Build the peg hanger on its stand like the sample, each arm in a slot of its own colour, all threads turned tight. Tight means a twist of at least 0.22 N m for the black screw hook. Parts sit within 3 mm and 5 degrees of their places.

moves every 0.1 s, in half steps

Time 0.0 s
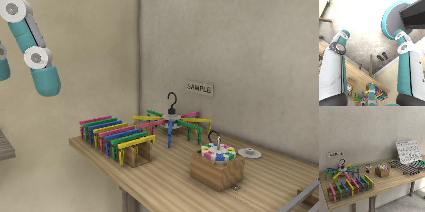C514 R459503293500600500451500587158t500410647i585472647m553573647r447573647l415472647e381377280

R499498498
Ri502499499l498499499
Ri510497495l490497495
Ri519494489l481494489
Ri518494489l482494489
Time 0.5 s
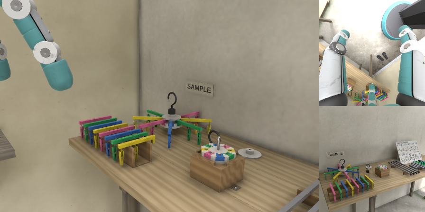C514 R459503293500600500451500587158t500410647i598468640m553573647r447573647l402468640e381377280

Ri516495489l484495489
Ri512496491l488496491
hold
hold
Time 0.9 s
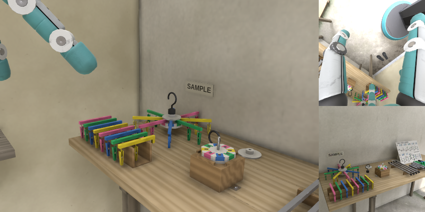C514 R459503293500600500451500587158t500410647i613463629m553573647r447573647l387463629e381377280

hold
B501500500
B505500500
B511501500
B517502500
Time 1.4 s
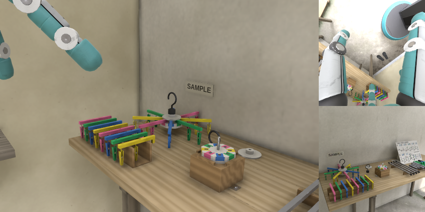C514 R460503293500600500451500587158t500410647i613463629m553573647r447573647l387463629e383377281

B522502500
B527503500
R500500500 B531503500
B535503500
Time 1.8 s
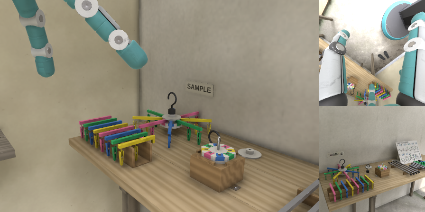C514 R469503300500600500451500587158t500410647i613463629m553573647r447573647l387463629e392377287

B539503500
B544504500
B547505500
B550505500
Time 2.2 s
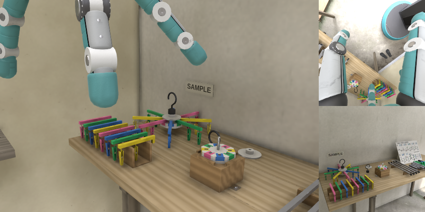C514 R484503310500600500451500587158t500410647i613463629m553573647r447573647l387463629e407377297

B552505500
B553505500
B554505500
B555505501
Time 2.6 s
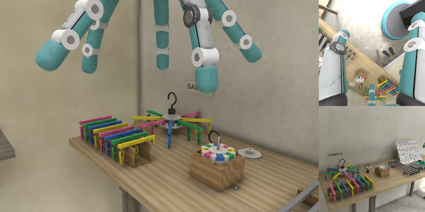C514 R503503323500600500451500587158t500410647i613463629m553573647r447573647l387463629e425377310

B556505501
B556505500
B555505500
B553505500
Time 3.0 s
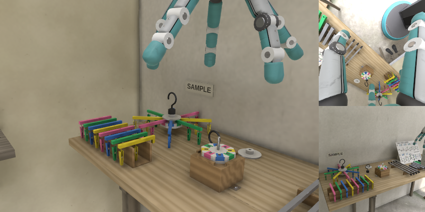C514 R523503337500600500451500587158t500410647i613463629m553573647r447573647l387463629e445377324

B551505500
B549505500
B546504500
B542504500
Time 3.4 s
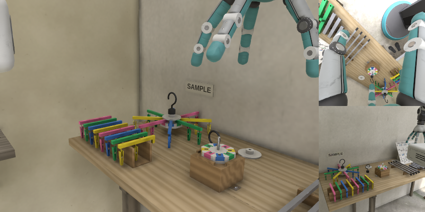C514 R540503349500600500451500587158t500410647i613463629m553573647r447573647l387463629e462376336

B538504500
B534503500
B530503500
B526502500
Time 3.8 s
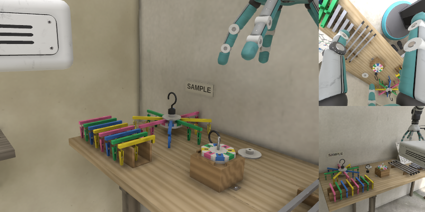C514 R552503358500600500451500587158t500410647i613463629m553573647r447573647l387463629e474376344

B520502500
B515501500
B509501500
B504501500
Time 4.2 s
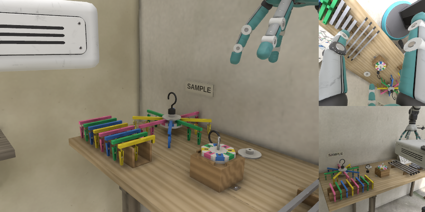C514 R558503362500600500451500587158t500410647i613463629m553573647r447573647l387463629e480376348

hold
hold
hold
hold
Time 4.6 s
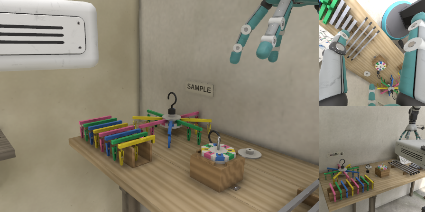C514 R558503362500600500451500587158t500410647i613463629m553573647r447573647l387463629e480376348

R499500512500504500500t500501500m499499500r501499500
R496498530500512500500t500505500m497496500r503496500
R492498560500522500500t500508500m495494500r505494500
R489498586500530500500t500510500m494492500r506492500
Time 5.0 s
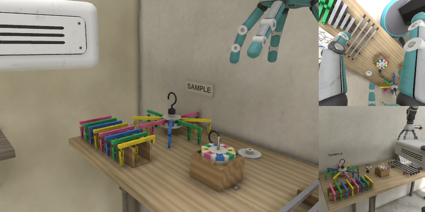C514 R558504368500600500459500591153t500415647i613463629m550569647r450569647l387463629e481377351

R489498609500538500500t500510500m494492500r506492500
R488498621501544498500t500508500m494491500r506491500
R487498627502546499500t500506500m494491500r506491500
R487498627502544501500t500505500m494491500r506491500
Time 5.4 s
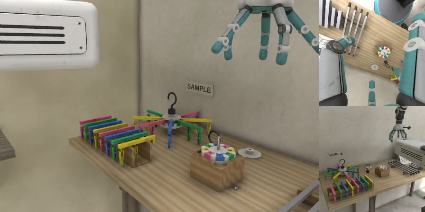C514 R556503394500600499488501599128t500426647i613463629m542558647r458558647l387463629e482379359

R487498627502544501500t500506500m494491500r506491500
R489500627502546501500t500507500m494491500r506491500
R487498625502546501500t500508500m493491500r507491500
R487498625502546501500t500508500m493491500r507491500
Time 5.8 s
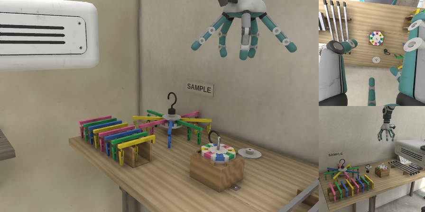C514 R553504421500600499521501598106t500435647i613463629m535547647r465547647l387463629e486384371

R489498625502546499500t500508500m493491500r507491500
R488502621502544499500t500508500m493491500r507491500
R489508603502538501500t500508500m493490500r507490500
R491512580502530501500t500509500m493490500r507490500
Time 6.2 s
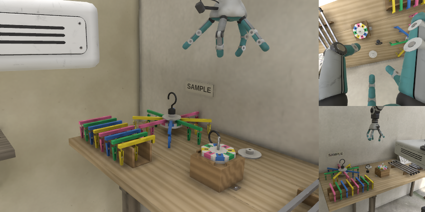C514 R551504447500600499550501586081t500445647i613463629m527537647r473537647l387463629e489392384

R495512548502518499500t500510500m493490500r507490500
R498508522502510499500t500511500m496495500r504495500
R498502506t500511499m496495499r504495499
R500498500t500511499m497496499r503496499
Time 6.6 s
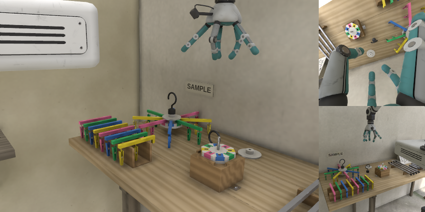C514 R551507455500600499559500581058t500458647i613463629m520528647r480528647l387463629e490395389

Rt500511500
Rt500503499m498497499r502497499
Rt500512495i497501502m492489495r508489495l503501502
Rt500502500i500501500m500500501r500500501l500501500
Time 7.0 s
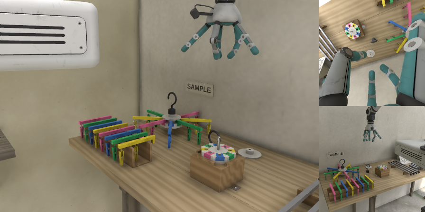C514 R551507455500600500558500581043t500468645i612463630m516523645r484523645l388463630e490396389

R498496493t500503500i499500500m499498500r501498500l501500500
Rt500494503i502499498m504505503r496505503l498499498
Rt500498501m502503501r498503501
R499496496t500500501m502503501r498503501
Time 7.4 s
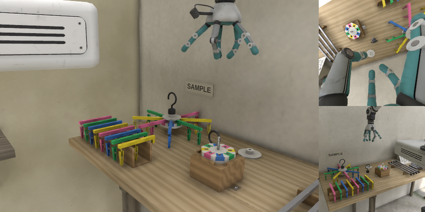C514 R551507454500600500558500581044t500468646i612463629m517524646r483523646l388463629e490395388

hold
hold
R499500496
R499506498e501512502
R499518498e501522502
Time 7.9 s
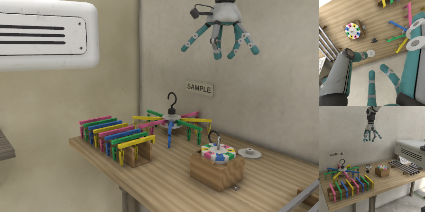C514 R551507454500600500558500581045t500469646i613463629m518525647r482525647l387463629e490396388

R499528498e501534502
R499536496e501542502
R499546496e503548503
R499552496e505550505
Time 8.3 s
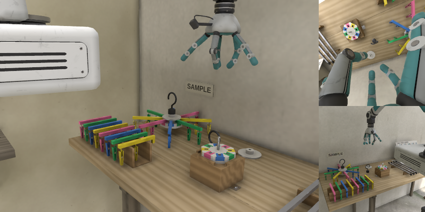C514 R551515454500600500558500581045t500469646i613463629m518525647r482525647l387463629e490404388

R499550498e503548505
R499544498e501546502
R499540498e501544502
R499536496e502542501
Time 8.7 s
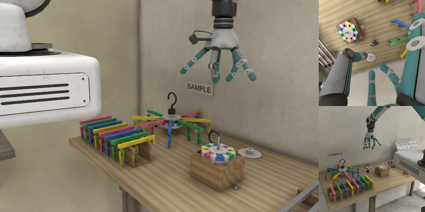C514 R551526454500600500558500581045t500469646i613463629m518525647r482525647l387463629e490413389

R499538496e501544502
R499540498e501546502
R499542498e501546502
R499538498e502544501
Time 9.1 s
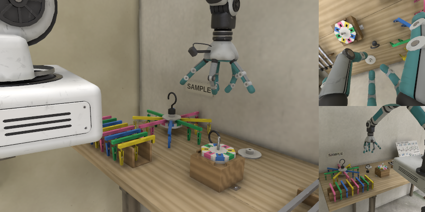C514 R551535454500600500558500581045t500469646i613463629m518525647r482525647l387463629e490422389

R499538496e502544501
R499540496e501546502
R499544498e501548502
R501542498e501548502
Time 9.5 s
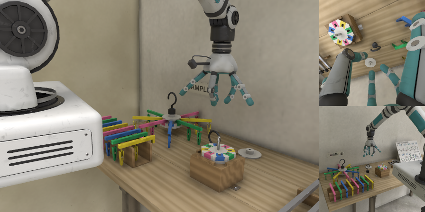C514 R551544454500600500558500581045t500469646i613463629m518525647r482525647l387463629e490432389

R501540498e501546502
R499540498e501544502
R499538498e501544502
R499532498e500542500
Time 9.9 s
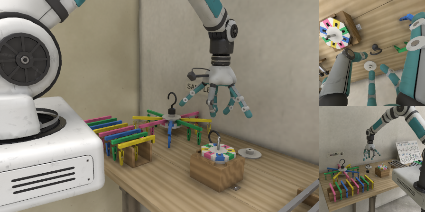C514 R551553454500600500558500581045t500469646i613463629m518525647r482525647l387463629e490441389

R499522496e499534498
R499510496e500520500
hold
hold
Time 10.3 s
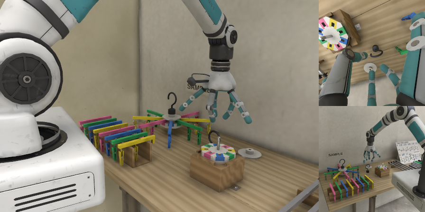C514 R551556454500600500558500581045t500469646i613463629m518525647r482525647l387463629e489445388

hold
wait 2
R499498502
R500500508
R498510514
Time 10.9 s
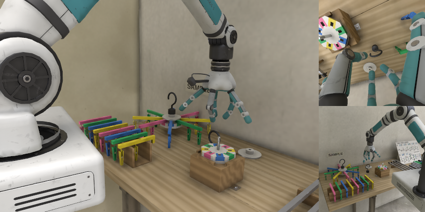C514 R551556455500600500558500581045t500469646i613463629m518525647r482525647l387463629e490446389

R499524518
R500548515
R500568508
R499588502
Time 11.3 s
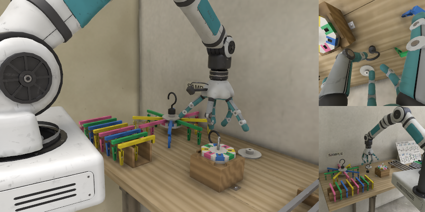C514 R551566459500600500558500581045t500469646i613463629m518525647r482525647l387463629e492451393

R498594499
R499590498
R499576498502500501500t500502500m499498500r501498500
R499552496t500505500m497496500r503496500
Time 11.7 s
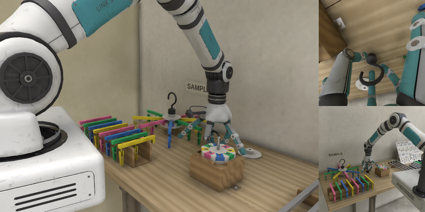C514 R551585459500600500558500581044t500470646i613463629m518525647r482525647l387463629e497460398

R501530496m497496500r503496500
R499512498t500505500m497496500r503496500
Rt500505500m497496500r503496500
R499498498t500505500m497496500r503496500
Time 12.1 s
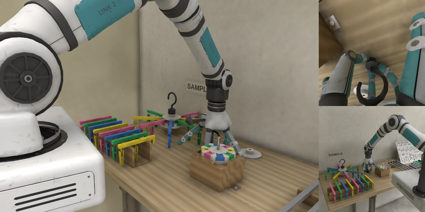C514 R551590459500600500558500581032t500476647i613463629m514520647r486520647l387463629e498462399

Rt500505500m497495500r503495500
R501498498t500499500m497495500r501499500
Rt500506497i499500501m496495497r504495497l501500501
Rt500518490i496501504m490488491r510486491l504501504
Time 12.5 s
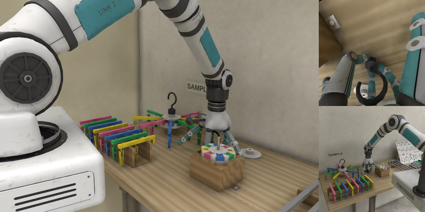C514 R551590459500600500558500581027t500477647i613463629m512516647r487518647l387463629e498463399

Rt500524486i494502505m488485488r512483488l506502505
Rt500522487i494502505l506502505
Ri494502505r512484489l506502505
R499488498t500522487i494502505m489484490r513483489l506502505
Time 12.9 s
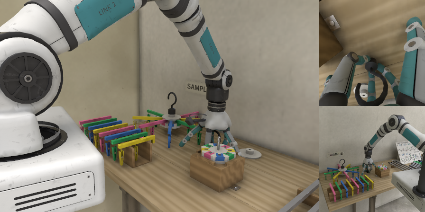C514 R551590459500600500558500581024t500480646i606465634m511516646r487516646l394465634e498463399

R499474498t500522486i494502505m489484489r513483488l506502505
R501446498t500523486i494502504l506502504
R501416498i494502504m488483488r513482487l506502504
R501404498500502500500t500524485i494502504l506502504
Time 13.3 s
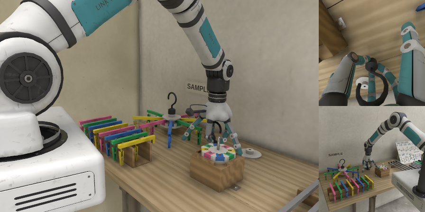C514 R551579459500600500558500581024t500480646i599467640m511516646r488517646l401467640e496457397

R501416502500504500500i494503504m487482487r514481486l506503504
R511442520500512500500t500526483i495502503m486481486r515480485l505502503
R524470542500526500500r515479485
R535492561499538502500t500526482m486480485r515479484
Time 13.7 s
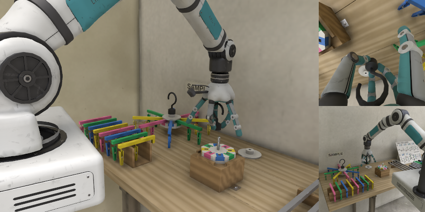C514 R554566464500600500566499575024t500481646i593470644m511516646r488517646l407470644e494455396

R541502573499544502500t500528481i498500501m485479484r516478483l502500501
R537512564500540500500
R524528544501528498500r516477483
R513548522501514498500
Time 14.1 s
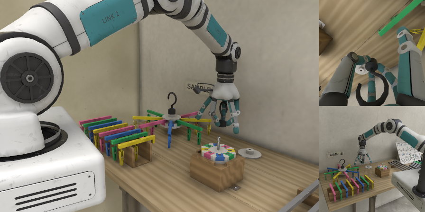C514 R561570477500600499584501554023t500481645i592470644m511516646r488517646l408470644e499471404

R504566507
R502574499
R501570498
R499554498
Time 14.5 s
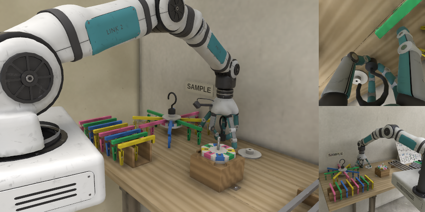C514 R562585478500600499585500552023t500481645i592470644m511516646r488517646l408470644e502480407

R497536497502500501500
R499518496
hold
hold
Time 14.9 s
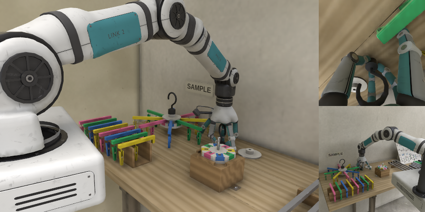C514 R562590478500600500585500552023t500481645i592470644m511516646r488517646l408470644e503483408

R499498498
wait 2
R499496498t500522487m488483488r513482488
Rt500508497m496494497r505494497
Rt500499500m500501500r499500500
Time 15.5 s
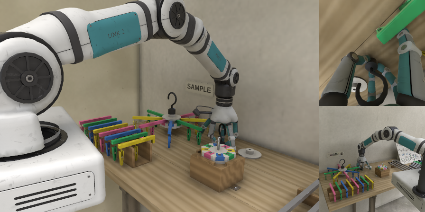C514 R562590478500600500585500552025t500479646i592470644m512516646r487517647l408470644e502483408

hold
Rt500500499m500501500r500501500
R501494498t500500499r500501499
R501482498t500498499m502502499r499502499
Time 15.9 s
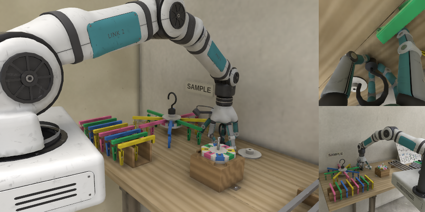C514 R562590478500600500585500552029t500478646i592470644m512518647r486519647l408470644e502483408

R499464498t500493499i507498496m505506499r496506499l493498496
R499434496t500490500i512496492m506508500r495507500l488496492
R499408496t500493501i513496492m505506501r497505501l487496492
R501392498t500497501i512497491m502503501l488497491
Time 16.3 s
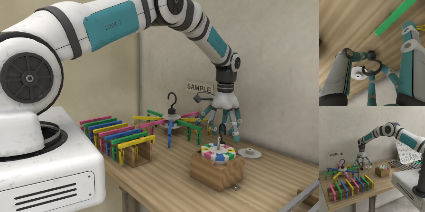C514 R562575478500600500585500552045t500469646i603466637m518525646r482525647l397466637e501475406

R499388498t500500501i510497492l490497492
R499386498i507498494l493498494
R499388498i505498495m499498500r501498500l495498495
R499398498t500504500m497496500r503495500
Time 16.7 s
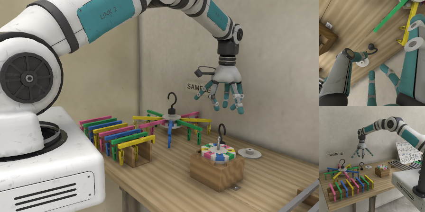C514 R562551478500600500585500552045t500469647i611464630m518524647r482524647l389464630e498466402

R499414498500502500500t500508500m495493500r505493500
R488444499500506500500t500510500m497496500r504495500
R470472502502510501500t500505500m497495500r504495500
R443488512503518503500t500501499m499499499r501498499
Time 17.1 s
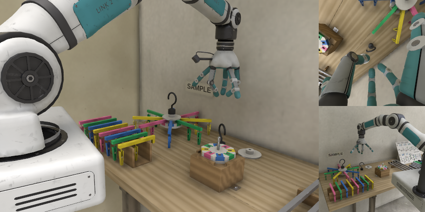C514 R558541479500600501588500547029t500478647i613463629m514519647r487518647l387463629e495461400

R419494518503528503500t500506497i499501502m495494497r505494497l501501502
R395498522506536502500t500501500i501500500m499499500r501498500l499500500
R382498524506542502500t500503499i499500501m498498499r502497499l501500501
R375496525508544502500t500509495i497501503m495492496r506492495l503501503
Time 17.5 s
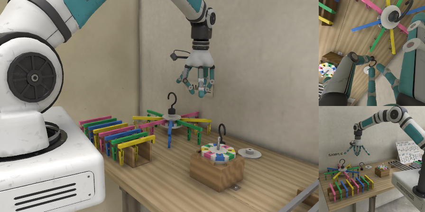C514 R535541485499600505598499522021t500481645i612464630m511516645r489515646l388464630e485451399

R377498527508544502500t500499501i499500500m500500501r499501501l501500500
R377498525508544502500t500500501m500499500r501499500
R377498525508544502500t500504498i499500500m498497498r503497498l501500500
R377496527508544502500t500497501i502499498m502502501r498503501l498499498
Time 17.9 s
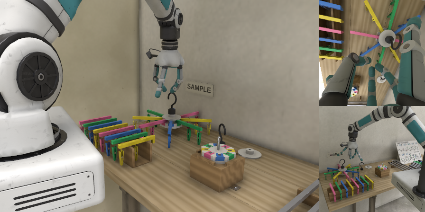C514 R509541491501599511599500489012t500486643i607465634m509512644r492511644l393465634e472443397

R377496527506544500500t500496502i502499498m502503502r497504502l498499498
R375498527506544500500i503499497l497499497
R375498525507544498500
R377498525509544498500
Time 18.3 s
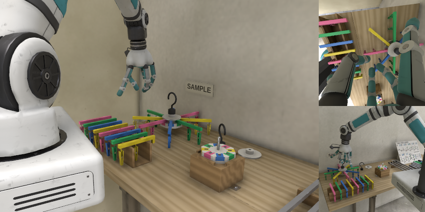C514 R483541498507599514591499458023t500480646i606465635m511516646r489516646l394465635e460439397

R377496527509544498500
R377498527507544498500
R379504526505542497500
R392516523505538497500
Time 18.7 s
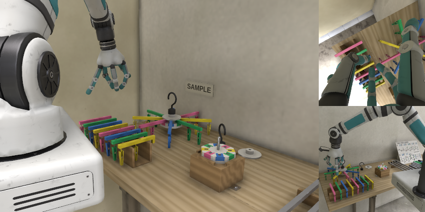C514 R457542504514598515574500432023t500480646i606465635m511516646r489516646l394465635e449440399

R412532518505532497500
R443550512502522499500
R468566504502512501500
R487568501
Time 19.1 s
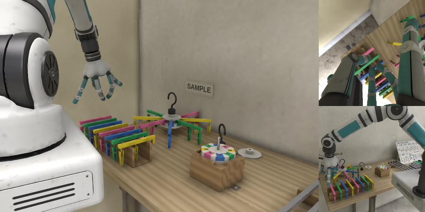C514 R446554507518597515563500422023t500480646i606465635m511516646r489516646l394465635e443446406

R496560499
R501542498
R501526496
R501510496
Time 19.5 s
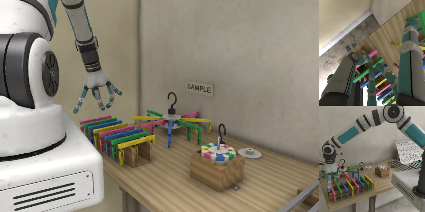C514 R446562507517597515563500423023t500480646i606465635m511516646r489516646l394465635e443450409

hold
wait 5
R500498500
hold
hold
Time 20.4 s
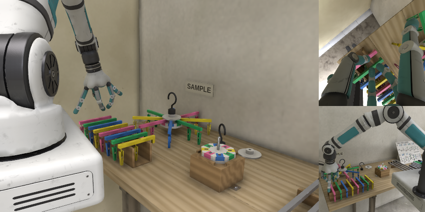C514 R446562507517597515563501423023t500480646i606465635m511516646r489516646l394465635e443450409

hold
R499508498
R496518499501500498500
R494536498
R494544500t500501500i507498494m499499500r501499500l493498494
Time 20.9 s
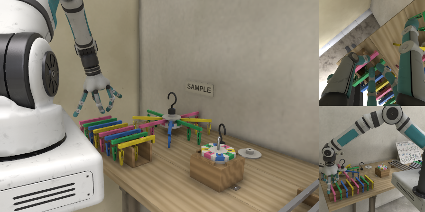C514 R446567508518597515563500423023t500480646i606465635m511516646r489516646l394465635e442452411

R498540499t500504500m497496500r503496500
R501526498t500504500
R501512496t500504500m497496500r503496500
Rt500504500m497496500r503496500
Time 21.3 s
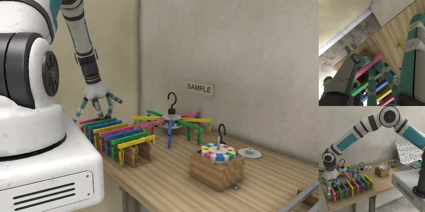C514 R446573508518597515563500423014t500484646i612463630m509512647r491512647l388463630e442455413

Rt500504500m497496500r503496500
Rt500499500m497496500r500499500
Rt500507496m496495496r504494496
Rt500519488i497501502m491487489r510486489l503501502
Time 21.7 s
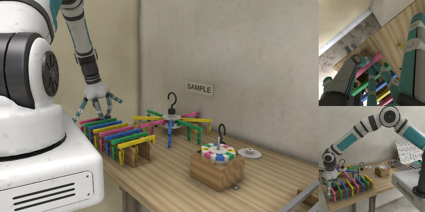C514 R446573508518597515563500423010t500485647i612463630m507509647r492510647l388463630e442455413

Rt500529479i494502505m486480482r515479482l506502505
Rt500529478i494502505m485479481r516478481l506502505
R499496498i494502505m486479482l506502505
R499484498t500527479i494502505l506502505
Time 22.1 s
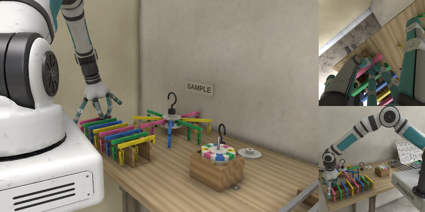C514 R446573508518597515563500423007t500488645i606465635m506509646r494510646l394465635e442455413

R499466498i494502505r514478481l506502505
R501436498i494502504l506502504
R501414496i494502504l506502504
R506402493
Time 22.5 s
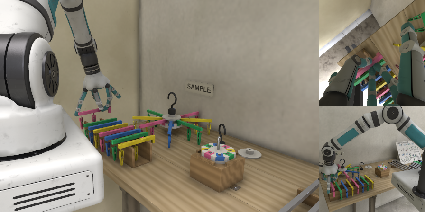C514 R445562508518597515563500423007t500488645i598468641m506509646r494510646l402468641e442450409

R512408485i496502502l504502502
R527432468
R543460449i497501502m487478481l503501502
R562482432498500501500i496501502l504501502
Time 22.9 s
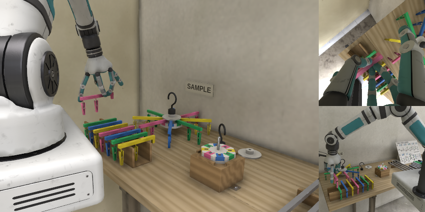C514 R451547502518597515563500423007t500488645i594469643m506509646r494509646l406469643e445441400

R574492416
R580498410
R581498408
R582498410i498501501m487478482l502501501
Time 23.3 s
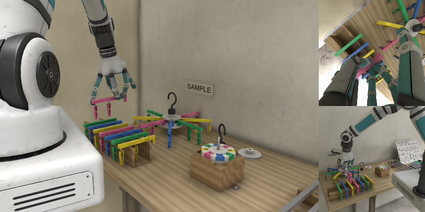C514 R467547483517597515563500423007t500488645i591470645m506509645r494509646l409470645e451432387

R582498410
R581498408
R581498408498502501500
R581498408
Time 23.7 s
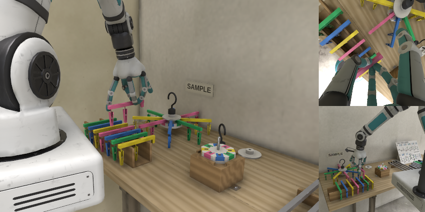C514 R485547464517598514563501423007t500488645i589471645m506509646r494509646l411471645e455426374

R582500410
R580498410
R581498408
R583498408498500499500
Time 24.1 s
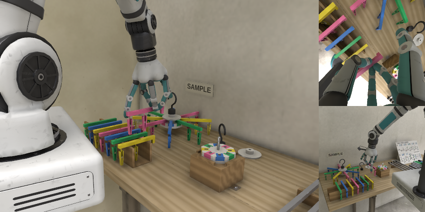C514 R502547445516598514563501422007t500488645i589471645m506509646r494509646l411471645e457423363

R583498408
R582498410
R580500410500500500500
R577504413m488478482r513477482
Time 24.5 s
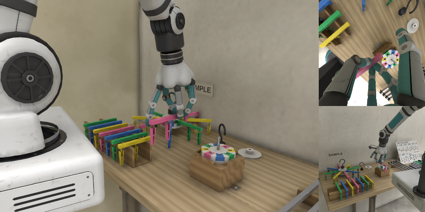C514 R519547426515598514563501423007t500488645i589471645m506509646r494509646l411471645e459422356

R574512418498500499500
R559528433
R542542451
R524550471
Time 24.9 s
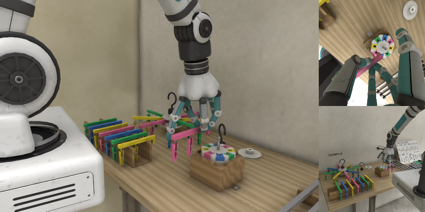C514 R532553412515598513563501423007t500488645i589471645m506509645r494509646l411471645e464423356

R510550486
R501538496
R499522498
R499508498
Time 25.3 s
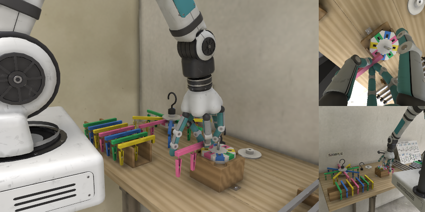C514 R533561410516598513563500423007t500488645i589471645m506509645r494509646l411471645e469424360

hold
hold
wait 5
R497500495499500502500
R497504495
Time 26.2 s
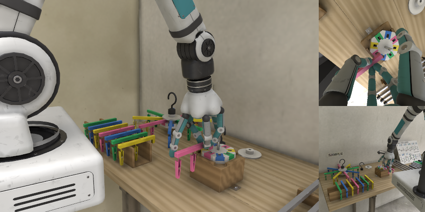C514 R533562410515598513563500423007t500488645i589471645m506509645r494509646l411471645e470425360

R499506496
R499508498m489477482r512477481
R499508498
R499508498
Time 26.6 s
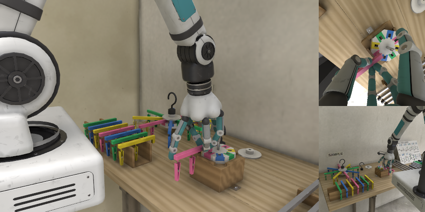C514 R533564410515598512563500423007t500488645i589471645m506509645r494509646l411471645e471425361

R501510498
R501510498
R499510498
R499512496
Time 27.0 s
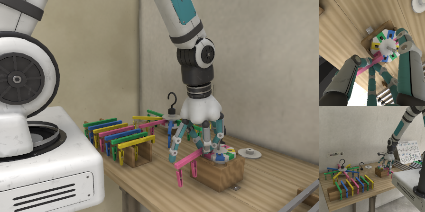C514 R533565410515598513563500423006t500488645i589471645m506509645r494509646l411471645e472426362

R499512496
R501508498
hold
hold
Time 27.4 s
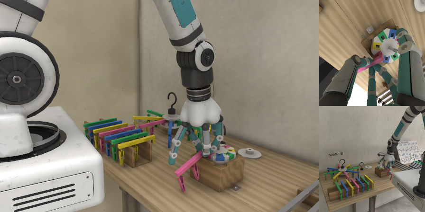C514 R533567410515598513563500423006t500488645i589471645m505509645r494509646l411471645e473426363

R501502498
hold
hold
R501498498
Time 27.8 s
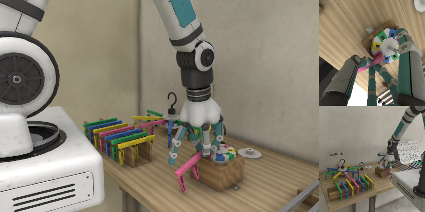C514 R533567410515598513563500423006t500488645i589471645m505509645r494509646l411471645e473426363

R501492498m491477483r512476481
R501484498
R501478498
R499480498
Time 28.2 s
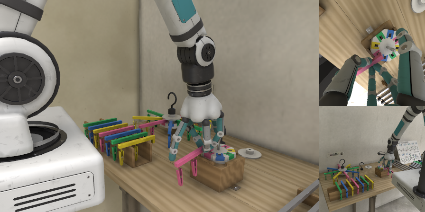C514 R533564410515598513563500423006t500487645i589471645m506508645r494509646l411471645e471425361

R499486498
R501492498
R501494498
hold
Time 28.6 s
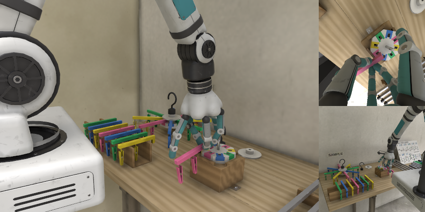C514 R533562410515598512563500423006t500487645i589471645m506508645r494509646l411471645e470425360

R499498498r511477482
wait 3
R501498498498502501500
R502500501490502514500
R503502503481502526500
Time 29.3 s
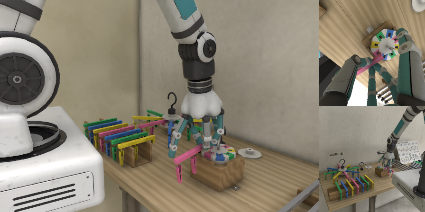C514 R533562410511599509563500422006t500487645i589471645m506509645r494509646l411471645e472425362

R504506501484500521500
R502508499494500509500
R499508496
R499508498r510476482
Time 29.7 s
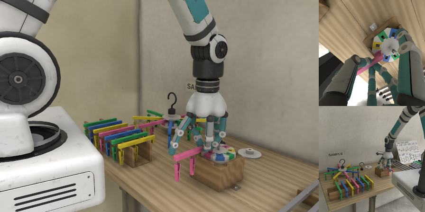C514 R533564410502600502562501422006t500487645i589471645m506509645r494509646l411471645e477428365

R499510498
R499512498
R499510498
R499506498m492477484
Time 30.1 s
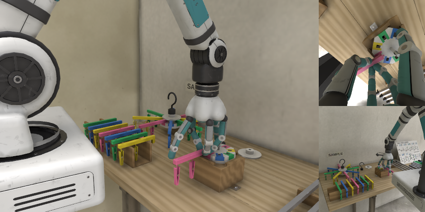C514 R533567410502600502562501422006t500487645i589471645m506509645r494509646l411471645e478429367

R499502498
hold
hold
R501500498t500522485m493482488r509483487
Rt500508496m498494497r503493497
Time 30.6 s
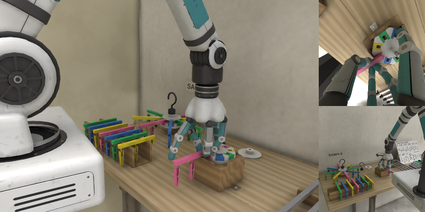C514 R533567410502600502562501422006t500487646i589471645m506509645r494509646l411471645e478429367

Rt500499500m501500500r499500500
hold
Rt500500499m501500499r500500499
Rt500500499m500500499r500500499
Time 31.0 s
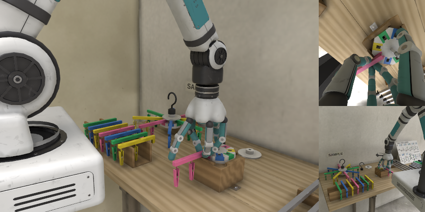C514 R533568410502600502562501422011t500484646i589471645m507510646r493510646l411471645e478429367

Rt500498499m502502499r499502499
R499494498t500494499i508497496m505507500r495507500l492497496
R499482498t500490500i513496492m508510501r494508501l487496492
R496466499t500494501i517494489m505507501l483494489
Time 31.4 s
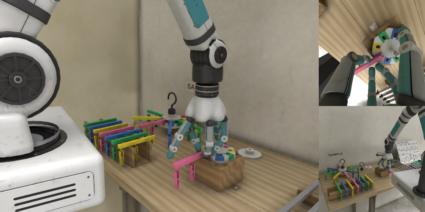C514 R533566410502600502562501422023t500479645i595469642m511515645r489515646l404469642e478429366

R490448508t500498501i515495489l485495489
R478440521i511496491l489496491
R458454542502500499500m500500501
R440476563503500497500t500501500i504499496r501498500l496499496
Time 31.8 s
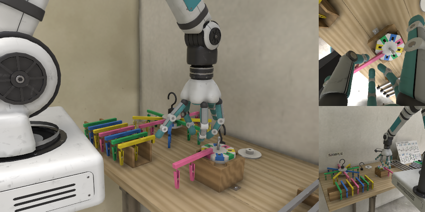C514 R528556416502600503562501422031t500476646i610464631m514519646r487519647l389464631e470425363

R425492579503498495500t500504500m498497500r502497500
R417498587505498495500t500507497i500500501m496495497r504494497l500500501
R412498588505500495500t500501500i501500500m499499500r501499500l499500500
R412498588505500497500t500502499m499498499r502498499
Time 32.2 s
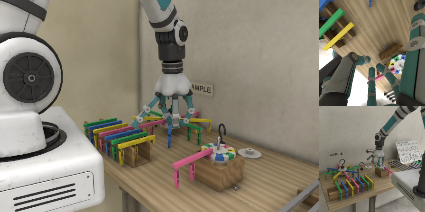C514 R512555434507600505563500422021t500482645i613464629m511516645r489515645l387464629e464425367

R414498591505500497500t500508496i496501503m495493496r505493496l504501504
R414498591505498497500t500499500i499500500m501500500r500499500l501500500
R414498591505498495500t500504498i499500500m498497498r502496498l501500500
R414498589505500495500t500495504i505498496m503504503r497505503l497499497
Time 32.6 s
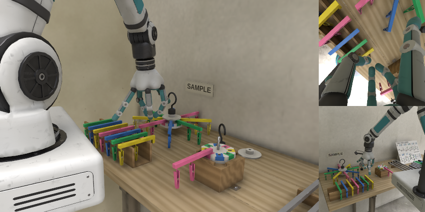C514 R494555454510599508563500423016t500483644i608465634m510514644r491512644l391465633e460427376

R414498589505500495500t500500501i504499496m500500501r500501500l497499497
R414498591505498497500t500496502i503499498m502503502r497504502l498499498
R414498591505498497500t500498501i504499496l496499496
R414498589505500495500l497499497
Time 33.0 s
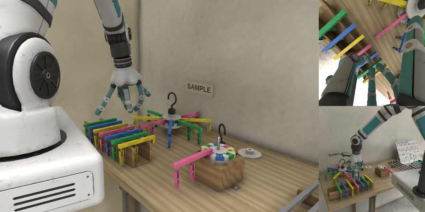C514 R476555474513599511564500423021t500481646i610464632m512515646r489515646l391465633e455432387

R414500589505500495500l497499498
R415502587505498497500
R425512577505498497500l496499496
R439526564505500497500l497499497
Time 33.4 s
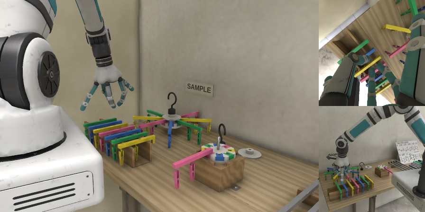C514 R458556493517598513564499423023t500480647i613464629m512516646r488516646l389464631e448440398

R460538541
R475544522
R490534508
R498522501
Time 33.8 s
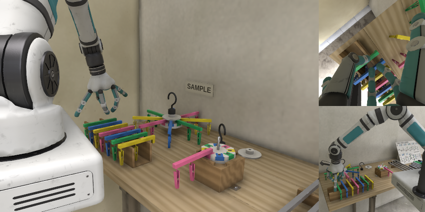C514 R452565500518597514564500423023t500480647i613464629m512516646r488516646l387463629e445446406

hold
R501502496
hold
hold
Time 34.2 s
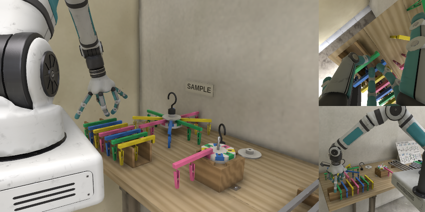C514 R452566500517597514564500423023t500480647i613464629m512516646r488516646l387463629e445447406

hold
R501504496502500499500
R499512496
R499522496
R499530496500498500500t500502500m499500500r501499500
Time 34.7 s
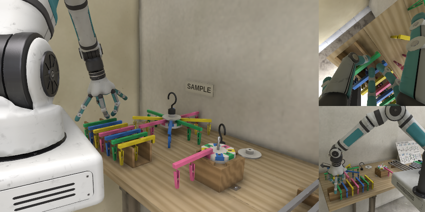C514 R452569500518597515564500423023t500480647i613464629m512516646r488516646l387463629e445448407

R499528496t500505500m497497500r503497500
R499518496t500505500
R501506498t500505500m498496500r503496500
Rt500505500m498496500r503496500
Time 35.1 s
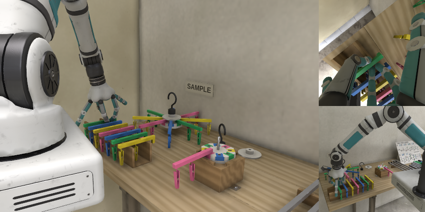C514 R452573499518597515565500424015t500485647i613464629m510514646r491513647l387463629e445449409

Rt500505500m498496500r503496500
Rt500500499m497496500r500500499
Rt500508495i499500501m496495497r504494496l501500501
Rt500520487i496501504m490487490r510485489l505502505
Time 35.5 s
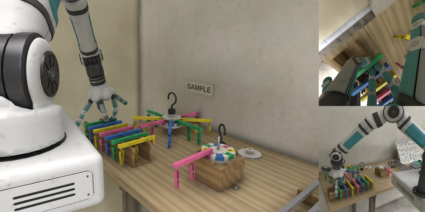C514 R452573499518597515565500424011t500487647i613464629m508511647r492512646l387463629e445450409

Rt500529478i494502505m486480482r515478482l506502505
Rt500530477i494502505m486479481r515478481l506502505
R499494496i494502505l506502505
R499482496i494502505r514478482l506502505
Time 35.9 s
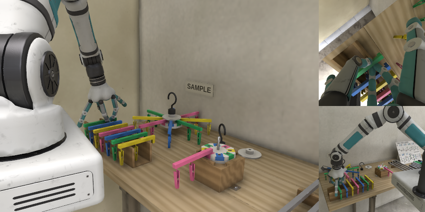C514 R452573499518597515565500424007t500489646i606465635m506510645r494510646l394466635e445449409

R501462498i494502504r513478482l506502505
R501432498i494502504l506502504
R501406498i494502504m488479483l503501502
R501390496i493502504
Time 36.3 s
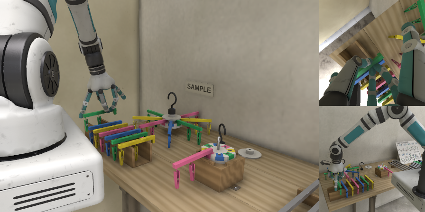C514 R452561499518597516565500424007t500489646i599468640m506510645r494510646l401468640e445444403

R504390493i493502504r513477482l503501502
R517408482500492500500
R535432468500484500500i495502502
R560462448498476499500
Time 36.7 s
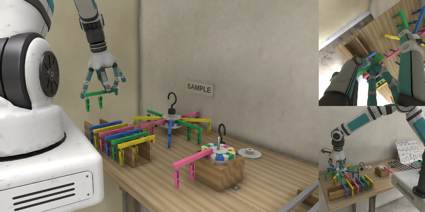C514 R456541496517597517569501428007t500489646i592470644m506510645r494510646l403469642e447436393

R578484432498468499500
R590498420499462502500
R595498416499460502500i499500501m488478482r512477482
R597498414498458499500
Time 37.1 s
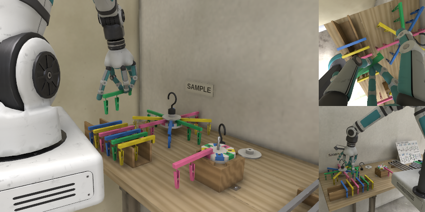C514 R474540480511597520585501448007t500489646i589471645m506510645r494510646l404469642e453428380

R597498414498458499500
R597500414498458499500
R597500414498458499500
R597498414499458498500
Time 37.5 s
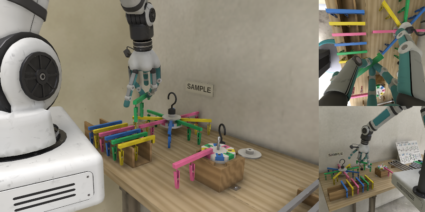C514 R494540462504597522597501476007t500489646i589471645m506510645r494510646l404469642e458425369

R597498414499458498500
R597498414498456499500m489478482r511477482
R597498414498456499500
R597498416499458498500
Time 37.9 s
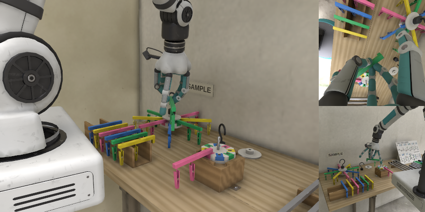C514 R515540444498598522600501507007t500489646i589471645m506510645r494510645l404469642e463424363

R595500416499458498500
R596500414498458499500
R597498414497458497500
R597500416497458497500
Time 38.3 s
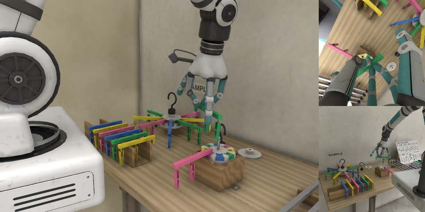C514 R535540426492598520593500537007t500489646i589471645m506510645r494510645l404469642e472425361

R592506419499458498500m490477482
R581520429498464499500
R564536440499472498500
R539556463499482498500r510476483
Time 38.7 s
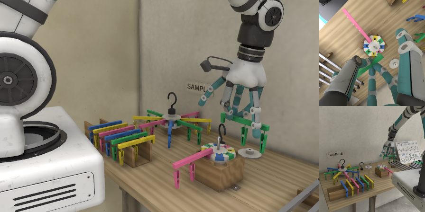C514 R553544411487598517580500560007t500489646i589471645m507510645r494510645l404469642e483430361

R520570480499490498500
R506572491
R501562496
R498544499
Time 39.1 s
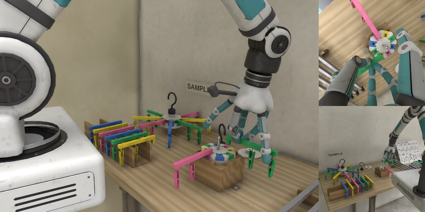C514 R556559409487598515577500563007t500489646i589471645m507510645r493510646l404469642e491435364

R498526499
R499510498
R499502498
hold
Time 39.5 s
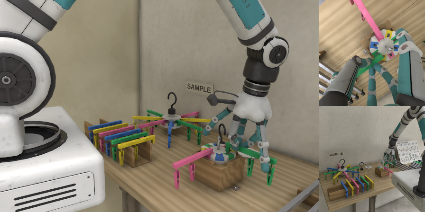C514 R555563409487598515577500563007t500489646i589471645m507510645r493510646l404469642e493436365

hold
Rt499529478m491477483
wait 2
R499498496
R498500493498498499500
R498502491
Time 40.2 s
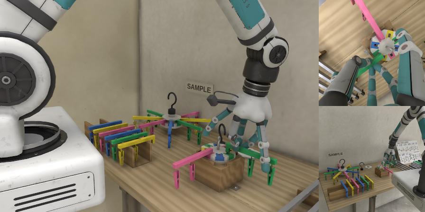C514 R555563408488598514577500564007t500489646i589471645m507510645r494510646l404469642e493436365

R499506496
R499508498
R499508498m491477483r509476483
R499508498
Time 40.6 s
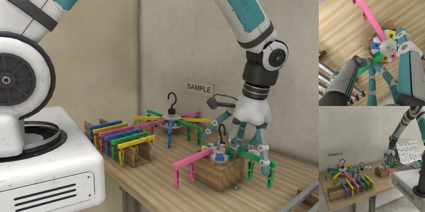C514 R555565408488598514577500564007t500489646i589471645m507510645r493510646l404469642e494436365

R499508498
R499508498
R499506498
R499504498
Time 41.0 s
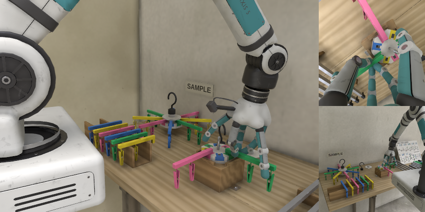C514 R555567408488598514577500564007t500489646i589471645m507510645r493510646l404469642e495437366

hold
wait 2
R501500498t500516490m495488492r505488492
Rt500501500m500499500r500499500
Rt500499500m500501500r499500500
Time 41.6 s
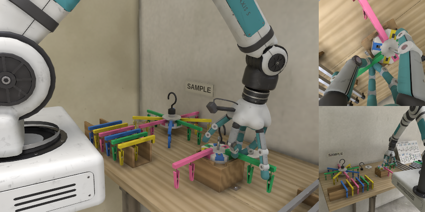C514 R555567408487598514577501564009t500487647i589471645m507510646r493510646l404469642e495437366

R499498498r499500500
Rt500500498m501500499r500500499
Rt500500499m501500499r500501499
Rt500496499i502499499m504504499r497504499l499500499
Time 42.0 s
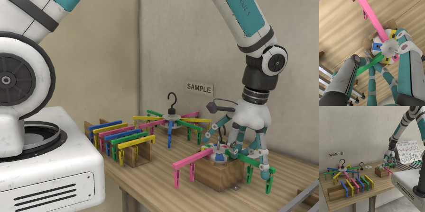C514 R555567408488598514577500564012t500485646i589471645m508512645r492512646l404469642e495437366

R499494498t500491499i512496493m507508500r494508500l491497494
R499482498t500491500i516495490m507508501r494507501l487496491
R498468499t500495501i516495490m504504502l488496490
R490452508500504500500i512496492m501501501l492497493
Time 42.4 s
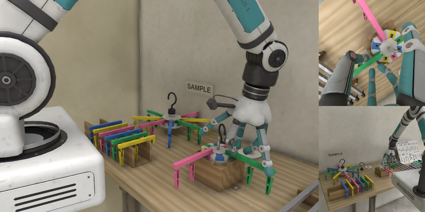C514 R555564408488598514577500564030t500476646i603466637m514519646r487519646l394466635e493436365

R476442519500512500500i509497493l494498495
R454454533502520501500
R437474549502528501500t500502500i503499497m499499500r501499500l498499498
R421490564502536501500
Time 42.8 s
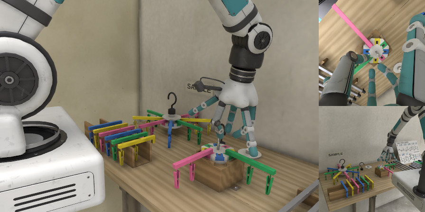C514 R547555415490598516585500553030t500477647i611464631m514519646r486519646l388464630e484431364

R410496573501540502500t500508496i500500499m496495497r504495497l501500500
R405498576501542502500t500502500i502500498m499500500r500499500l499500499
R407498577502544501500t500501500m499500500
R407498577502544501500t500508496i502499498m496495497r504494497l499500499
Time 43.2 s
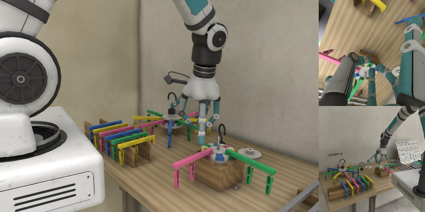C514 R528555432495598519597500524024t500481646i609465632m512517646r488517646l390464632e474428367

R405498576502544501500t500499501i503499497m501501501r500501501l497499497
R405498576504544501500t500501500m501500500r501500500
R405496576504542501500t500505498i501500499m497496498r503496498l499500499
R406496574502542501500t500497501i504499496m500500501r499500501l497499497
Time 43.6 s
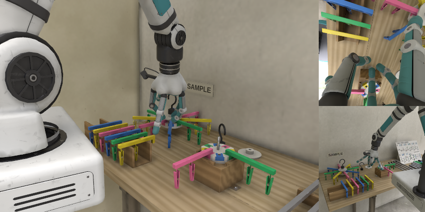C514 R508555449502598521600500493019t500485645i609465633m511515645r489515645l391464632e466427371

R407498577502544501500t500502499i503499497m499498499r501498499l498499498
R407498577504544501500t500494503m502503503r498503503l496499496
R407498577504544501500r499502502
R405498576502544501500m501502502
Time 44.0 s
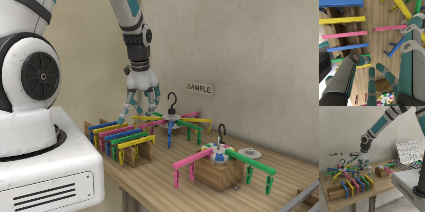C514 R488555466509598520592500462022t500482646i609465633m511516646r489516647l391465632e459428379

R405498576502544501500
R407500577502544501500
R410502573502542501500
R421514564502538501500
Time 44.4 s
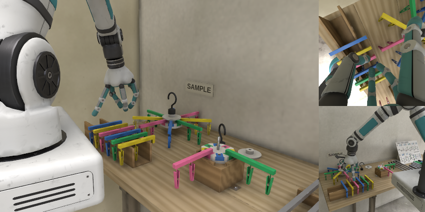C514 R469555483515597517576499435023t500481647i609465633m512516647r488516647l391465633e452434390

R437526551502530501500
R458538532502520501500
R477542517502512501500
R491534504
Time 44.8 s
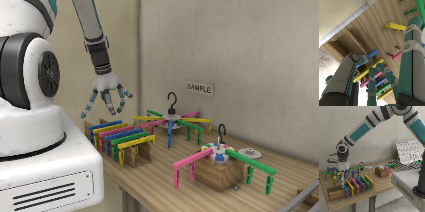C514 R459563491518597514564499423023t500481647i609465633m512516647r488516647l391465633e448441400

R498520499
R501508498
hold
hold
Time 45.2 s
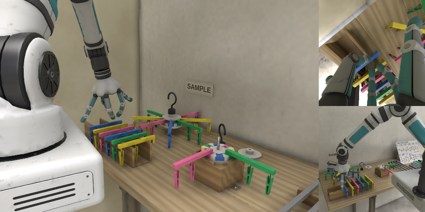C514 R459566491518597515564500423023t500481647i609465633m512516647r488516647l391465633e448442401

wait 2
R499504498
R499512498
R499524496
R501530496t500502500i504498496m499498500r502498500
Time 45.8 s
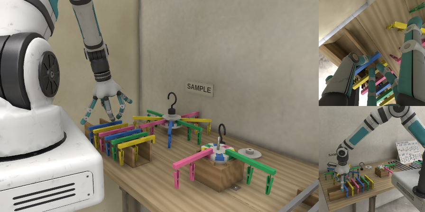C514 R459569491518597515564500423023t500481647i609465633m512516647r488516647l391465633e448443403

R501526496t500505500m497495500r503495500
R501516498t500505500r503495500
R501506498t500505500i503499497m496495500r504495500
R499500498t500505500m496495499r504495499
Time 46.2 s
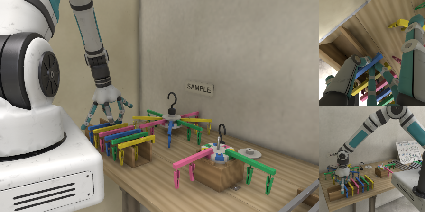C514 R459573491518597515564500423013t500485647i610464632m509512647r491512647l391465633e448445405

Rt500500499m496495499r501499499
R501500498t500506496m497495496r504494496
Rt500518488i500501500m491487490r510486489l499499499
Rt500528480i497501503m486481483r515479483l502500501
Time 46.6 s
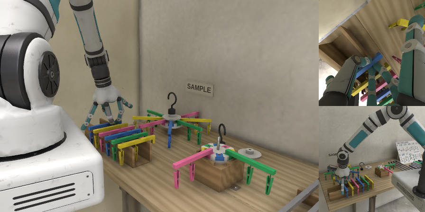C514 R459574491518597515564500423009t500486646i610464632m507509646r493510646l391465633e448445405

R499494498t500530477i495502505m485478481r516477480l505501504
R499482498t500529478i494502505r515477481l506502504
R501462498i494502504l504501503
R501432498i496501503r514477481l502501501
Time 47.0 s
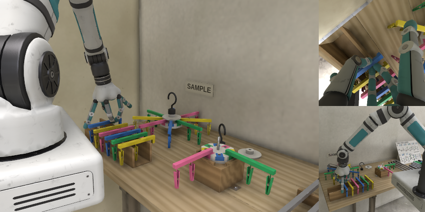C514 R459570491518597515564500423007t500488646i602467638m506509646r494510646l400467640e448444403

R501408496500498500500
R506400493500492500500i496501503l499500499
R513410489500482500500i498501501
R530438479500462500500
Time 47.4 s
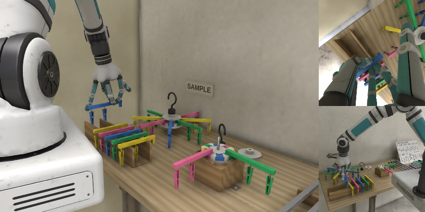C514 R460551490517597516569500428007t500488646i599468641m506509646r494509646l404469643e448436393

R545466471500444500500
R552486466500436500500
R552496466500436500500
R550500468498436499500
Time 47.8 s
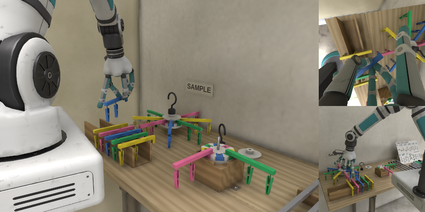C514 R470547484508597522593500463007t500488646i595469643m506509646r494509646l405469643e453431385

R550500468498436499500
R550498468500434500500
R552496466500434500500m487477481r513476481
R553498465498432499500
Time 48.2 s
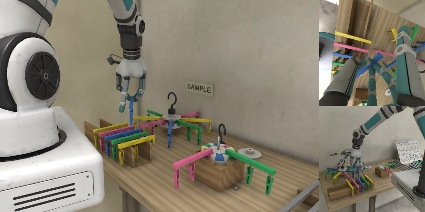C514 R481547478497597523599500510007t500488646i595469643m506509646r494509646l405469643e459430381

R555500465498432499500
R557498466500428500500
R557498464501424498500
R560498462501422498500
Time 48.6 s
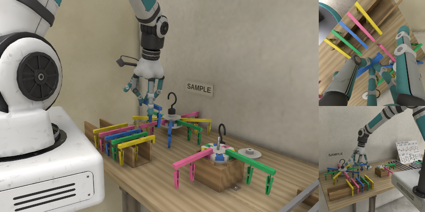C514 R492547470487597518581500559007t500488646i595469643m506509646r494509646l405469643e465430381

R565498459499418498500
R567498458499412498500
R570498457501408498500
R570498455500406500500
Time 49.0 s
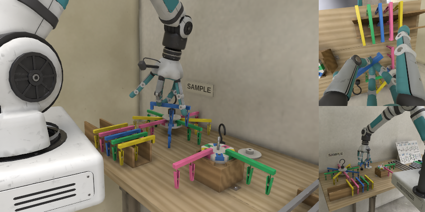C514 R506547462480598507531500595007t500488646i595470643m506509646r494509646l405469643e473434383

R572498455499406498500
R572500455499406498500
R570498455501406498500
R570498455501408498500m488477481r512476481
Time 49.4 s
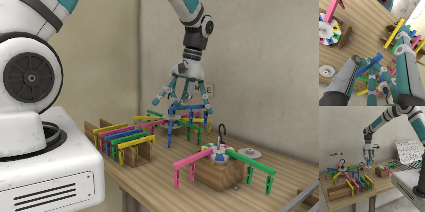C514 R522547452480598492463500593007t500488646i595470643m506509646r494509646l405469643e480437385

R568498454501408498500
R568498454501406498500
R568504456501408498500
R563510459501414498500
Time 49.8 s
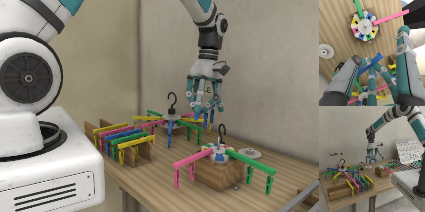C514 R537547442490598482413500549007t500488646i595470643m506509646r494509646l405469643e484439385

R551526466501430498500
R536542472501450498500
R521554483500470500500
R508556492500486500500
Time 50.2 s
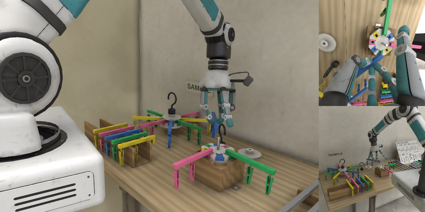C514 R546556437497598480401500512007t500488646i595470643m506509646r494509646l405469643e488442385

R501542498
R499526498
R499510498m489477482r511475481
hold
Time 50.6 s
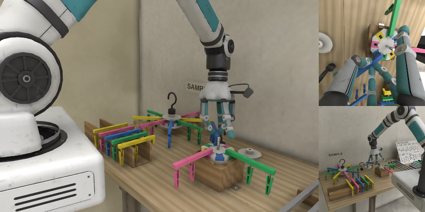C514 R546563437498598480401500510007t500488646i595470643m506509646r494509646l405469643e489444387

R499498498502500499500
hold
hold
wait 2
R501498498
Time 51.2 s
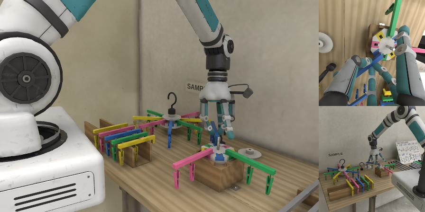C514 R546563437498598481401500510007t500488646i595470643m506509646r494509646l405469643e489444387

R503498497502502501500
R503502497504502501500
R501504496
R499508498
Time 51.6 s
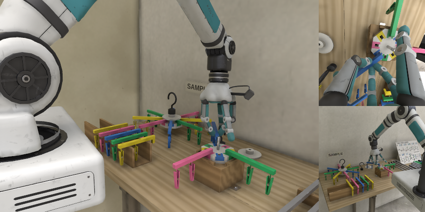C514 R546564437498598482401500511007t500488646i595470643m506509646r494509646l405469643e490444387

R499508498
R499508498
R499508498
R501508498m490476482r510475481
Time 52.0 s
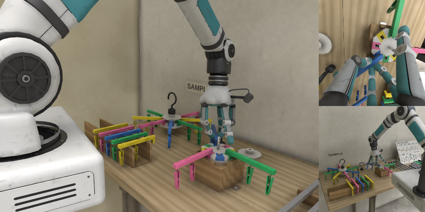C514 R546566437498598482401500511007t500488646i595470643m506509646r494509646l405469643e490445387

R501506498
R499504498
hold
hold
hold
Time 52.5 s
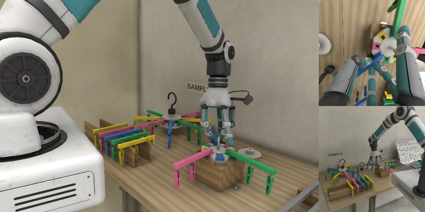C514 R546567437498598482401500511007t500488646i595470643m506509646r493509646l405469643e491446388

R501498498t500516490i503499498m495487492r506487492l498499499
R501500498t500501500i501500500m500499500r500499500l499500500
Rt500499500m500501500r499500500
Rr500500499
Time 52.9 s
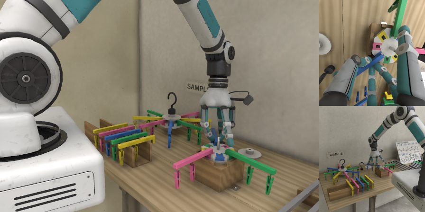C514 R546568437498598482401500511011t500485647i595470643m507510646r492510647l405469643e491446388

Rt500500499m501500499r500500499
Rt500500499m501501499r499501499l498499499
R499496498t500496499i504498497m504505500r496505500l495498497
R499492498t500491499i510496493m507509500r493509500l490497493
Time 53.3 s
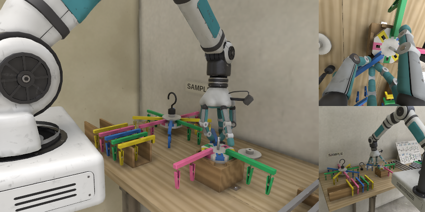C514 R546567437498598482401500511017t500483646i597469642m509513646r490513646l403469642e491446388

R499482498t500491500i512496491l487496490
R499468498500502500500t500496501i512496491m504505501r497505501
R491450502500510500500i508497493l494498495
R484440506500522500500i506498494l496499497
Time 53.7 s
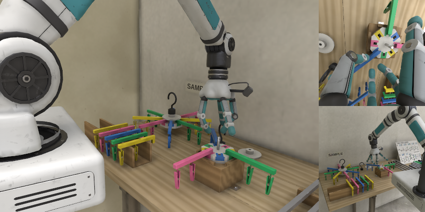C514 R545560437497598482401500516032t500476647i610464632m514520647r486520647l395466636e489443386

R469454515500540500500i504499496l496499497
R457476522500560500500t500502500m499499500r501498500l492497493
R447492529499576502500t500501500m500499500
R440496531499584502500t500508496i499500501m496494497r504493496l497499497
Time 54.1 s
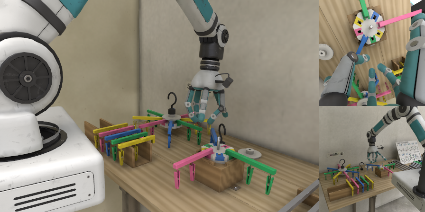C514 R536555443489598485419500559029t500478647i612464629m514519647r487518647l388464630e485441386

R437498533499588502500t500501500i501500500m499499500r501498500l498499498
R435498532499590502500t500501499m499499499r501498499
R436498530499590502500t500507497i497501503m496494497r505494497l501500500
R436498530499590502500t500499501i499500500m500500501r500500501l499500499
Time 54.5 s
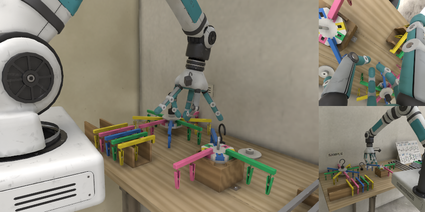C514 R522555451482598495472500596017t500484644i611464631m510514644r490513644l389464631e481439386

R436498530501590502500t500500501m500499500r501500500
R435498532501588502500t500505497i499500500m497495497r504495497l503501502
R435496532501588502500t500498501i502499498m501501501r498502501l499500499
R435496532501590502500i505498496
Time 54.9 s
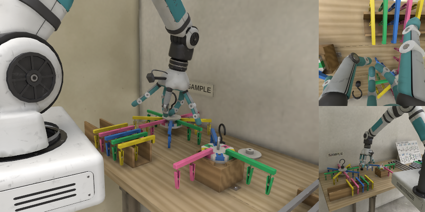C514 R508555459481598508536500593016t500484644i607465634m510513645r491512645l389464631e475435384

R435496532501590502500
R435498532501588502500
R438498529501584502500
R441498528501580502500
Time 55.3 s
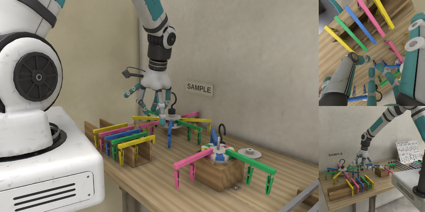C514 R495555466489598518585500553023t500480646i612463629m512516646r488516646l388464629e468432382

R445498527502576501500
R448498525502570501500
R450496524502566501500
R453496522502564501500
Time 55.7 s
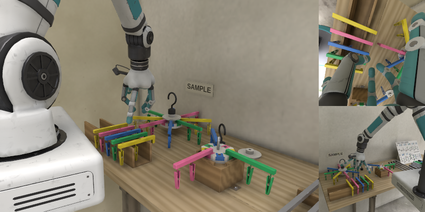C514 R484555472499598522600500505023t500480646i613463629m512516646r488516646l388464629e461430382

R453498522502564501500
R453498522502564501500
R454498523502564501500
R454500523502562501500
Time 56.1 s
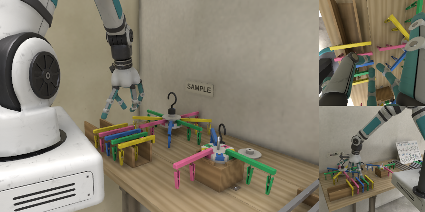C514 R475555478509597521592500460023t500480646i613463629m512516646r488516646l388464629e456431385

R454506523502562501500
R454518523500562500500
R461530521500554500500
R474540512502536501500
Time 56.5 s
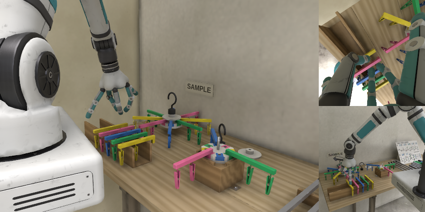C514 R466560483517597515568499427023t500480646i613463629m512516646r488516646l388464629e451435392

R487540503502520501500
R494530498
R498518499
hold
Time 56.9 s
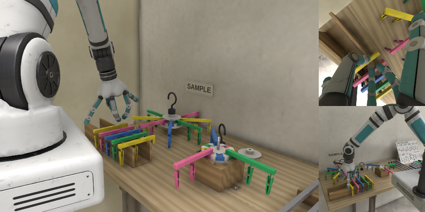C514 R465566483518597515564500423023t500480646i613463629m512516646r488516646l388464629e450438397

hold
hold
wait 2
R499504496
R499512496
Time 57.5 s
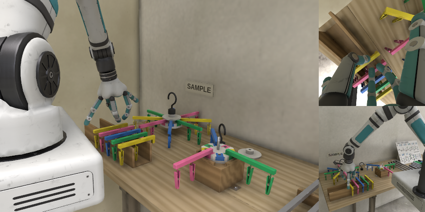C514 R465567483518597515564500423023t500480646i613463629m512516646r488516646l388464629e450438397

R501524496
R501530496t500501500m499499500r501499500
R501526496t500505500m497497500r503497500
R501518498
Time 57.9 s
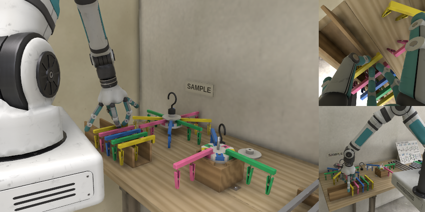C514 R466573483518597515564500423019t500483646i613463629m510514646r490514647l388464629e451441400

Rt500505500m497496500r503496500
Rt500505500m497496500r503496500
R499498498t500504500m497496500r503496500
Rt500501500m500499500r500499500
Rt500511493i498501502m494491494r506491494l502500502
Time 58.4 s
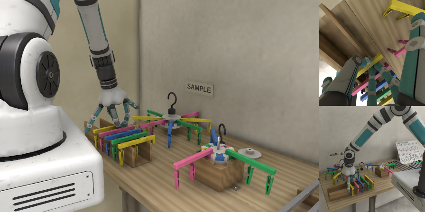C514 R466573483518597515564500423012t500486647i613463629m508512647r492512647l388464629e451441400

Rt500522484i494502505m488483486r511483486l505501505
R501496498t500529477m484478480r516478480l506502505
R501482498i494502505m486479481r515478481l506502505
R501462498t500527479i494502505m486478482r514478482l506502505
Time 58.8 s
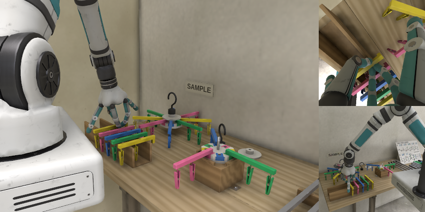C514 R466572483518597515564500423007t500489645i607465634m506510645r494510646l393465635e451441400

R499430498i494502505l506502505
R501406496i494502504m487478482l506502504
R507400489500504500500i494502504l505502504
R518410480500508500500i494502504l504501503
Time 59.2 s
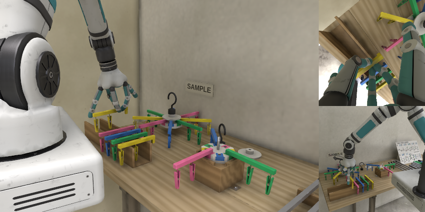C514 R466555482518597515563500423007t500489645i600467639m506510645r494510646l400467640e450434390

R539438461500514500500i493502504l504501503
R561468442498522501500r513478482l501500500
R578490424498528501500i496502502l499500499
R589496416498532501500i496502502
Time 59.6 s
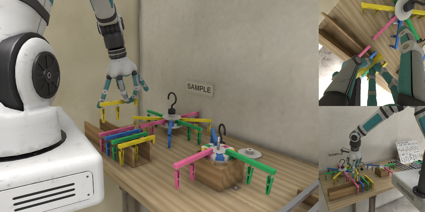C514 R478547471519597512551500414007t500489645i593469643m506510645r494510646l404469643e453428380

R592498411499534502500
R592498411499534502500
R593500409498534499500
R593500409498534499500
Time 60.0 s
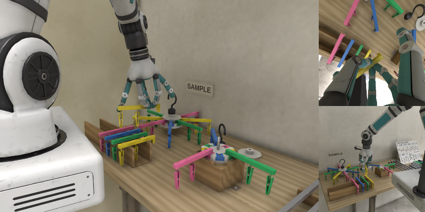C514 R498547452520598507529501404007t500489645i590471645m506510645r494510646l405469643e458425371

R592498411498534501500
R594498411499532502500
R592504413500532500500
R586510418498532499500
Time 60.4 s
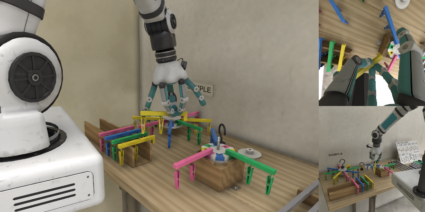C514 R517548433519598502505501400007t500489645i590471645m506510645r494510646l405469643e461424364

R570526432498526499500i499500501m488477482r512477481
R551544449500518500500
R529554470500510500500
R512556487
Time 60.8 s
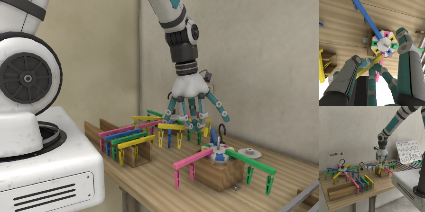C514 R529556422518598499490500400007t500489645i590471645m506510645r494510645l405469643e468426366

R503544495
R499526498i501500499r512477482
R499510498
hold
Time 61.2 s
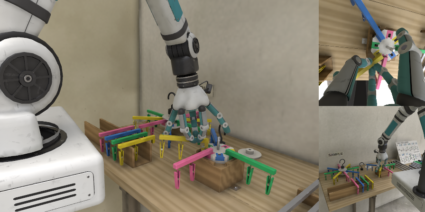C514 R529563422519598498490500401007t500489645i590471645m506510645r494510645l405469643e471428370

Ri499500500
hold
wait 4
R499498498499498498500
R499502498499496496500
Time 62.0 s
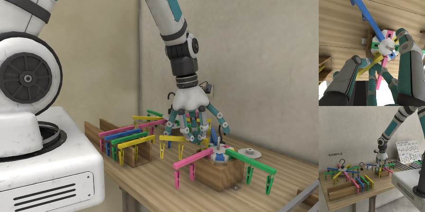C514 R529563422520598498491500400007t500489645i589471645m506510645r494510645l405469643e471428370

R499506498m489477482r511477482
R499508498
R501508498
R501508498
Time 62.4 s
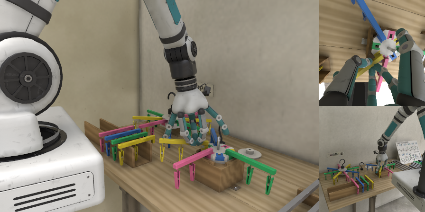C514 R529565422521598498492500400007t500489645i589471645m506510645r493510645l405469643e472428371

R501508498
R499508498
R499508498
R499506498
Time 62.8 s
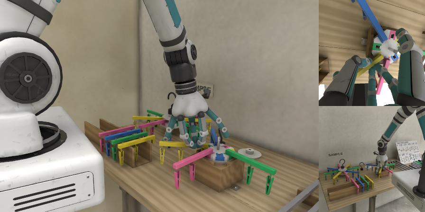C514 R529567422521598498492500400007t500489645i589471645m506510645r493510645l405469643e473429372

hold
hold
hold
R501498498t500515491m495487492r506487492l498499499
R501500498t500501500m500499500r500499500l499500500
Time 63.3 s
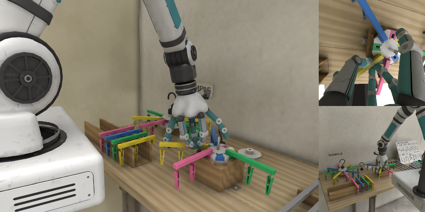C514 R529567422521598498492500400008t500488646i589471645m506510645r493510646l404469643e473429372

Rt500499500m500501500r500501500
Rm500501500r500501500
Rt500500499m501500499r500500499
Rt500500499i502499499m501500499r499500499l498499499
Rt500496499i506498497m504504499r497504499l495498497
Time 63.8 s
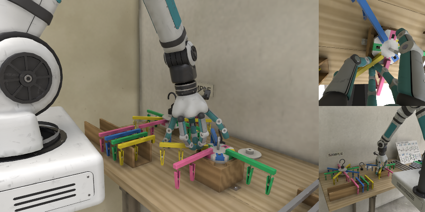C514 R529568422521598498492500400012t500485646i589471645m507512646r492512646l406470644e473429372

R499494498t500490499i513496493m507508500r494508500l490497493
R499482498t500491500i513496492m507507501l487496490
R496466499t500495501i513496491m504504501r496504501
R488450505500496500500i511496491m501501501l493498495
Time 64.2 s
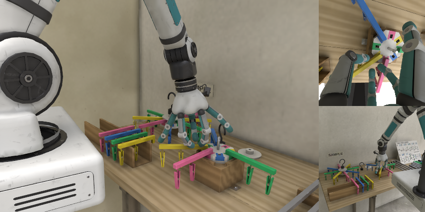C514 R529564422521598498492500400030t500476646i603467637m514519646r487519646l396466637e471428371

R476442519500492500500i508497493l496498496
R457454538500484500500i506498496l496498497
R437476556500476500500t500501500i504499497r501500500l494498494
R422492568500468500500t500504500m498497500r502497500
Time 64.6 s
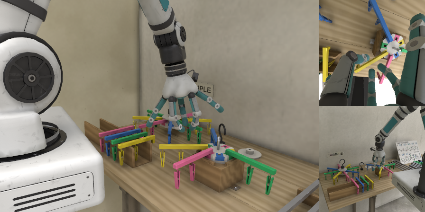C514 R520555430521598501503500400031t500477646i612464630m514519646r486519646l391464633e465425368

R411498576501466498500t500507497i499500501m496495498r504495498l498499498
R408498579501464498500t500501500i501500500m499500500r500500501l498499498
R408498581502464501500t500499500m500501500r500501500
R410498581502464501500t500508496i498501502m495494496r505494496l502501502
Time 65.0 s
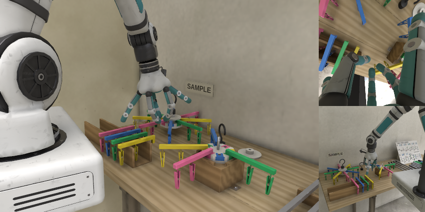C514 R502555448522597506529499404025t500480646i613463629m512517646r488517646l388463629e460426373

R410498580502464501500t500499501i499500500m500500501r500500501l499500500
R408500579502464501500t500502499m499498499r501498499l500500501
R411502578502466501500t500507497i499500500m496494497r504494497l504501504
R421514570502470501500t500499500i504499497m501500500r500500501l501500500
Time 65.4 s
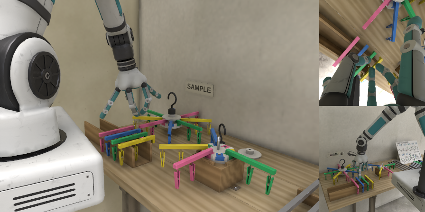C514 R482555465520597511552499415016t500485644i608465634m509513644r490513644l388464630e455429381

R437526558502474501500t500503499i503499498m498497499r502497499l501501501
R459538537502482501500t500493504i507498493m504505503r497505503l496499496
R476542519502490501500i504499496l496499496
R490534506
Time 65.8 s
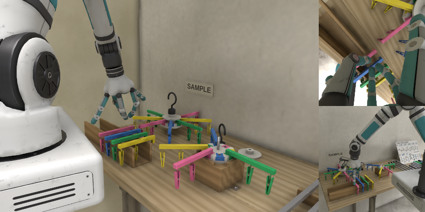C514 R473563475518597514564499423020t500482646i612464630m511515645r490515646l391465632e453434390

R498520499
R501508498
hold
hold
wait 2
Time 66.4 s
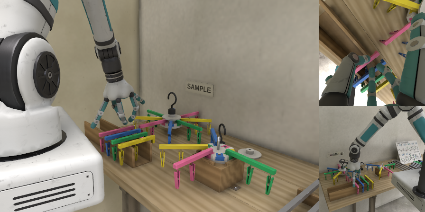C514 R472566475518597515564500423023t500480647i613464629m512516646r489516646l391465633e453435392

R501506496
R501514496
R501524496
R499530496500498500500t500502500r500499500
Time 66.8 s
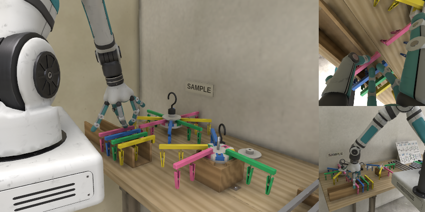C514 R472570475518597515564500423023t500480647i613464629m512516646r489516646l391465633e453436394

R499526498t500505500m498497500r502496500
R501518498t500505500
R501508498t500505500m498497500r503496500
Rt500505500m497497500r503496500
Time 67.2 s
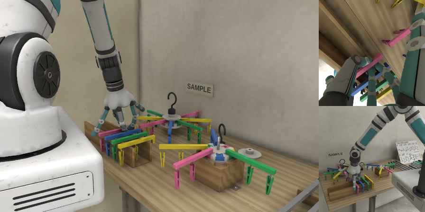C514 R472574475518597515565500424015t500486647i613464629m510514646r491512647l391465633e454438396

Rt500505500m497497500r503496500
Rt500500499m497496501r500500499
Rt500507496m498496498r503495497
Rt500518488i496501504m492488491r509487490l499500499
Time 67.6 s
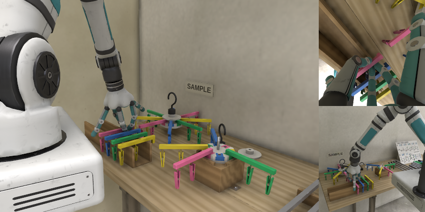C514 R472574475518597515565500424011t500487647i613464629m508512647r492511646l391465633e454438396

Rt500528480i494502505m487481483r515479484l502500501
Rt500530477i494502505m486479481r516477481l504501504
R501494498i494502505r514477482l505501504
R499482498i494502505m487479483l504501503
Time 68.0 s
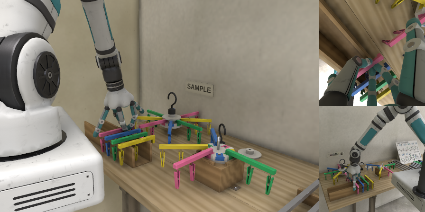C514 R472573475518597515565500424007t500489646i606466635m506511645r494511646l397466637e454438396

R499464498i494502505
R499434498i494502504m488479483l503501502
R501410496i494502504
R508400494500494500500
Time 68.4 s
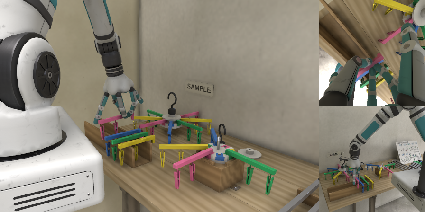C514 R473559475518597515565500424007t500489646i598468641m506511645r494510646l400467640e453433389

R516410488500484500500i495502503r513477482l502501501
R534436480499464502500
R551464472499448502500i496501502l503501502
R560486470500442500500i497501502r512477482l504501502
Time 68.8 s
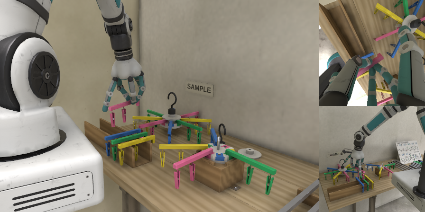C514 R481547471512597520584501446007t500489646i594470643m506511645r494510646l403468641e455427378

R558496470498440499500
R558498470498438499500
R558498468500438500500m489479483l503501501
R558498468501438498500i500500499l503501502
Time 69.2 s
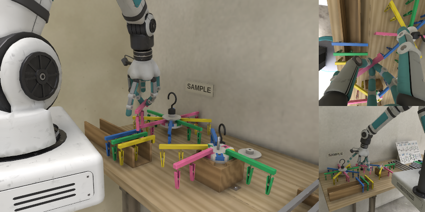C514 R493547464502597522599501487007t500489646i592470644m506511645r493510646l407470643e459426374

R560498469499438498500l504502502
R562498469498436499500
R563500467498434499500i497501501r512476482l501501500
R565498466501430498500l501500500
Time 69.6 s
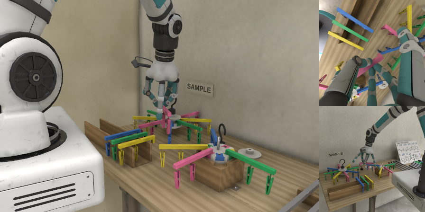C514 R506547458492598520594500534007t500489646i591471644m506511645r493510646l410471645e466427373

R570498463501424498500
R575498460499420498500
R579500459499416498500
R584498458499412498500
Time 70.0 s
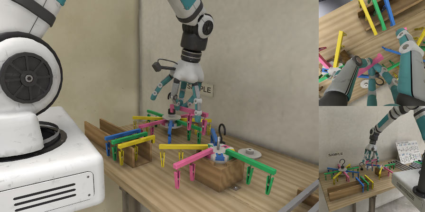C514 R522547450483598513559500581007t500489646i589471645m506511645r493510646l411471645e475431376

R586498457499408498500
R586498457499408498500m490478483r511476482
R584498456501408498500
R584500456501408498500
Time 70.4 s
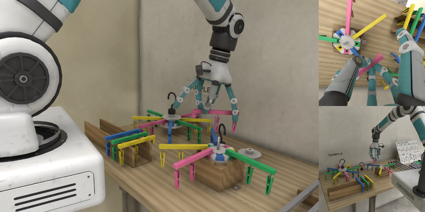C514 R540547440479598500495499600007t500489646i589471645m506510645r493510646l411471645e486437379

R582504458499410498500
R575512460499418498500
R559528466501434498500
R542544474501452498500
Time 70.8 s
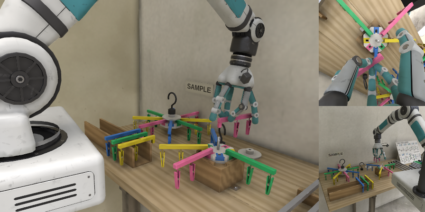C514 R555552433483598489444500583007t500489646i589471645m506510645r493510646l411471645e494444381

R524552486501472498500r510475482
R510554494501488498500
R501542496
R499524498
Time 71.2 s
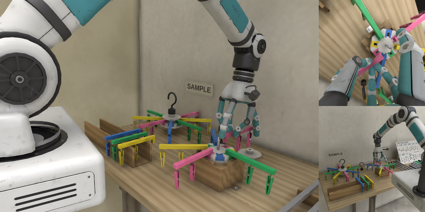C514 R557562432485598487437500577007t500489646i589471645m506510645r493510646l411471645e498448384

R499510498
hold
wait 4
Rt499529478m491478483r509475482
R499498498500498500500
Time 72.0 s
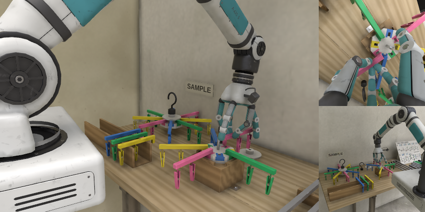C514 R557563432485598488437500578007t500489646i589471645m506510645r493510646l411471645e499449384

hold
hold
R499498496502498501500
R500498494502492499500
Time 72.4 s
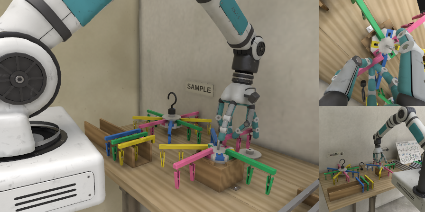C514 R557563432485598488436500577007t500489646i589471645m506510645r493510646l411471645e498449384

R500500494502490499500
R499504496t499529477m492478484
R501510498
R501510498
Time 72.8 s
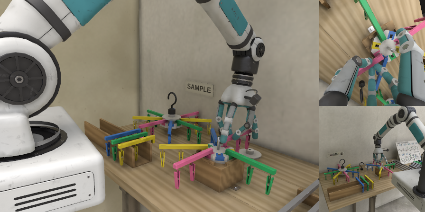C514 R557564431486598488433499574007t500489646i589471645m506510645r493510646l411471645e499449384

R501508498
R499508498
R499508498
R499508498
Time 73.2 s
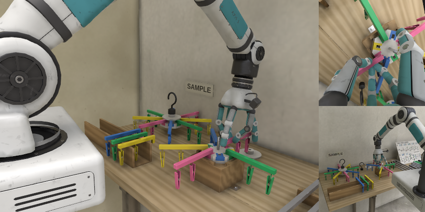C514 R557566431486598488433500574007t500489646i589471645m506510645r493510646l411471645e499450384

hold
hold
hold
hold
R499500498t500516490m496489493r506487492
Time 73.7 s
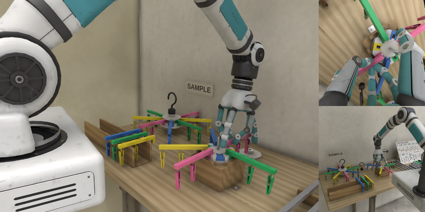C514 R557567431486598488433500574007t500489646i589471645m506510645r493510646l411471645e499450385

R499502498t500500499m500499500r500499500
Rt500499500m500501500r499500500
Rr499500500
Rt500501499m501501499r499501499
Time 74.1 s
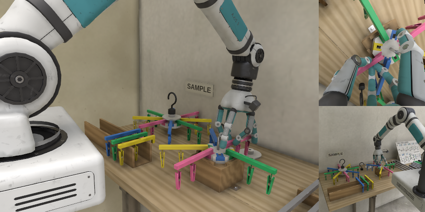C514 R557568431486598488433500574012t500486647i589471645m507512646r492511646l411471645e499450385

Rt500500499
R501496498t500496499i502499499m504504500r497504499l498500499
R501492498t500490499i511496494m507508501r494508500l488496494
R501482498t500490500i516495491r495507501l487496492
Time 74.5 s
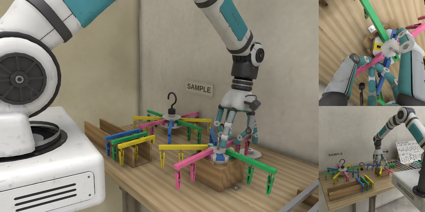C514 R557567431486598488433499574020t500482646i592470644m510515645r489515645l408470644e499450385

R499468498500502500500t500494500i513496492m504504501l487496492
R492450500500510500500t500499501i512496491m501501501l488496491
R480440505500520500500i509497492l490497492
R463454513500538500500i507497494l493497494
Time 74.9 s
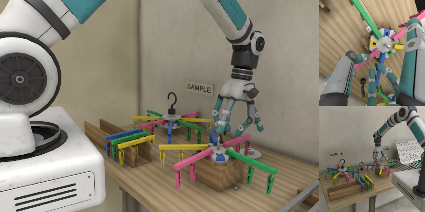C514 R555558432485598489438500579031t500476647i608465633m514519646r486519646l392465633e496446382

R449474520499558502500t500501500i505498496m499499500r500499500l495498496
R437490525499574502500t500502500r501499500
R431496527499582502500t500508496i499501501m496494497r504495497l501501501
R426498528499586502500t500501500i499500500m500499500r500499500l500501500
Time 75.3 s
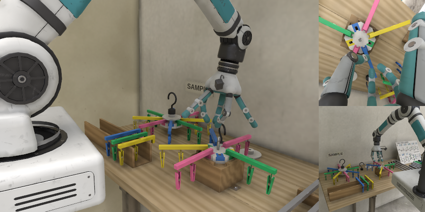C514 R543555438481598497484500599026t500479646i613463629m513518646r487518646l388464630e490441381

R424498529501588502500t500501500m500499500r500499500l499500499
R424498529501590502500t500508496i498501502m495494496r504494497l499500499
R424496529501588502500t500499501i501500499m500500501r500501501l497499497
R424496529501588502500t500501500i501500500m499500500r501500500
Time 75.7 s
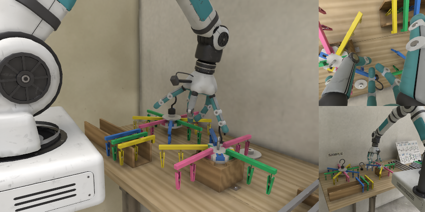C514 R527555445483598510547500588017t500485644i611464630m510513644r490514644l391465632e481435378

R424498529501588502500t500506497i497501503m497495497r504495497l499499499
R426498528501586502500t500499501i501500500m501501501r499501501l497499497
R428498528501582502500t500504498i498501502m498497498r502497498l499499499
R433498526502576501500t500494503i502499498m503504503r497504503l497499497
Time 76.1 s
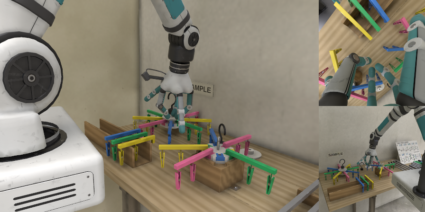C514 R511555452491598519590500544016t500485644i611464631m510513644r490514644l390464632e471430376

R437498525502570501500l497499497
R442496522502568501500r498503502
R445498520502564501500t500498501
R447498521502560501500
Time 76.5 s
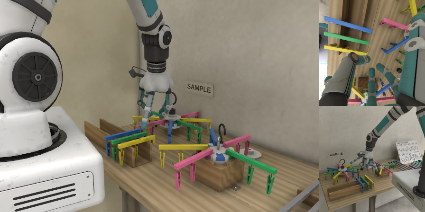C514 R499555458502598522600499495023t500481646i613463629m512516646r488516646l389464631e464428375

R449498521502560501500
R449498520502560501500
R449500520502558501500
R449506520502558501500
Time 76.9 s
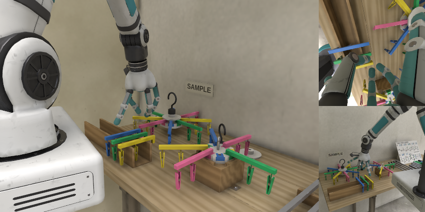C514 R489555463511597520589499454023t500481646i613463629m512516646r488516646l389464631e458427377

R449518520502558501500
R454528519502552501500
R468538512502536501500
R484540504502520501500
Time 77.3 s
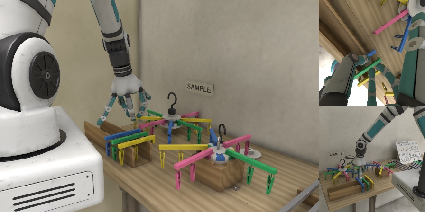C514 R480561467517597516567500426023t500481646i613463629m512516646r488516646l389464631e455430384

R494532498
R499518498500502500500
R501506498
hold
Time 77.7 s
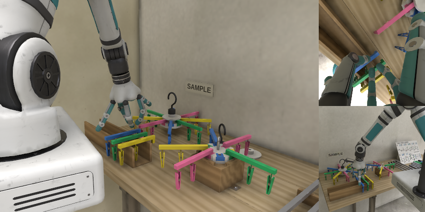C514 R479566467518597515564500423023t500481646i613463629m512516646r488516646l389464631e455432387

R499498498
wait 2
R501504498
R499512496
R499524496
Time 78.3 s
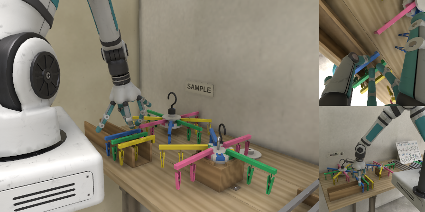C514 R479568467518597515564500423023t500481646i613463629m512516646r488516646l389464631e456433388

R499532496t500501500m499499500r501499500
R499528498t500504500m497496500r502496500
R499518498
Rt500504500m497496500r503496500
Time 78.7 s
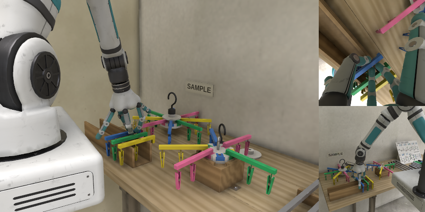C514 R479573467518597515564500423017t500484646i613463629m510513647r490514646l389464631e456435392

Rt500504500m497496500r503496500
R501498498t500504500m497496500r503496500
Rt500499500m497495500r503496500
Rt500511494i498501502m494492494r506492495l499500499
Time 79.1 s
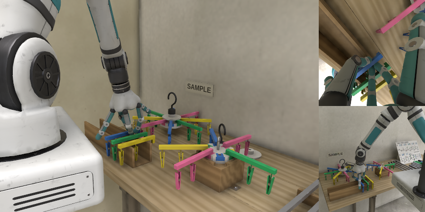C514 R479573467518597515564500423011t500485647i613463629m508511648r492511647l389464631e456435392

Rt500522485i495502505m489484486r511485487l502501502
R501498498t500530476i494502505m485479479r515479480l505502504
R501484498t500529478i494502505m486480482r514480482l507502505
R499466496i494502505m486479483l507502505
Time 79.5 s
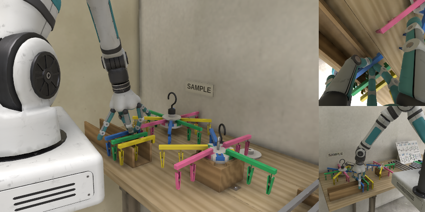C514 R479573467518597515564500423007t500488645i607465635m506509645r494509645l394466635e456435391

R499438496i494502505r513479483l506502504
R501416496i494502505m487479482l506502504
R504404493l507502504
R512408487499496502500m487478482l507502504
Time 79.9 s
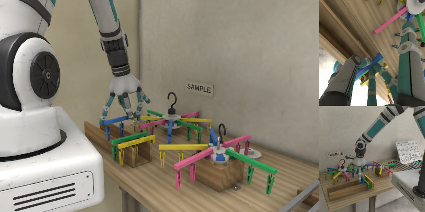C514 R479557466518597515564500423007t500488645i601467640m506509646r494509645l402468640e454429381

R529432470499490502500l507502504
R547458455498484499500l507502503
R567482437498478499500
R580494424499472502500
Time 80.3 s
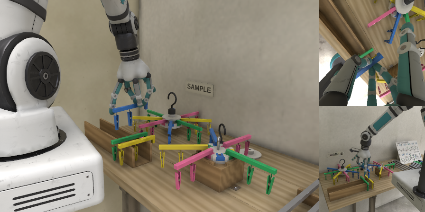C514 R488547458516597517573500431007t500488645i600468640m506509646r494509645l410471644e455424369

R588498418499470502500
R589498416498470499500
R589500416498470499500
R589500416498468499500
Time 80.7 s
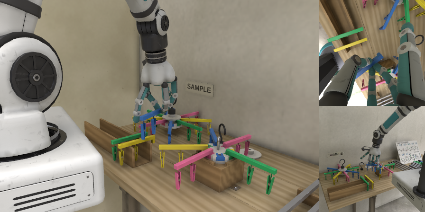C514 R507547440510598519586501448007t500488645i600468640m506509646r494509645l411471645e459422360

R589498416498468499500m488478482r512478483l500500501
R589498416496468499500
R587498416496470499500
R586500418498470499500
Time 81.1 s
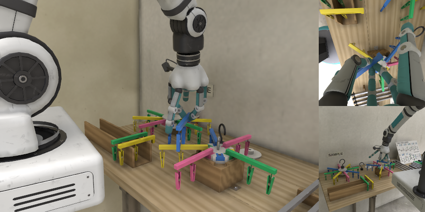C514 R526547423505598520595501469007t500488645i600468640m506509646r494509645l411471645e463422357

R583506421499470498500
R577516428499472498500
R561532444498478499500
R540548459498486499500
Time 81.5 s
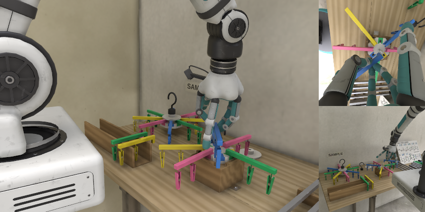C514 R541551408501598520599501488007t500488645i600468640m506509646r494509645l411471645e472425357

R521554477
R507550489499498498500m489477482r511478482
R499538496
R499522498
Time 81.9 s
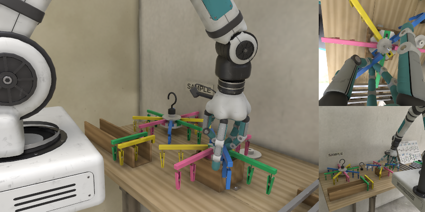C514 R544561405501598519600500491007t500488645i600468640m506509645r494509645l411471645e480428359

R499508498
hold
hold
hold
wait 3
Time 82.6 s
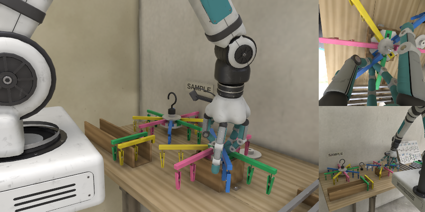C514 R544563405502598519600500491007t500488645i600468640m506509645r494509645l411471645e480428360

R501500498502498501500
R499500496504496501500m490477483r510477483
R500504494504496501500
R500506494
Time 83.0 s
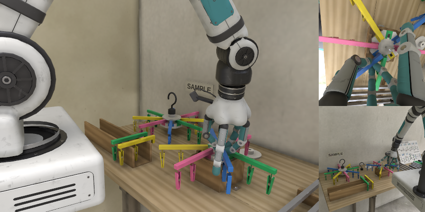C514 R544564405501598521600501494007t500488645i600468640m506509646r494509645l411471645e481428360

R499510496
R499510498
R499510498
R501510498
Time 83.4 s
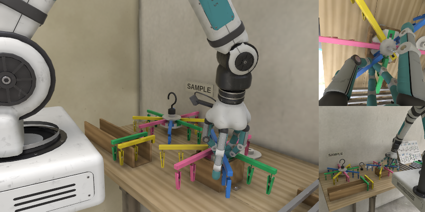C514 R544566404501598521600501494007t500488645i600468640m506509645r493509645l411471645e483429360

R499508498
R499508498
Rm491476483r510477483
hold
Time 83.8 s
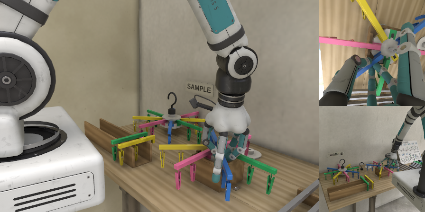C514 R544568404501598521600501494007t500487645i600468640m506509646r493509645l411471645e484430361

hold
hold
R499500498t500515490m495488492r505488492
R499502498t500501500m500499500r500499500
Rt500499500m500501500r500501500
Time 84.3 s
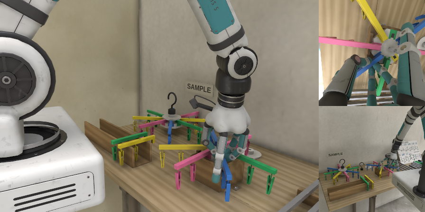C514 R544568404501598521600501494008t500486646i600468640m506509646r493509646l411471645e484430361

Rm501500500r500501500
Rt500500499m501500499r500500499
Rt500500499m501500499r500500499
Rt500496499i501500499m503504499r497503499l498500499
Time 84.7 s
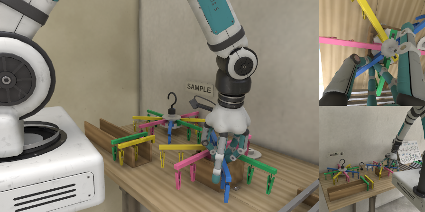C514 R544568404501598521600501494012t500485646i600468640m507511646r492511646l411471645e484430361

R500494500t500490500i507498495m507509500r494507500l488496493
R501480498i510497492m507509501r494508501l484495490
R498466499t500495501m505506501l484495489
R488448507502504501500t500500501i507498494m502502501l488496491
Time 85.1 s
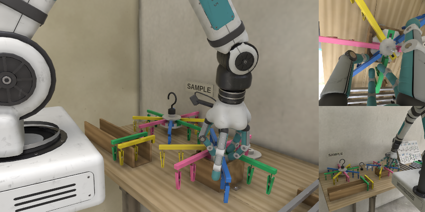C514 R544565405501598521600501494031t500475646i607465634m514519646r487518646l397467637e482429360

R474438520502510501500i505498495l491497493
R452452539500518500500l494498495
R433476557500526500500t500502500m499499500r501499500l497499497
R419492571500532500500
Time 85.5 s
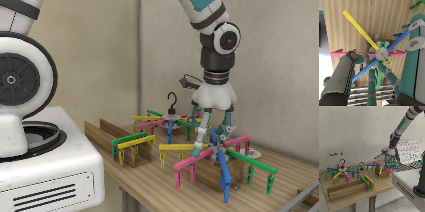C514 R535555413504598521598500481031t500477647i612464630m514519647r486519646l389464631e471425358

R410496580502534501500t500508496i499500501m496494497r504495497l500500499
R408498581502536501500t500501500i501500500m500499500r501500500l497499497
R408498579502536501500t500501500m500499500r501500500
R408498579502536501500t500508496i497501503m496494497r504494497l498499498
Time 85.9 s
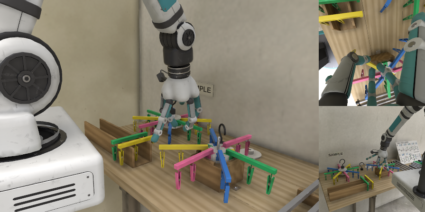C514 R517555430510598520590500457025t500480646i613463629m512517646r488517646l391465632e463423362

R408498579502536501500t500499501i499500500m500501501r499501501l497499497
R410498580502536501500t500499500m500501500r499500500l497499497
R411500578502534501500t500494503m502503502r497503502
R417510571502532501500t500499500m500500501r500500501
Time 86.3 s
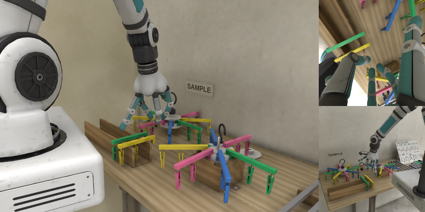C514 R498555448515597517576499435023t500481645i609464633m512516646r488516645l391464632e459425369

R427522563502530501500t500508496i502500498m496494497r504495497l499500499
R448534546502522501500t500515492i499500501m492489493r508490493l502501502
R468544527502514501500t500513493i497501503r507490493l505502504
R485538508t500492505i499500501m504505504r496505504l502501502
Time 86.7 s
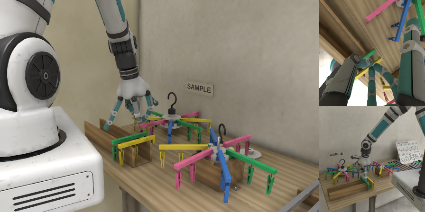C514 R486562458518597514565499424003t500493639i606465635m506508641r493509641l393465635e457429380

R496526501i504499496m505508506r495508506l495498495
R501512498r496507505
Rm502503501l496499496
Rt500499500i504499496l496499496
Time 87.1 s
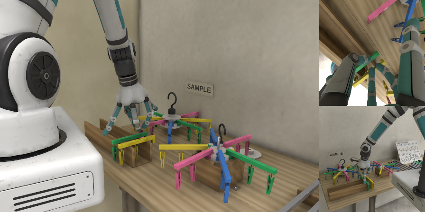C514 R486566459518597515564500423023t500480647i606466635m511516646r488516646l392465634e458430383

Rl494498494
R499498498
hold
Rl496499496
Rl496499496
hold
R501502498
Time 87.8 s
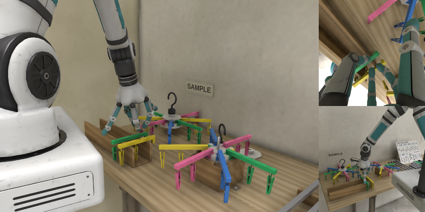C514 R486566459518597515564500423023t500480646i606466635m512516646r488516646l390464631e458430383

R501508496
R501520496
R499530496i507498494l498499498
R499530498t500504500m498497500r502497500
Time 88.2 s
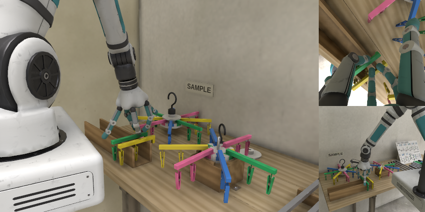C514 R486570459518597515564500423023t500480646i607465634m512516646r488516646l390464631e458432385

R499520498t500505500m497496500r503496500
R501510498t500505500
Rt500505500m497496500r503496500
Rt500505500m497496500r503496500
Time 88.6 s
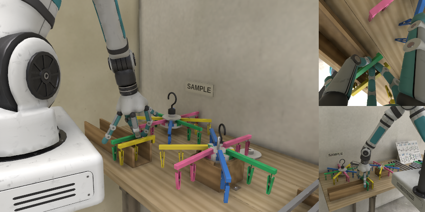C514 R486574459518597515564500423013t500486647i613464629m509512647r491512647l389464631e459433387

Rt500500499m497496500r501500500
Rt500508495i499500501m496494496r505494496
Rt500520487i497501503m490486489r510486489l501500501
Rt500529478i494502506m486480481r515479482l504501504
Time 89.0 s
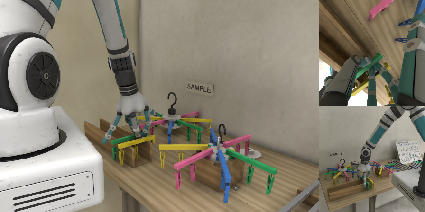C514 R486574459518597515564500423009t500487646i612464630m507510646r493510646l390464632e459433388

R499486498t500529478i492502507m486479482r514479482l507502505
R499472498i493502506r514478482l507502506
R499444498i494502505m487479482r513478482l506502505
R501418498i495502504l506502504
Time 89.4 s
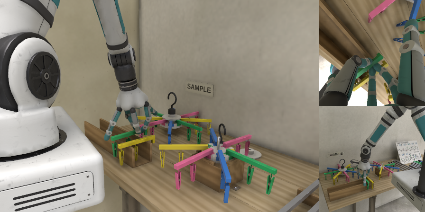C514 R486568459518597515564500423007t500489645i604466637m506510646r494510645l397466637e458431383

R501402496500496500500i496501503l504502503
R503404495500490500500
R510426492499474502500l504501502
R518456488499454502500
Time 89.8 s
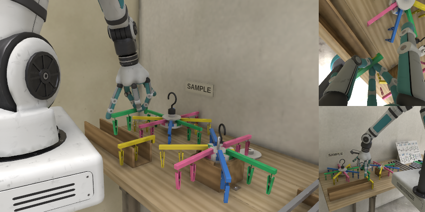C514 R486549458516597517571500430007t500488645i600467640m506510645r494510645l401468641e455425371

R524480486500442500500
R524492486500438500500m488478482r512478482l504501502
R524498486500436500500
R524500486500434500500l504502502
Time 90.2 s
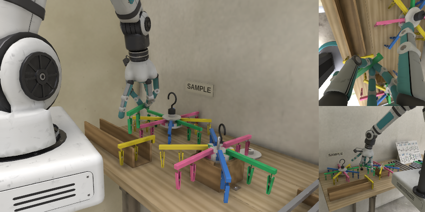C514 R491547456507597522594501467007t500488645i600467640m506510645r494510645l407469643e457424367

R524498486500434500500
R527498484498432499500
R527498484501428498500r512477482l502501501
R527498484501426498500
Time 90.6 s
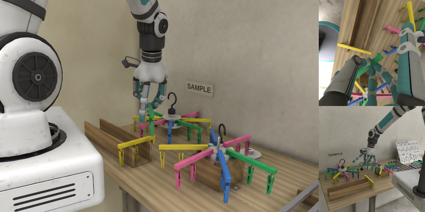C514 R496547453496597522599500516007t500488645i600467640m506510645r494510645l409471644e461424367

R529500483500422500500
R531500484498416499500
R534498482499412498500
R534498482501410498500
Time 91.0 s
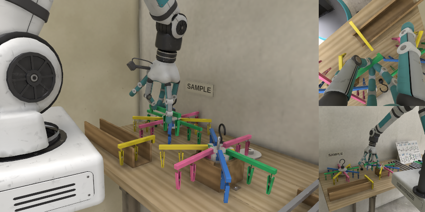C514 R503547450484598516572500569007t500488645i600467640m506510645r494510645l410471645e466427371

R532498482500410500500m489477482r511477482l501500500
R532498482500410500500
R531498484501410498500
R532500482501408498500
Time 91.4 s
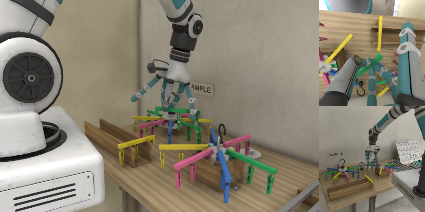C514 R510547446478597503514500599007t500488645i600467640m506510645r494510645l411471645e472430376

R532498482501408498500
R531498484501410498500
R529498483501410498500
R529498483501410498500
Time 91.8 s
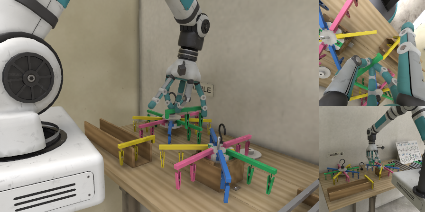C514 R517547442481598489450500586007t500488645i600467640m506510645r494510645l411471645e475433379

R530498481501410498500m490477482r510476483
R530498481501410498500
R528498481501410498500
R530498481500410500500
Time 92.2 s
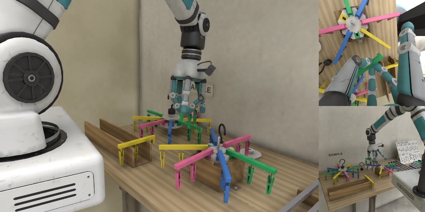C514 R523547439492598481407500537007t500488646i600467640m506510645r493510646l411471645e476433380

R530498481502410501500
R530498481502410499500
R528502481502412499500
R526508480501416498500
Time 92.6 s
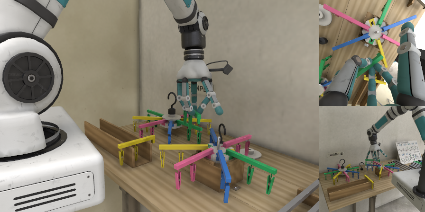C514 R530547435505598481404500472007t500488646i600467640m506510645r493510646l411471645e475432378

R523524483500430500500
R518540488500448500500
R510552492500470500500
R503556495501486498500
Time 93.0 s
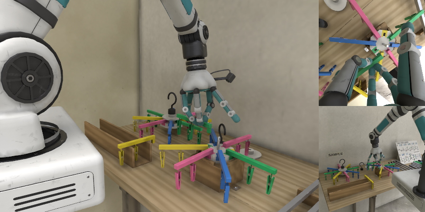C514 R534555433512598484422499437007t500488646i600467640m506510645r493510646l411471645e476433379

R499544496m491477482r509476482
R499528496
R499512496
R499504498502500501500
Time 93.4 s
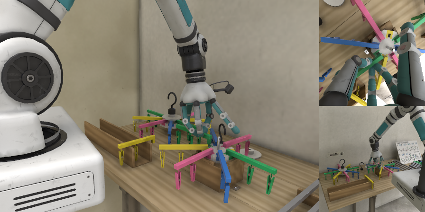C514 R535563433513598484424500435007t500488646i600467640m506509645r493509645l411471645e478435381

hold
hold
hold
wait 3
R500498494505502505500
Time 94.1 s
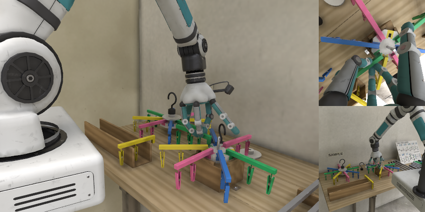C514 R534563433512598485424500435007t500488646i600467640m506509645r493509645l411471645e478435381

R500500492506502508500m492477483r508476482
R500504494505502505500
R499508498
R499508498
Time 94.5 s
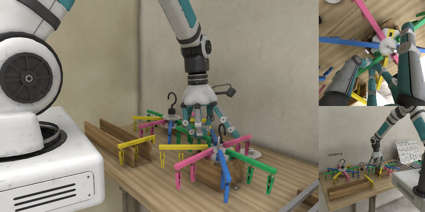C514 R534564432509599488423499436007t500488646i600467640m506509645r493509645l411471645e479435381

R501510498
R501512496
R499512496
R499508498
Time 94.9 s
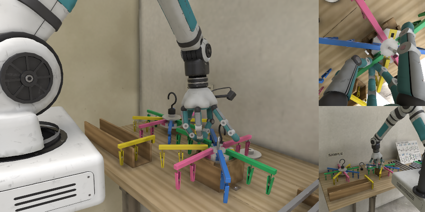C514 R534567432509599488423499436007t500488646i600467640m506509645r493509645l411471645e480436382

R499504498
Rm493478484r507476483
hold
R499498498
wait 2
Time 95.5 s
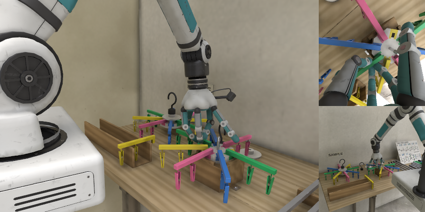C514 R534567432509599488423499436007t500488646i600467640m507509645r493509645l411471645e481436382

R499500498t500520487m494486491r507485490
Rt500505497m499496498r501496498
R499500498t500499500m501500500r499500500
Rr499500500
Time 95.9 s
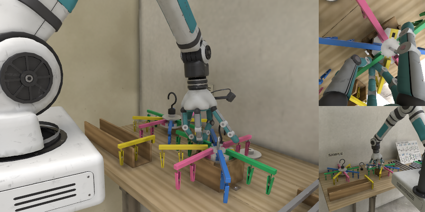C514 R534568432509599488423499436010t500485647i600467640m507510646r493511646l411471645e481436382

Rt500500499m500500499r499500499
Rt500500499m501501499r499500499
Rt500498499m502503499r498503499
R501492498t500493499i505498496m506507500r494507500l490497495
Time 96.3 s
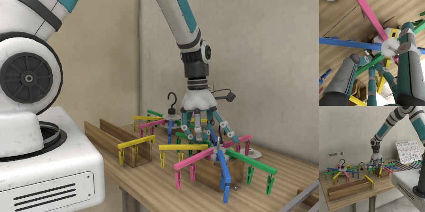C514 R534568432509599488423499436015t500484646i600467640m509512645r491512645l411471645e481436382

R499480498t500491500i509497493m506508501r494508501l487496492
R499466498500502500500t500494501m504506502l487496492
R497450497500510500500i505499496r498503501l488496491
R494442500500524500500i504499496l491497494
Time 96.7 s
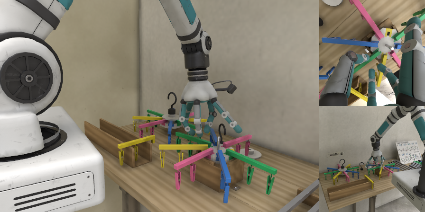C514 R534560432508599488420499441031t500476646i608465634m514519646r486519646l395466635e478434380

R486454505500544500500i505499496l493498495
R480476507500564500500t500502500i505498495m499499500l493498495
R475492510498578499500r501499500
R473498509498586501500t500508496i499500500m496494497r504495497l499499499
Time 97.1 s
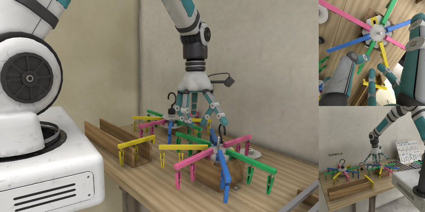C514 R529555434502599484401499485028t500478646i612463629m513518646r486518646l387464629e477433379

R473498509498590501500t500501500i501500499m500499500r500500501l500499499
R473498509498592499500t500501501m499499501r501498501
R473498509500592500500t500506497i499501501m496495497r503495497l501501501
R473498509499592502500t500499501i501500500m500500501r500500501l499500499
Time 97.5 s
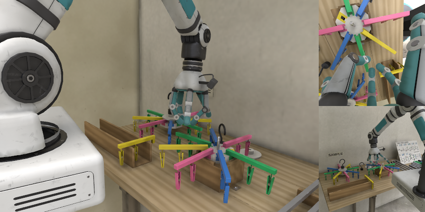C514 R523555437491599486414499550018t500484644i612464630m510514645r489514645l388464630e477434381

R473498507499592502500t500498501r500500501
R473498507499592502500r499502502
R471498509499590502500t500499501
R471498509499590502500
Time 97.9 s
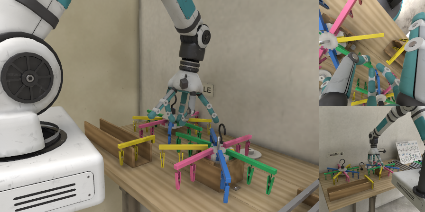C514 R517555440483598494464499593024t500480647i613463629m512516647r488516647l388463629e477433379

R471498509499592502500
R473498507499592502500
R471498507501592504500
R471496509501592502500
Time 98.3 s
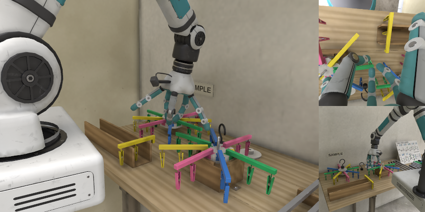C514 R511555442481598506531500595024t500480647i613463629m512516647r488516647l388463629e474431376

R471498509501590502500
R471498509501590502500
R471498507501592502500
R469496508501590502500
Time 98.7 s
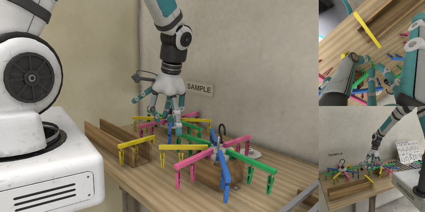C514 R505555445489598517583500555024t500480647i613463629m512516647r488516647l388463629e469428372

R471496509502586501500
R473498507502582501500
R474498505502576501500
R476498506502570501500
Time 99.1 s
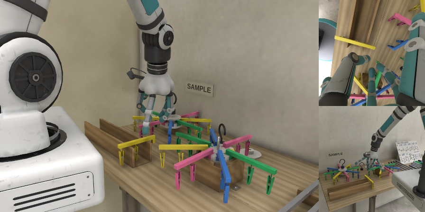C514 R500555447500598522600500500024t500480647i613463629m512516647r488516647l388463629e463425369

R478498506502566501500
R480500507502564501500
R480500507502564501500
R478502506502564501500
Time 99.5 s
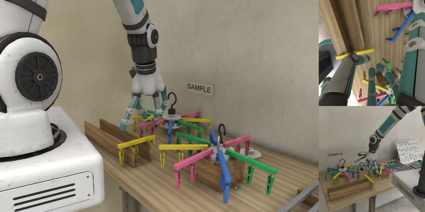C514 R496555449510597520589500455024t500480647i613463629m512516647r488516647l388463629e459425368

R478512506502564501500
R480526505500560500500
R486538505500544500500
R491544502500526500500
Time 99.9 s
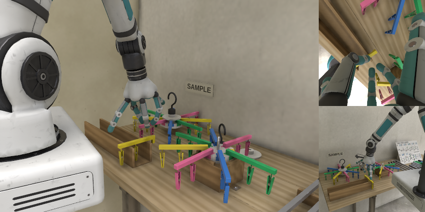C514 R493562451517597515567500425024t500480647i613463629m512516647r488516647l388463629e459426374

R496534499502512501500
R499522498
hold
hold
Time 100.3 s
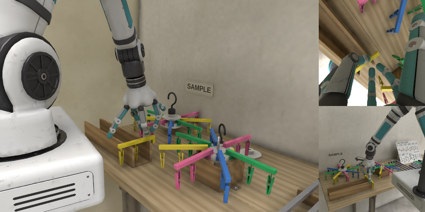C514 R492566451517597515564501423024t500480647i613463629m512516647r488516647l388463629e460428378

hold
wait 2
R501506496
R499514496500502500500
R499524496
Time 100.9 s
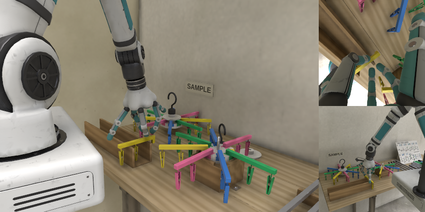C514 R492568451517597515564501423024t500480647i613463629m512516647r488516647l388463629e460429379

R499530498t500502500m499498500r501499500
R501526498t500505500m497495500r503496500
R501518498t500506500
Rt500506500m496495500r503496500
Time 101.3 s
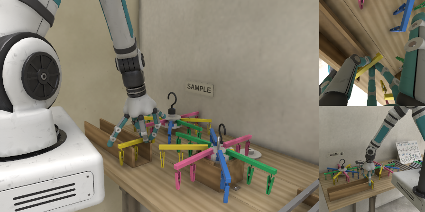C514 R492574451517597515564500423015t500485647i613463629m509512647r491513647l388463629e461431383

R499502496t500506500m496495500r503495500
R499500498t500501500m499499500r503496500
Rt500506496i499500501m496494496r503496497l500500501
Rt500518488i497501503m490486489r508488490l502501502
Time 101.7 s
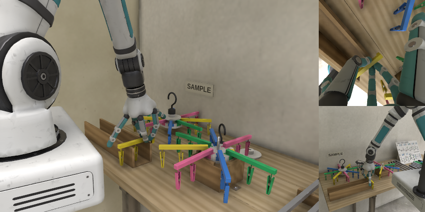C514 R492574450518597515564500423010t500487647i613463629m507511647r493511647l387463629e461431383

Rt500528479i494502505m485479482r513481483l505502505
R501496498t500530477i493502506m484477480r515478482l506502505
R501482498i494502505m486477481r514479483l506502505
R501464498i494502505l506502505
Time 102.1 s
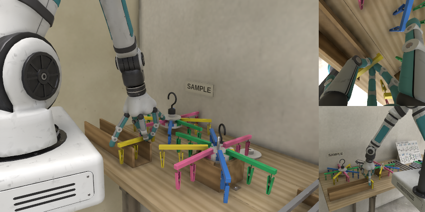C514 R492572451518597515564500423007t500489646i606466636m506510646r494510645l394466635e461430382

R499434498i494502505l506502505
R499408496i494502504r513479483l506502504
R499392496i496501502l506502504
R503392495498496499500i498500501l507502504
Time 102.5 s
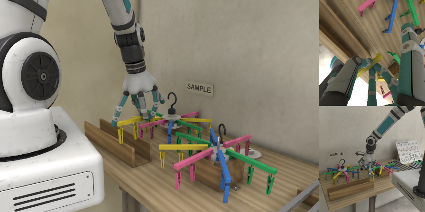C514 R492552450518597515564501423007t500489646i599468640m506510646r494510645l401468640e457425370

R517408492498484499500i496501503l507502504
R531430485500470500500i494502503m487476481l507502504
R545460479500458500500i497501502l506502503
R554484475500448500500
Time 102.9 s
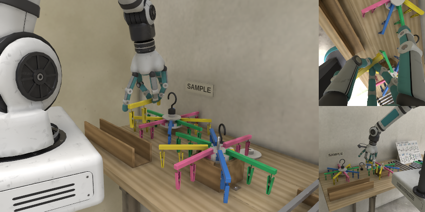C514 R499540447514597519581500441007t500489646i595469643m506510646r494510645l409470644e455422359

R561496473498444499500i499501501r512478483l503501501
R561498473498442499500i499501500
R561498473498440499500
R562498471498440499500
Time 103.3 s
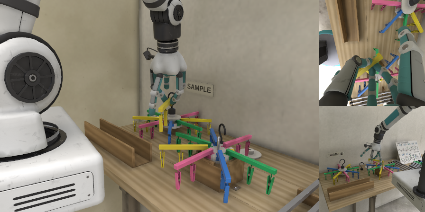C514 R512540442504598522598500480007t500488646i594470643m506510646r494510645l411471645e459422359

R564500470498436499500i497501501m488476481
R568500469498434499500
R573500468498430499500i496501502
R578498465499424498500
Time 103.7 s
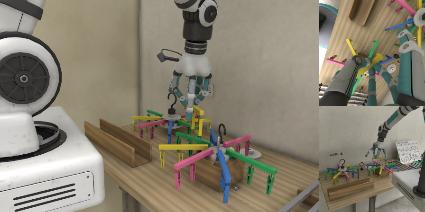C514 R527540435494598520596500529007t500488646i591471644m506510646r494510645l411471645e467424362

R580498464499420498500
R585498461499414498500
R589500460499410498500
R592502458499410498500
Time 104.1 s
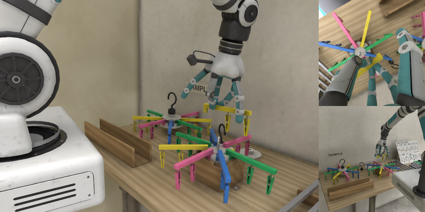C514 R545540427484598512560500580007t500488646i590471645m506510646r494510645l411471645e480430367

R587508461499414498500
R575522466499426498500m489475481r511478483
R557538474501440498500
R534558482501462498500
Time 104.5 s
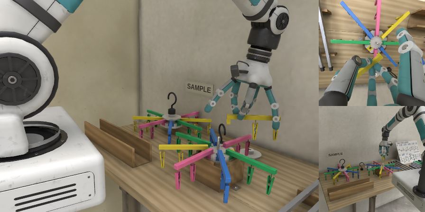C514 R560547421481598503514500599007t500488646i589471645m506510646r494510645l411471645e493438371

R517570490501482498500
R505570495501494498500
R501560498501498498500
R499540498
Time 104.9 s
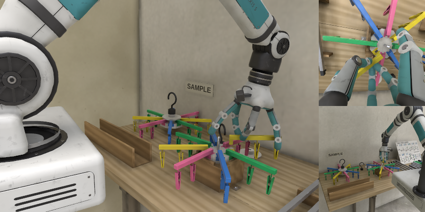C514 R561561420481598502509500600007t500488646i589471645m506510646r494510645l411471645e499444374

R499522498
R499510498
R499502498m489475481r510477483
hold
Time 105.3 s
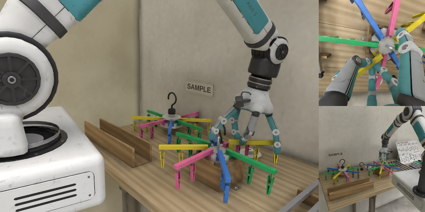C514 R561563420481598502509500600007t500488646i589471645m506510646r493510645l411471645e500445375

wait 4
R499498498
R499498496499498504500
R497500495498496506500
R499506496m490475481
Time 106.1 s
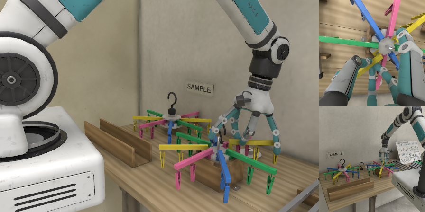C514 R561563420479598501508500600007t500488646i589471645m506510646r493510645l411471645e501445375

R499508496
R499510496
R499510498
R499510498
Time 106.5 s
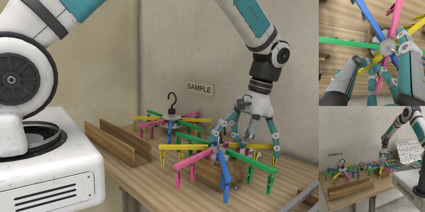C514 R561565419479598501507501600007t500488646i589471645m506509646r494510645l411471645e502447375

R499508498
R499506498m491475481r509477483
R501504498
R501502498
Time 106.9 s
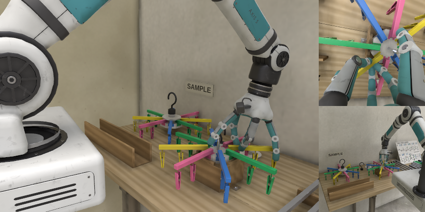C514 R561567420479598501507501600007t500488646i589471645m506509646r493510645l411471645e502447376

hold
hold
R499500498t500522485m492483488r508484489
Rt500507496m498494497r502495497
R499500498t500499500m501500500r499500500
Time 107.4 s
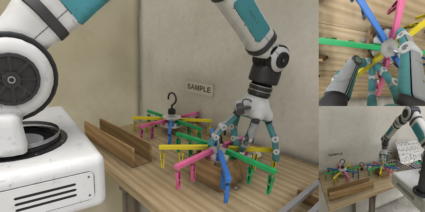C514 R561568420479598501507501600008t500488646i589471645m507510646r493510646l411471645e503447376

hold
Rm501500500r500500499
Rt500500499m501500499r500501499
Rt500498499m502502499r498503499
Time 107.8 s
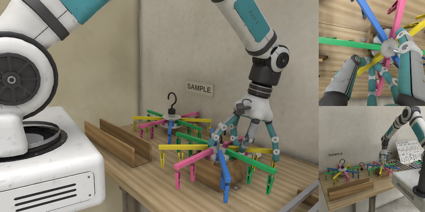C514 R561568420479598501507501600012t500485647i589471645m508511646r492512646l411471645e503448376

R499494498t500493499i509497495m505507499r495506500l491497495
R499480498t500490500i515495491m507509500r493508501l484495491
R502464501500502500500t500493501i518494488m505507501r495505502
R509448513501512498500i514495490m503503501r498503501l488496492
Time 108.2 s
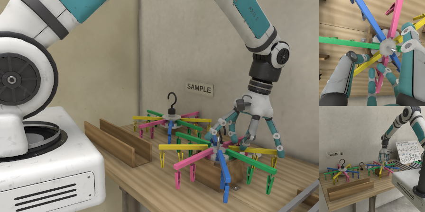C514 R561564420479598501508501600030t500476646i602467638m513519646r487518646l398467638e501446375

R516442531499526496500t500498501i509497493m502502501r498502501l491497492
R530456558498546491500t500495500i505498496m503504500r497505500l493498494
R542478582497564489500i502499498m503504500
R551494596495574488500l497499498
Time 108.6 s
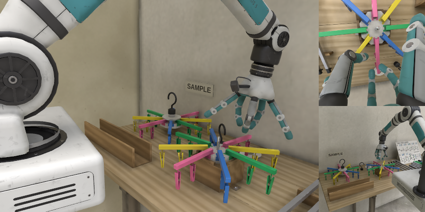C514 R567556432486599505539501592039t500472647i611464631m516522646r484522646l389464630e501447378

R555500604493580488500i502500498
R554502601493580488500
R551504596492576490500
R542512582492564492500i503499497l499499499
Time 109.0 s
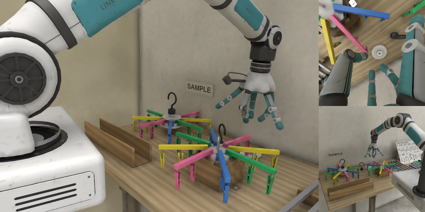C514 R579556453496600504582501557042t500471647i611464631m517523646r483524646l389464631e506462390

R534524565493550494500l498499498
R521526539497532495500
R510518515499516498500i502499498l499500499
R502506501
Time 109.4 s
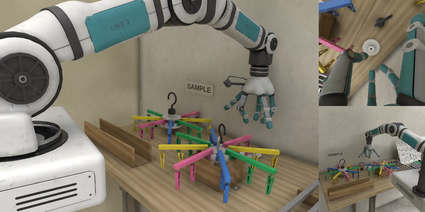C514 R585561463499600500594501533042t500471647i612464630m517523646r483524646l387463629e510476397

R499502498
hold
hold
hold
R499506496i499500500
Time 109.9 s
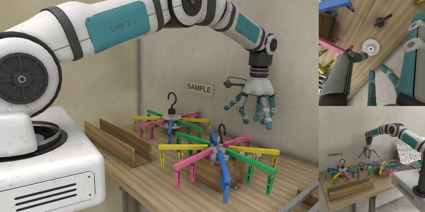C514 R585562463500600500594500533042t500471647i613463629m517523646r483524646l387463629e510477397

R497518495
R497538495
R497554495
R497572495i502499498
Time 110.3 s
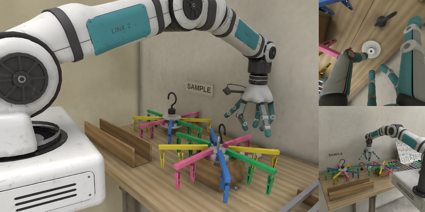C514 R584569463499600500594500533042t500471647i609464633m517523646r483524646l387463629e511479398

R497578497i502499498
R499574498
R499564498t500502500i505499496m499499500r501499500
R499544498t500505500m497497500r503496500
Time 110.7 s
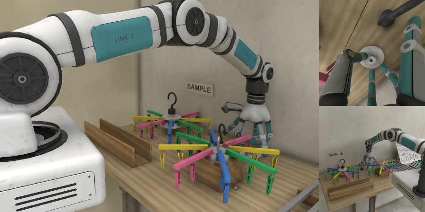C514 R584586463499600500594501533041t500471647i609464633m517523646r483523646l387463629e512487400

R499526498t500505500
Rt500505500m497496500r503496500
R499502496t500505500m498496500r503496500
Rt500505500m498496500r503496500
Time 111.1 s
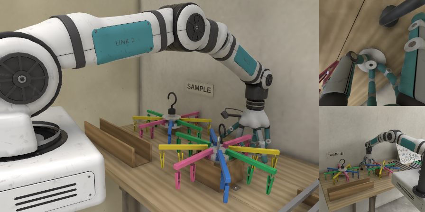C514 R584589463500600500594500533030t500478647i613463629m514519646r487519647l387463629e513489400

Rt500505500m497496500r503496500
Rt500499500m497496500r503496500
Rm497496500r499500500
R499500498t500503499m499499499r500498499
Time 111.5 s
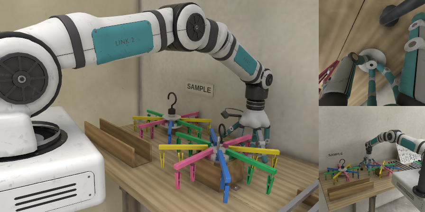C514 R584589463500600500594500533024t500479647i613463629m511515647r489516647l387463629e513489400

Rt500516493i498501502m494493495r506492495l503501503
R499498498t500526485i495502505m489485489r513483488l506502505
R499486498t500527482i494502505m487481486r515480485l506502505
R499468498t500525483i494502505l506502505
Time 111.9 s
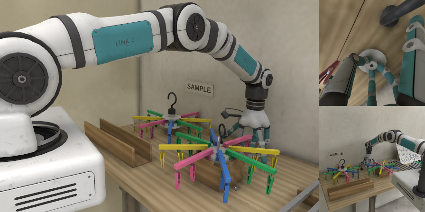C514 R584589463500600500594500533020t500483646i609465633m511515646r489516646l392465634e513489400

R499438498i494502505l506502505
R501414498i494502505m486481485l506502505
R499400498t500524484i494502505l506502504
R497396495l506502504
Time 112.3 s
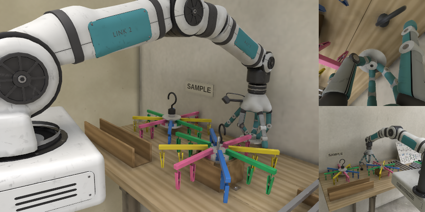C514 R584573463500600500594500533020t500483646i602467638m511515646r489516646l399467639e511480398

R492402490
R484414481l506502503
R469440463500500500500
R452464446
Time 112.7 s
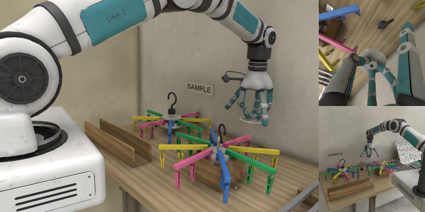C514 R581556459500600500594500533020t500483646i600468640m511515646r489516646l406469643e506466394

R438484430l505501502
R430494421t500528480m484478482r517477481l504501502
R424498413
R420498412l502501501
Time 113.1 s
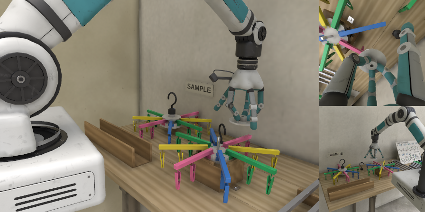C514 R567554444500600501594499533020t500483646i600468640m511515646r489516646l410471645e496447384

R418500412r516477482
R421502415
R433504424
R446506438
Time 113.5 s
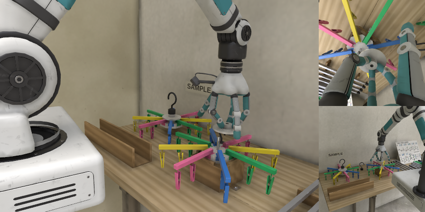C514 R550554427501600501594499533020t500483646i600468640m511515646r489516646l411471645e485434373

R465508460
R481506478
R492502490
R497498495
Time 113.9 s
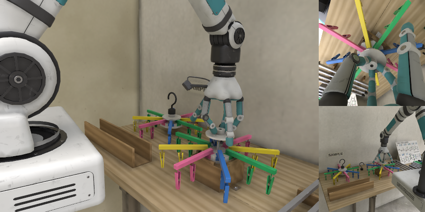C514 R545556421500600500594500533020t500483646i600468640m511515646r489516646l411471645e482432370

hold
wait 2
R499498498
R495500495
R495502495
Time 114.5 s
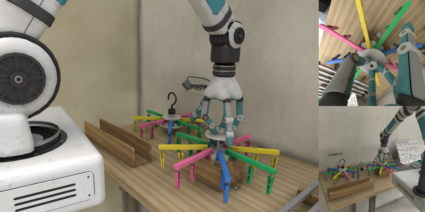C514 R545556421500600500594500533020t500483646i600468640m511515646r489516646l411471645e482431370

R497506495
R499510496t500527481m483479482r517478482
R499510496
R499510498
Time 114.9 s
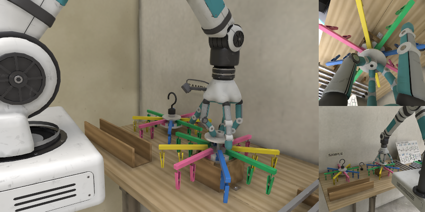C514 R545558420500600500594500533020t500483646i600468640m510515646r489516646l411471645e482432370

R499510498
R499510498
R499510498
R499510498
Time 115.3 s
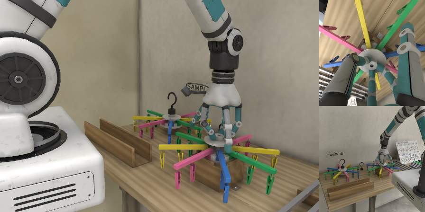C514 R545561420500600500594500533020t500483646i600468640m510515646r489516646l411471645e483433371

R499510498
R499508498
R501508498
R501506498
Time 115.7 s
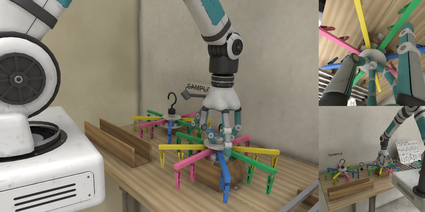C514 R545563420500600500594500533020t500483646i600468640m510515646r489516646l411471645e484434372

hold
hold
hold
R499496498t500516491m490488491r511487491
R499494498t500502499m499499499r501499499
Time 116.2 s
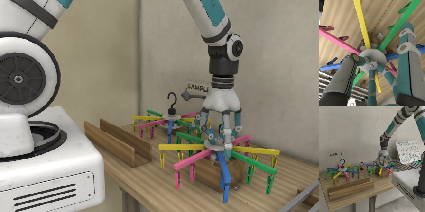C514 R545563421500600500594500533020t500483646i600468640m511515646r489516646l411471645e485434372

Rt500499500m500501500r499500500
R501496498r499500500
R500488500t500500499m500500499r500500499
R501478504t500500499r500501499
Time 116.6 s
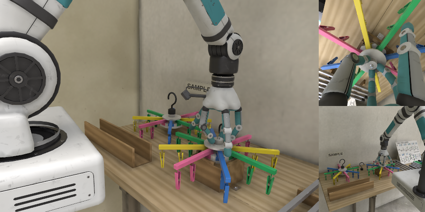C514 R545562421500600500594500533024t500481646i600468640m512517646r488517647l411471645e484433372

R507466520500498500500t500496499m503503499r498503499
R513462543500496500500t500491500i506498495m505507501r495507500l489496494
R520472572500494500500t500490500i509497493l487496492
R527488592500492500500t500497501i507498495m502502501r499501501l487496492
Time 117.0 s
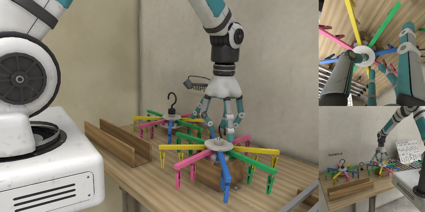C514 R547556430500600500593500536038t500473646i602467638m515521646r484523646l403469641e485435375

R532498606500490500500t500498500i505498496m502502500r499501500l488496492
R533500610502490501500t500498500i504498496m502503500r499502500l491497494
R532498612502490499500t500497500i505498495m502503500r498502500l492497494
R533498610502490499500l495498495
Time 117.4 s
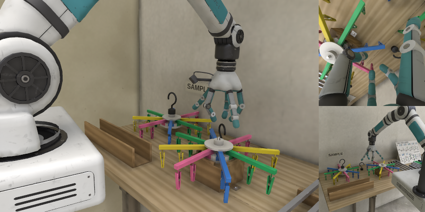C514 R555556454500600500591501542044t500470646i607465634m517524646r483524646l390464632e492446388

R529502607502490499500i507498494l497499497
R527508598502492501500l498500498
R523518577502494501500i504499496l496499496
R517524552502494499500i503499497l496499496
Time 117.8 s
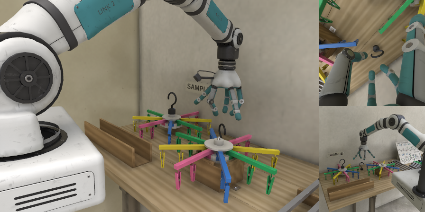C514 R561558474499600500588501548045t500469646i611464631m518525647r482525647l390464632e498464401

R509520527
R502512509i502499498
R500504500i503499497
hold
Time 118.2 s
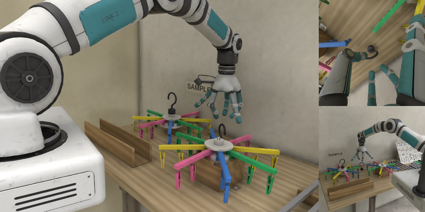C514 R562562478500600500587500549045t500469646i611464631m518525647r482525647l389464631e499469403

R501498498500500500500i502499498
hold
hold
hold
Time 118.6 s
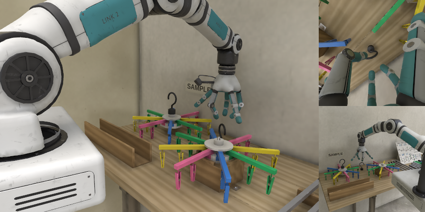C514 R562562479500600500587500549045t500469646i613463629m518525647r482525647l389464631e499469404

R499504496
R500518494
R500538494
R500556494
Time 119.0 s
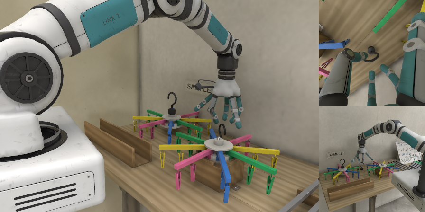C514 R562568478500600500587500549045t500469646i613463629m518525647r482525647l389464631e500471404

R499572496
R499578496
R499574498
R499564498t500501500m499499500r501499500l498499498
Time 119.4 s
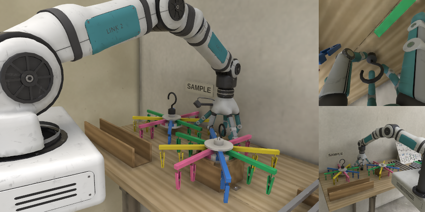C514 R562584478499600500587500549045t500469646i613463629m518525647r482525647l389464631e502478406

R499544498t500505500m497496500r503496500
R499526498
R499510498t500505500m497496500r503496500
Rt500505500m497496500r503496500
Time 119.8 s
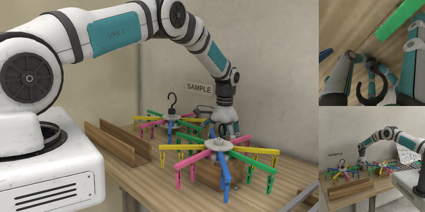C514 R562590478500600500587500549035t500475646i613463629m515521647r485521647l389464631e503482407

Rt500505500m497496500r503496500
Rt500505500m497496500r503496500
Rt500503500m497496500r502498500
Rt500505497m497496497r503495497
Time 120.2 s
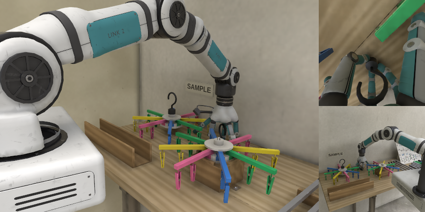C514 R562590478500600500587500549028t500478647i613463629m513518647r487518647l389464631e503482407

Rt500517490i497501503m491487491r510487491l501500501
Rt500527482i494502505m486480485r515479485l504501503
R499496498t500529480i492503507m485479484r516478483l507502506
R499484498m485479484l506502505
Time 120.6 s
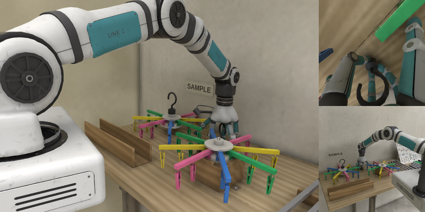C514 R562589478500600500587500549024t500481645i607465635m512516646r488517646l393465635e503482407

R499466498i494502505l506502505
R501436496t500526482i494502505l505502504
R501412496i494502504l504502503
R499396498
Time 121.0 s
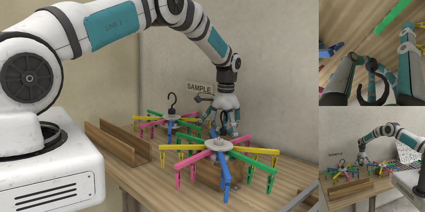C514 R562575478500600500587500549024t500481645i599468641m512516646r488517646l399467640e501475405

R497394497
R499402496i502499498l502500501
R500416494500496500500
R496446484500482500500m484479484l503501502
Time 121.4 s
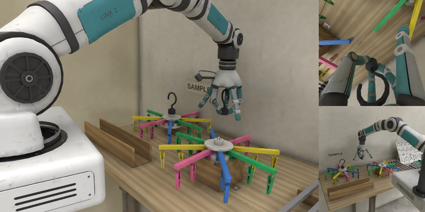C514 R562556477500600501586500552024t500481645i595469643m512516646r488517646l402468641e498466402

R492472475500466500500
R489490462500448500500
R486494453500430500500
R484496444500418500500
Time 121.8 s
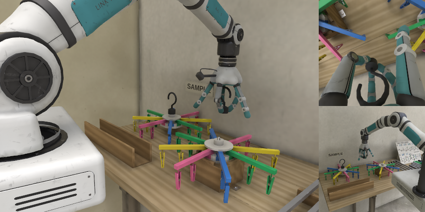C514 R559554469500600501556500583024t500481645i594469643m511516646r487516646l403469642e496458397

R483498441500414500500
R483498440498412499500
R483498440498412499500
R483498441500412500500
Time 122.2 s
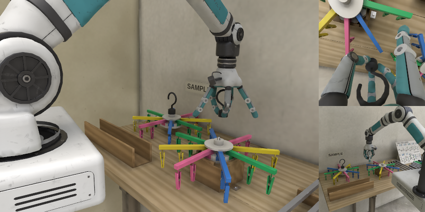C514 R556554457500600500496500600024t500481645i594469643m511516646r487516646l403469642e493449391

R483498441500412500500
R483498440500412500500r517479483
R483498440500412500500
R483498440500412500500
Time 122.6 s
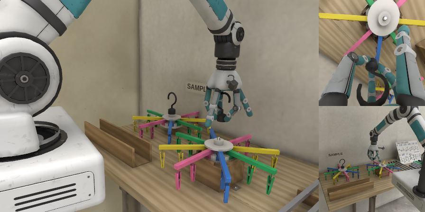C514 R552554445500600500436499577024t500481645i594469643m511516646r488517646l403469642e489442383

R483496440500410500500
R483496441500410500500
R483498441500412500500
R483498440498412499500
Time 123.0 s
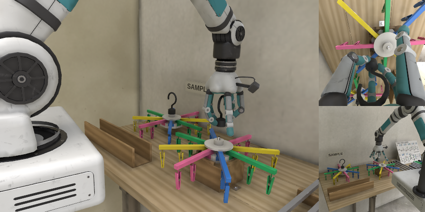C514 R549554433499600500403499522024t500481645i594469643m512516646r488517646l403469642e486436377

R483498441498414499500
R485498446500422500500
R487500455500434500500
R490504468500452500500
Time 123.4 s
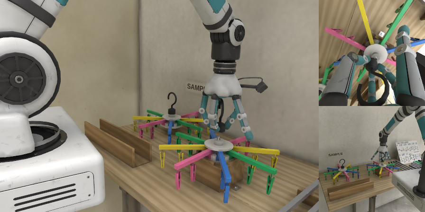C514 R546555423500600500405500469024t500481645i594469643m512516646r488517646l403469642e482432371

R493508480500470500500
R497508489500486500500
R500504494
hold
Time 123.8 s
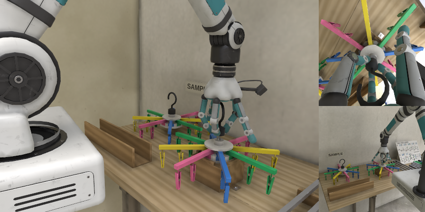C514 R545556421500600500408500460024t500481645i594469643m512516646r488517646l403469642e482432370

hold
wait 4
R499500498
R499502496
R499506496
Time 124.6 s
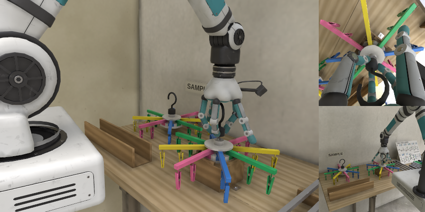C514 R545557421500600500408500461024t500481645i594469643m512516646r488517646l403469642e482432370

R499508498
R499510498
R499510498
R499510496
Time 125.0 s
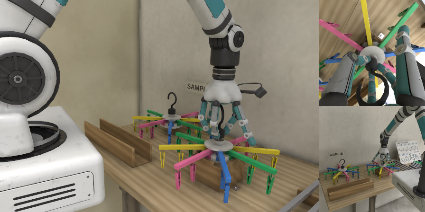C514 R545558421500600500408500461023t500481645i594469643m511516645r488517646l403469642e483432371

R499498498
Rt500525484r518479483
hold
hold
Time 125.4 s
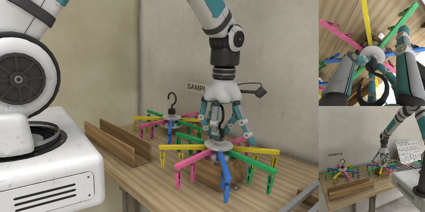C514 R545558421500600500408500461023t500481645i594469643m512516645r488517646l403469642e483432371

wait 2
R501496496
R501492498t500526483m483480483r517479483
R501490498
R499490498
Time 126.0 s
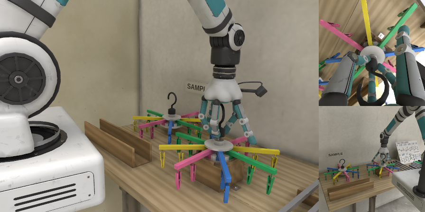C514 R545557421500600500408500461023t500481645i594469643m512516645r488517646l403469642e482432370

hold
hold
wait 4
R499500496
R499502496
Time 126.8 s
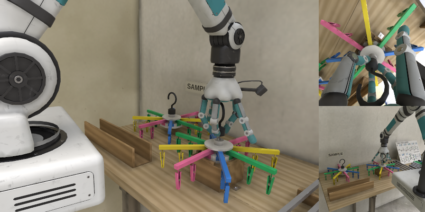C514 R545557421500600500408500461023t500481645i594469643m511516645r488517646l403469642e482432370

R499506498
R499508498
R499510498
R499510498
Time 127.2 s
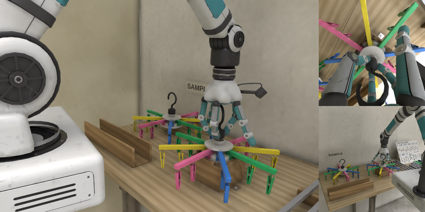C514 R545558420500600500408500461023t500481645i594469643m511516645r488517646l403469642e483432371

R499510498
hold
R499498498
hold
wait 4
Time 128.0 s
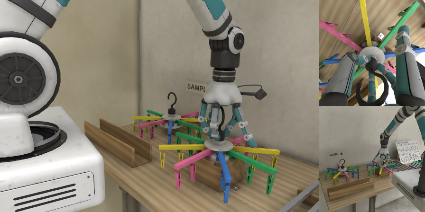C514 R545559420500600500408500461023t500481645i594469643m511516645r488516645l403469642e483432371

R499500498500516500500
R499502498500538500500
R499504498500568500500
R499502498500592500500
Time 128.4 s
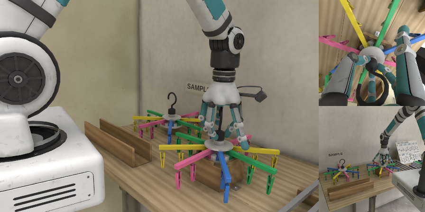C514 R545559420500600500400500495023t500481645i594469643m512516645r488516645l403469642e483433371

R501502498500604500500
R501504498500608500500
R499502498500608500500
R499502498500608500500
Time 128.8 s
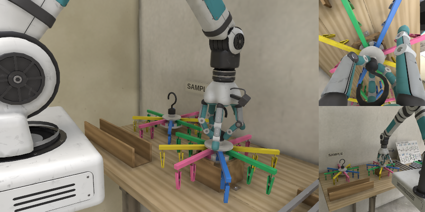C514 R545559420499600500425500567023t500481645i594469643m512516645r488517645l403469642e483433371

R501504498500608500500
R501502498500608500500
R501502498500608500500
R501504498500608500500
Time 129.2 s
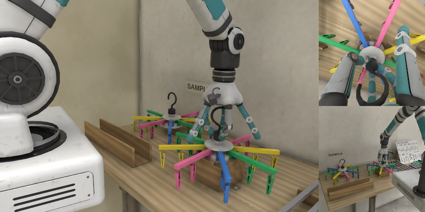C514 R545559420499600500494500600023t500481645i594469643m512516645r489517645l403469642e483433371

R501502498498608499500
R501502498498608499500m482481483
R501504496500608500500
R499502496500608500500
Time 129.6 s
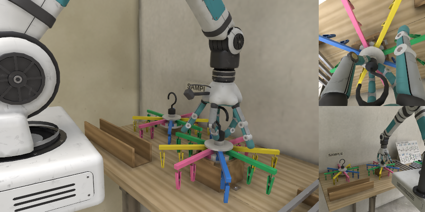C514 R545559420500600500567500575023t500481645i594469643m512516645r488516645l403469642e483433371

R499502496500608500500
R501502496500608500500
R499502496500608500500
R499502496500608500500
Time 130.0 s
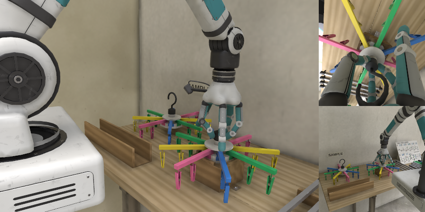C514 R545559421500600500600500506023t500481645i594469643m512516645r488516645l403469642e483433371

R499502496500608500500
R499502496500608500500
R499502496500608500500
R499502496500608500500
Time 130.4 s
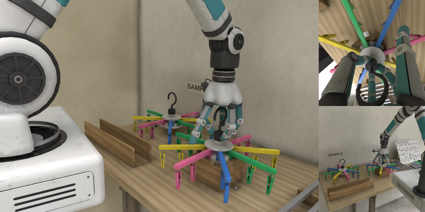C514 R545559421500600500575500433023t500481645i594469643m512516645r488516645l403469642e483433371

R499502496500608500500
R499504498500608500500
R499504498500608500500
R499502498500608500500t500524484i505499497m483482485r516480484
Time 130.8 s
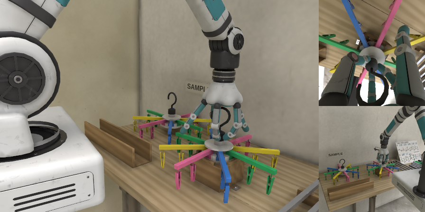C514 R545560421500600500506500400023t500481645i595469643m512516645r488516645l403469642e483433371

R499502498500608500500t500512494i502499499m491491494r508490494
R499504498500608500500t500499500i499500500m500499500r500499500
R499504498500588500500i498500501m500501500r500501500
R499504498500546500500
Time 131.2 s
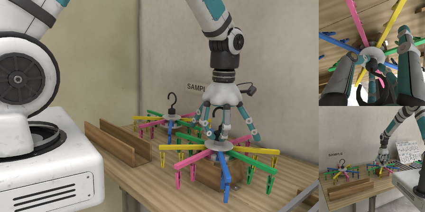C514 R545560420500600500442500418027t500479645i594469643m514517646r488518646l403469642e483433371

R499502498500506500500t500500499m499501500r500500499
R499498496500480500500t500498500i502500499m500501500r499501500l498499499
R499498496500454500500t500497500m501502500r497502500l497499498
R499498498502422501500t500497500i502500499m501502499
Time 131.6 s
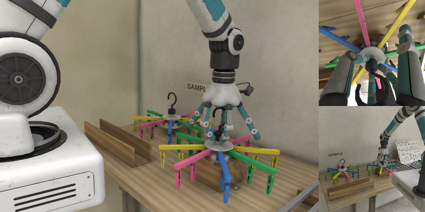C514 R545560420500600499462499408031t500476645i596469642m514519646r486520646l401468641e483433371

R499496498502400501500t500498500i504499497m501502500l497499498
R499496496500394500500t500498501i509497494r499501501
R499496496500394500500i506498495m501502501r499501501l489496491
R501498498500394500500i512496491l493498494
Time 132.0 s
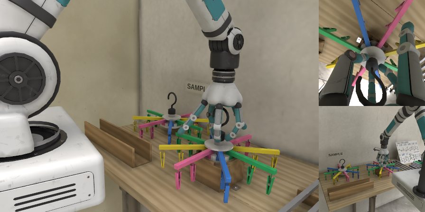C514 R545560420500600500537500407036t500474646i601467639m515521646r484521647l397466638e483433371

R501498498500394500500t500499501i509497493r500501500l494498495
R499498498500394500500l495498496
R499498498502392501500
R499498498502392501500i504499496l491497492
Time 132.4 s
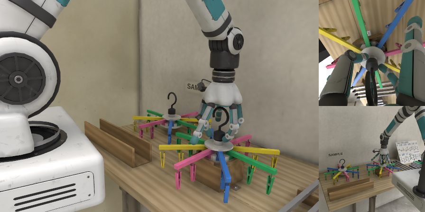C514 R545560420500600500592500461037t500473647i609465633m515521646r484522647l393465634e483432371

R501498498500394500500i504499496l494498494
R501498498500394500500l496499496
R499498498500394500500i502499498
R499498496500394500500
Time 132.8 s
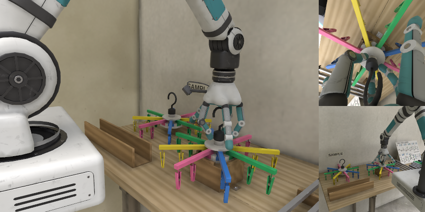C514 R545560420500600500593500537037t500473647i609465633m515521646r484522647l388464630e483433371

R499498498500392500500
R501498498500392500500i504499496
R501498498500394500500
R499498498500394500500
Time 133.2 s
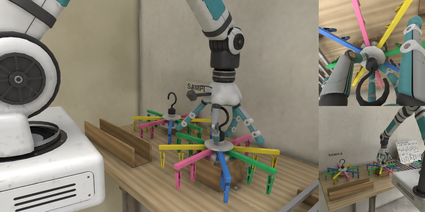C514 R545559420500600500539500592037t500473647i609465633m515521646r484522647l388463629e483433371

R499498498500394500500
R499498498500394500500
R499498498500394500500
R499498498500392500500
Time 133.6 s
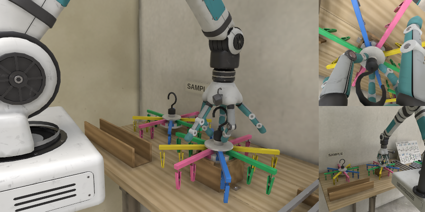C514 R545559420500600500463500593037t500473647i609465633m515521646r484522647l388463629e483433371

R499498498500392500500
R501498498500394500500
R501498498502394501500
R499498496502394501500
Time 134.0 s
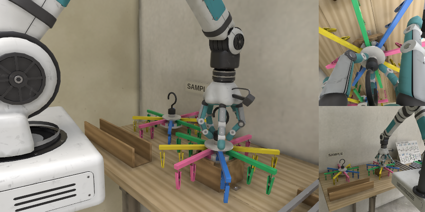C514 R545559421500600500408500539037t500473647i609465633m515521646r484522647l388464629e483433371

R499498496500394500500t500503499m500499500r501499500
R499498498500394500500t500506499m498497500r503496500
R499500498500396500500t500506500
R499498498500428500500t500504500m497497500r503496500
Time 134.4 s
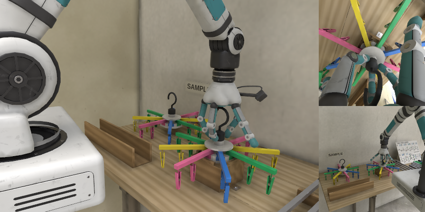C514 R545560420500600499406500466029t500478647i609465633m514519646r487519647l388464629e483433371

R499498498500470500500t500500501m497497500r503496500
Rt500499500m498497501r500499500
Rm499498500
Rt500512494i503499497m496494496r506492495l501500502
R501500498502514501500t500521488i500499500m490486490r512485490l505502504
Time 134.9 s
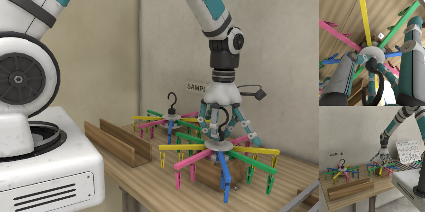C514 R545560420500600499408499460026t500478647i609465633m512517647r487517647l387463629e483433371

R501502498502532501500t500523486i496501503m489484488r513483488l506502505
R499502496500560500500t500521488i495502504l508503507
R499502496498588499500i494502505m488486489r511483489l505502504
R499500498500602500500t500523486i494502504m486484488r512481488l503501502
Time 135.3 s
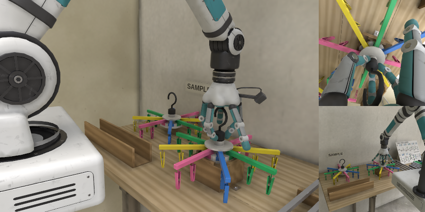C514 R545560420499600500400499501024t500480646i604466637m513516646r489517646l398467638e484433371

R499500498500606500500t500526483i494502504m485482486r514479485
R499500498500606500500t500528481m483480484r515478483l501500500
R499500498500606500500i495502503
R499500498500608500500i495502503
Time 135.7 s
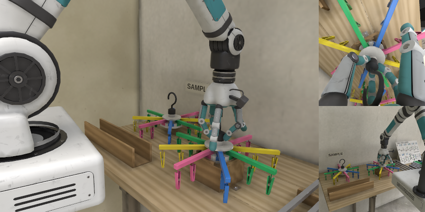C514 R545560420500600500429500571023t500481646i598468641m512516645r489516646l404469643e483433371

R499500498500608500500
R499500498500606500500i496501502
R499500498500606500500
R499500498500608500500
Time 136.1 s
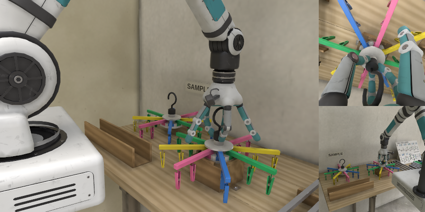C514 R545560420500600500500500600023t500481646i593470644m512516645r489516646l405469643e483433371

R499500498500608500500i498501501m483481484
R499500498500606500500
R499500498499606502500
R499500498499608502500i498501501m483481484r516478483
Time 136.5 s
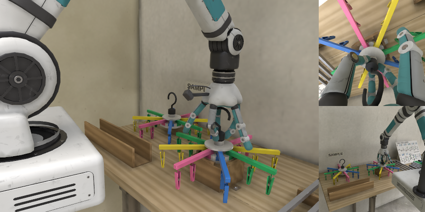C514 R545560420500600500571500571023t500481646i591471644m512516645r488516646l405469643e483433371

R501500498500608500500
R499500498501606498500
R499500498500606500500
R501500498500606500500
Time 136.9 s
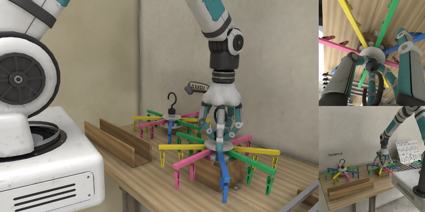C514 R545560420500600499600500500023t500481645i590471645m512516645r489516646l405469643e483433371

R501500498500608500500
R501500498501608498500
R501500498501606498500
R501500498500606500500
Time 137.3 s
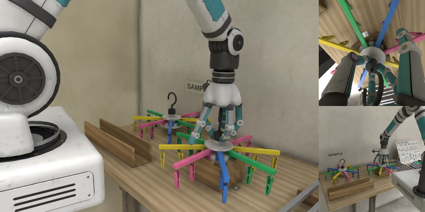C514 R545560420500600499571499429023t500481645i590471645m512516645r488516646l405469643e483433372

R501500498502608501500
R501500498501608498500t501528481i499500500m482482485
R501500498501606498500
R501500498500606500500t500516491m490489493r510487492l497499498
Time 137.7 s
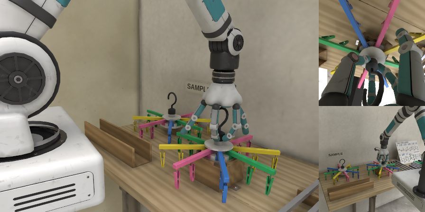C514 R545560420500600499500499400023t500481645i589471645m512516645r488516646l405469643e484433372

R501500496500608500500t500501499i501500500m499498499r501498499l499500500
R499500496500594500500t500499500m501500500r500500499
R499500498501554498500r500500499
R501500498501514498500t500500499m500501500r499500500
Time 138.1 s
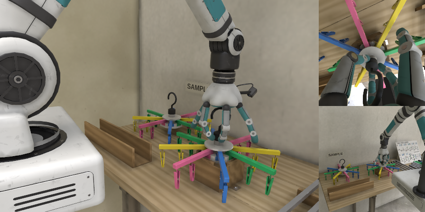C514 R545560420500600499442499419027t500478646i590471645m514517646r488518646l405469643e484433371

R501500498500482500500t500500499r499500500l501500500
R501498496500458500500t500496500i504499498m501504499r497503500l497499498
R499496498502428501500t500496500m502504499r497504500l498499499
R499496498502404501500m502503500r498504500l497499498
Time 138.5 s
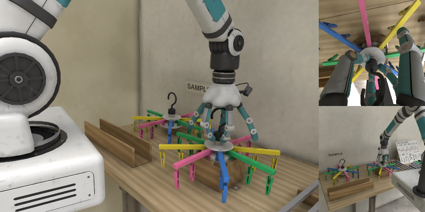C514 R545560420500600500468499405033t500475646i592471644m514520645r485520646l403469642e484433371

R499496498500394500500i507497496r499502500l495498496
R501498498500394500500t500499501i512496492l491497493
R501496498500394500500i512496492l490497493
R499496496502394501500t500499501i511496492m500501501r500500501l486496489
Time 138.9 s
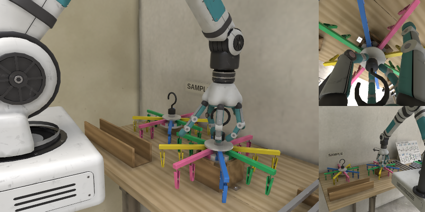C514 R545560420500600499543499410037t500474646i603467638m516521646r484522646l398467639e483433371

R499496496502394501500i509497492l491497492
R499498498500394500500l493498494
R501500498500392500500i503499497
R501500498500392500500i502499498
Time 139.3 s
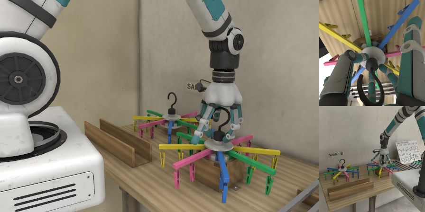C514 R545560420500600500594500467038t500473647i608465633m516522647r484522647l388464630e483433371

R499498498500394500500l499499499
R499498498500394500500i504499496
R499498498500394500500
R501498498500394500500
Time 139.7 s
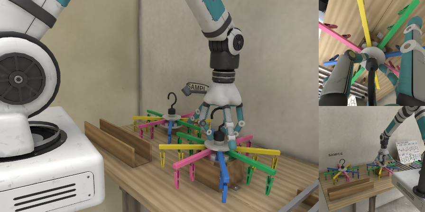C514 R545560420500600499590500543038t500473647i609465633m516522647r484522647l387463629e483433371

R499498498500392500500i502499498
R499498498500392500500
R499498498500394500500
R499498498499394502500i504499496
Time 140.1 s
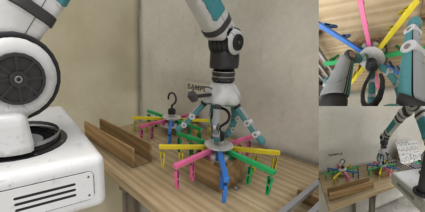C514 R545560420500600500533500594038t500473647i609465633m516522647r484522647l387463629e483433371

R499498496499394502500
R501498496502394501500
R501498498502394501500
R499498498500392500500
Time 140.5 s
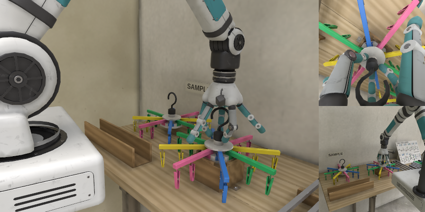C514 R545560420499600500457500590038t500473647i609465633m516522647r484522647l387463629e484433371

R499498498500392500500
R499498498500394500500
R501498498502394501500
R499498498502394501500t500501500i504498496m500499500r501499500
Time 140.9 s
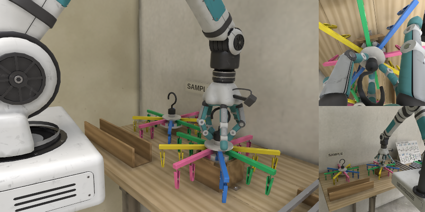C514 R545560420499600499406499533038t500473647i609465633m516522647r484522647l387463629e484433371

R499498498501394498500t500505500m498496500r503496500
R499498498501394498500m497496500r504495500
R499498498500420500500t500505500m497496500r504495500
R501498496500462500500t500505500m497496500r504495500
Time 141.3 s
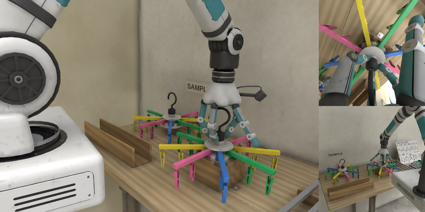C514 R545560420500600499407500464029t500478647i610464631m513519647r487518647l387463629e483433371

Rt500501500m497496500r501499499
Rt500502499m499498499r503497498
R499500498t500514492i500500499m493490493r510488492l502501502
R499502498502510501500t500524485i497501502m488483487r516480486l505502504
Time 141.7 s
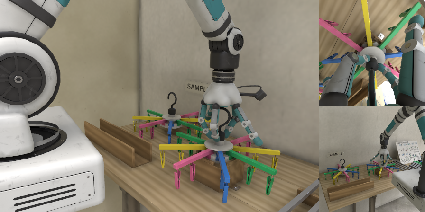C514 R545560420500600499408500461025t500479646i609464633m512517646r487517647l388463630e483433371

R499502498502526501500i495502505r514482487l507503506
R499502496500554500500t500523486i495502504r514482487l506502505
R499502496500584500500t500525484i496501503m485483487r515479485l506502505
R499502496500602500500t500524485i496501503m485484488r513481486l506502505
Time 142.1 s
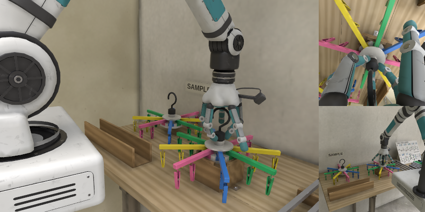C514 R545560420500600500400500506024t500480646i602467638m513515646r488516647l396466637e483433371

R497502495500608500500t500526483i495502503m484482486r515478485l506502504
R497502495499608502500t500529480i497501502m482480484r516476482l506502504
R497502495499608502500
R497502495500608500500i497501502l505501503
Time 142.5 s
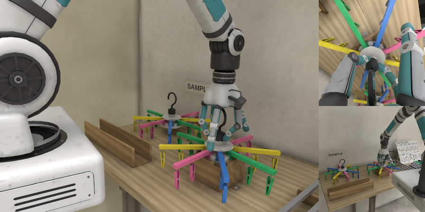C514 R545560420500600500434500575023t500481646i599468640m513516646r488516647l402468641e484433371

R497500497498606499500i497501502l504501502
R495500497499606502500
R497502497500608500500l503501501
R497502497500608500500m482481484r517477482l503501501
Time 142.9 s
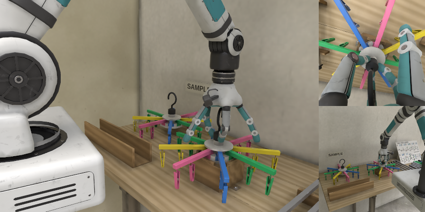C514 R545560420500600500506500600023t500481646i596469642m512516646r488516647l407470643e483433371

R497500497500608500500l504501502
R497500497499606502500
R496502499499606502500
R496502499500608500500
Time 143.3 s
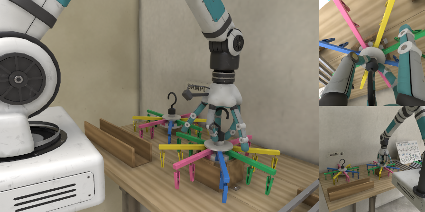C514 R545560420500600500575500566023t500481646i596469642m512516646r488516647l410470645e483433371

R496500499500608500500
R496500499500606500500
R498502499500606500500
R498502499500608500500
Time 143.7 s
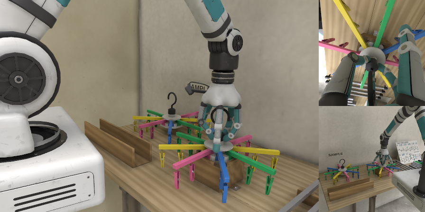C514 R545560420500600499600500494023t500481646i596469642m512516646r488516647l410470645e483433371

R498500499500608500500
R498500499502606501500
R500502500502606501500
R500502500500608500500
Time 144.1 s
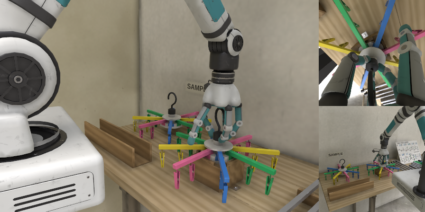C514 R545560420500600500566500425023t500481646i596469642m512516646r488516647l410470645e483433371

R500500500500608500500
R500500500500606500500
R501502498500606500500
R501502498501608498500t500519489m487487490r512484489
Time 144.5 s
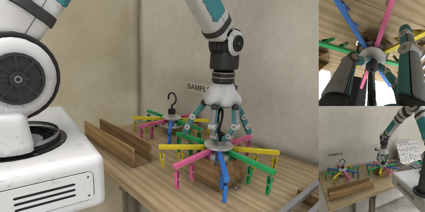C514 R545561420499600499494499400023t500481646i596469642m512516646r488516647l410470645e484433372

R501500498501608498500t500505498m497497498r503496498
R501500498502600499500t500499500m500501500r500501500
R501502498502564501500
R501502498500522500500t500499500m500500499r499500500
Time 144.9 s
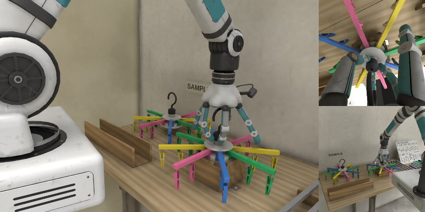C514 R545561421499600500441499420028t500479646i596469642m514518646r487518647l410470645e484433372

R501498498500486500500
R499496498500462500500t500496500m502502500r498502500
R499496496500434500500t500495499m502503500r498503499
R499496498502408501500r498503499
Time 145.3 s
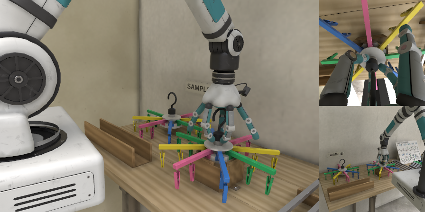C514 R545561420500600499473499404034t500475646i596469642m515520646r485520647l410470645e484433372

R499496498502396501500t500499500i505498496l492498496
R499498498500394500500t500499501i509497493l487496492
R499498498500394500500i510497493r500501500l486496491
R499496498502392501500i511496491l487496491
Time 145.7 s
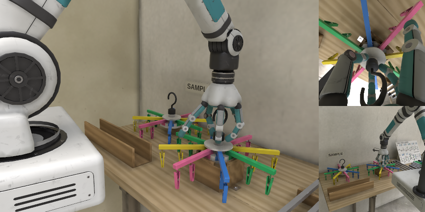C514 R545560421500600499548500412037t500474646i606466636m516521646r484522646l398467638e484433372

R501496496502392501500i508497493l489497492
R501498496500394500500l492497493
R499500498500394500500i503500498
R499498498500394500500i505499496
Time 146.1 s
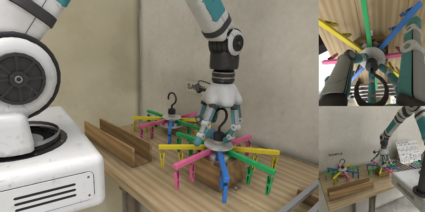C514 R545560420500600499596500472037t500474646i609465633m516521646r484522646l390464632e483433371

R499498498502394501500i504499496l496499497
R499498498502394501500i503499497
R499498498500392500500l497499497
R501498498500392500500i504499496l499500499
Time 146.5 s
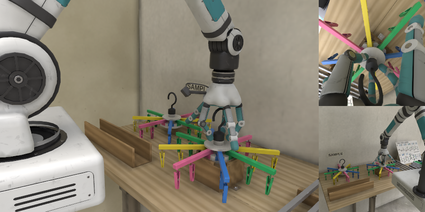C514 R545560420500600500587500548037t500474646i610464631m516521646r484522646l387463629e483433371

R501498498500394500500
R499498496500394500500i503499497
R499498498500394500500
R499498498500394500500
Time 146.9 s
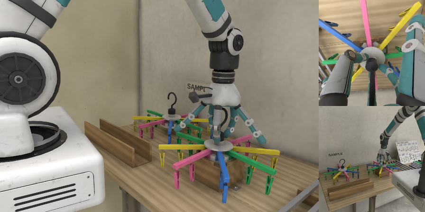C514 R545560420500600500528501596037t500474646i611464631m516521646r484522646l387464629e483433371

R499498498500392500500
R499498498500392500500
R501498498502394501500
R501498498502394501500
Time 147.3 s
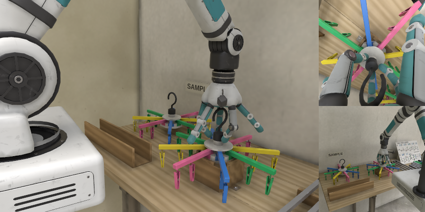C514 R545560421499600500452500588037t500474646i611464631m516521646r484522646l387464629e483433371

R499498496500394500500
R499498498500394500500
R499498498500394500500
R499500498500394500500i502499498m500501500
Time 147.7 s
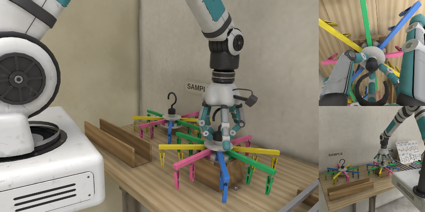C514 R545560420500600499404500528037t500474646i611464631m516521646r484522646l387464629e483433371

R499500498502392501500t500503500m498498500r502497500
R501498498502392501500t500504500r503496500
R501498496500414500500t500504500i501500499m498497500
R499498496501454498500t500504500m498497500r503496500
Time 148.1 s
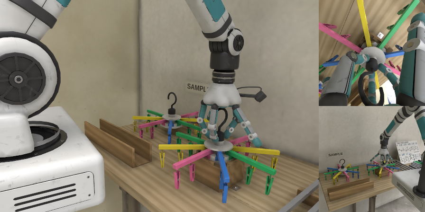C514 R545560420500600499408499462030t500477646i612464630m514519646r486519647l387464629e484433371

R499498498t500504500m498497500r503496500
Rt500499500m498497501r500500499
Rt500501499m500501500r501499499
R499500498500508500500t500513494i500500499m494492495r507490494l503501502
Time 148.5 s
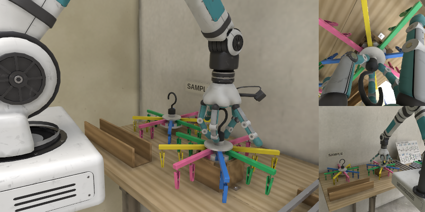C514 R545560420500600500408500460029t500477647i611464631m513518647r486518647l387464629e483433371

R499502498500524500500t500524486i497501502m488484488r513482488l506502505
R499502498500548500500t500530479i495502504m484478483r517476482l506502505
R499500496500578500500t500529480i495502504l506502505
R499500496500598500500t500528481i496501503m484480484r515476483l506502505
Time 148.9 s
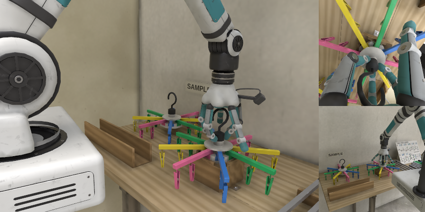C514 R545561420500600500400500503024t500481645i602467639m513516645r489518646l394466635e483433371

R499500496500606500500i498500501m483481484l506502504
R499500496500608500500l506502504
R497500495500606500500i501500499r514476483l507502504
R497500495500606500500l507502504
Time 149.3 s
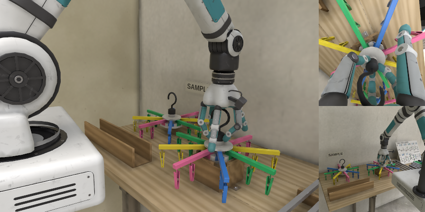C514 R545561420500600500431500572024t500481645i596469642m512516645r488517646l402468640e483433371

R497500497500608500500i503499498l506502504
R497500497500608500500l505502503
R497500497500606500500l505502503
R497500497500606500500
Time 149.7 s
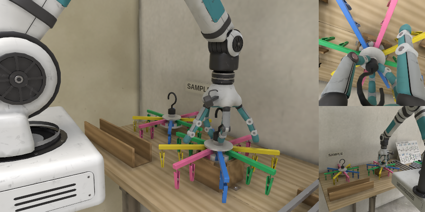C514 R545561420500600500502500600024t500481645i597469642m512516645r488517646l408470644e483433371

R497500497500606500500
R497500497500608500500
R497500497500608500500l502500501
R497500497502606501500
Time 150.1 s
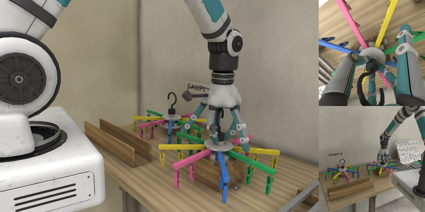C514 R545561420500600499572500569024t500481645i597468642m512516645r488517646l410471645e483433371

R497500497502606501500
R497500497499608502500
R498500499499608502500
R498500499500606500500
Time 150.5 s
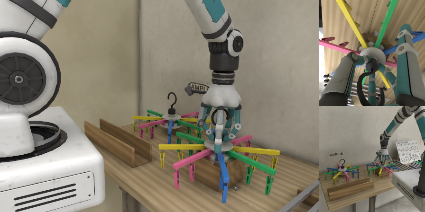C514 R545561420500600499600500497024t500481645i597468642m512516645r488517646l411471645e484433372

R498500499500606500500m482481484
R498500499500606500500
R498500499500608500500
R498500499501608498500
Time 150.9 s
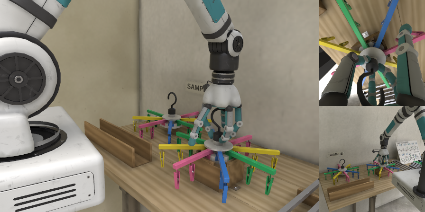C514 R545561420500600499569500428024t500481645i597468642m512516645r488517646l411471645e484433372

R499500498501608498500
R499500498502606501500
R499500498502606501500
R499500498500608500500t500521487m486485489r511481488
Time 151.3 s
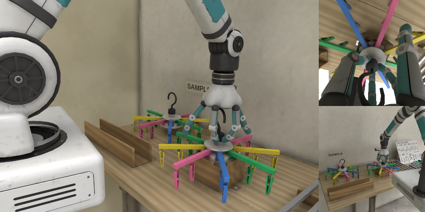C514 R545561420500600500498500400024t500481645i597468642m512516645r488517646l411471645e484433372

R499500498500608500500t500508496i501500500m495495497r504493497
R499500498500604500500t500499500m500501500r500501500
R501500498500572500500
Rm500501500r499500500
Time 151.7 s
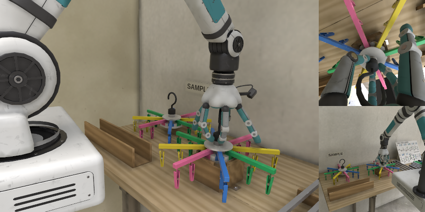C514 R545561420499600500441499420028t500479646i598469641m514517646r488519646l411471645e484433372

R499498498500492500500t500500499i499500501m500501500r499500500
R499498498500468500500t500497500i500500501m501503500r497502500l498500499
R499498498500440500500t500497500r497503500
R499496498500414500500t500497500i501500500r498502500
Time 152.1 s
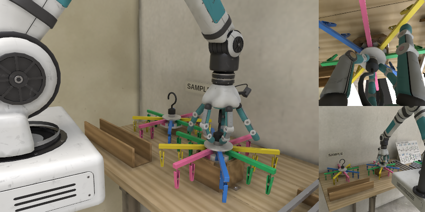C514 R545561420499600499469499405033t500476646i597469642m515520646r485521646l410471645e484433372

R499496498502398499500i505498496l493497496
R501496498502394501500i506498495m501501500l486495492
R501496496500396500500t500499501i509497493r499501500l484495490
R501496496500396500500t500499501i511496492m501501501l487496491
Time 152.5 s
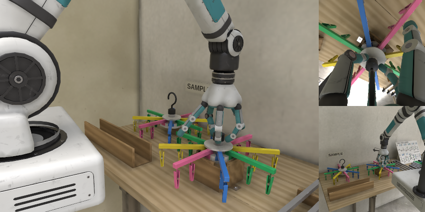C514 R545561420500600499543500410036t500474646i604466636m516521646r485521646l395466636e484433372

R499498498500394500500i509497492l492497493
R499498498500394500500t500499500i506498495l494498495
R499498498502396501500i503499497l497499497
R499498498502396501500l496499496
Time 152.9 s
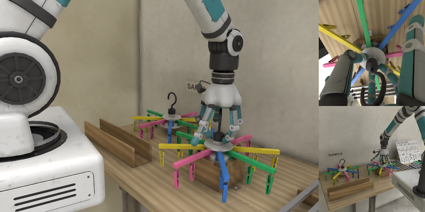C514 R545561420500600500594500466038t500473646i611464631m516521647r484522646l390464632e483433371

R499498498500394500500
R499498498500394500500l496499496
R501498498500396500500
R501498496500396500500
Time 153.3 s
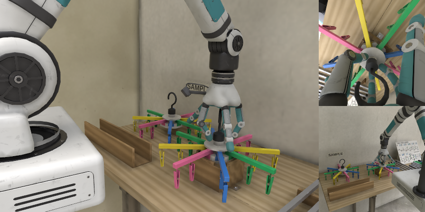C514 R545561420500600500591500541038t500473646i611464631m516521647r484522646l390464632e483433371

R499498498500394500500
R499498498500394500500
R499498498500396500500
R501498498500396500500
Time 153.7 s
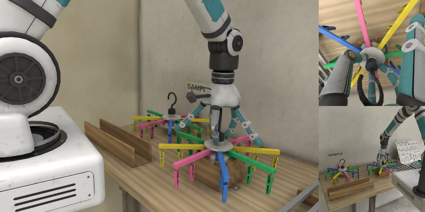C514 R545560420500600500537500593038t500473646i611464631m516521647r484522646l389464631e483433371

R499498498500394500500
R499500498500394500500
R499498498500396500500t500501500m499499500r500499500l498499498
R501498498500396500500t500504500m497496500r502497500
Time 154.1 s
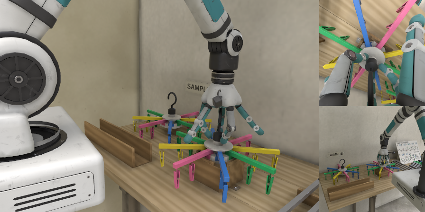C514 R545561420500600499461500592037t500473646i611464631m516521647r484522646l389464631e483433371

R501498498500396500500t500505500m496496500r503496500
R499498496500426500500t500505500m496496500r503496500
R499498496500466500500t500505500m496495500r503496500
Rt500499500m500499499r503496500
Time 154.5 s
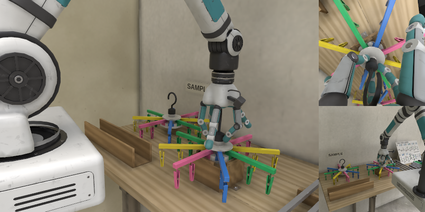C514 R545561420500600499426500567027t500478647i611464631m512518648r487518647l389464631e483433371

Rt500502499m498497498r501499499
Rt500514492i500500499m492488492r507490493l500500499
Rt500524486i497501503m487482488r512484488l503501503
Rt500522487i494502505l506502505
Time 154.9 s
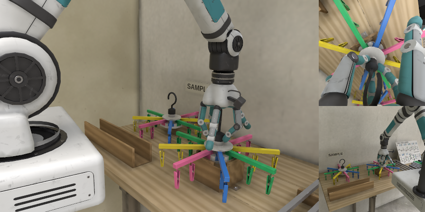C514 R545561420500600499426500567024t500480646i608465634m512516646r488516646l392465634e483433372

Ri494502505r511485490l506502505
Ri494502504l506502504
Ri495502504l505502504
Ri496501503l504501503
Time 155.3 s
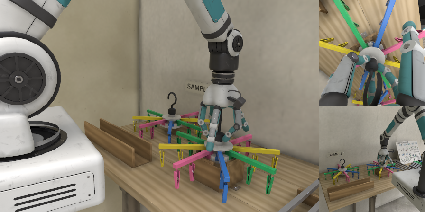C514 R545561420500600499426500567024t500480646i602467639m512516646r488516646l398467639e483433372

R499498498502512501500i495502503l505502503
R499500498502530501500i498500501l502500501
R499502498500558500500
R499502498500586500500i497501501m487484489l503501501
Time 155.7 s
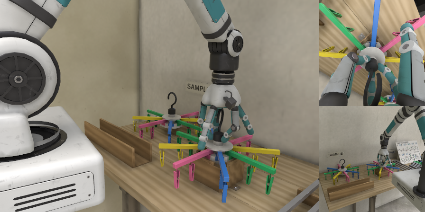C514 R545561420500600500449500586024t500480646i599468641m512516646r488516646l401468641e484433371

R499500498500602500500t500522487m486483488r512484489
R499500498500608500500t500524484i496502502m485481486r513482487l504502502
R501502498500608500500t500528481i495502503m483478483r515479484l505502503
R501502498500608500500i495502503l505502503
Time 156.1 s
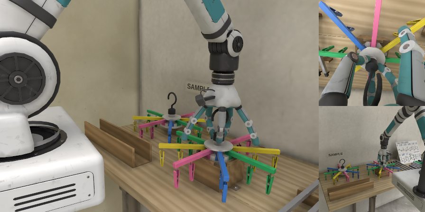C514 R545561420500600500525500597023t500481645i593470644m512516646r488516646l407470644e484433372

R501500498500608500500
R501500498500608500500m482478483r515479484
R499500498500606500500
R499500498500606500500
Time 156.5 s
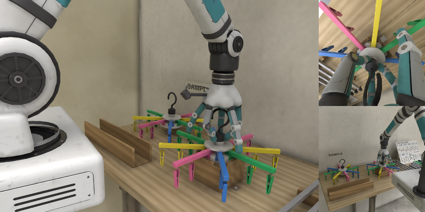C514 R545561421500600500586500551023t500481645i590471645m511516646r488516646l410471645e484433372

R499500498500594500500
R499500498500556500500
hold
hold
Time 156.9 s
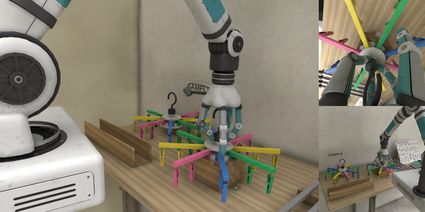C514 R545561421500600499598500519023t500481645i590471645m511516646r488516646l410471645e484433372

R499500496500502500500
R499500496500516500500
R499500498500530500500
R499500498500536500500
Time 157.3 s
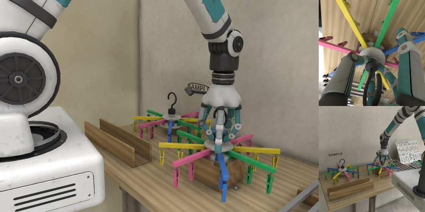C514 R545561421500600499600500504023t500481645i590471645m511516646r488516646l410471645e484433372

R499500498500538500500
R499500496500538500500
R499500496500538500500
R499500498500538500500
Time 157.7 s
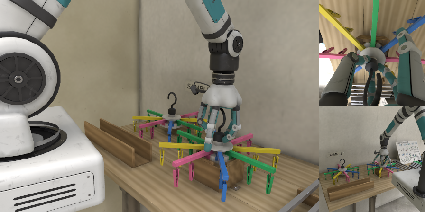C514 R545561420500600499597500476023t500481645i590471645m512516646r488516646l410471645e484433372

R499500498500538500500
R499500498500538500500
R499500496500538500500
R499500496500538500500
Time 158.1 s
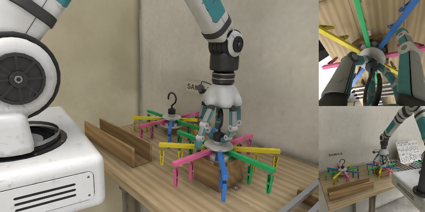C514 R545561420500600499587500450023t500481645i590471645m512516646r488516646l410471645e484433372

R499500496500538500500
R499500498500538500500
R497500497502538501500
R497500497502538501500m481479482r516479484
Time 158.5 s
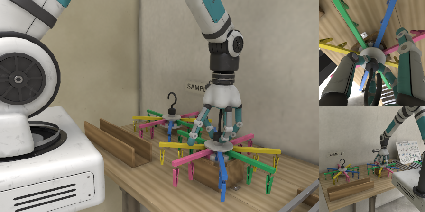C514 R545561420500600500570500428023t500481645i590471645m513516646r489517645l410471645e484433372

R499500498500538500500
R499500498500538500500
R499500498500538500500
R499500498500538500500
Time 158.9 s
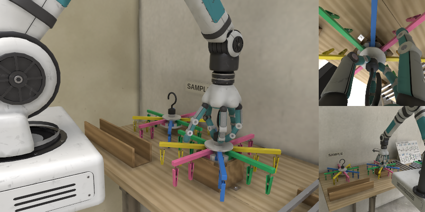C514 R545561420500600500547500412023t500481645i590471645m514515646r491517645l410471645e484433372

R499500498500538500500m478480481r513478484
R499500498500540500500
R499500498500540500500t501527481m476481481r511477484
R499500498499540502500
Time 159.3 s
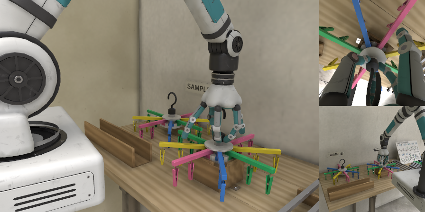C514 R545561420500600499521499402024t500481645i590471645m515515647r491518645l410471645e484433372

R499500498501540502500
R499500496502540501500
R499500496500538500500
R499500498500528500500t501527482m474482481r509476485
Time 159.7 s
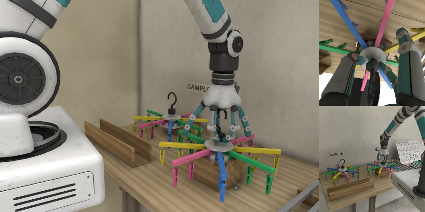C514 R545561420500600500495500400024t500481645i590471645m516514647r493518645l410471645e484433372

R499500496500520500500t501527482m472483481
R499500496500516500500t502527482m471483480r507475485
R499500496500516500500t502527481
R499498498500498500500t502527481
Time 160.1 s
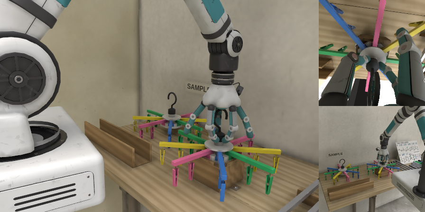C514 R545561420500600500486500401024t500481645i590471645m516514647r493518645l410471645e484433372

Rt502527482m470483480
Rt502527482r507475485
Rt502527482m471483480
Rt502527482
R499498498500504500500t502527482
R499498496500514500500t503527481m470483479r507475484
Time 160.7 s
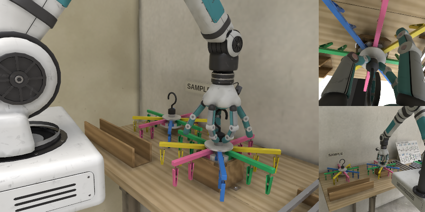C514 R545561420500600499489499401024t500481645i590471645m515515647r492518645l410471645e484433372

R499498496502524501500t503527481
R499498496502530501500t503527481m470484479
R499498496500532500500t503527481m469484479r506474484
R499498496500524500500t503527481
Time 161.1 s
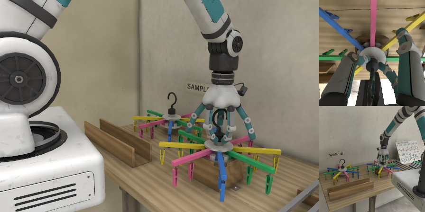C514 R545561420500600499471499404024t500481645i590471645m515515647r492518645l410471645e483433372

Rt503527482
Rt503527482m468485479
Rt503527482r505474484
Rt503527482
Rt504527481r505473484
Rt504527481
Rt504527481m467485478
Rt504527481r504473484
Rt504527481m467486478
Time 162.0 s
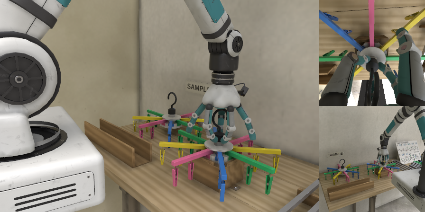C514 R545561420500600500470500405024t500480645i590471645m514515647r491517645l410471645e483433372

Rt503524485m473483481r504476487
Rt501511495m490492495r503490496
R499496498t500500499m501500500r501500500
Rt500499500r500501500
Rm499502500r499500500
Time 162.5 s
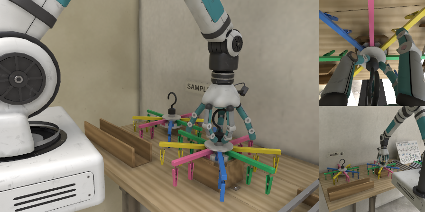C514 R545561420500600500469500405028t500478646i590471645m518515647r492519646l410471645e483433371

Rt500500499r499500499
Rt500499499m499503499r498501499
Rt500494499i505498497m502507499r494505499l495498497
Rt500489500i513496492m504512499r491507500l487496492
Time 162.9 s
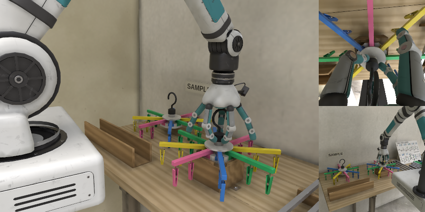C514 R545561420500600500468500405032t500476645i591471645m517518646r489520645l409471645e483433371

Rt500487501i513496492m505512500r490509501l487496492
Rt500488501i513496491m505510500r491509501l487496491
R499492498t500489501i511496491m506509501r492509501l489496491
R499482498t500489500i509497492m506509500r493509500l491497492
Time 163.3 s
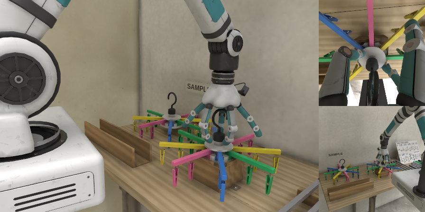C514 R545560420500600500468500405061t500460647i606466635m523531646r478531646l394466635e483433371

R499464496t500489500i506498495m506509500r493510500l494498495
R499448496t500490500m506509500r493510500
R501428498i502499499l498499499
R501412498m503504500
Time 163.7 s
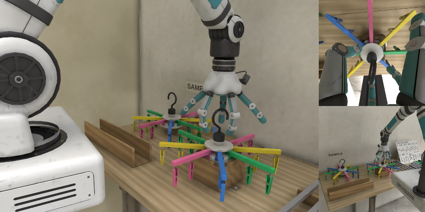C514 R545550420500600500468500405086t500448647i613464629m530541647r470542646l387464629e479430368

R499404498
R499404496
R497416495
R495430495
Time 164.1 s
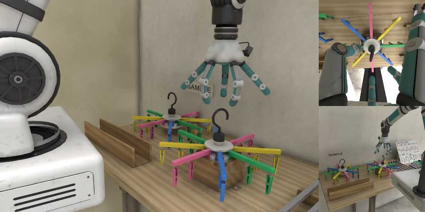C514 R545531420501600500468500405090t500447647i613463629m531543647r469543646l387463629e472426362

R481450485
R466468472
R453484460
R444494454
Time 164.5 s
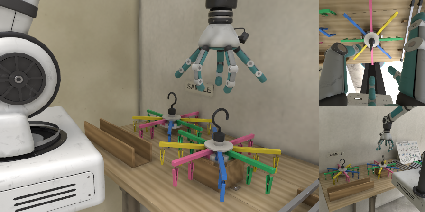C514 R538523415500600500468500405090t500447647i613463629m531543647r469543646l387463629e464423356

R452498462
R467498475
R485500486
hold
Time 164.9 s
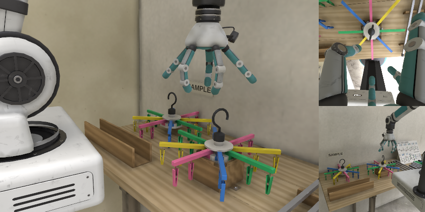C514 R531523410500600500468500405090t500447647i613463629m531543647r469543646l387463629e458421351

hold
hold
R499498498
hold
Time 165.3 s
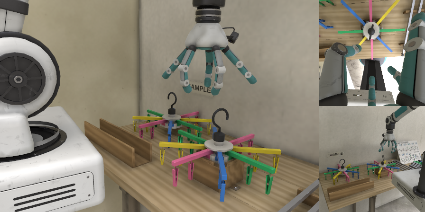C514 R531523410500600500468500405090t500447647i613463629m531543647r469543646l387463629e458421351

hold
hold
hold
hold
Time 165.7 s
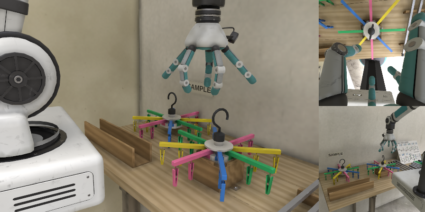C514 R531523410500600500468500405090t500447647i613463629m531543647r469543646l387463629e458421351

hold
hold
hold
hold
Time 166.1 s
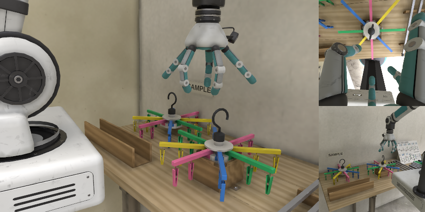C514 R531523410500600500468500405090t500447647i613463629m531543647r469543646l387463629e458421351

done
